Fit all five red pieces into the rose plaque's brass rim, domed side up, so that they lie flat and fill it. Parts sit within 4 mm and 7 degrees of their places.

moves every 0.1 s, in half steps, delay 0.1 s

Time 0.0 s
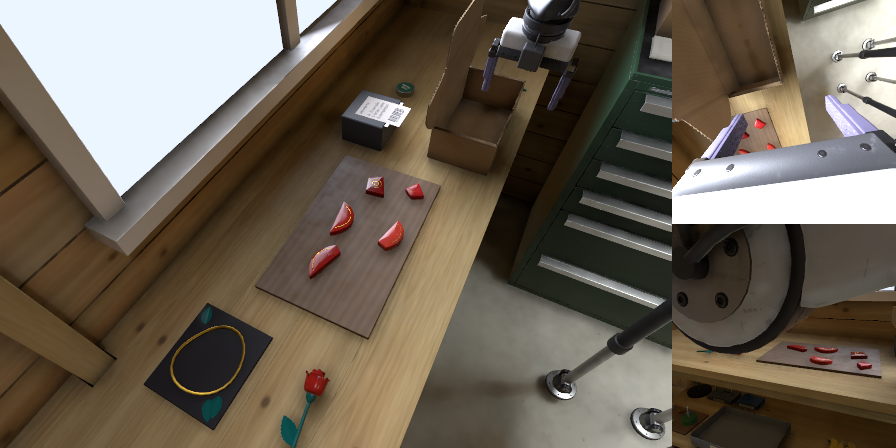C552 R580619418503600507587501450110e667574415

hold
B501502500
B503506500
B505511500
B508517500
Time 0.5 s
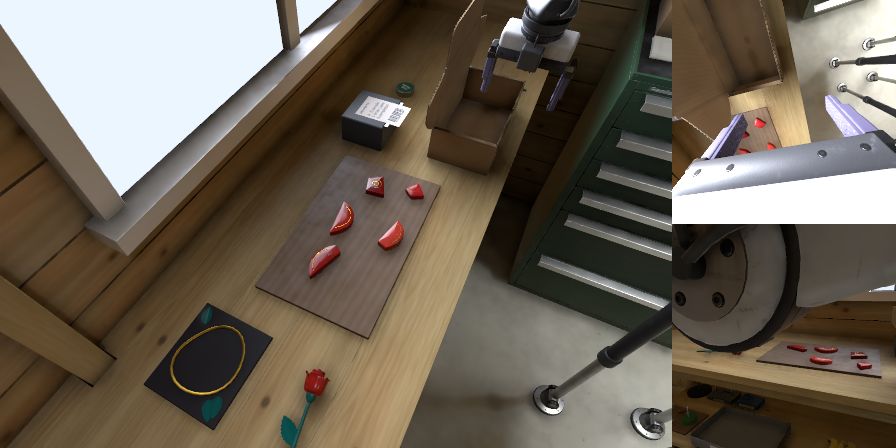C552 R579619417503600507587501450110e666574414

B511523500
B513529500
B515533500
B516536500
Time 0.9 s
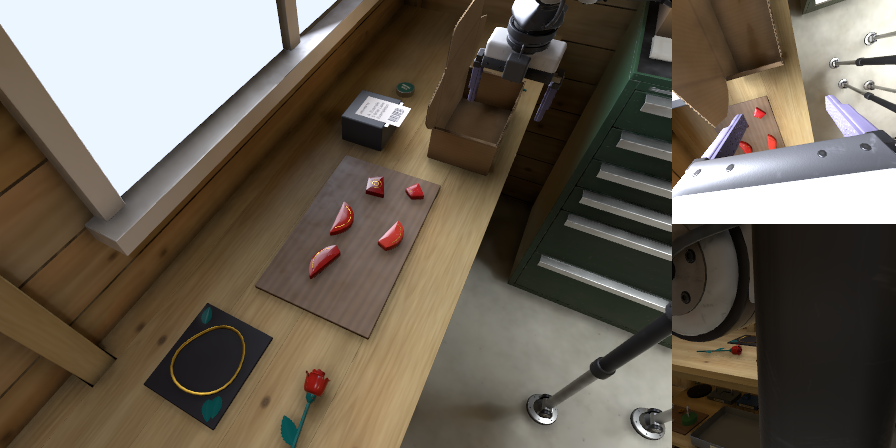C552 R569619408503600507587501450110e656574404

B518539500
B519542500
B520543500
B520543500
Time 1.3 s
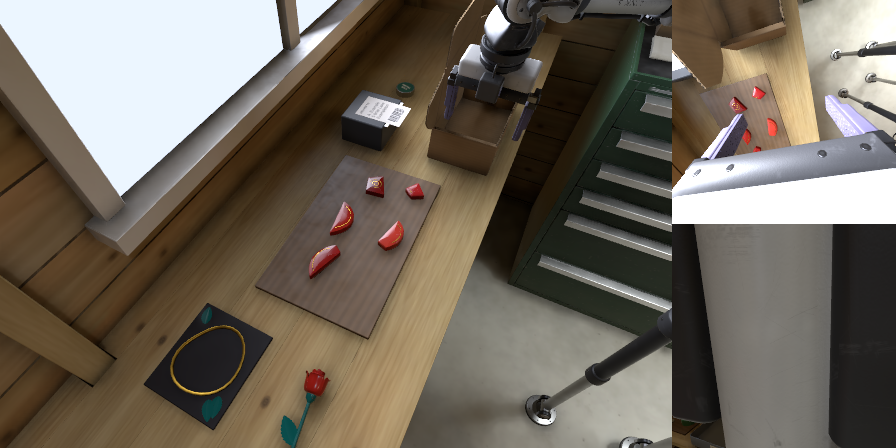C552 R557619396503600507587501450110e646574395

B520543500
B519542500
B518540500
B517537500
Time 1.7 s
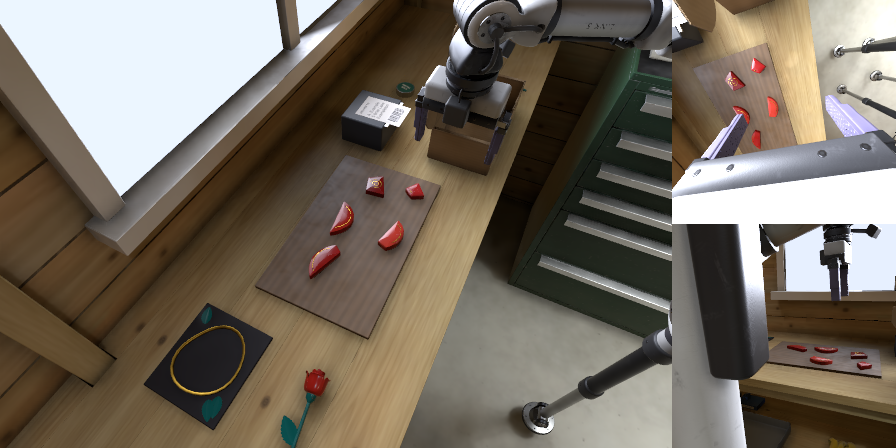C552 R541619381503600507587501450110e628574378

B516534500
B514530500
B512525500
B509520500
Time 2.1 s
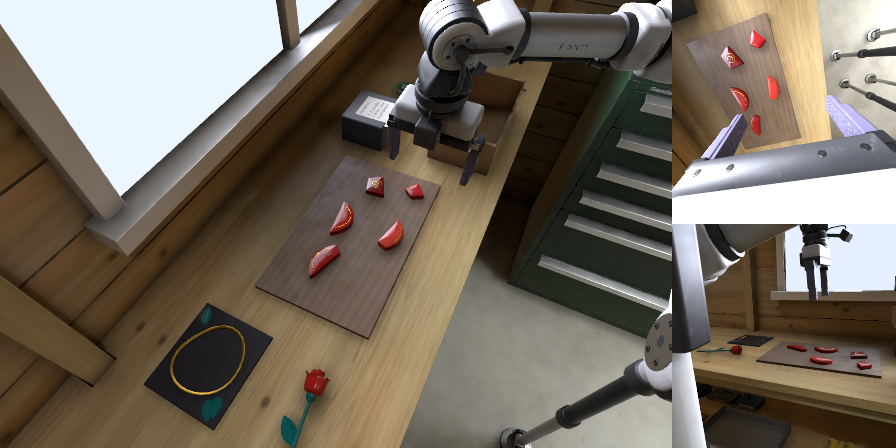C552 R531619371503600507587501450110e618574368

B506514500
B503508500
hold
hold
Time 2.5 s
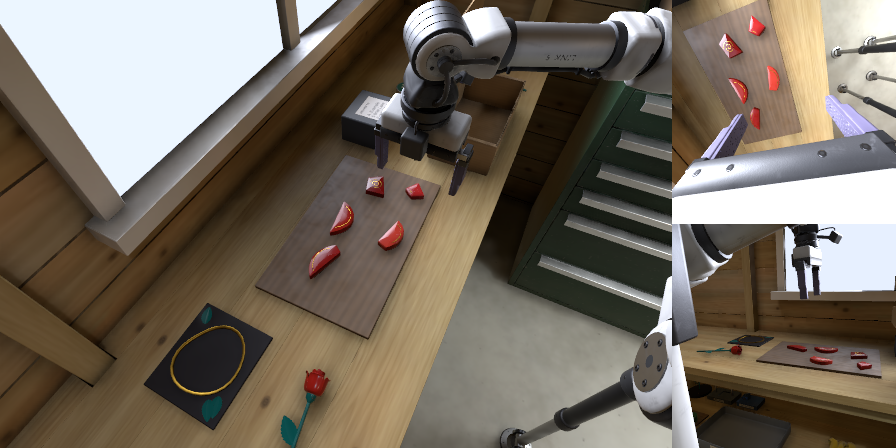C552 R528619368503600507587501450110e615574365

hold
hold
hold
R491512506505498505460
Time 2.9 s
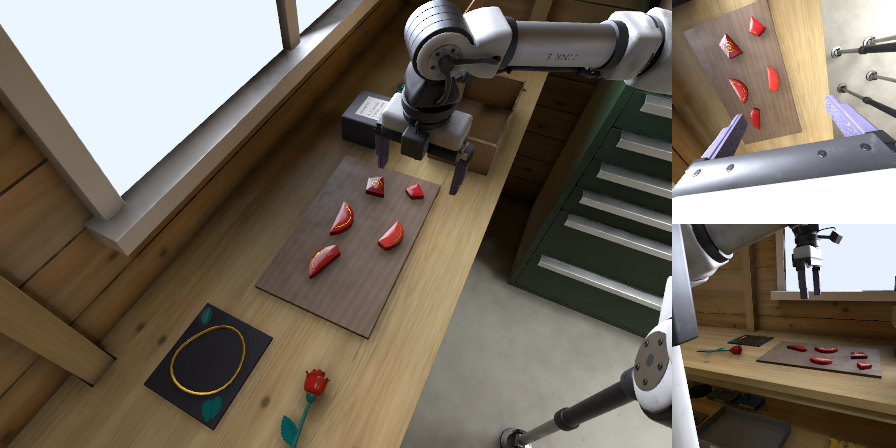C552 R528619368503600507587501450110e615574365

R480526512513498512460
R465540519520496518460
R454550526523492524500
R441562532519488521500
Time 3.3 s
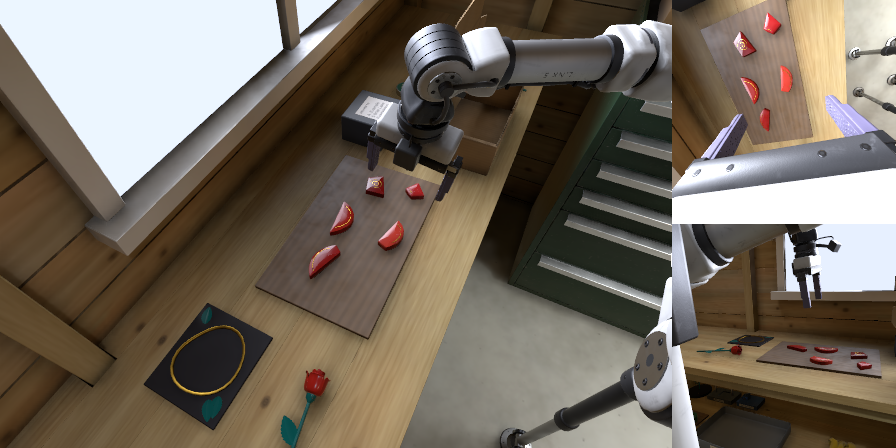C552 R521627372491598519587517454096e616578366

R432570536513484514472
R428576539503482504500
R430578539493484495500
R438578535481488486500
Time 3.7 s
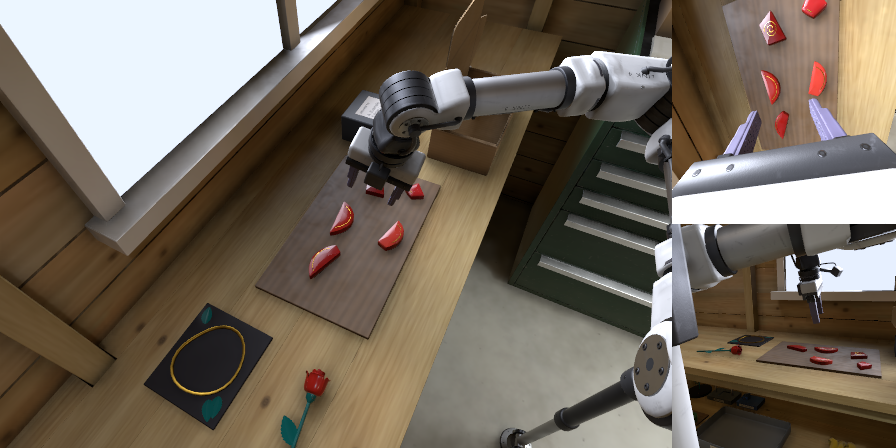C552 R507642380485597520591522465068e606587371

R447574529476492481500
R459564521478496480500
R472552514480498484500
R486536509488498490500
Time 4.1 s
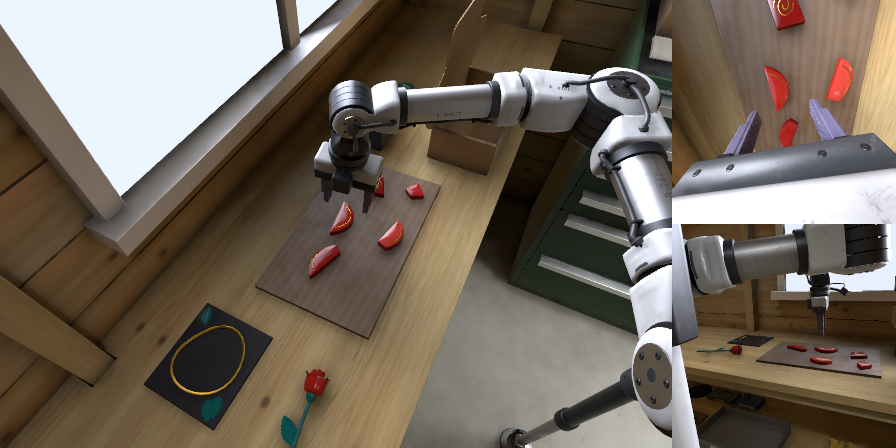C552 R498656384498600503594503467068e589594374

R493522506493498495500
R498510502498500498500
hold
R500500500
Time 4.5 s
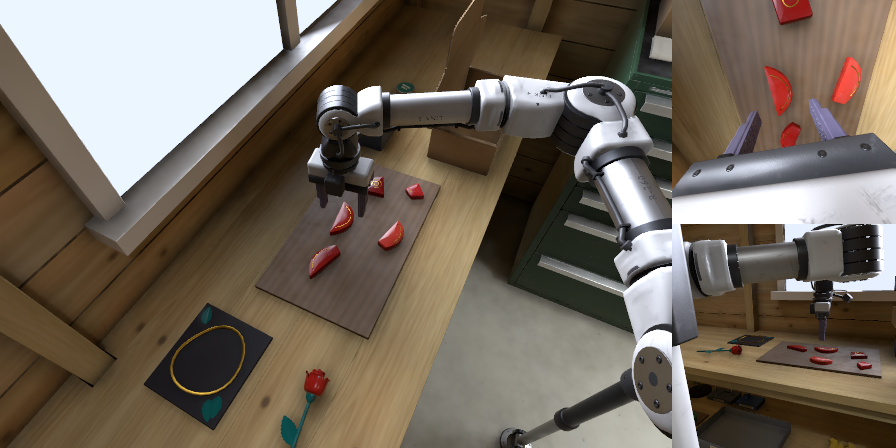C552 R497659385500600500594500467068e586596375

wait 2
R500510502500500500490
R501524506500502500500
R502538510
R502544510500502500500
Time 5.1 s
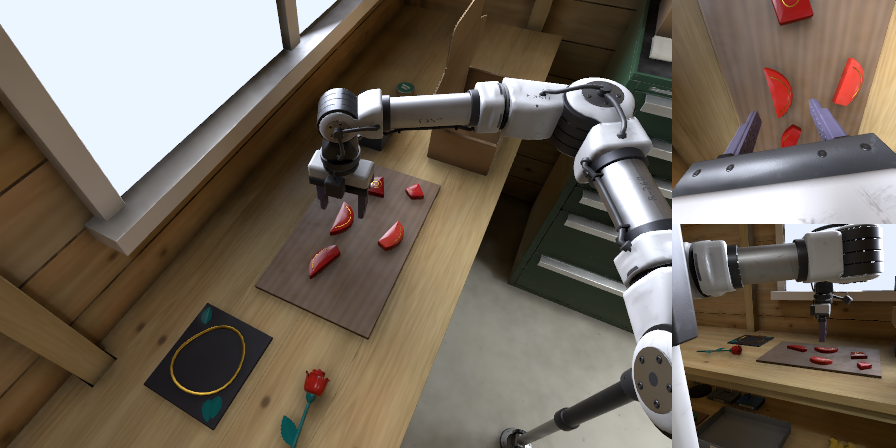C552 R497662386500600500594500466064e586598375

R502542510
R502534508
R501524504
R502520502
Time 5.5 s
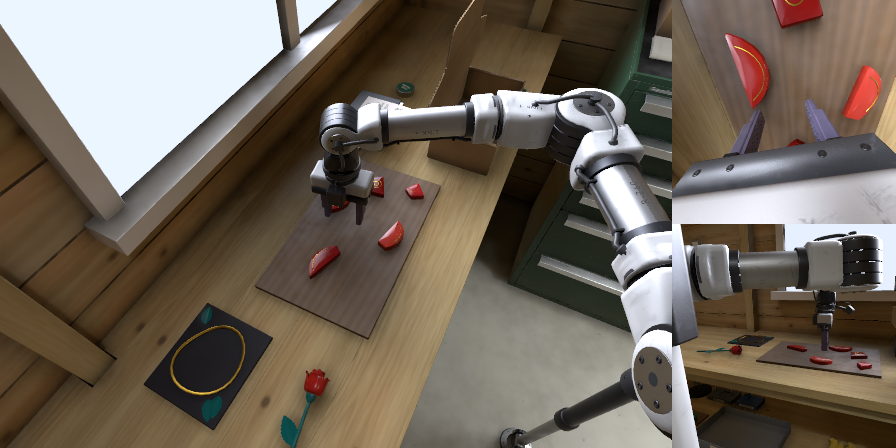C552 R498670387500600500594500466058e586602375

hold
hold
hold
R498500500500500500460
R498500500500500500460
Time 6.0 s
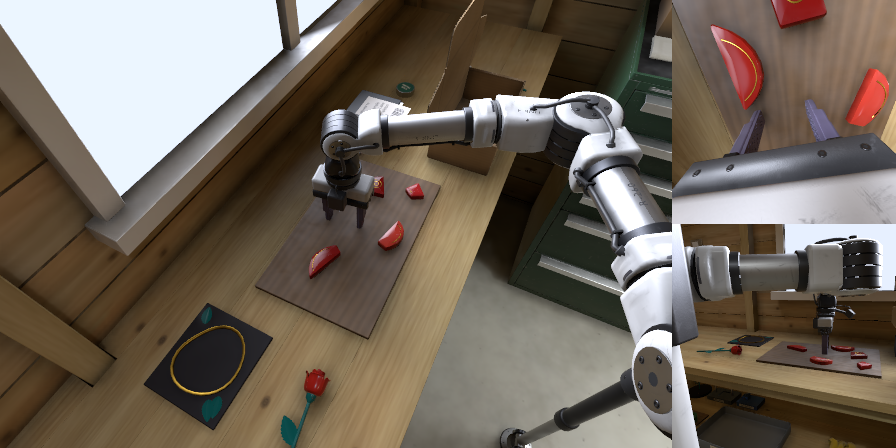C552 R498672388500600500594500466058e586602375

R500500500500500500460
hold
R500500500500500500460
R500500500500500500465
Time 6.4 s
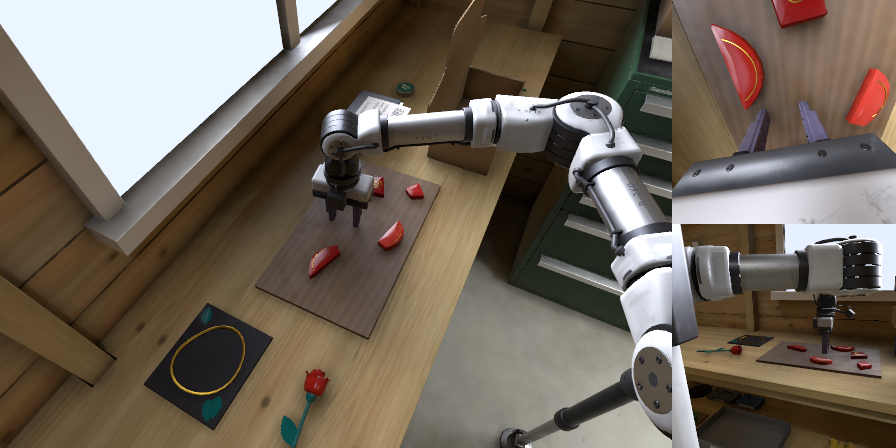C552 R498672388500600500594500466028e586602375

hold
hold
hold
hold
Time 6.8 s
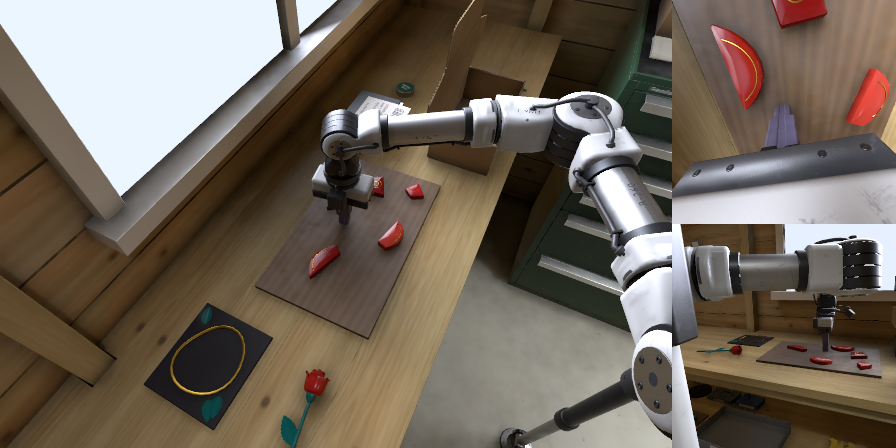C552 R498672388500600500594500466000e586602375

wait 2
R500490500
R499478504502500502540
R498470519505502503540
R497472535505504503540e502494500
R496480552503504504540
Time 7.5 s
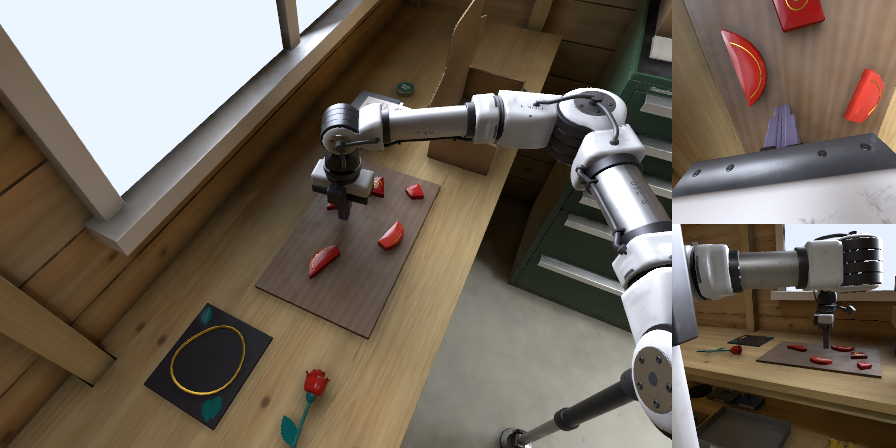C552 R497667390499600502594502465013e587600375

R496490558500504502537
R497500554498504498500
R496506542497504496500
R497506527497502496500
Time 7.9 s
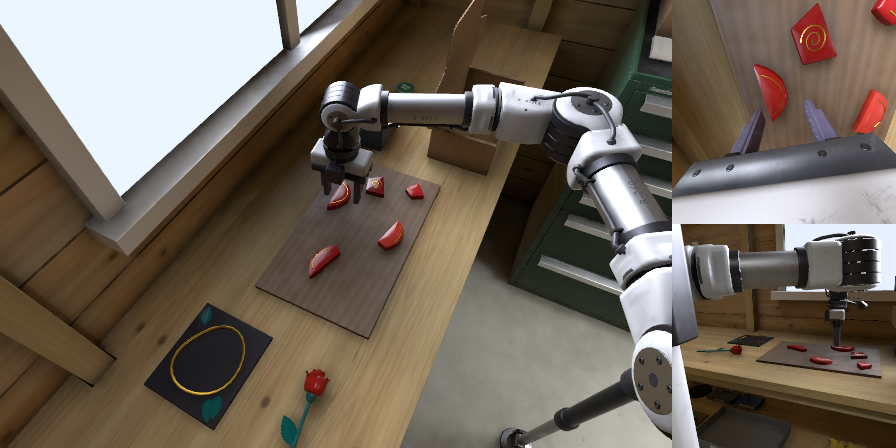C552 R497666401499600501592502462058e583601375

R499504515
R499504506
R500502500500500500500
R500500500
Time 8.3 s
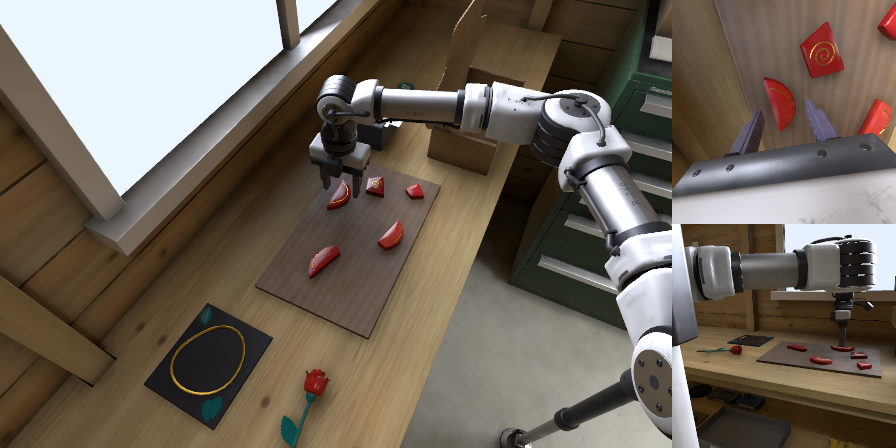C552 R496667404500600500592500461058e581601375

hold
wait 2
R500512500
R500524500
R500528500
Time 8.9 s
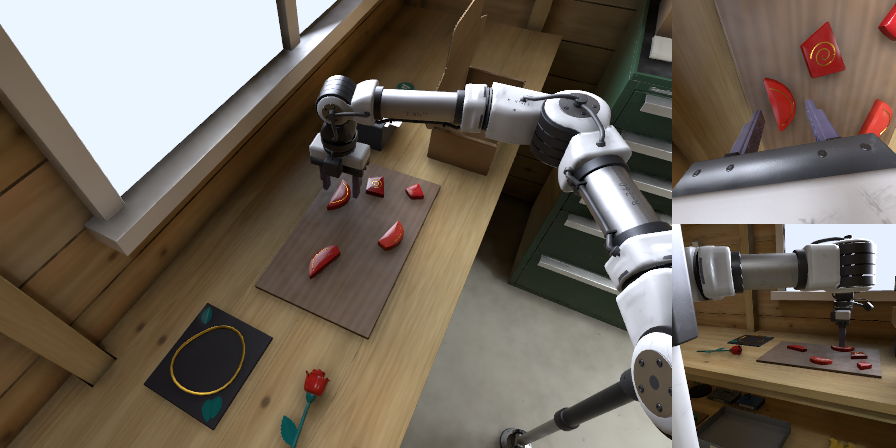C552 R496667404500600500592500461058e581602375

R500520500
R500510500
R500504500
hold
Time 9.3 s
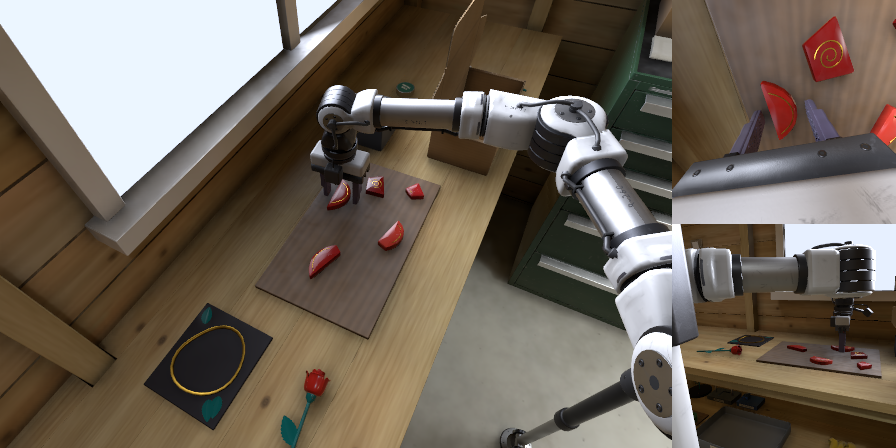C552 R496672404500600500592500461058e581604375

R500500500500500498460
R500500500500500498460
R500500500500500500460
hold
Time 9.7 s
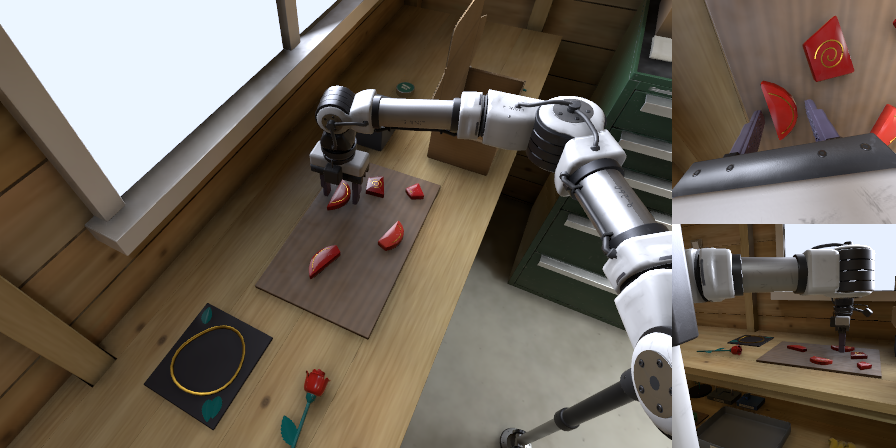C552 R496672404501600500592499461054e580604375

R500500502500500500460
R500500500500500500465
R500500500
hold
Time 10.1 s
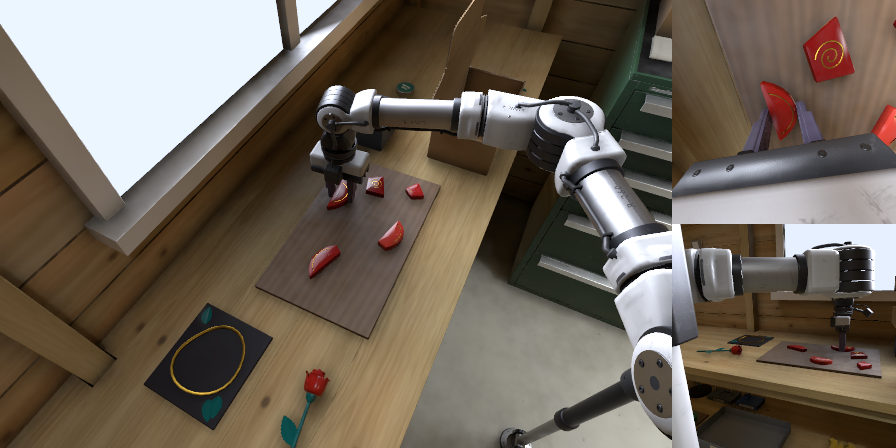C552 R496672404500600500592500461035e581604375

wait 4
R500490498
R497480495500498502500
R491472487507492507500
R483468479515484511500
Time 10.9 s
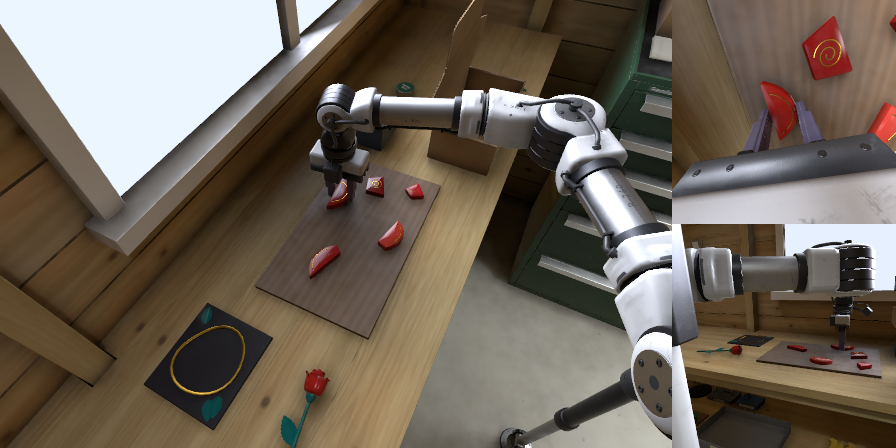C552 R496670404500600500592500462035e581603375

R475466466524474516500
R469466457530466518500
R466472454537460519500
R466478452539454519500
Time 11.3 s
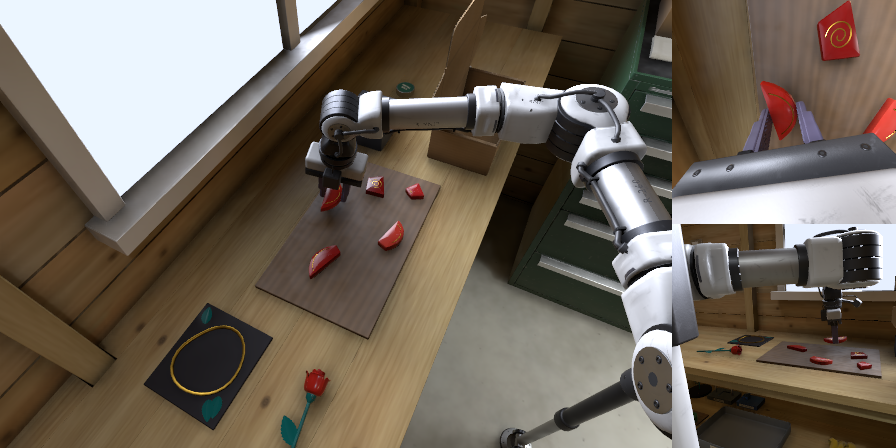C552 R490662396486597518597517484035e589597375

R463482450538450517500
R461484449537450511500
R463488448538448506500
R462490446537446501500
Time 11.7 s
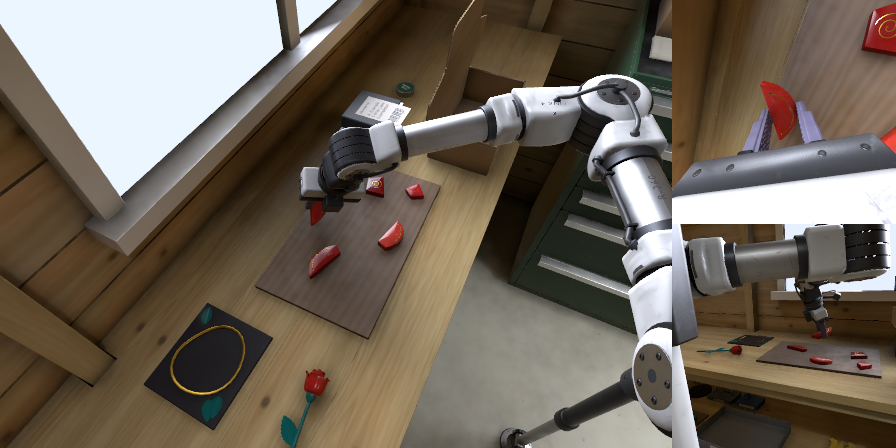C552 R484659387468589534594527519035e591595374

R461490449532446496500
R461492447529444490500
R461492447527444484500
R463494448525444481500
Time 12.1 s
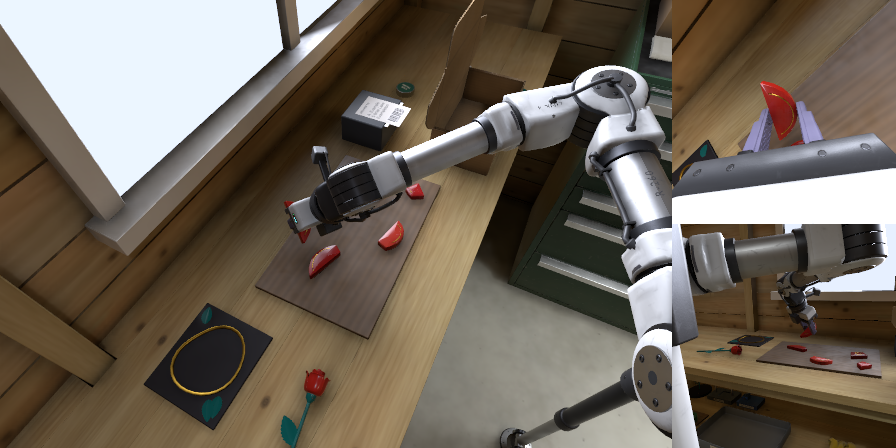C552 R475657375454580539576512564035e586589374

R461494447525444481500
R461496447525444483500
R461496447525444483500
R463498448525444483500
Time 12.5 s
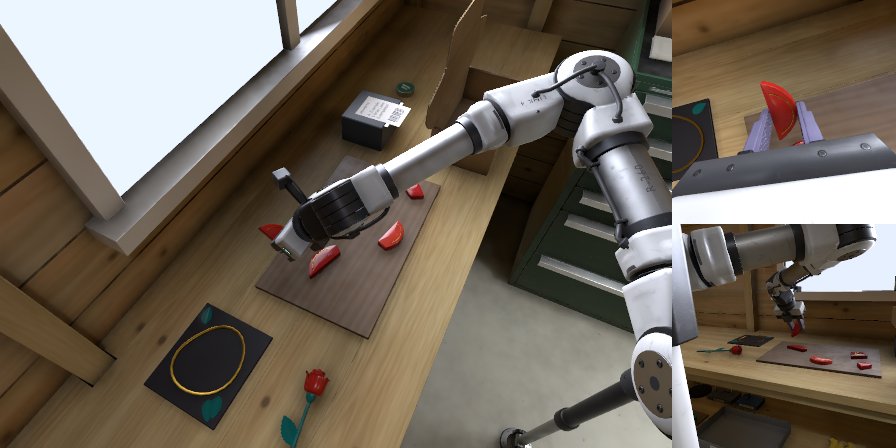C552 R467656364450580534544489589035e577583372

R463498448527444482500e454466485
R463500448527444484500e451466481
R461500447528444486500e454476483
R461502449528444486500e460506492
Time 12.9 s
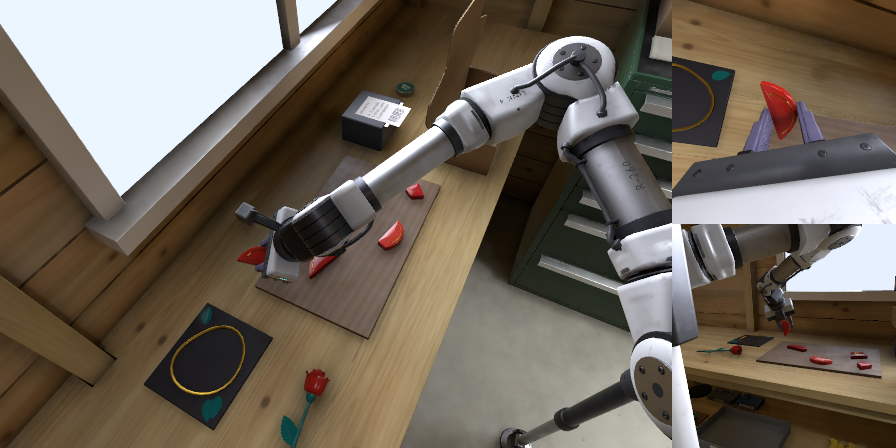C552 R459656353447580528502468595035e567577369

R461502449528444486500e458512492
R461502447528444488500e456496486
R462504446528444486500e451484479
R462504446527444482500e452502483
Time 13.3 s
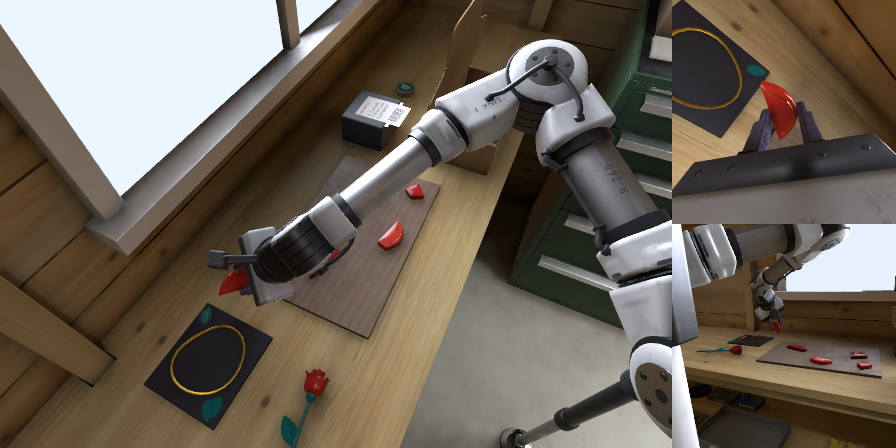C552 R452657343444579523467453582035e560578367

R463506448523446475500e447504480
R461508449518446470500e437498470
R461508447513448465500e429496463
R462510446510450461500
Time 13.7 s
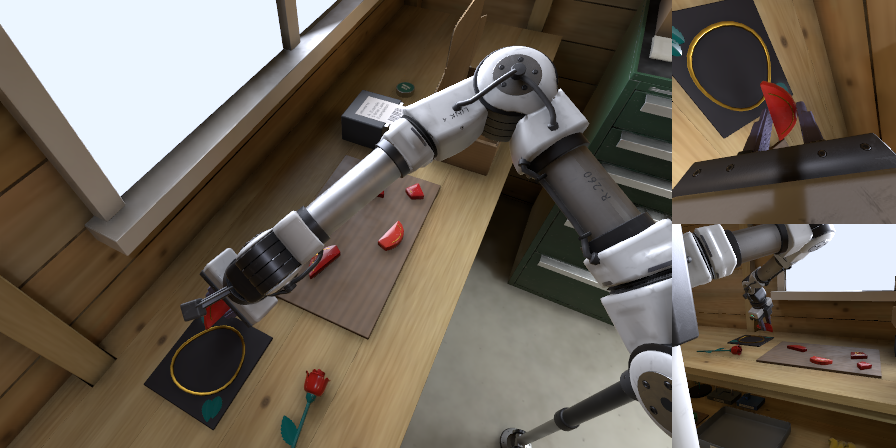C552 R443659331452587514427452549035e544577360

R463512448508450460500
R463514450504452458500
R466516452500458459500
R468518455498464462500
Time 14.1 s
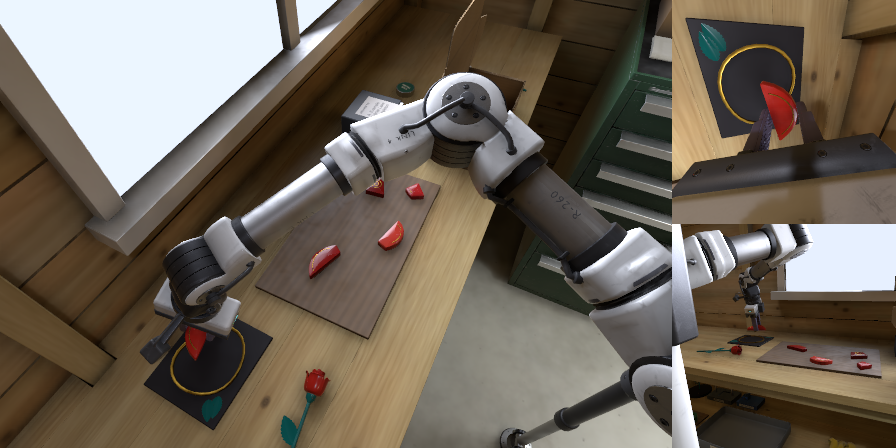C552 R435661320476597505405476517035e527583349

R477518466497470468500
R483516475497478476500
R489512486497486484500
R494508491498492492500
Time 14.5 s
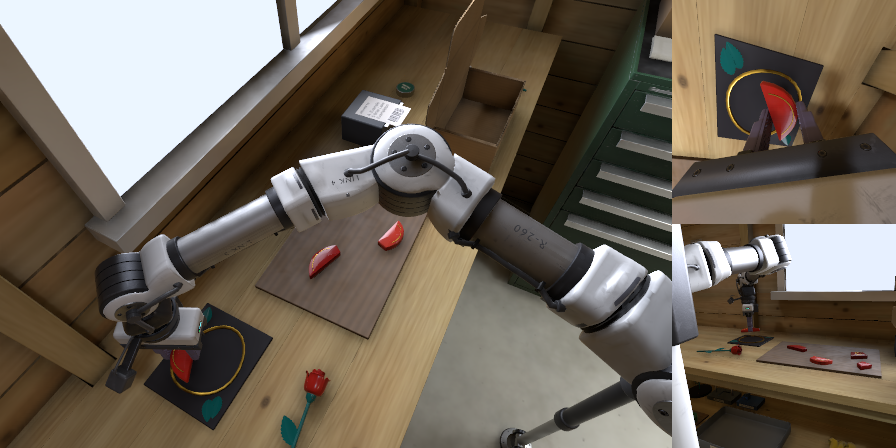C552 R430665313497600500400497498035e516590339

hold
hold
R500500502500500500500
hold
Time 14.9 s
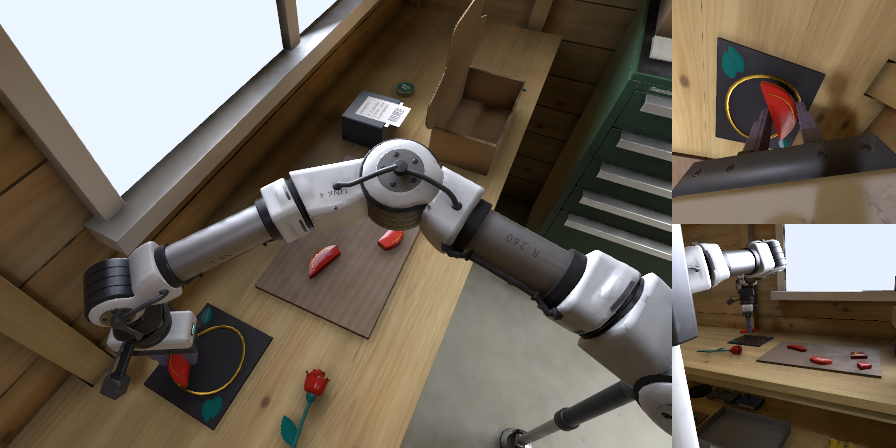C552 R430666313499600500400499496035e515591339

hold
hold
R498506502500502498500
R497514505
R497520505502502498500
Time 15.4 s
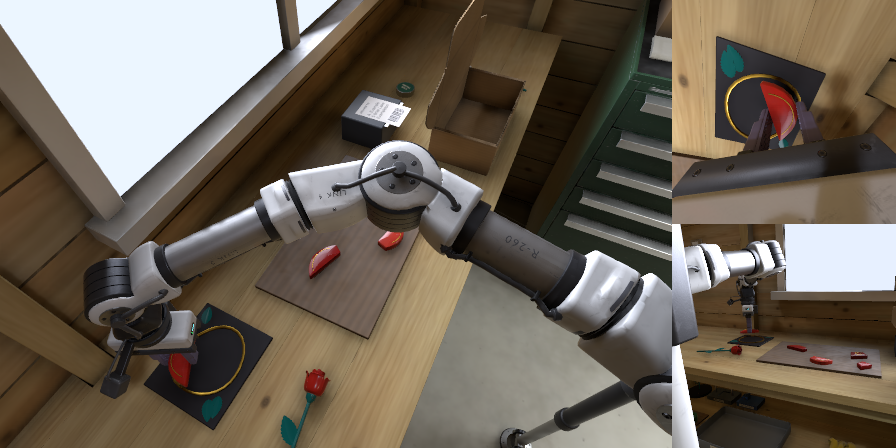C552 R430668313500600499400500496035e515592338

R499520504
R498518502
R498518502
R498512500
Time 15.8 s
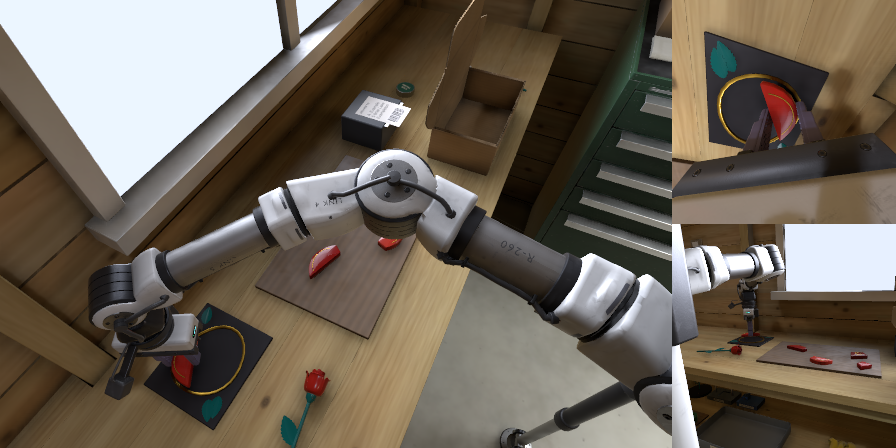C552 R429671314501600500400501497035e514593337

R496506499
R496504499
R500504500500500500510
R500504500500500500507
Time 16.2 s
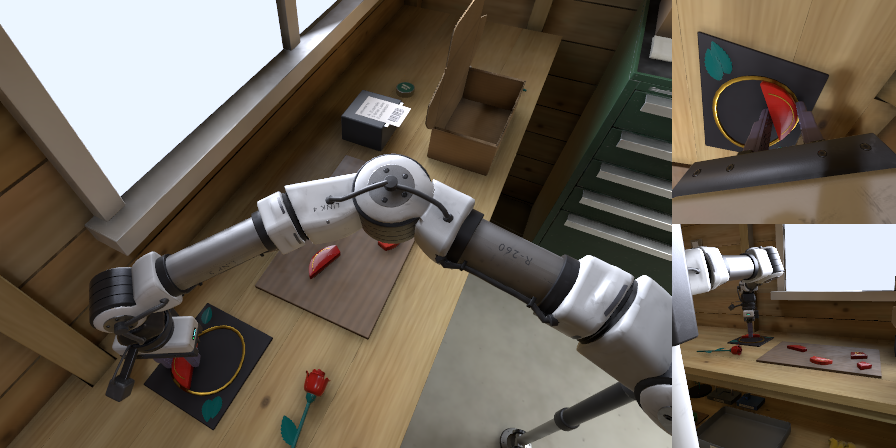C552 R429673314501600500400501497035e513595337

hold
hold
hold
hold
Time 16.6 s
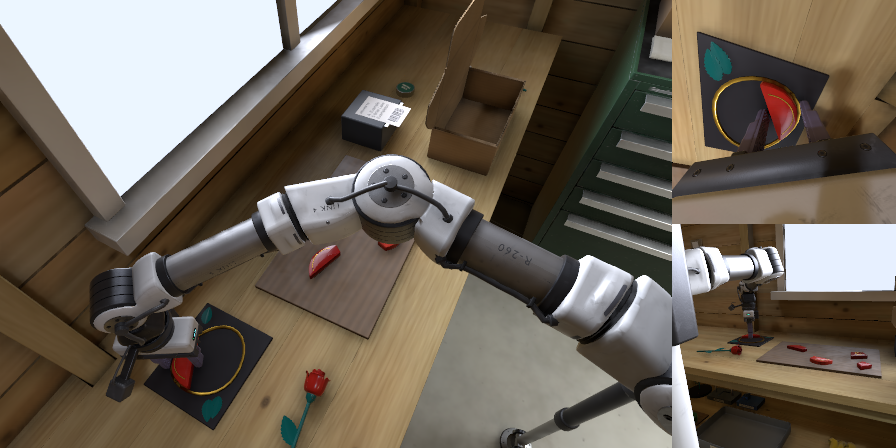C552 R429673314501600500400501497042e513595337

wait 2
R500488502
R502474502500500502500
R507458507502502512500
R518450517504504522514
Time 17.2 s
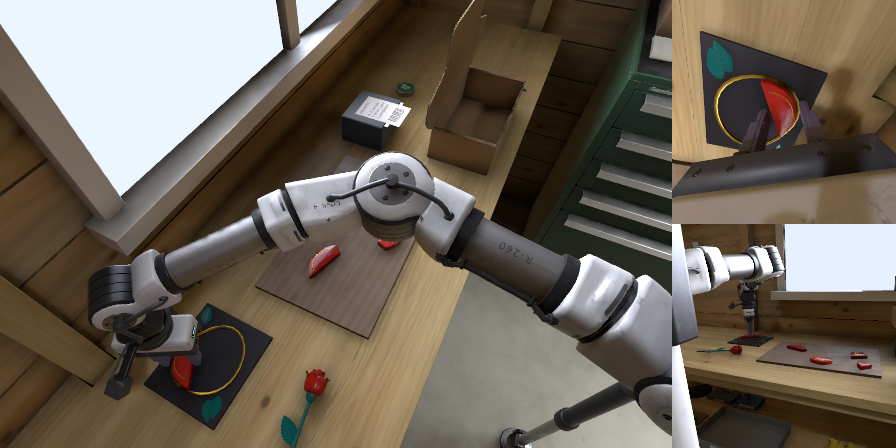C552 R429671314501600500400501497042e514594337

R535448532507508533500
R550454543507510544500
R559466551508512551500
R564476554509514553500e625464574
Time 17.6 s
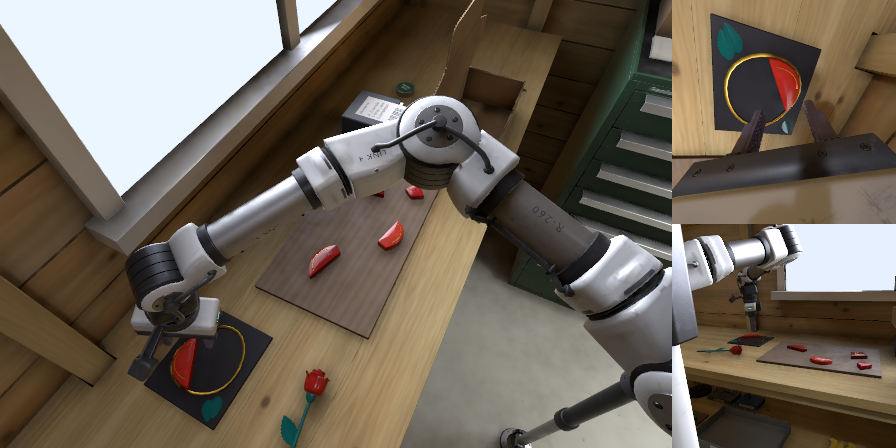C552 R437659321473596506404473503056e536578355

R568486551508518549500e622498569
R566490552505524546500e612514557
R566492552498532529500
R566496554490538512500
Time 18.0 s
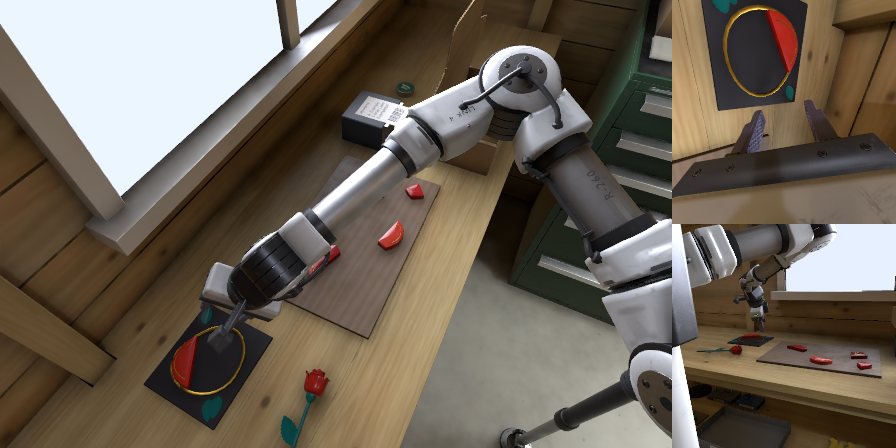C552 R451656332444581517420441514056e559578367

R565502556488542502500
R565506558487544498500
R567508558485540489500
R567512558479536476500
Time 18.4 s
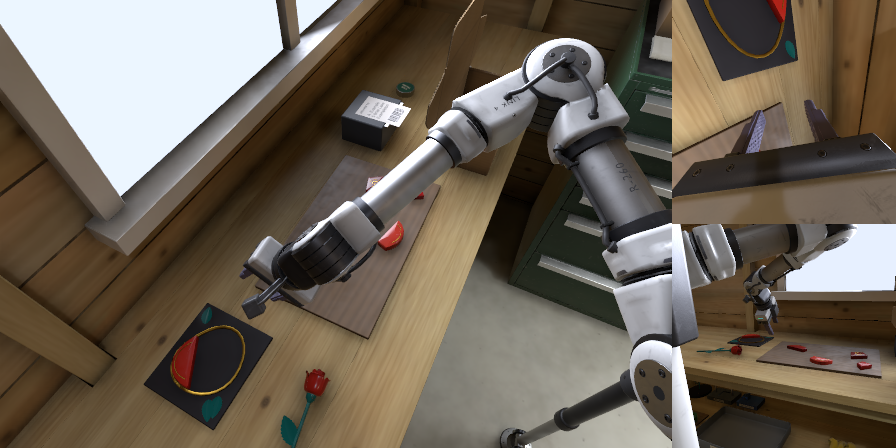C552 R463656343448581526429442539056e568579369

R565516556474528464500
R562520555469522459500
R559524549469516459500
R554528544472512461500
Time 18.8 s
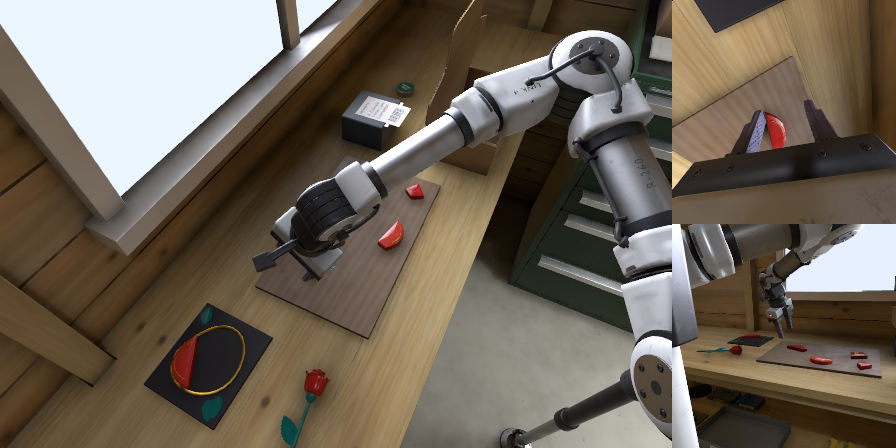C552 R478660356476596517429471564056e575578370

R542528534475508468500
R530526525481506477500
R519520514489504484500
R510512508494504491500
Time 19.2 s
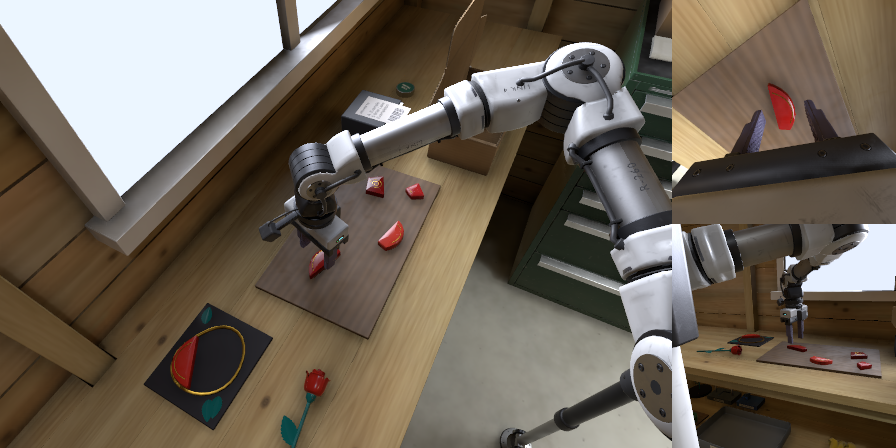C552 R485665362496600502429495571056e574582371

R503506504
R502504502500500498500
R500500500
hold
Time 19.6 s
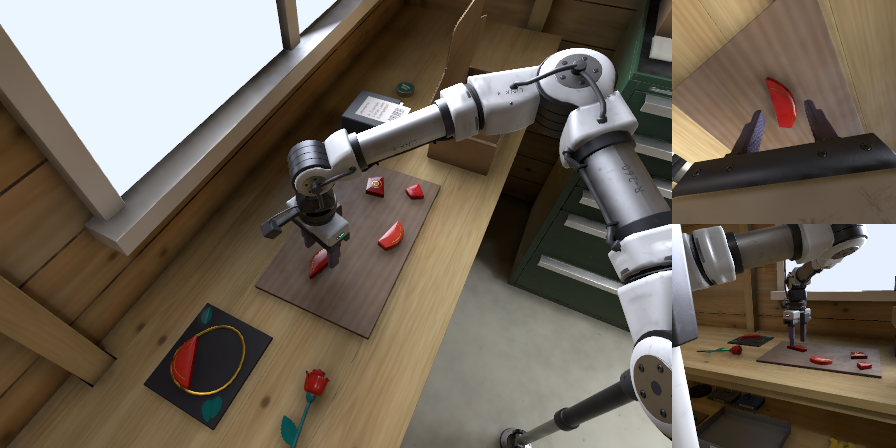C552 R487667363500600500430500572056e573584372

hold
hold
R500514502500502502500
R500526502502504502500
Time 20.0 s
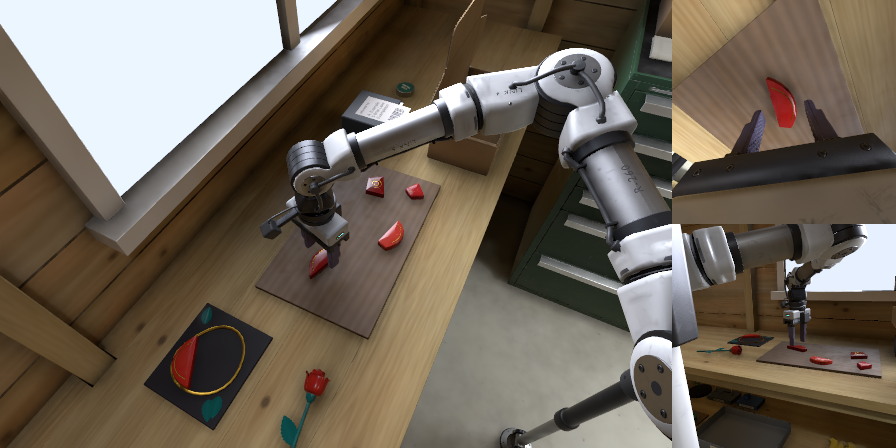C552 R487667363500600500430500572056e573584372

R500528502
R500520500
R500510500
hold
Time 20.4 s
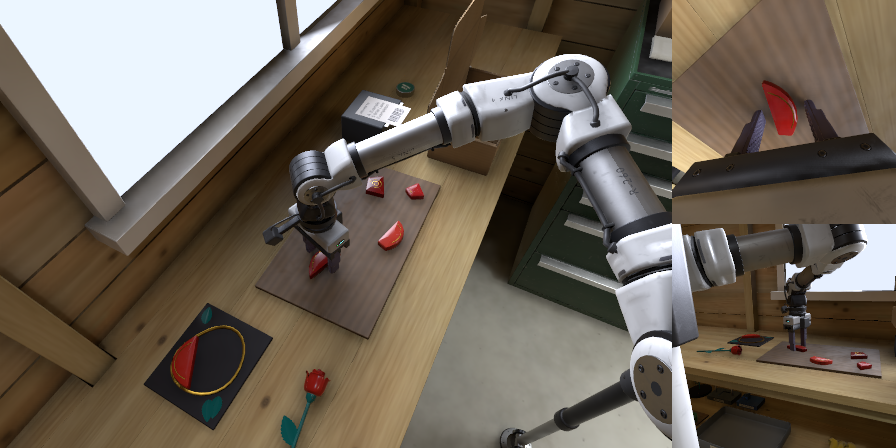C552 R487672363500600501431499573056e573586372

hold
R500500500500500500460
R500500500500500500460
R500500500500500500460
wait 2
R500500500500500500460
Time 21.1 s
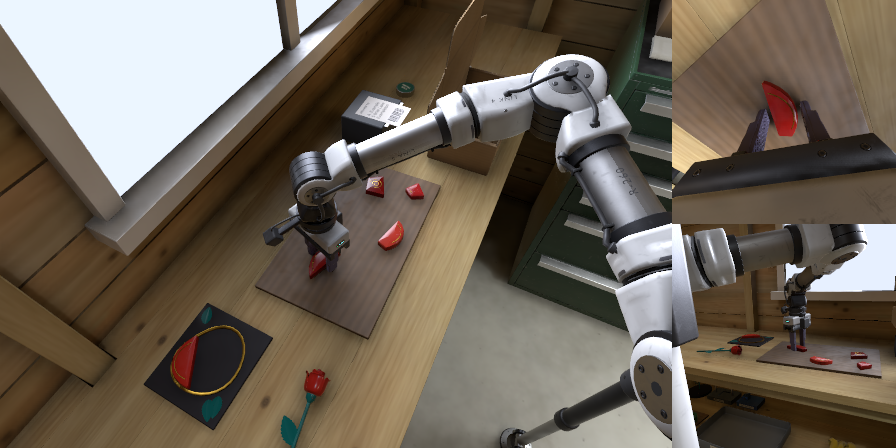C552 R487672363500600501431499573037e573586372

R500500500500500500467
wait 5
R500494500
R498484498500498502500
R494474493506492507500
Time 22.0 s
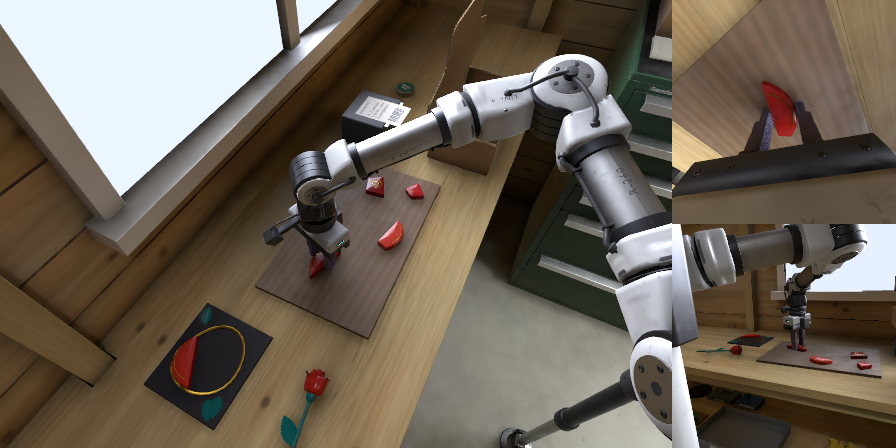C552 R487670363499600501431499572033e573585372

R489468488511486514500
R485466478519476521500
R480468471524468526500
R475470466530462527500
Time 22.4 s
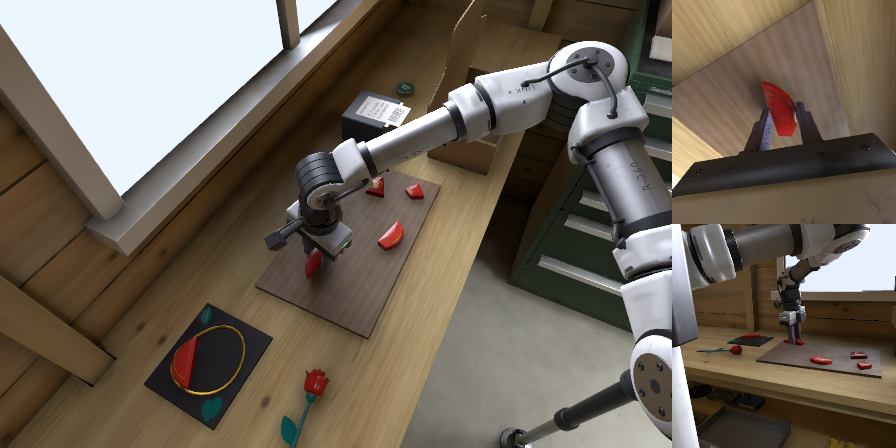C552 R484664359484598512422480559033e577580371

R472476465532458526500
R470480461531452522500
R469486459532448518500e498508502
R469488459531448510500e493524507
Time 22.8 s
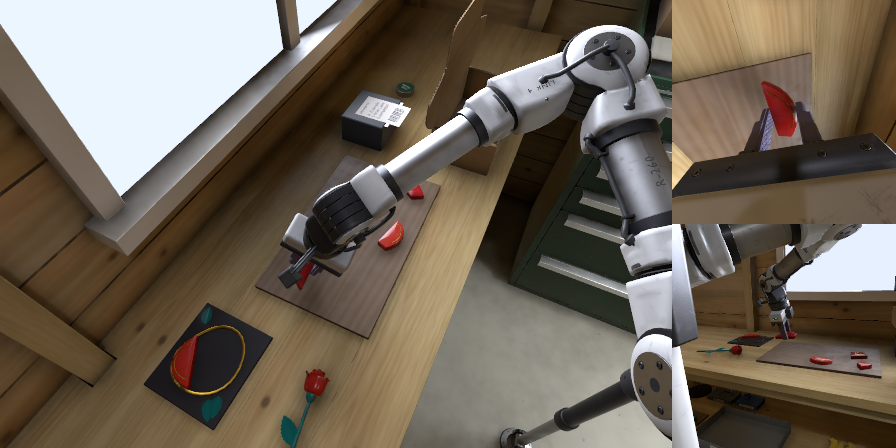C552 R478659351462589524413457523033e578577370

R470490461527446503500
R467492460525446495500
R467492458525444491500
R467496458524444489500e465508497
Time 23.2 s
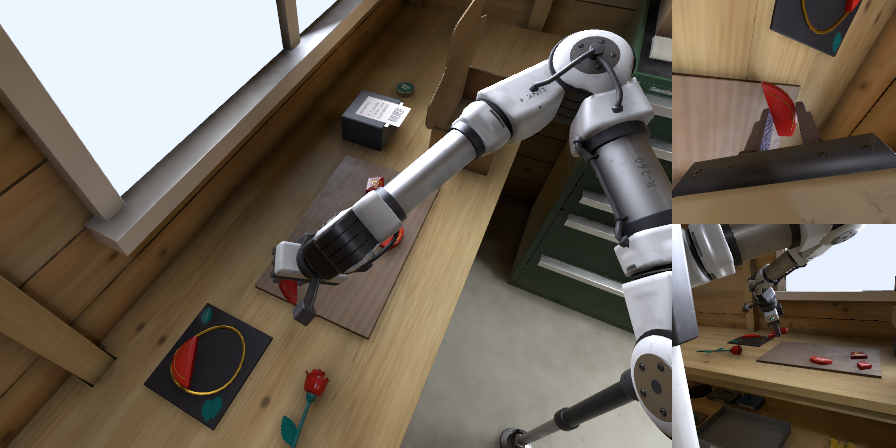C552 R471658343453585524412458479033e572576369

R469498459524444489500e467516499
R469500459524446489500
R469498459524446489500e460486486
R469500457525444491500e464510493
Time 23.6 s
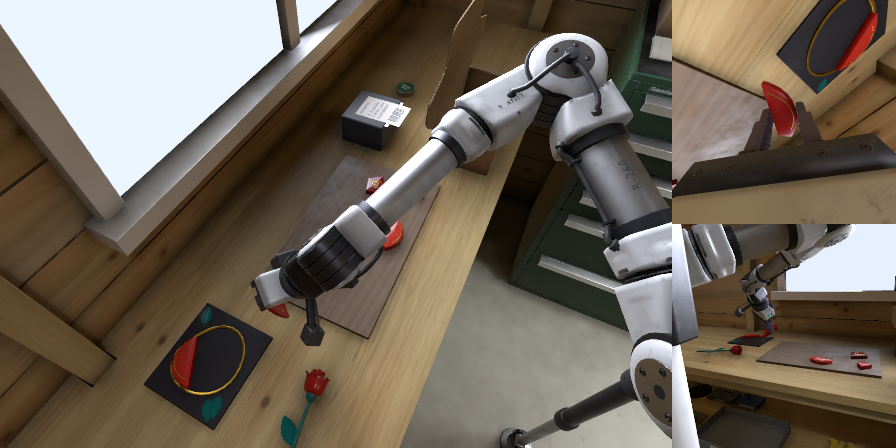C552 R464657334451585520426472439033e564576368

R467502460527444490500e464516495
R467504460527444492500
R469506459527446490500
R469506459524446487500e456498483
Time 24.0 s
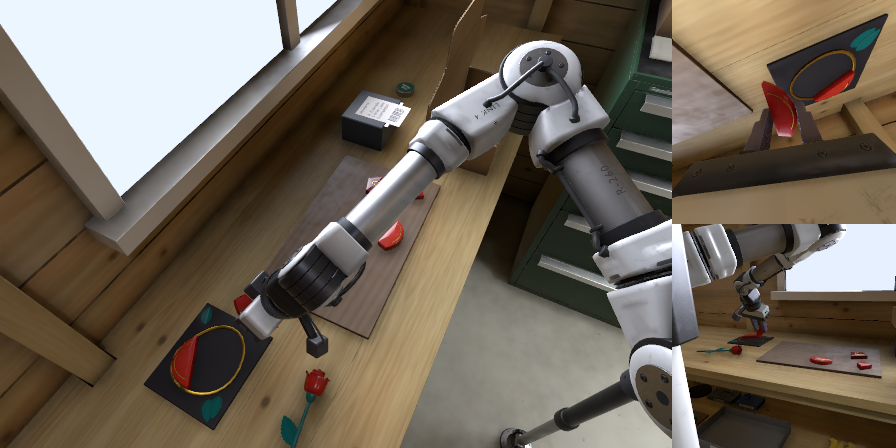C552 R458658326449585516456490411033e556577365

R469508457521446481500e454514487
R469510459515448474500e447512480
R469510459512450467500e436500468
R470512461508452462500e429504462
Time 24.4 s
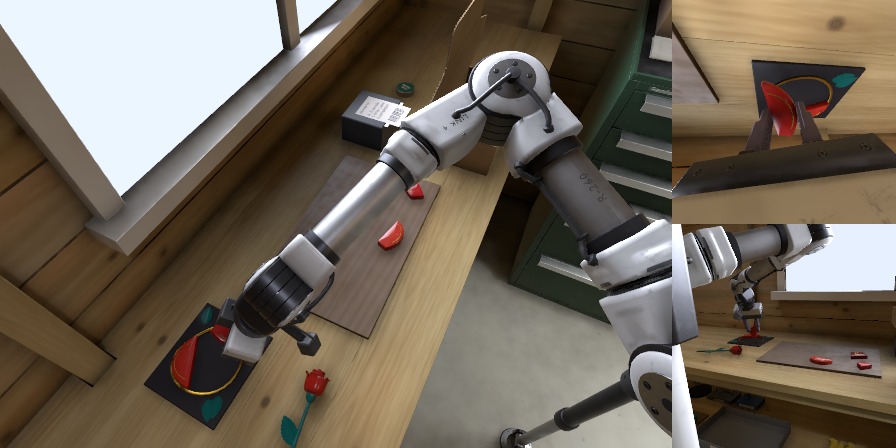C552 R452660318457590510487505401033e549579363

R470516461504454458500e425522460
R472520465502460459500
R477520468499466464500
R483520475498474470500
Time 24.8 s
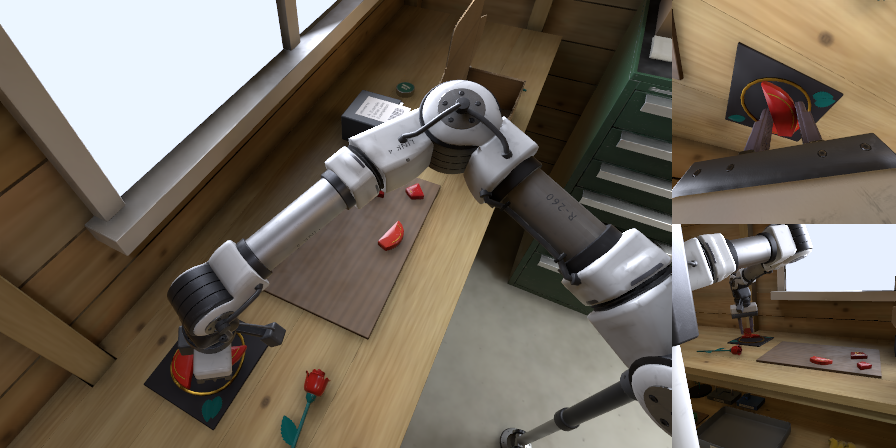C552 R446665310486599502523505403033e530584352

R488518482497480476500
R492512489499488484500
R495508495498494490500
R498502498499496496500
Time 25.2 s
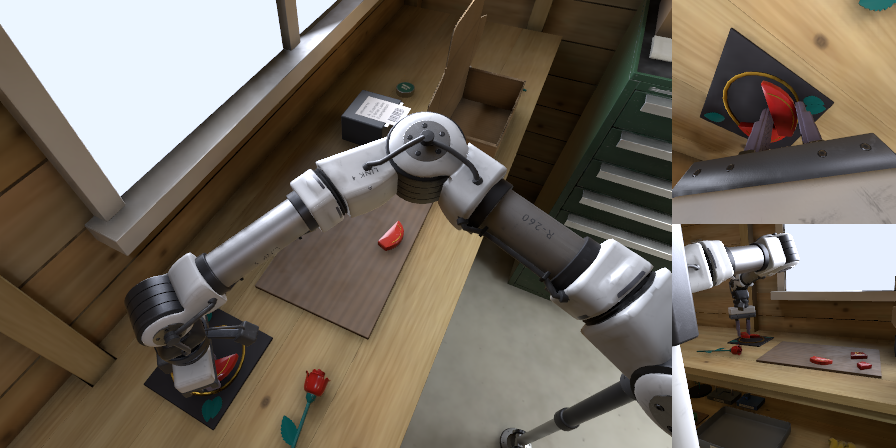C552 R444667307499600500533500406033e523588347

hold
hold
R500500500
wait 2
R500508500
R500516500500502500500
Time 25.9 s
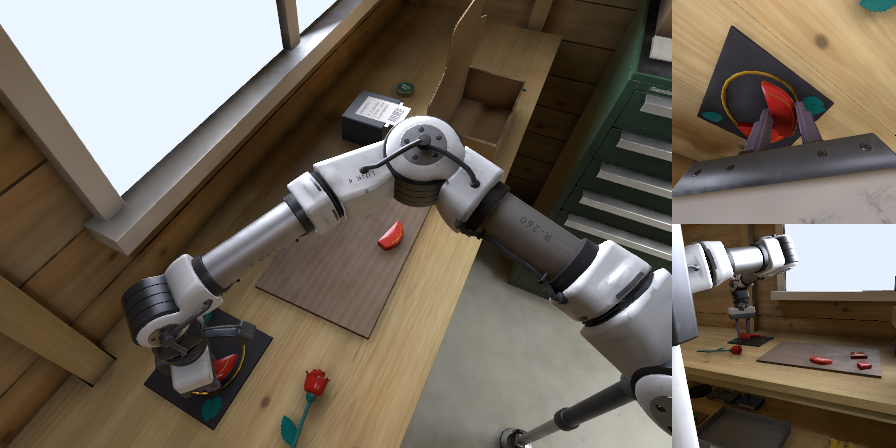C552 R444668307500600499535499406033e522589346

R500520500
R500518500
R500512498
R501506496
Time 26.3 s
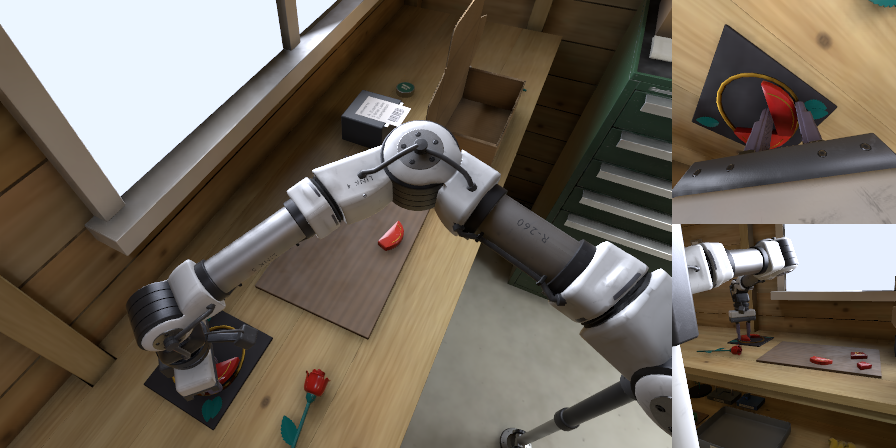C552 R444671307500600499534499406033e522591346

R501504496
R500504498498500500510
R500504498498500500507
hold
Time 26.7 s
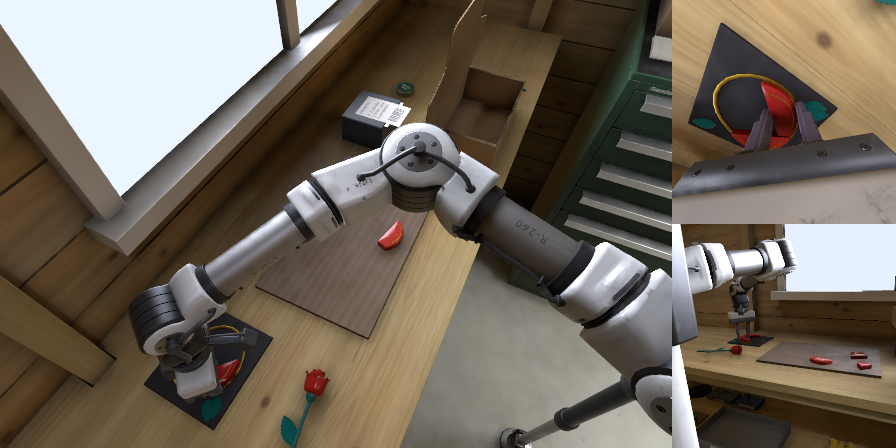C552 R444673306500600499534499406033e522592346

hold
hold
hold
hold
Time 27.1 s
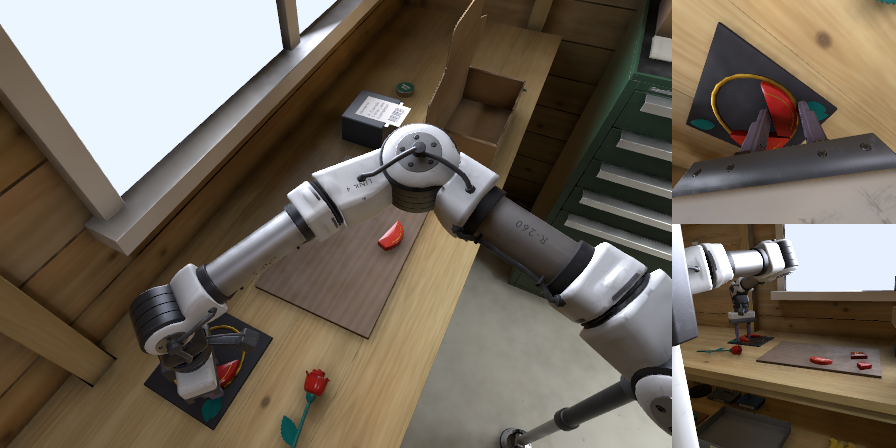C552 R444673306500600499534499406040e522592346

hold
R500490500
R502476502500502502500
R507464507502506510500
R515458515504512520516
R530458528504520530500
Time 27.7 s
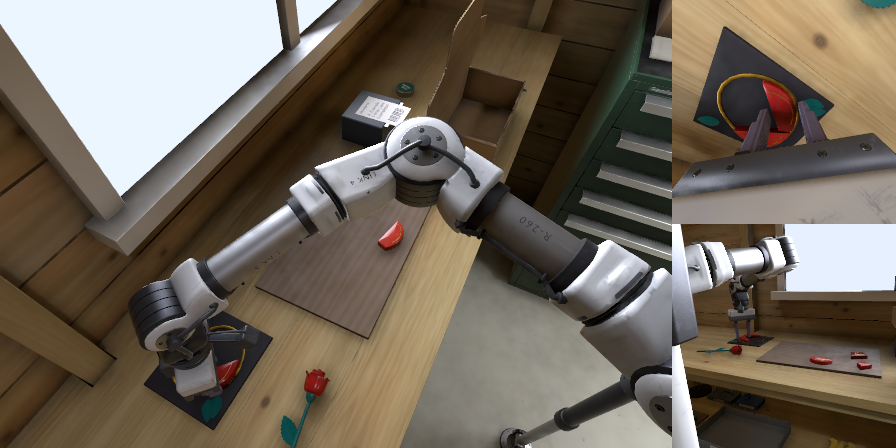C552 R445667307495600500531501405040e526586350

R543460540503528536500
R550466545503534542500
R554476546501538545500e605472552
R556482546498542541500e603506554
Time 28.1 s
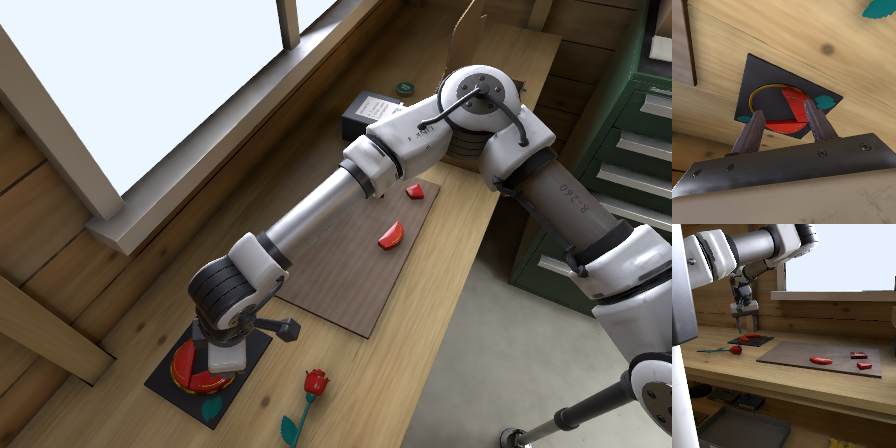C552 R454660315468595506508509401056e546577361

R555486548494544538500e597520547
R555488550488548533500e591518536
R557492550485552528500e584522530
R557494550481554518500
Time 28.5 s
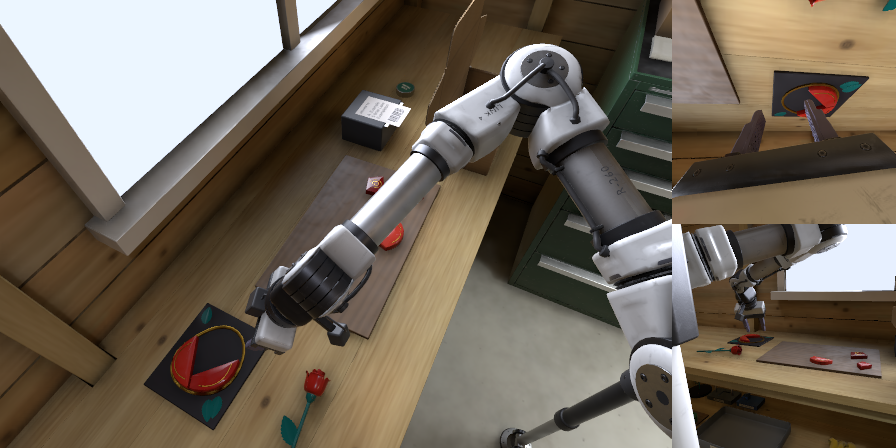C552 R465656325448584516473502404056e566581370

R555496550478554511500
R555498550477554507500
R557500550477556507500
R557500550477556509500
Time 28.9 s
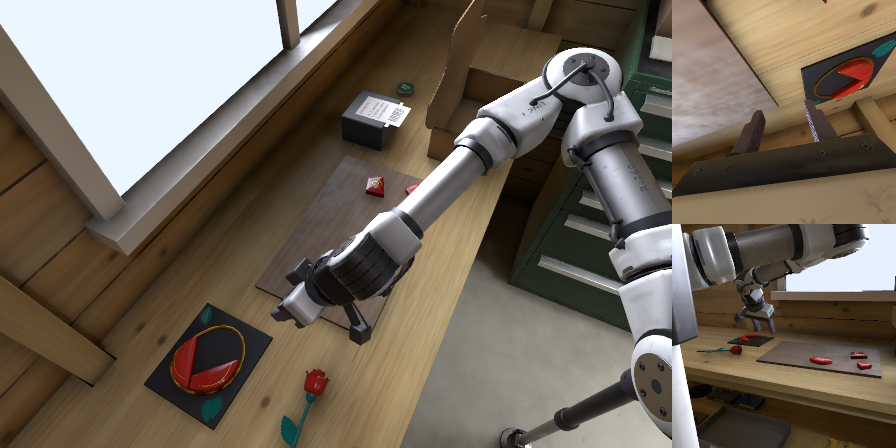C552 R476656334449583522443486419056e577584372

R558502552478556511500e566512503
R557504550480554510500e566508501
R555504550480554510500
R555506550482556510500
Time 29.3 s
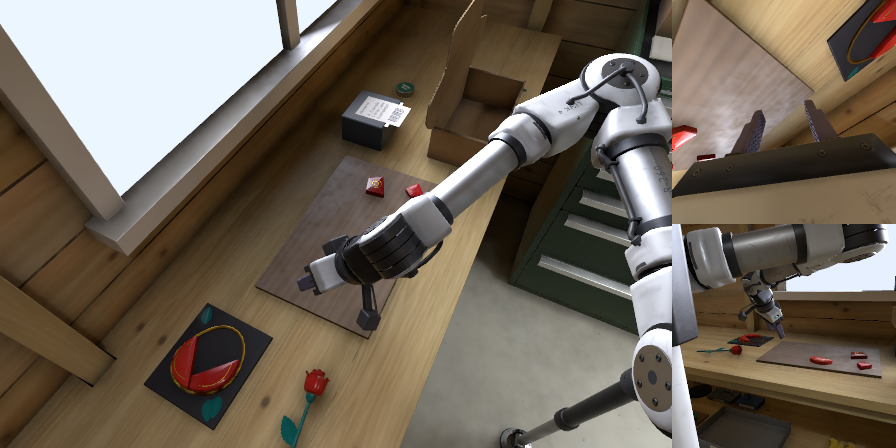C552 R489656346454584529416469456056e594588373

R557508550482556510500
R557508550479556508500
R557510550476554505500
R557512550473552495500
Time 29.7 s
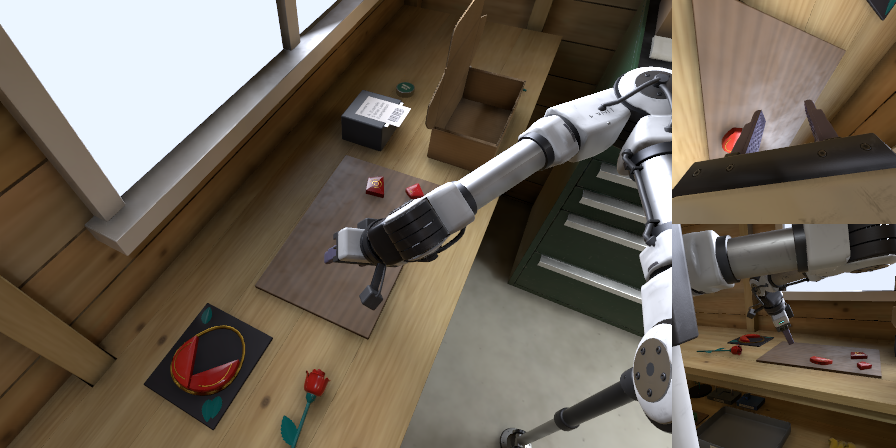C552 R501657357461586534409459498056e606593372

R555514548469550488500
R555514548466548484500
R555518548463544481500
R550520545465538481500
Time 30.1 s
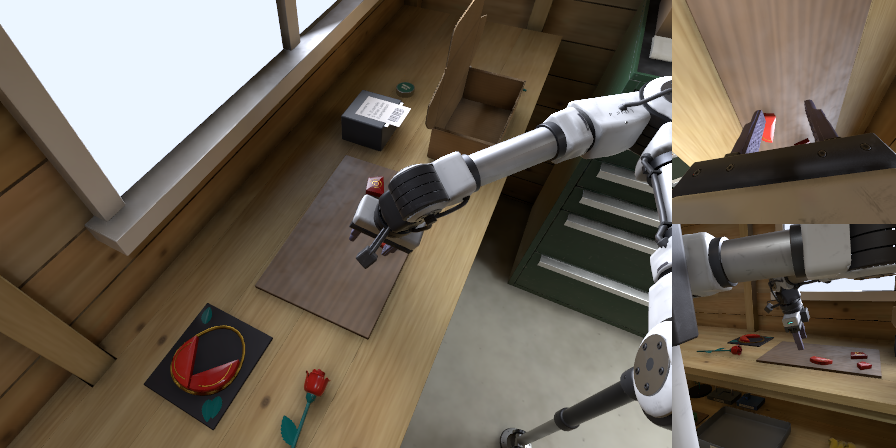C552 R512660367480595524412472539056e612595371

R545522540467532480500
R537522531474524483500e500518502
R527520523481518486500
R517516515488512490500
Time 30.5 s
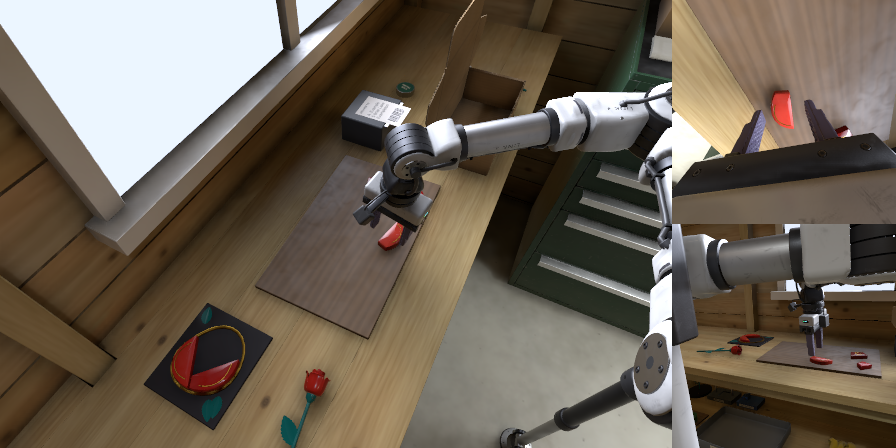C552 R521665375496600505421494561056e613598371

R508512509493508493500
R503504504
hold
hold
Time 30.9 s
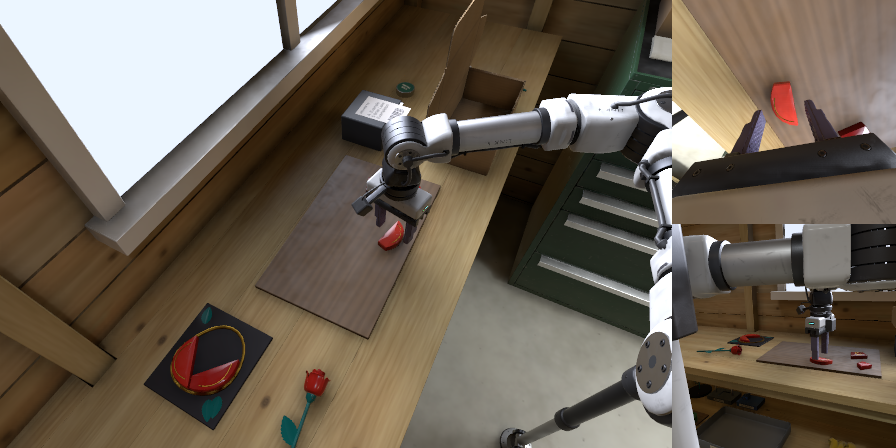C552 R523667376500600500424500565056e612599371

R500500500
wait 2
R500512500
R502522500498502502500
R502526500
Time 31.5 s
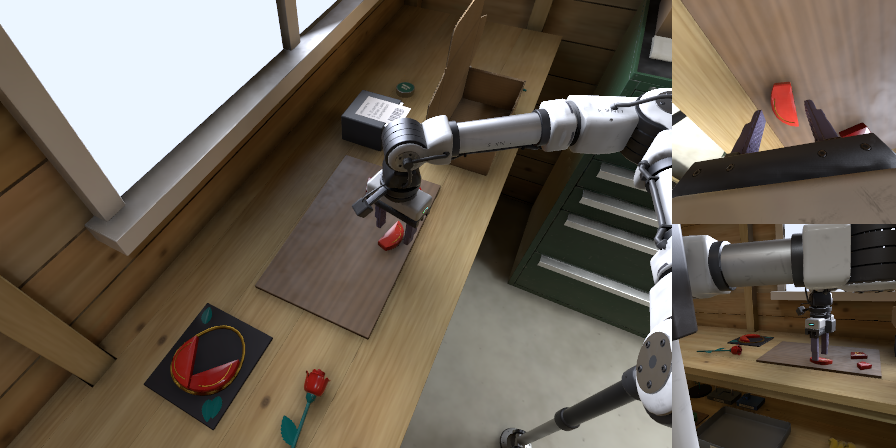C552 R523669376500600500424500565056e612600371

R500520500500500500500
R498512500
hold
hold
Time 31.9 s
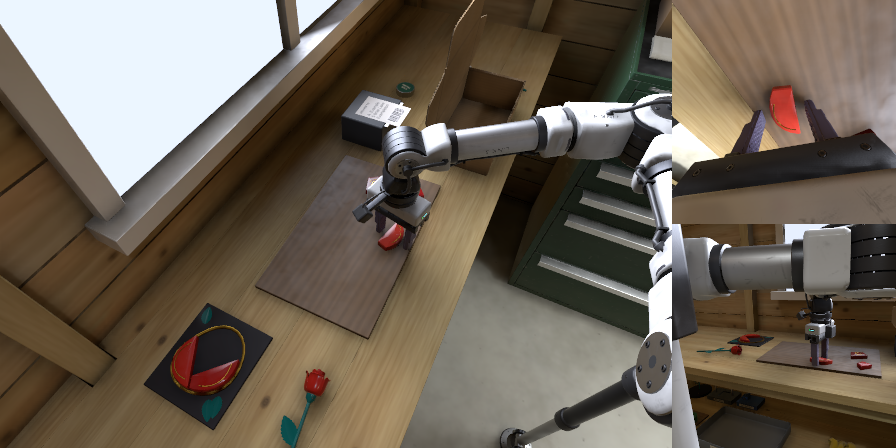C552 R523672376500600500424500565056e612601371

R502500500500500500460
R502500500500500500460
R500500500500500500460
hold
hold
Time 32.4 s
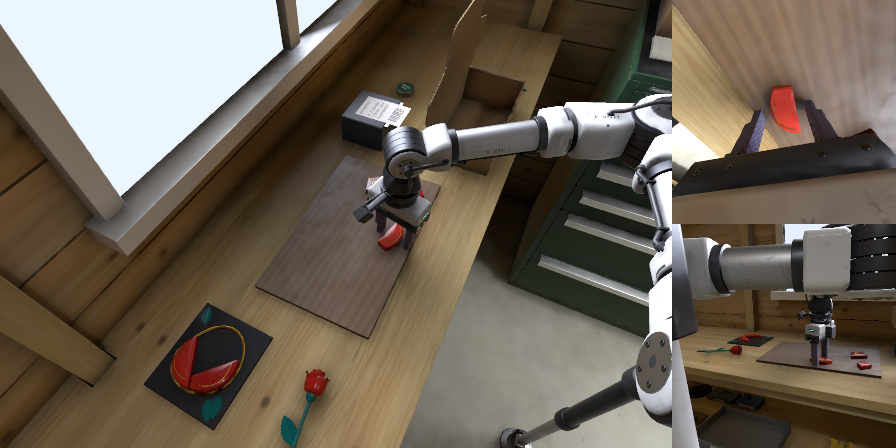C552 R523672376500600500424500565051e612601371

R500500500500500500460
R500500500500500500490
R500500500500500500490
R500500500500500500490
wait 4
R497486496
R490472492502500502500
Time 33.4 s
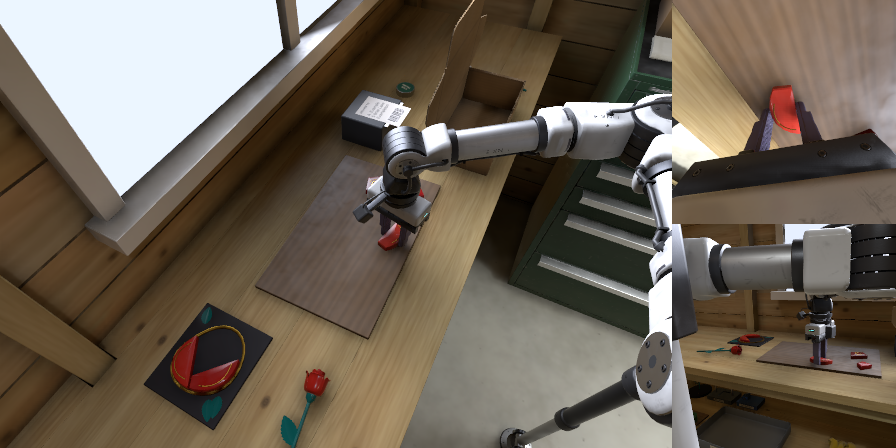C552 R523672376500600500424500565033e612601371

R476460482510496508500
R462456473519492512500
R445456460528488519500
R431462451536484525500
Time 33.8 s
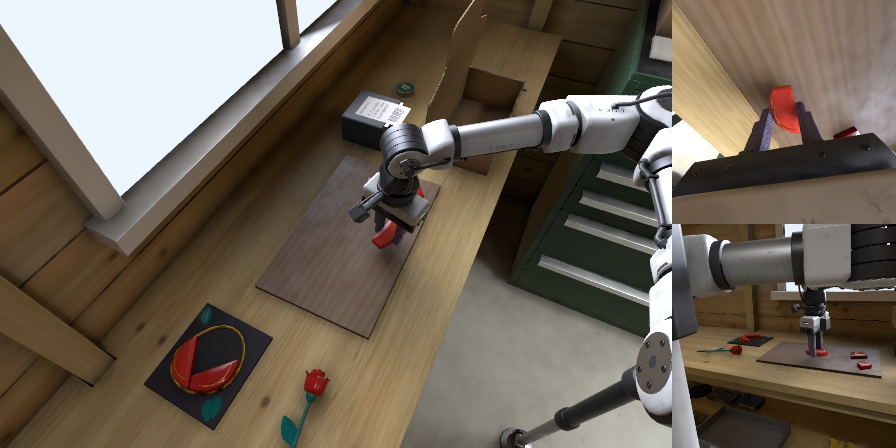C552 R518665373495600507423492563033e611597371

R421472445541476530500e469496508
R419480443541470532500e459504508
R419486441534464528500
R419490441526456519500
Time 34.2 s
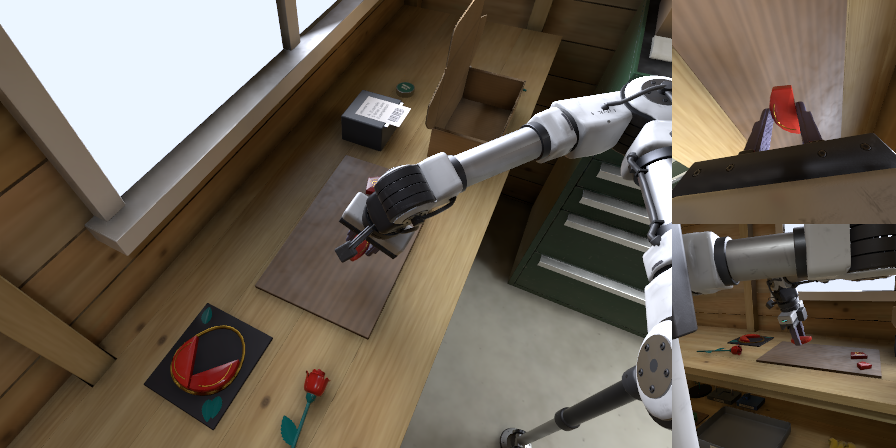C552 R501658360469589533419457539033e601595373

R419494441518450509500
R419498441514448499500
R417502444514448497500
R419504441511446496500
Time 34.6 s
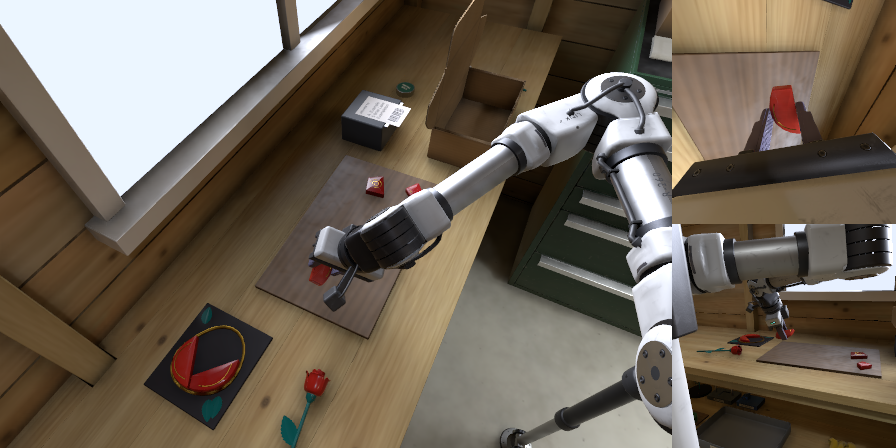C552 R484657348453583530413450503033e586594374

R419508441507450486500
R419510443501456473500
R419514443494464460500e374484475
R421516443488470451500
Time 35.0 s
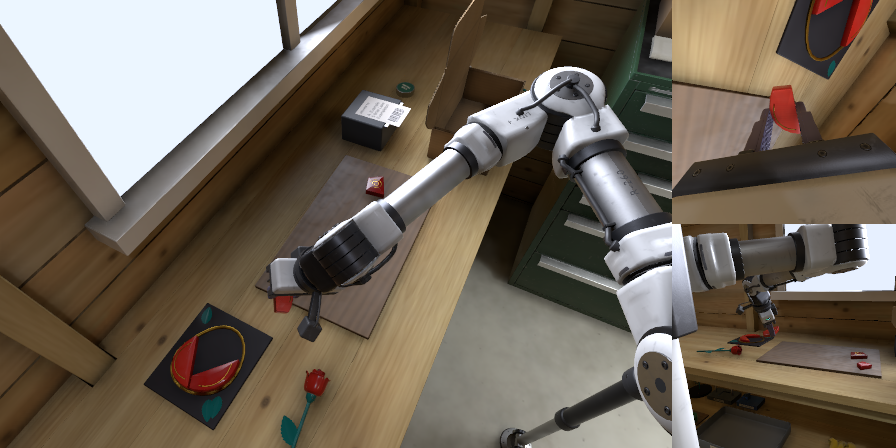C552 R467659336457589517412462471033e564590371

R426522446486478450500
R433524451486482454500
R447526460490486463500
R461524471492490473500
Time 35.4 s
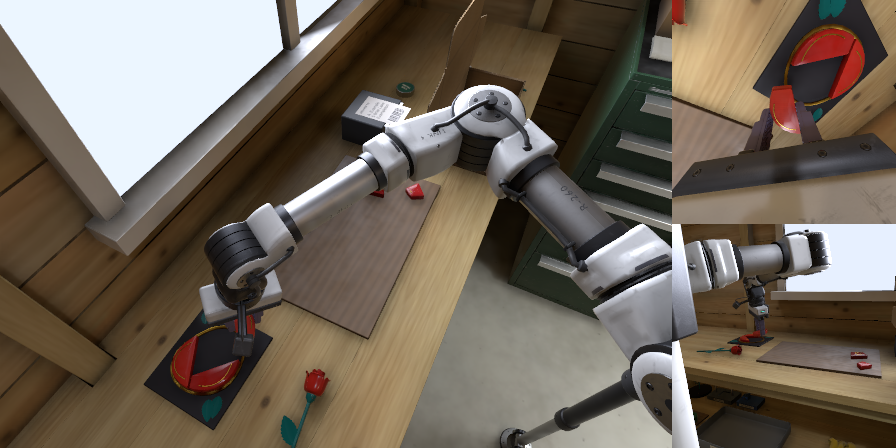C552 R453664326485599504409488459033e542592362

R478520484494496483500
R488512492498498490500
R495506497
hold
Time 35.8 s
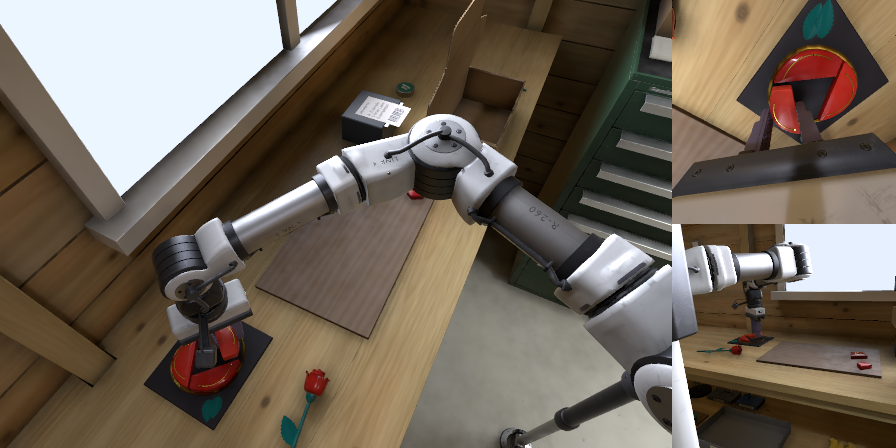C552 R447668321500600500411500455033e530596355

R500500500500500500500
hold
hold
R500508502
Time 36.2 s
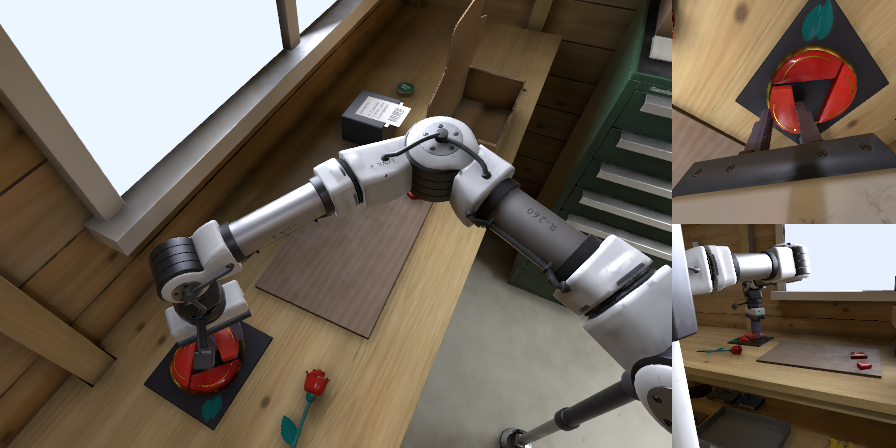C552 R447668321500600500411500455033e530596355

R501516504498500498500
R500520502
R500518500500500500500
R502512502
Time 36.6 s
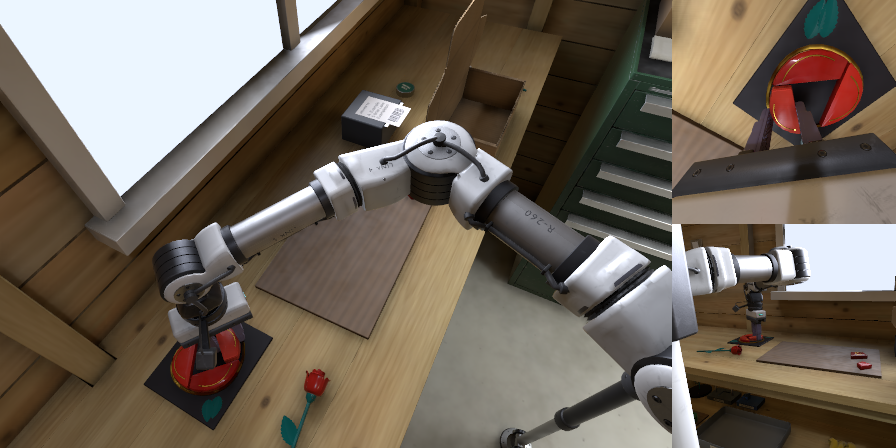C552 R447672322501600499411500455033e530598355

R504506501
R504504501
R502504500500500500510
R500504502500500500507
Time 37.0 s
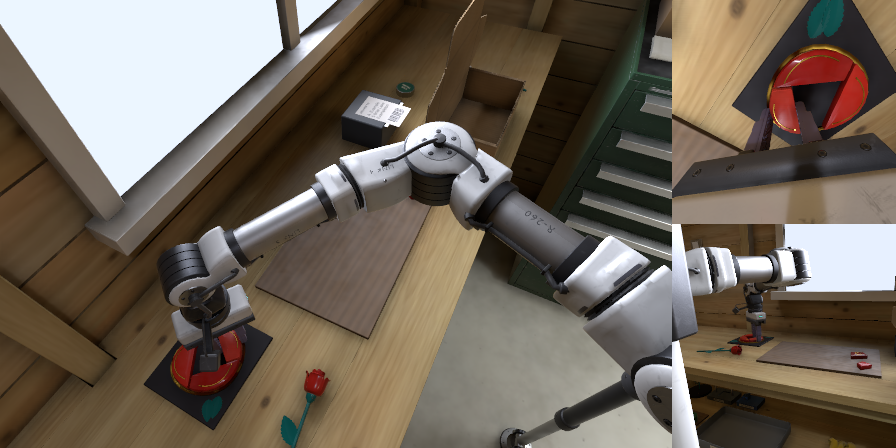C552 R448673322500600499411500455033e530598355

hold
hold
hold
hold
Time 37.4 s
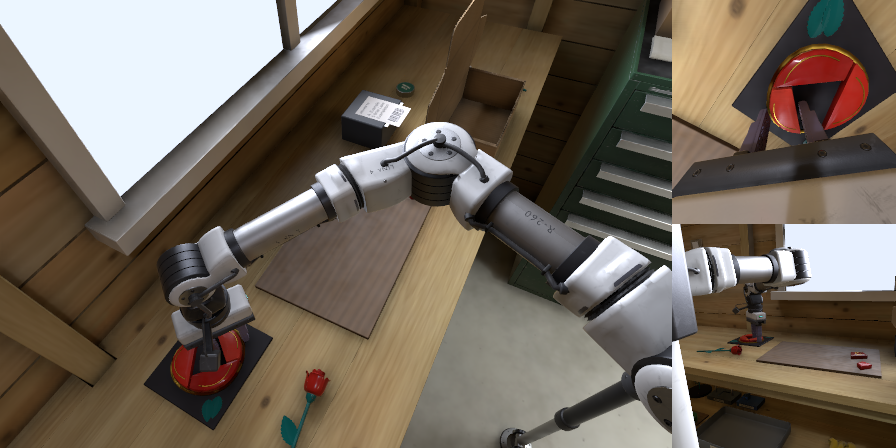C552 R448673322500600499411500455040e530598355

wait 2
R502488502
R505470503500500502500
R517454515502500508500
R533450530505502515515
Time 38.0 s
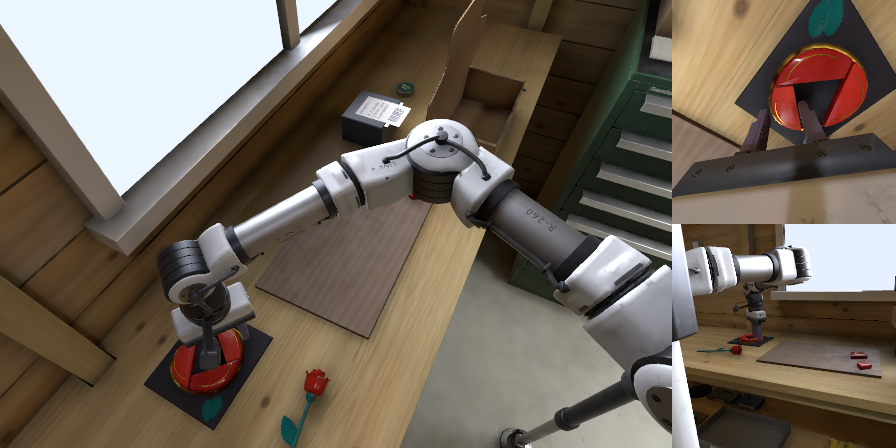C552 R449669322499600499411499455040e533595357

R551454551509502525500
R566460564510502531500
R576470572513502534500
R578478572516504538500e644488546
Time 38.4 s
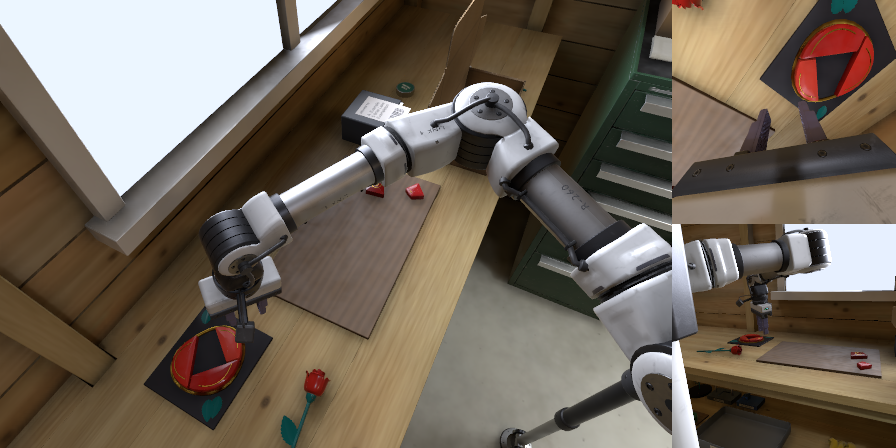C552 R458660332484599505411487456041e549589366

R576484572518504537500
R578490574517504535500
R578494574520508529500
R580494573523512522500
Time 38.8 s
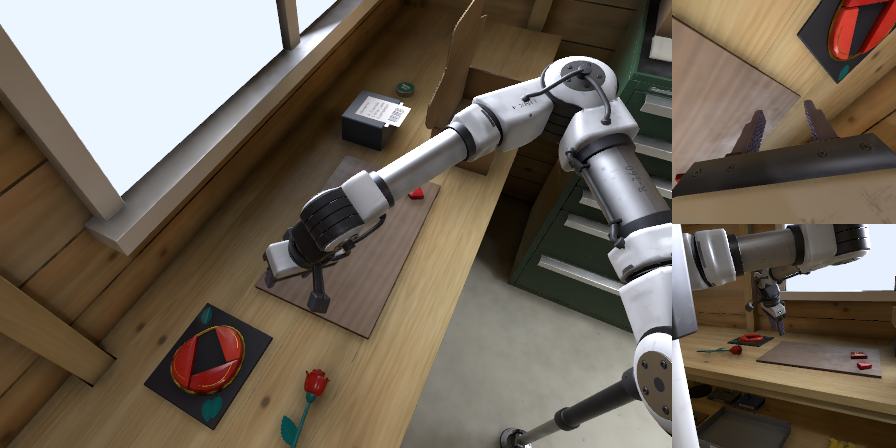C552 R476656349456588519416467456055e586587374

R578496574520514506500
R578500574517516492500
R578502574515518485500
R578504574513518483500
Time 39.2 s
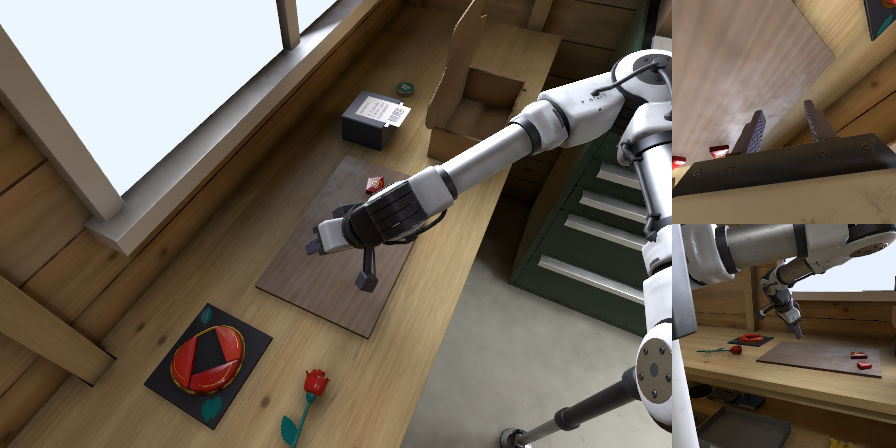C552 R493656364456583536413471460055e602583371

R578506574504518481500
R578506574495516476500e538478484
R579508576485512475500e540484484
R578512574474508475500e538492486
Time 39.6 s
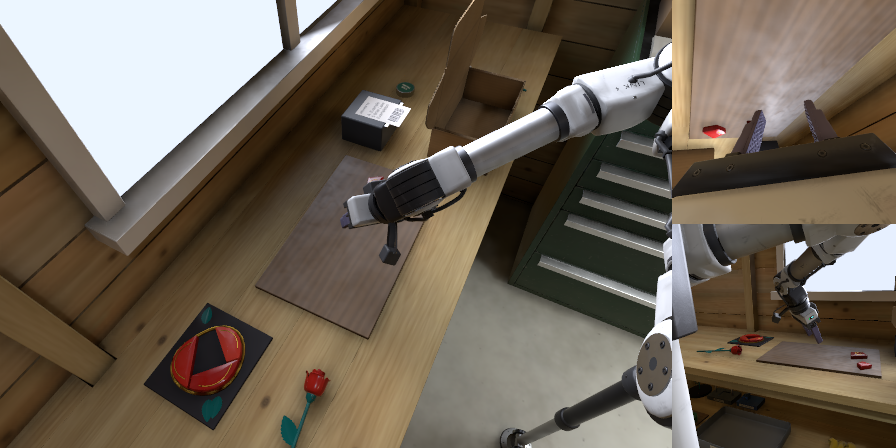C552 R509657380474587541406485470055e611578368

R578516574467506476500
R576518570463504477500
R571522567465504481500
R565524560468504484500
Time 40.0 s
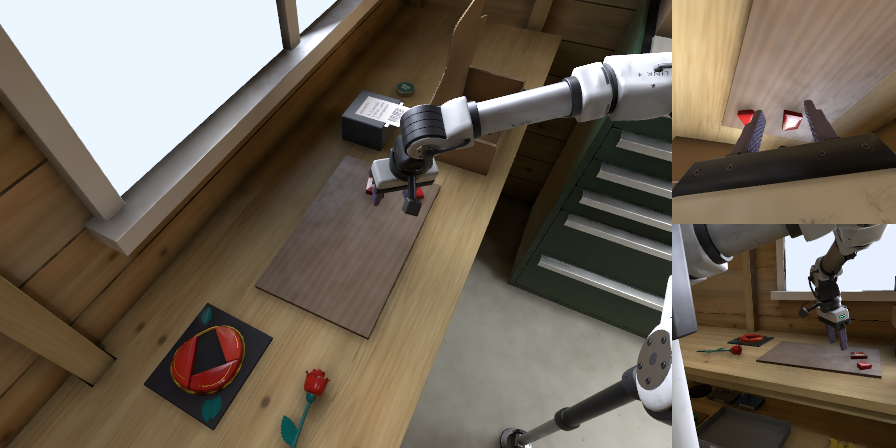C552 R525660395490598519403495476055e616580367

R553524548475502487500
R540522537482500489500
R525518523489500494500
R515514513493502495500
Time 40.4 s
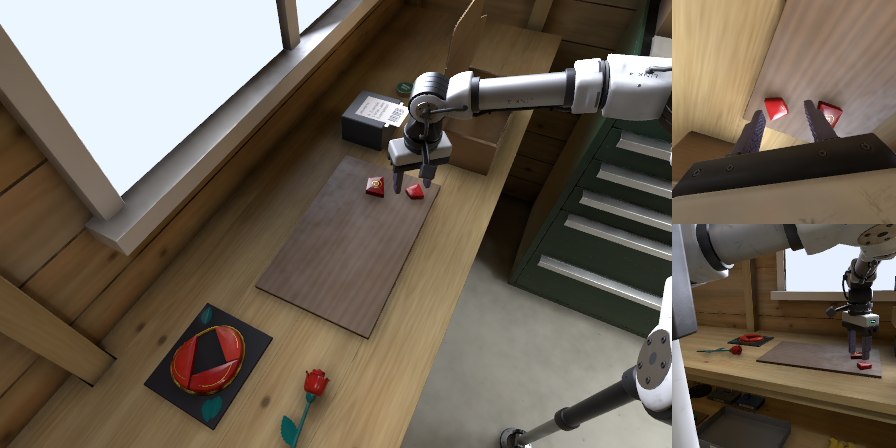C552 R534665404498600503403499478055e616584368

R505508505
hold
hold
hold
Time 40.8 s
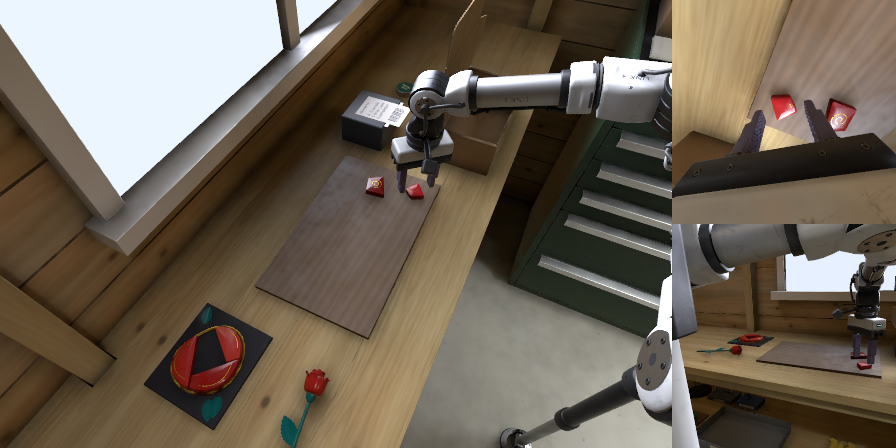C552 R536667406500600500402500479055e615586369

hold
R500510500500502502500
R500522500500504502500
R500526500
R498520500
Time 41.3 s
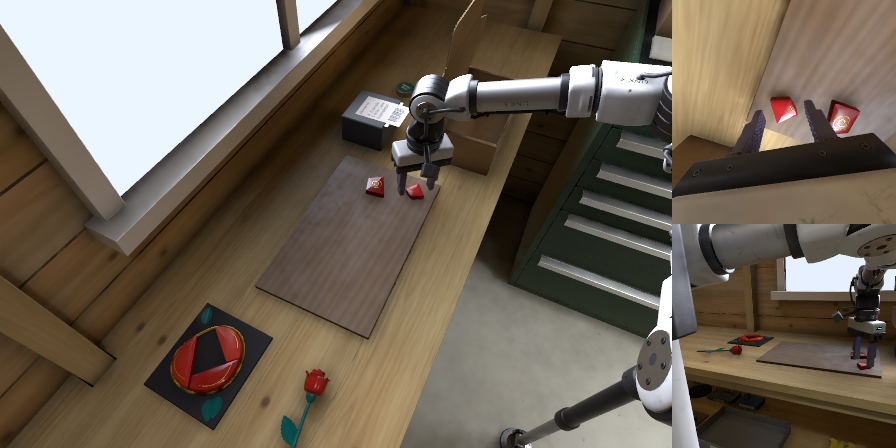C552 R536669406500600500402500480055e616587369

R500512500
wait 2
R500500500500500500460
R500500500500500500460
R500500500500500500460
hold
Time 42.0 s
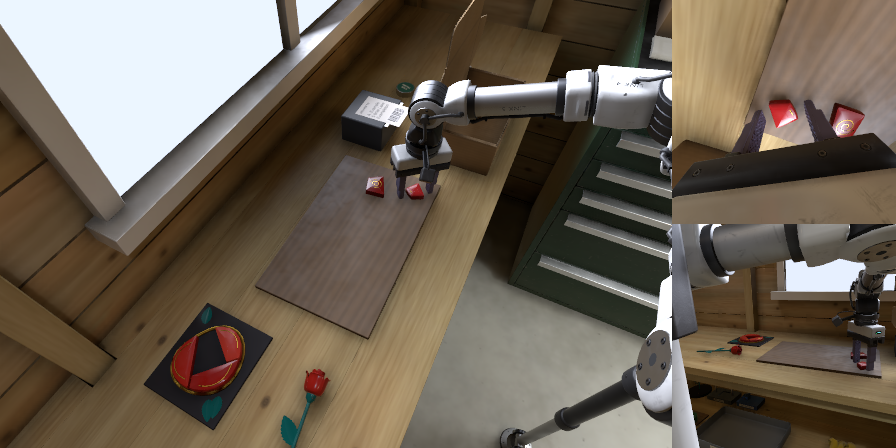C552 R536672406499600500402500480055e615588369

hold
R500500500500500500460
R500500500500500500467
hold
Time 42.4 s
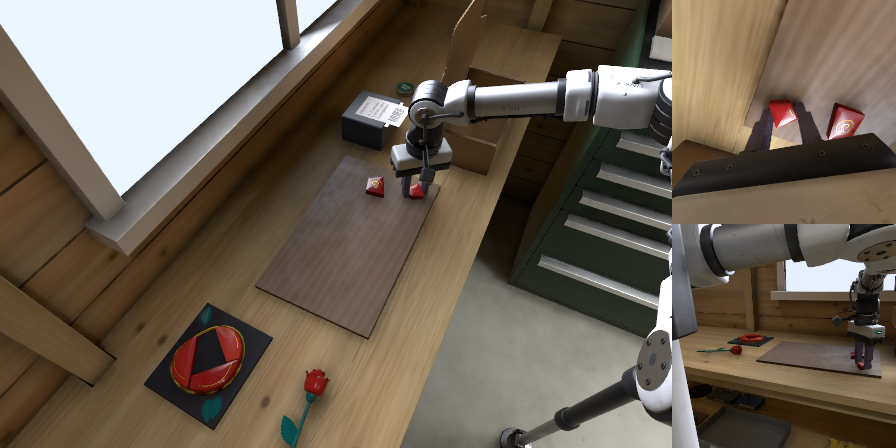C552 R536672406499600500402500480032e615588369

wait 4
R495486495
R488470490502502502500
R471460477509506504500
R456458464518510509500
R436462448530514516500
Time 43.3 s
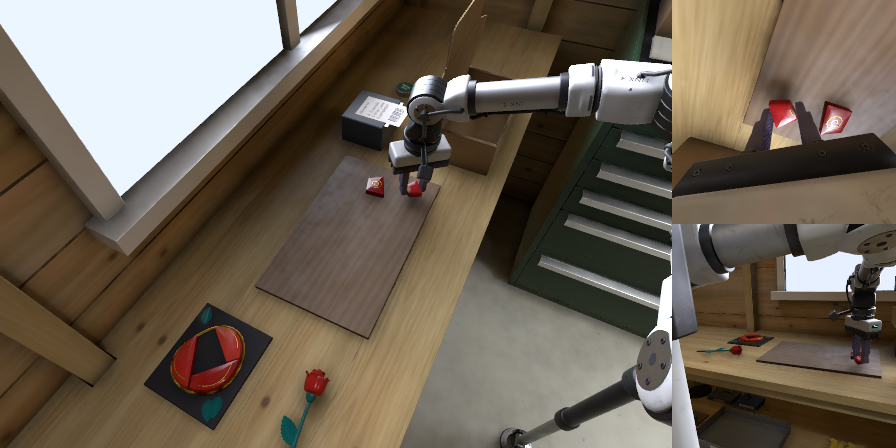C552 R534667404498600503402499482032e615585369

R424468438538518525500
R417474431539524533500e485474497
R414480430535528540500e481498506
R414484428524530546500
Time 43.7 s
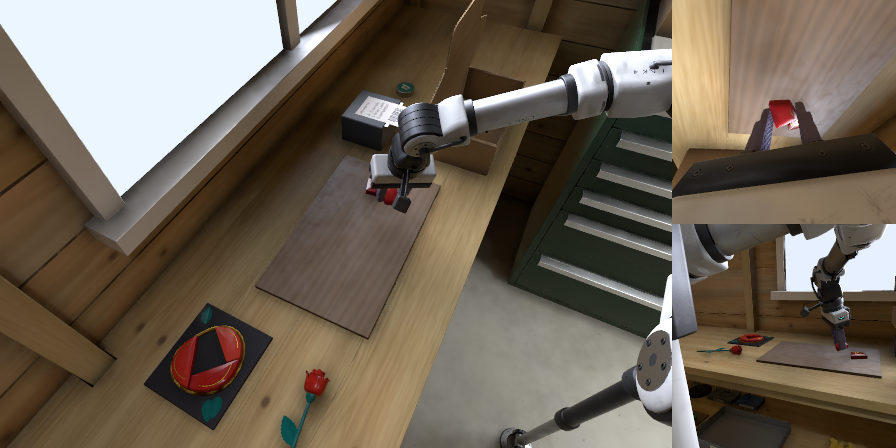C552 R519660391485595529401486494032e613577367

R414488428512534549500
R414492430495536544500
R414496430480536541500
R414498430469536539500
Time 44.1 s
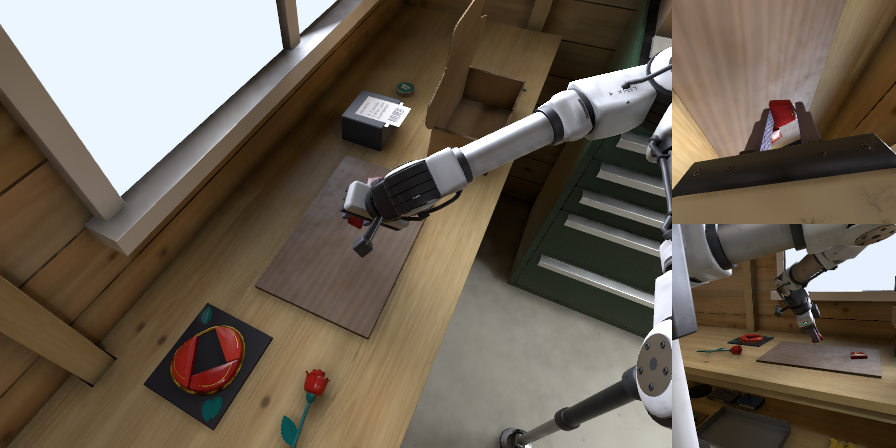C552 R499657374464583542414453518032e603587372

R414500430466536535500
R414502430464536532500
R414504428463536530500
R414506430461538528500
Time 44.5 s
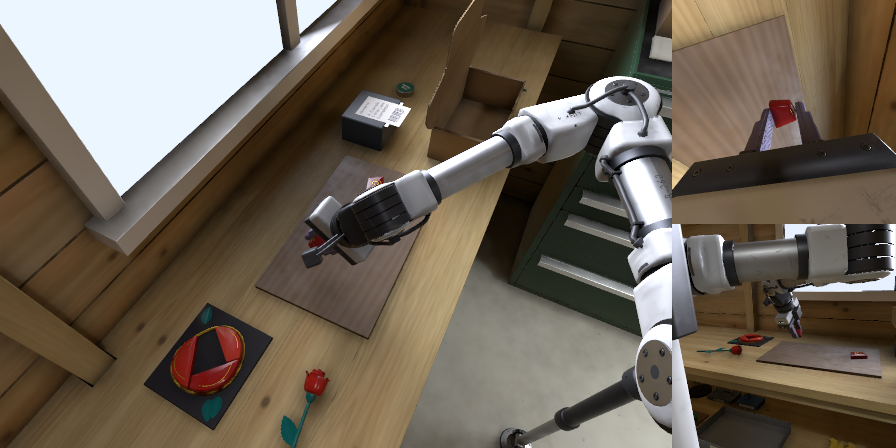C552 R481657359453582533436443552032e589601375

R414508430460538525500
R414510430459536508500
R414512430457534490500
R414514430460532474500
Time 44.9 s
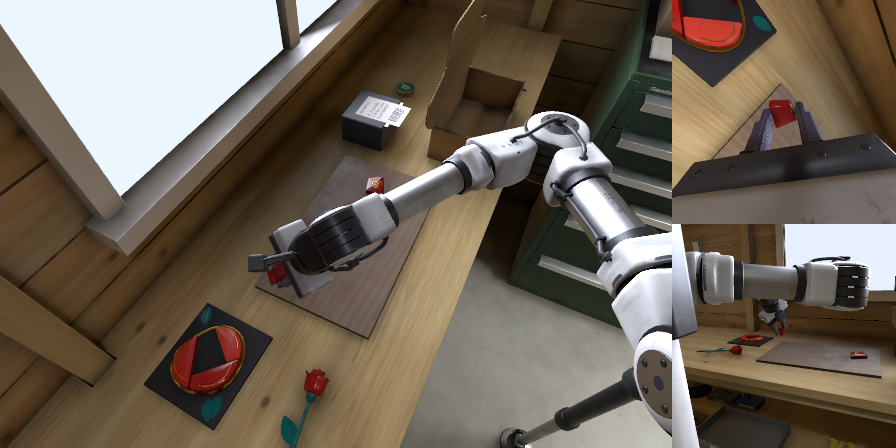C552 R465658347451584523458454578032e574611374

R416518429464530463500
R421518433473524459500
R428520439479520459500
R443522452487516466500
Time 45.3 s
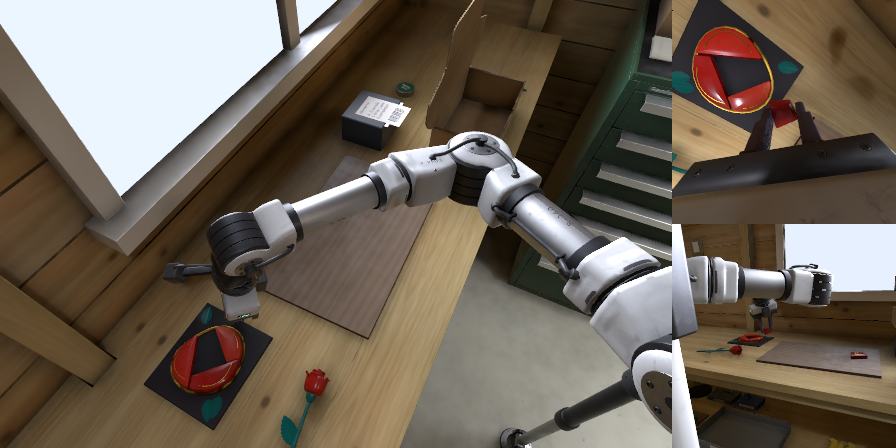C552 R448662332477597507470486594032e544611363

R456522464490512473500
R473518479494508483500
R485512489498504490500
R495506495
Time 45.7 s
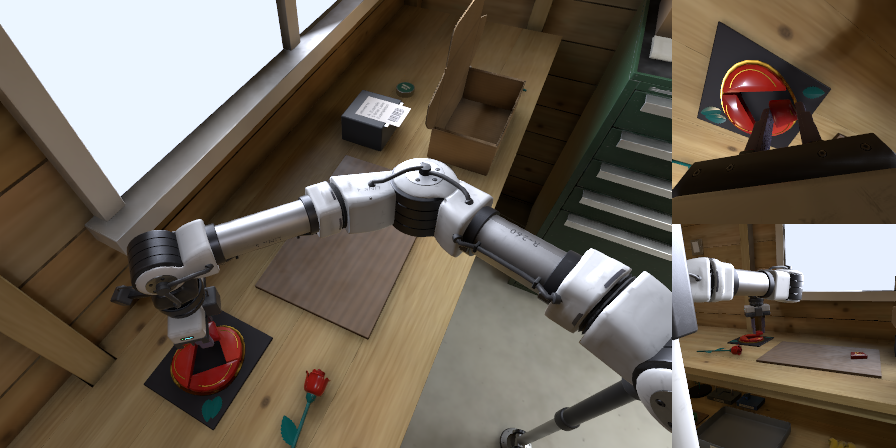C552 R438667324499600501477499597032e524610349

hold
hold
hold
hold
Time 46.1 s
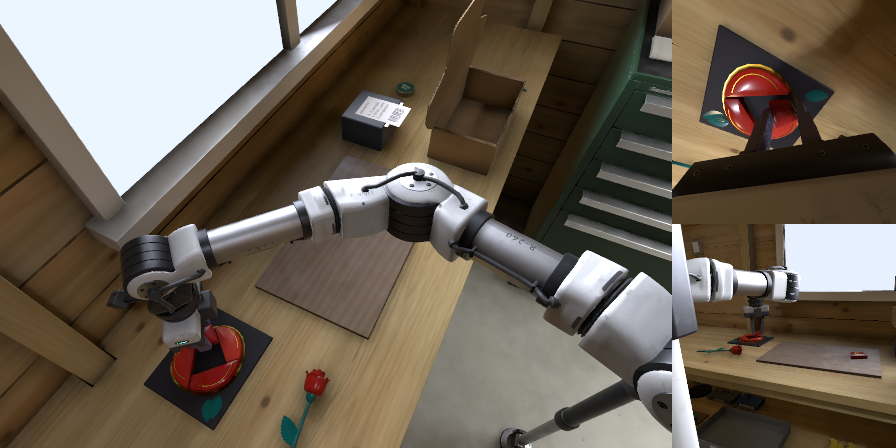C552 R438668323500600501477499597032e524610349

R498508500498500498500
R496518501
R498522500498500500500
R500518502
R501512504
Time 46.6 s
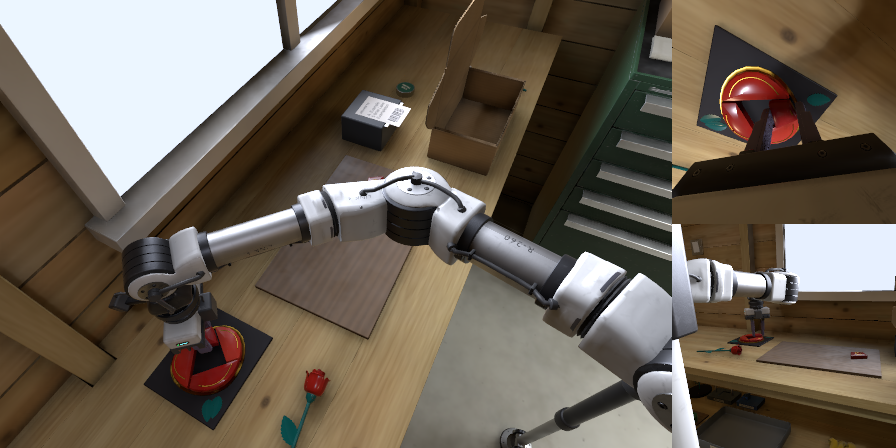C552 R437671323500600500477500597032e523612348

R499506504
R498504502
R498504502500500500510
R500504502500500500507
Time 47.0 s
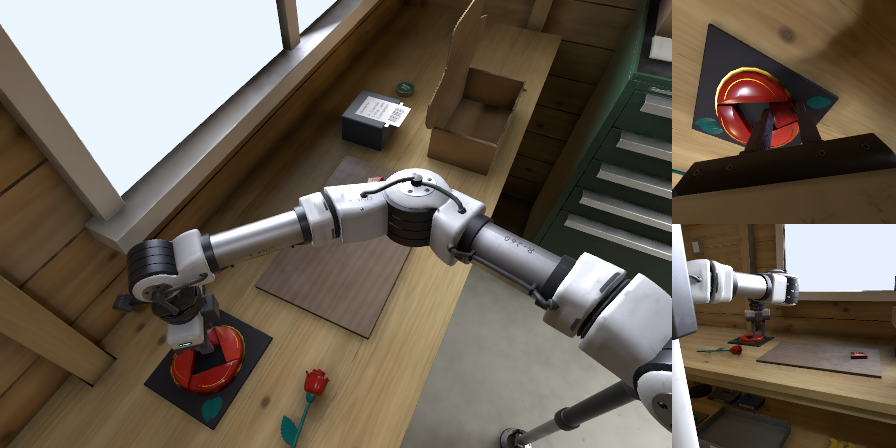C552 R437672324500600499477501597032e523613348

hold
hold
hold
hold
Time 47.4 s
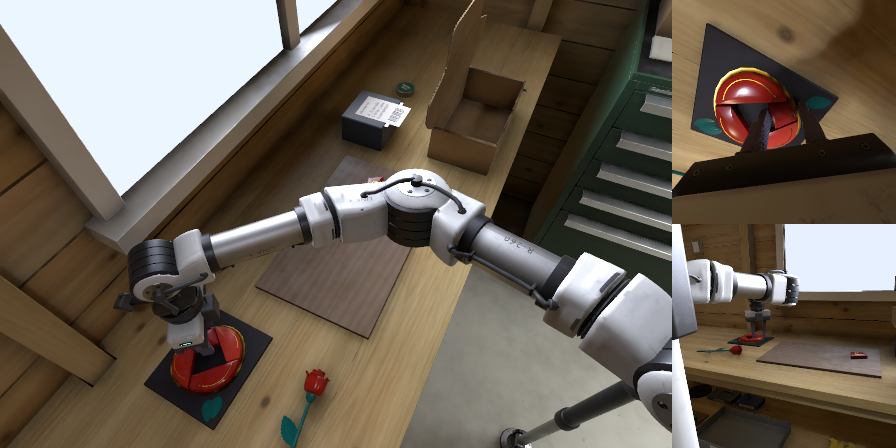C552 R437673324500600499477501597039e524613348

hold
hold
R500484500
R504468501500500502500e510496508
R527456511504498509500e535492534
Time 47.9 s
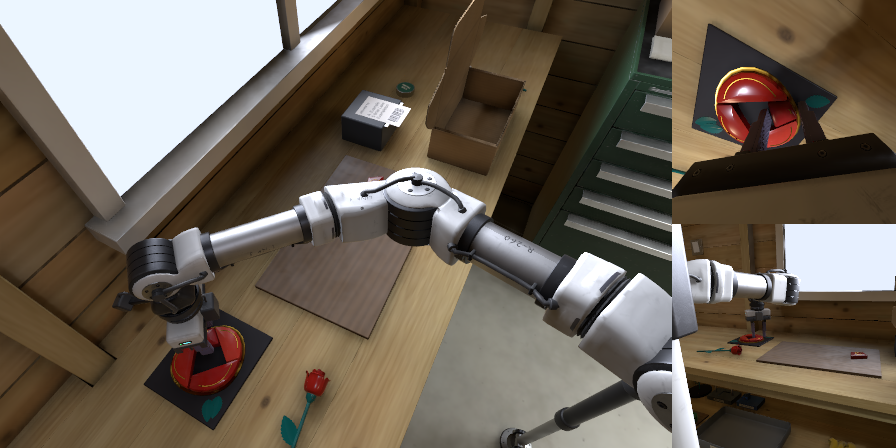C552 R437671324500600500477500597039e524612348

R550452524506494519522
R564454544510490531500
R568460562516488538500
R566470574521484543500
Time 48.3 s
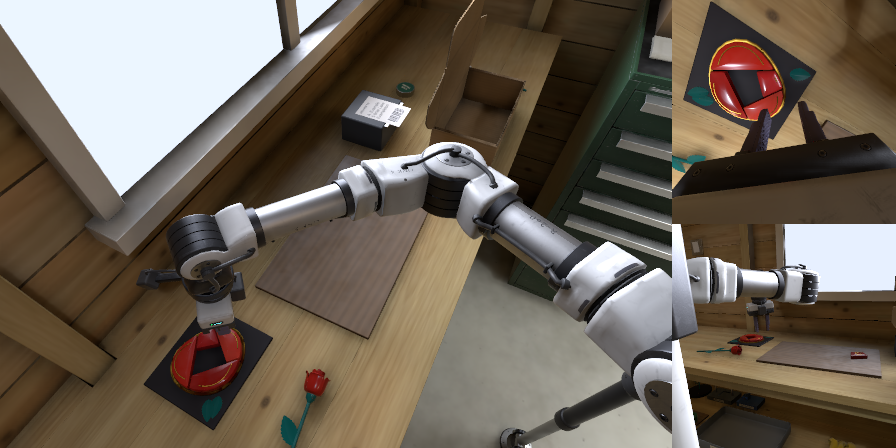C552 R447661330483598505473490596039e537611359

R563478577525482542500
R561484579532478538500
R559486580537476531500
R559490580539474512500
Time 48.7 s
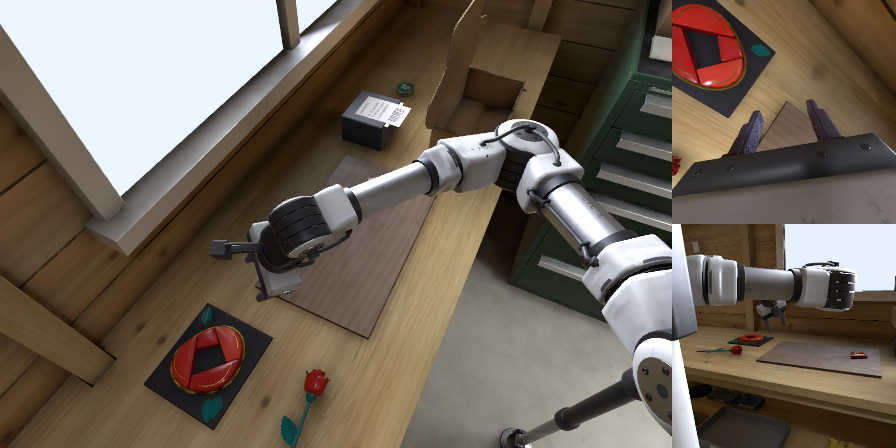C552 R462656349450584522466458584061e573611373

R562494581540472496500
R562496581538472484500
R564498581536472476500
R565500579533472471500
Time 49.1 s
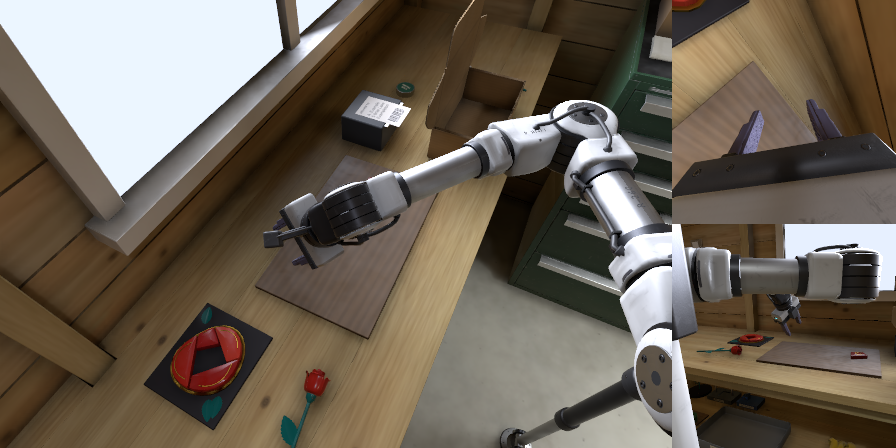C552 R475655366451580534447442561061e589602375

R569502578533472471500
R571504577530472467500e554454493
R571506575523472465500e545456491
R569508578508472460500
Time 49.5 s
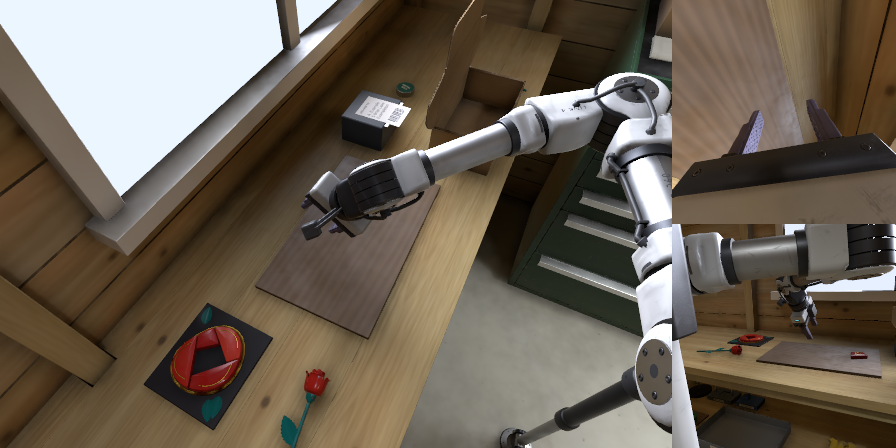C552 R489656382462582542423446535061e599592373

R569512578491474457500
R569514578477478456500
R566516574469480459500
R563520569466482466500
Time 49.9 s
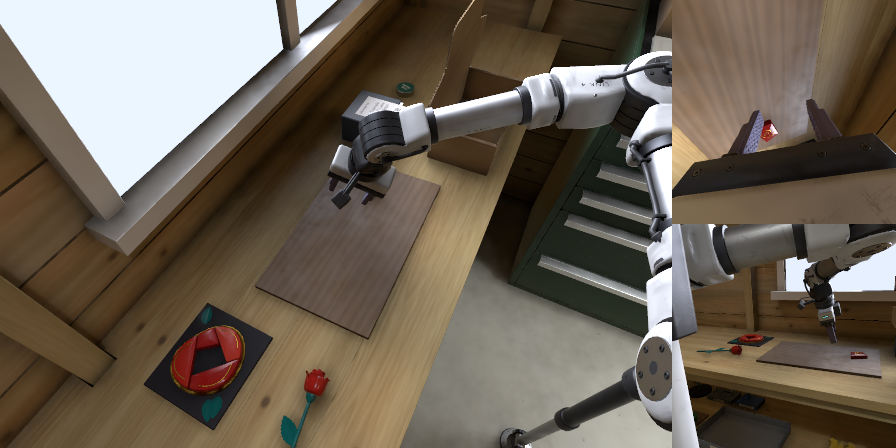C552 R502658396480594529408472526061e602586372

R558524562466486472500
R547524550471488477500
R534522538476490482500
R521518524485494489500
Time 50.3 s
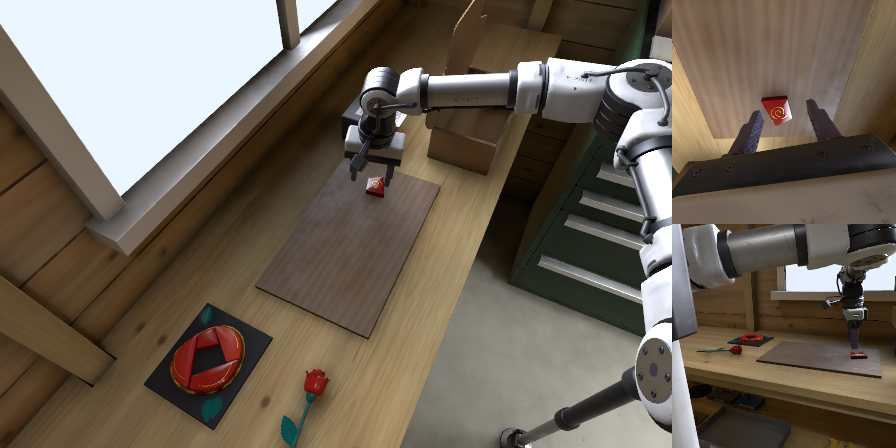C552 R514664409498600504402497519061e597590373

R511514514493498495500
R505506505498500498500
hold
R500500500
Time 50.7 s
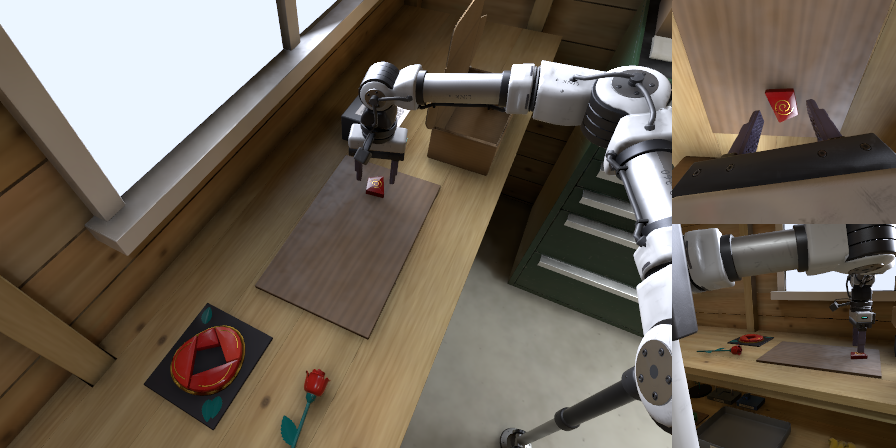C552 R515665411500600500402500518061e596592374

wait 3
R500514502500502500500
R501526504500504500500
R501528504
R500520502
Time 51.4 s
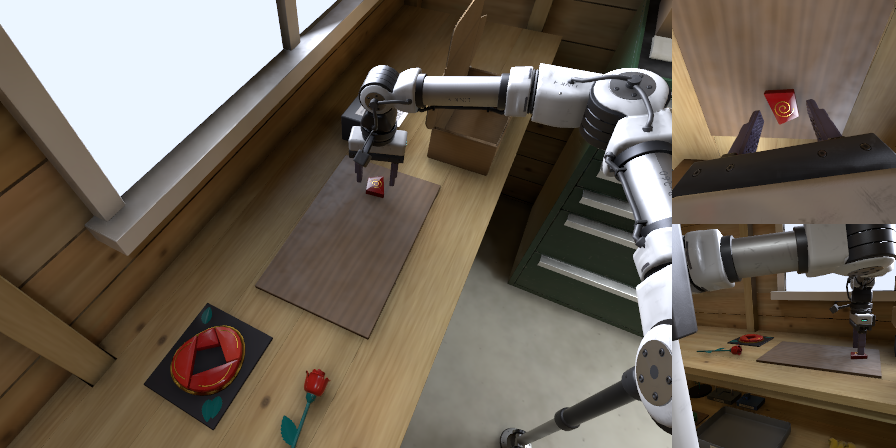C552 R515669412500600500402500520061e595594374

R500510500
R500504498
hold
R500500500500500500460
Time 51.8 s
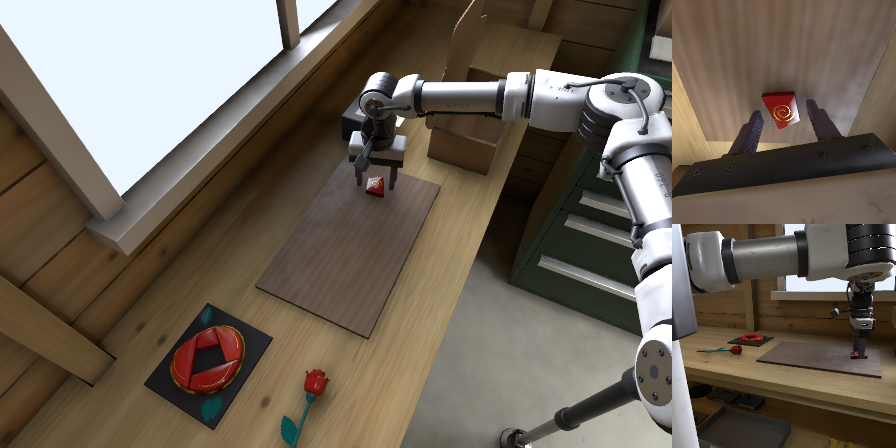C552 R515671411500600500402500520061e595595374

R500500500500500500460
R500500500500500500460
R500500500500500500460
R500500500500500500461
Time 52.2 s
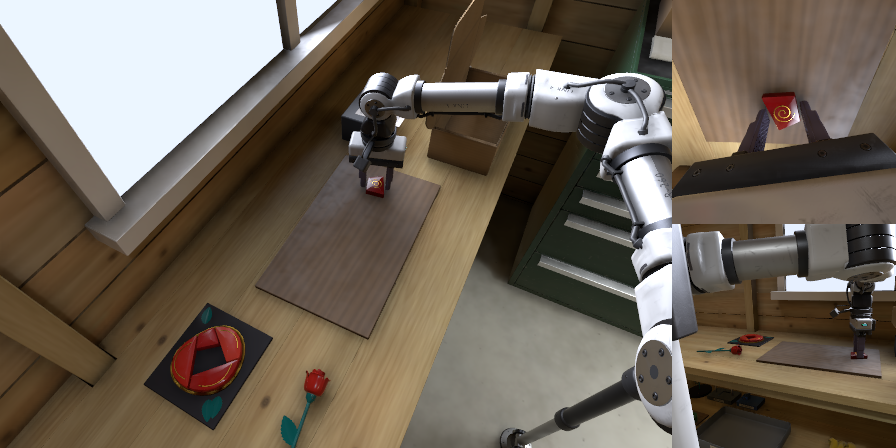C552 R515671412500600500402500520039e595595374

hold
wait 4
R497486495
R491472487502502502500
R480460473509504504500
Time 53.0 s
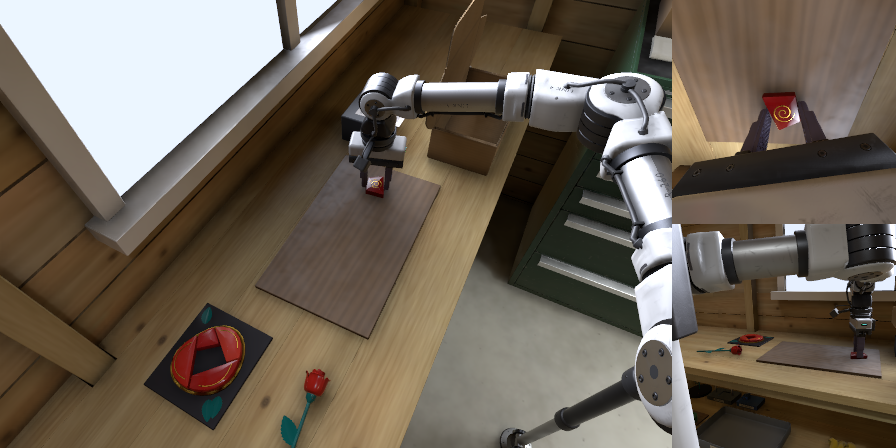C552 R515669411500600500402500520039e596593374

R467458458517506511500
R451460441526508517500e521472494
R442466428533512524500e519470492
R437474421535516532500e513472493
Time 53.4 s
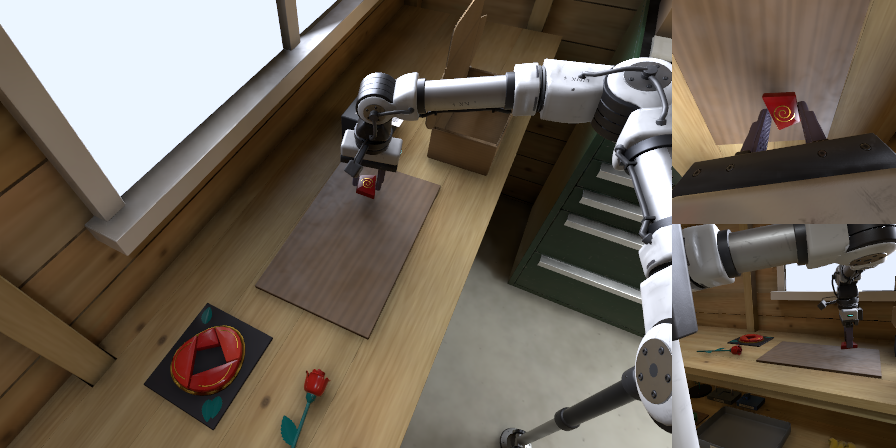C552 R507661401491598515404487524039e599586373

R436480419534518538500e503482495
R434484418527520543500e494502501
R434490416517522545500e485526507
R434494416501526543500e469542510
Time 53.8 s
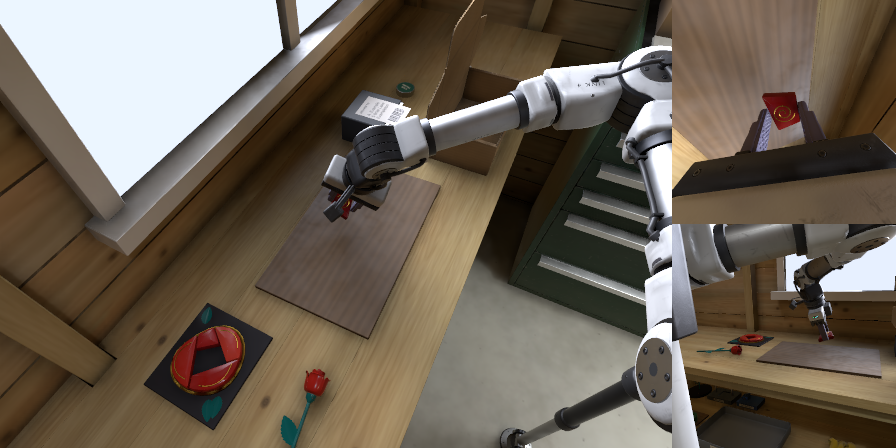C552 R493657384469587539416456530039e598586373

R434496416485528538500
R432496418474528534500
R434498416467528529500
R434502416465528528500
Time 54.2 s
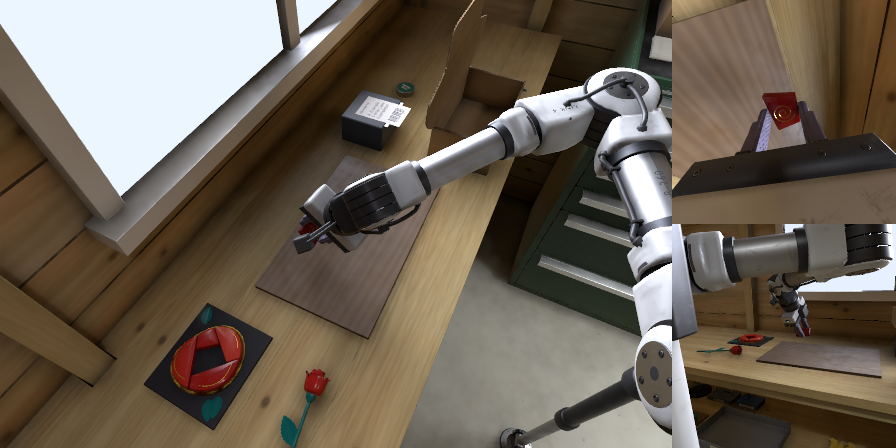C552 R480656366455581537438442552039e589597375

R434504418464528526500
R434506418462528522500
R434508418460528514500
R432510418461526498500
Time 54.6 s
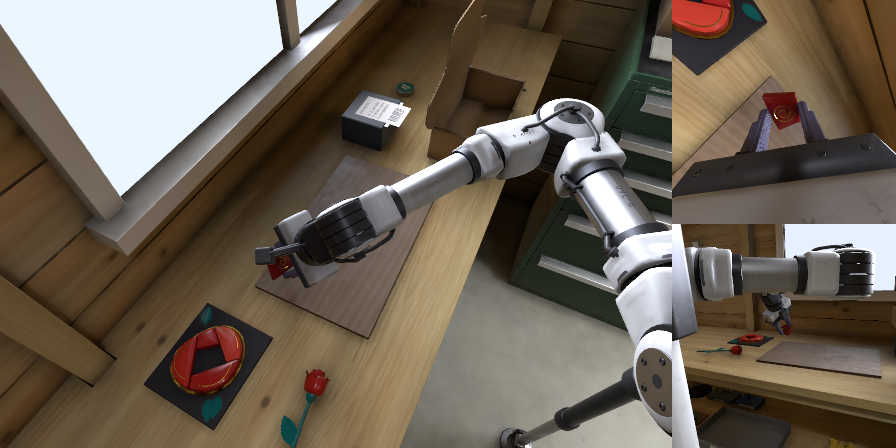C552 R468656351448581527458449575039e579606374

R434512416463524479500
R434514416466522466500
R434516418471520459500
R439518423479518459500
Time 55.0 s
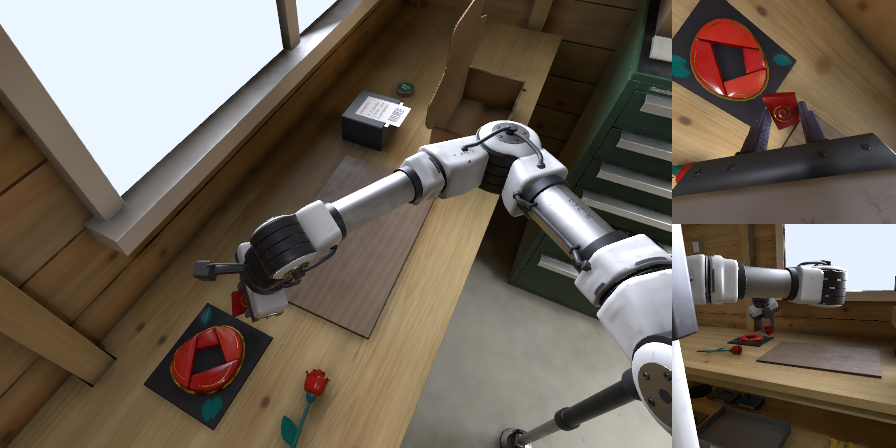C552 R452660331467594510470479593039e547610366

R446520427484514462500
R456522444489510467500
R467522458493508475500
R480518473497506484500
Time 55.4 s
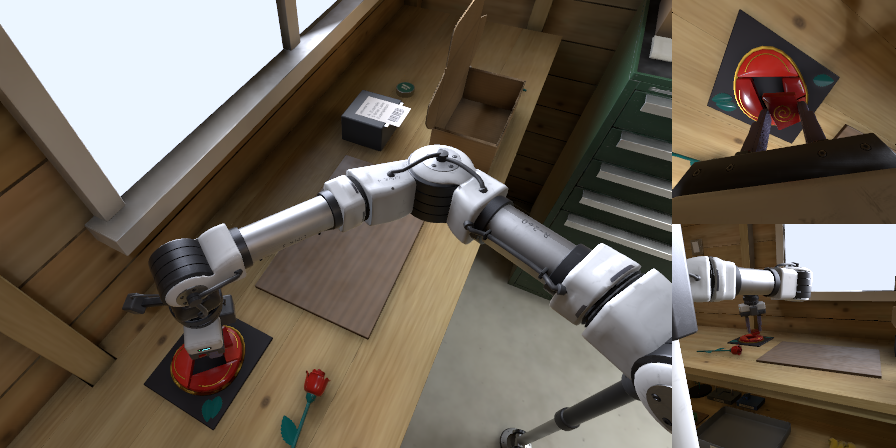C552 R442664317494600502476497597039e526609351

R489512486498502490500
hold
hold
R500500500
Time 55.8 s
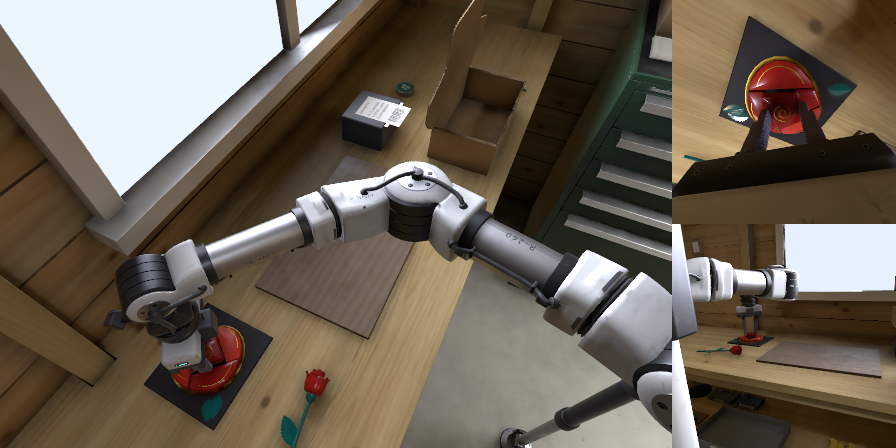C552 R440667315500600500477500597039e523609348

hold
hold
R500504498498502498500
R500508498
R500510500
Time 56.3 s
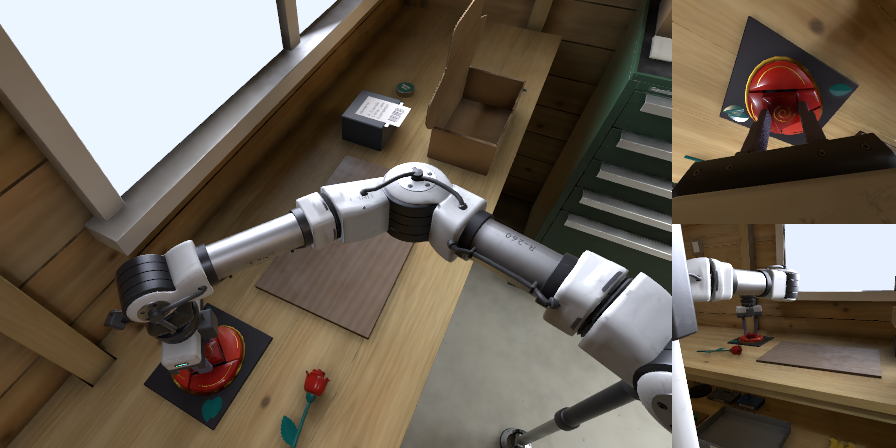C552 R440668315501600499478501598039e523610348

R500510500
R500510500
R500510500
R500508500
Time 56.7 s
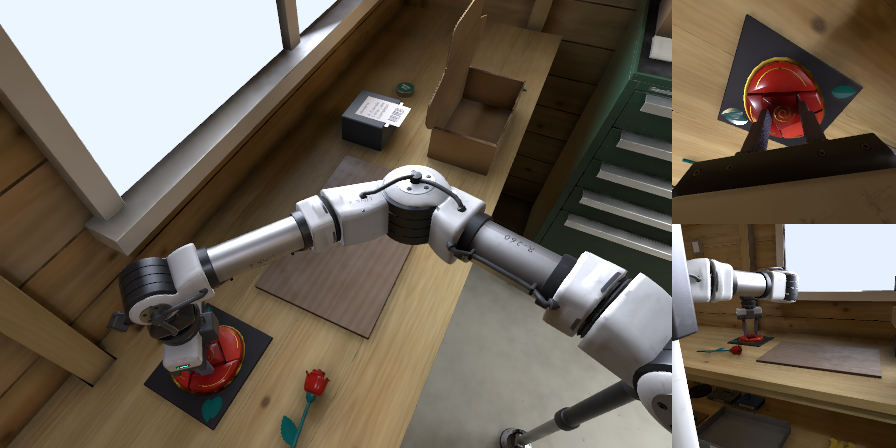C552 R440669314501600499478501598039e523611348

R500504500500500500510
R500502500500500500507
hold
hold
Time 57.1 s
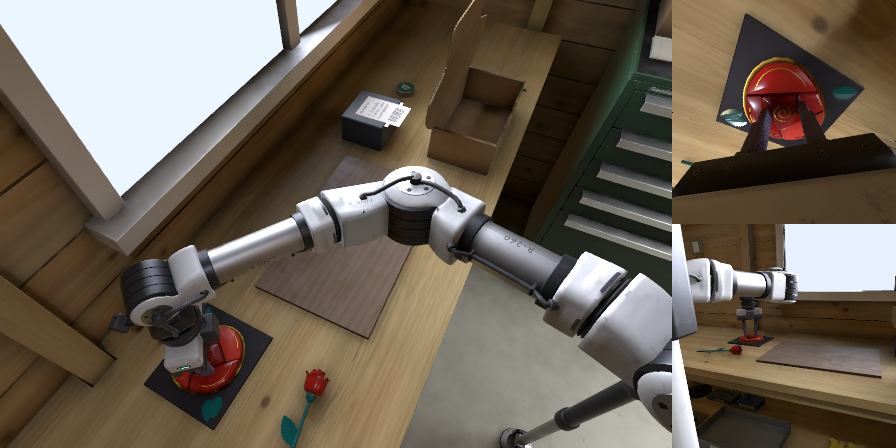C552 R440670314501600499478501598048e523611348

hold
hold
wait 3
R500488502
R502470502501500504500
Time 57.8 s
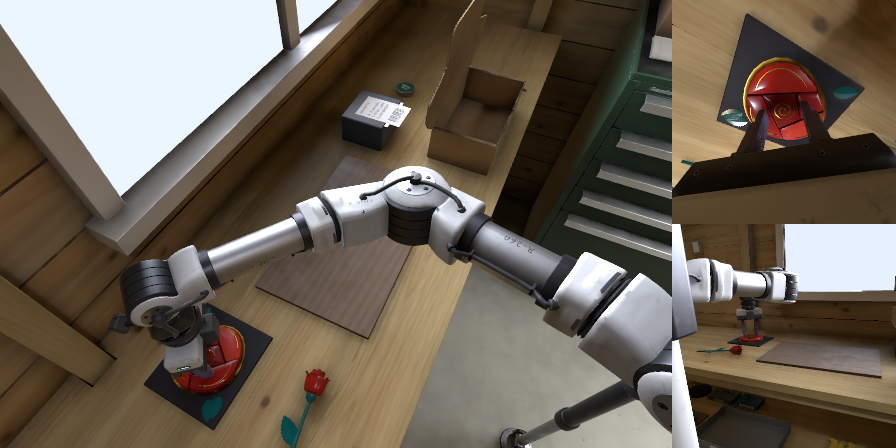C552 R440670314501600499478501598046e523611348

R506448499503500516500
R513432495506500529540e543482540
R522418496509500545540
R529410494511500553540
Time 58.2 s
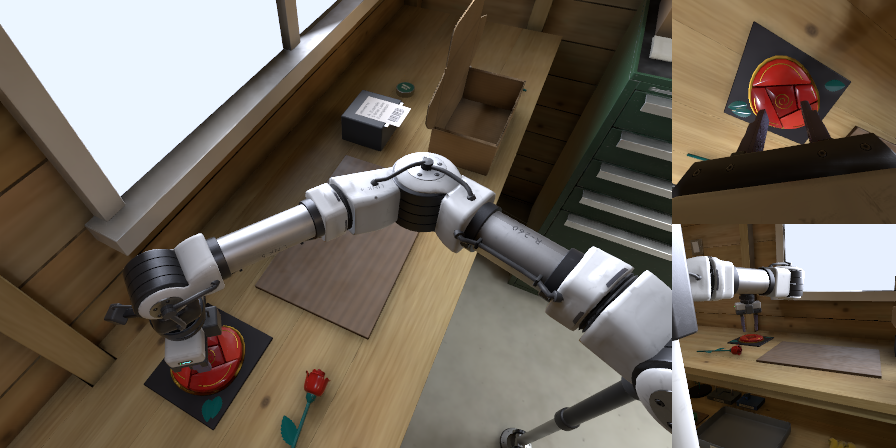C552 R441658314486599503478494597046e531607356

R533416493510500549540
R531428492510500539540
R523448493505500525540
R516462497503500514534
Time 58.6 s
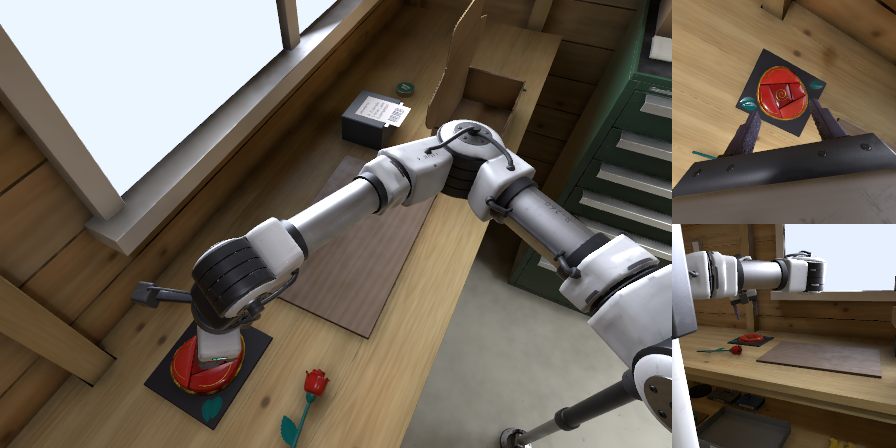C552 R448641313454588510483480597083e544602364

R508480498501500506500
hold
hold
hold
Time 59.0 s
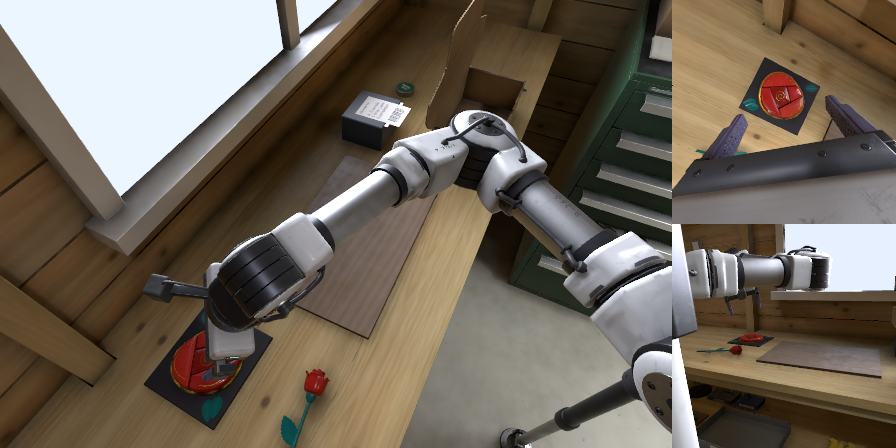C552 R449638312450586510484479596110e545601365

hold
hold
hold
hold
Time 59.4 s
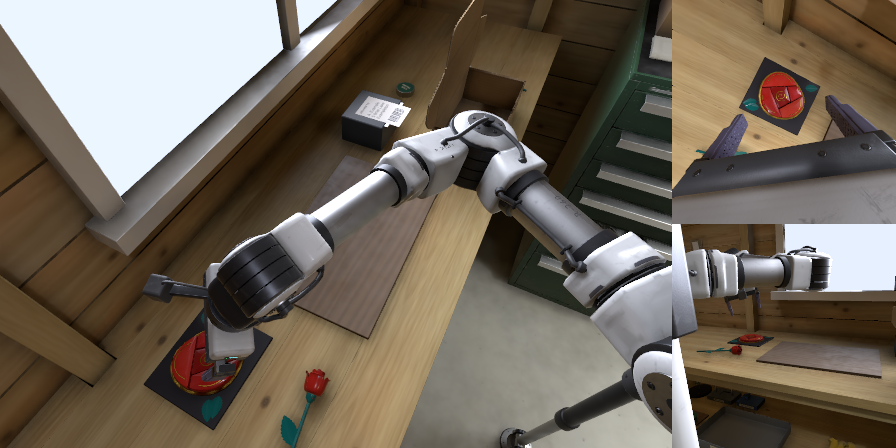C552 R449638312451586510484479596110e545601365

hold
hold
hold
hold
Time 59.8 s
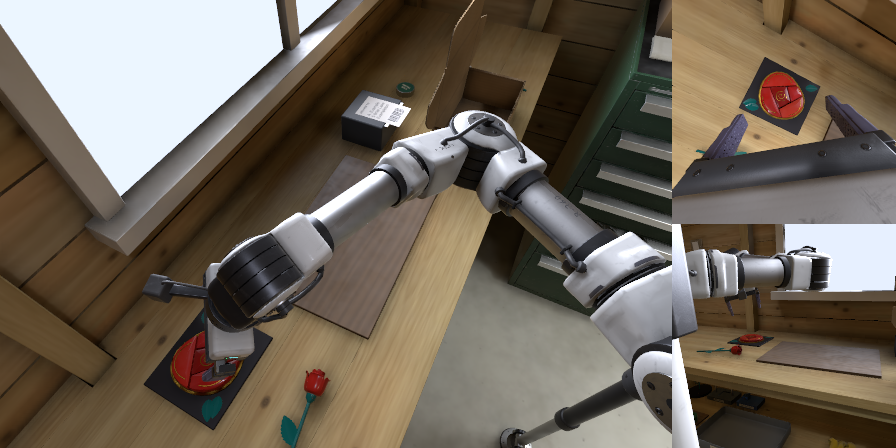C552 R449638312451586510484479596110e545601365

done
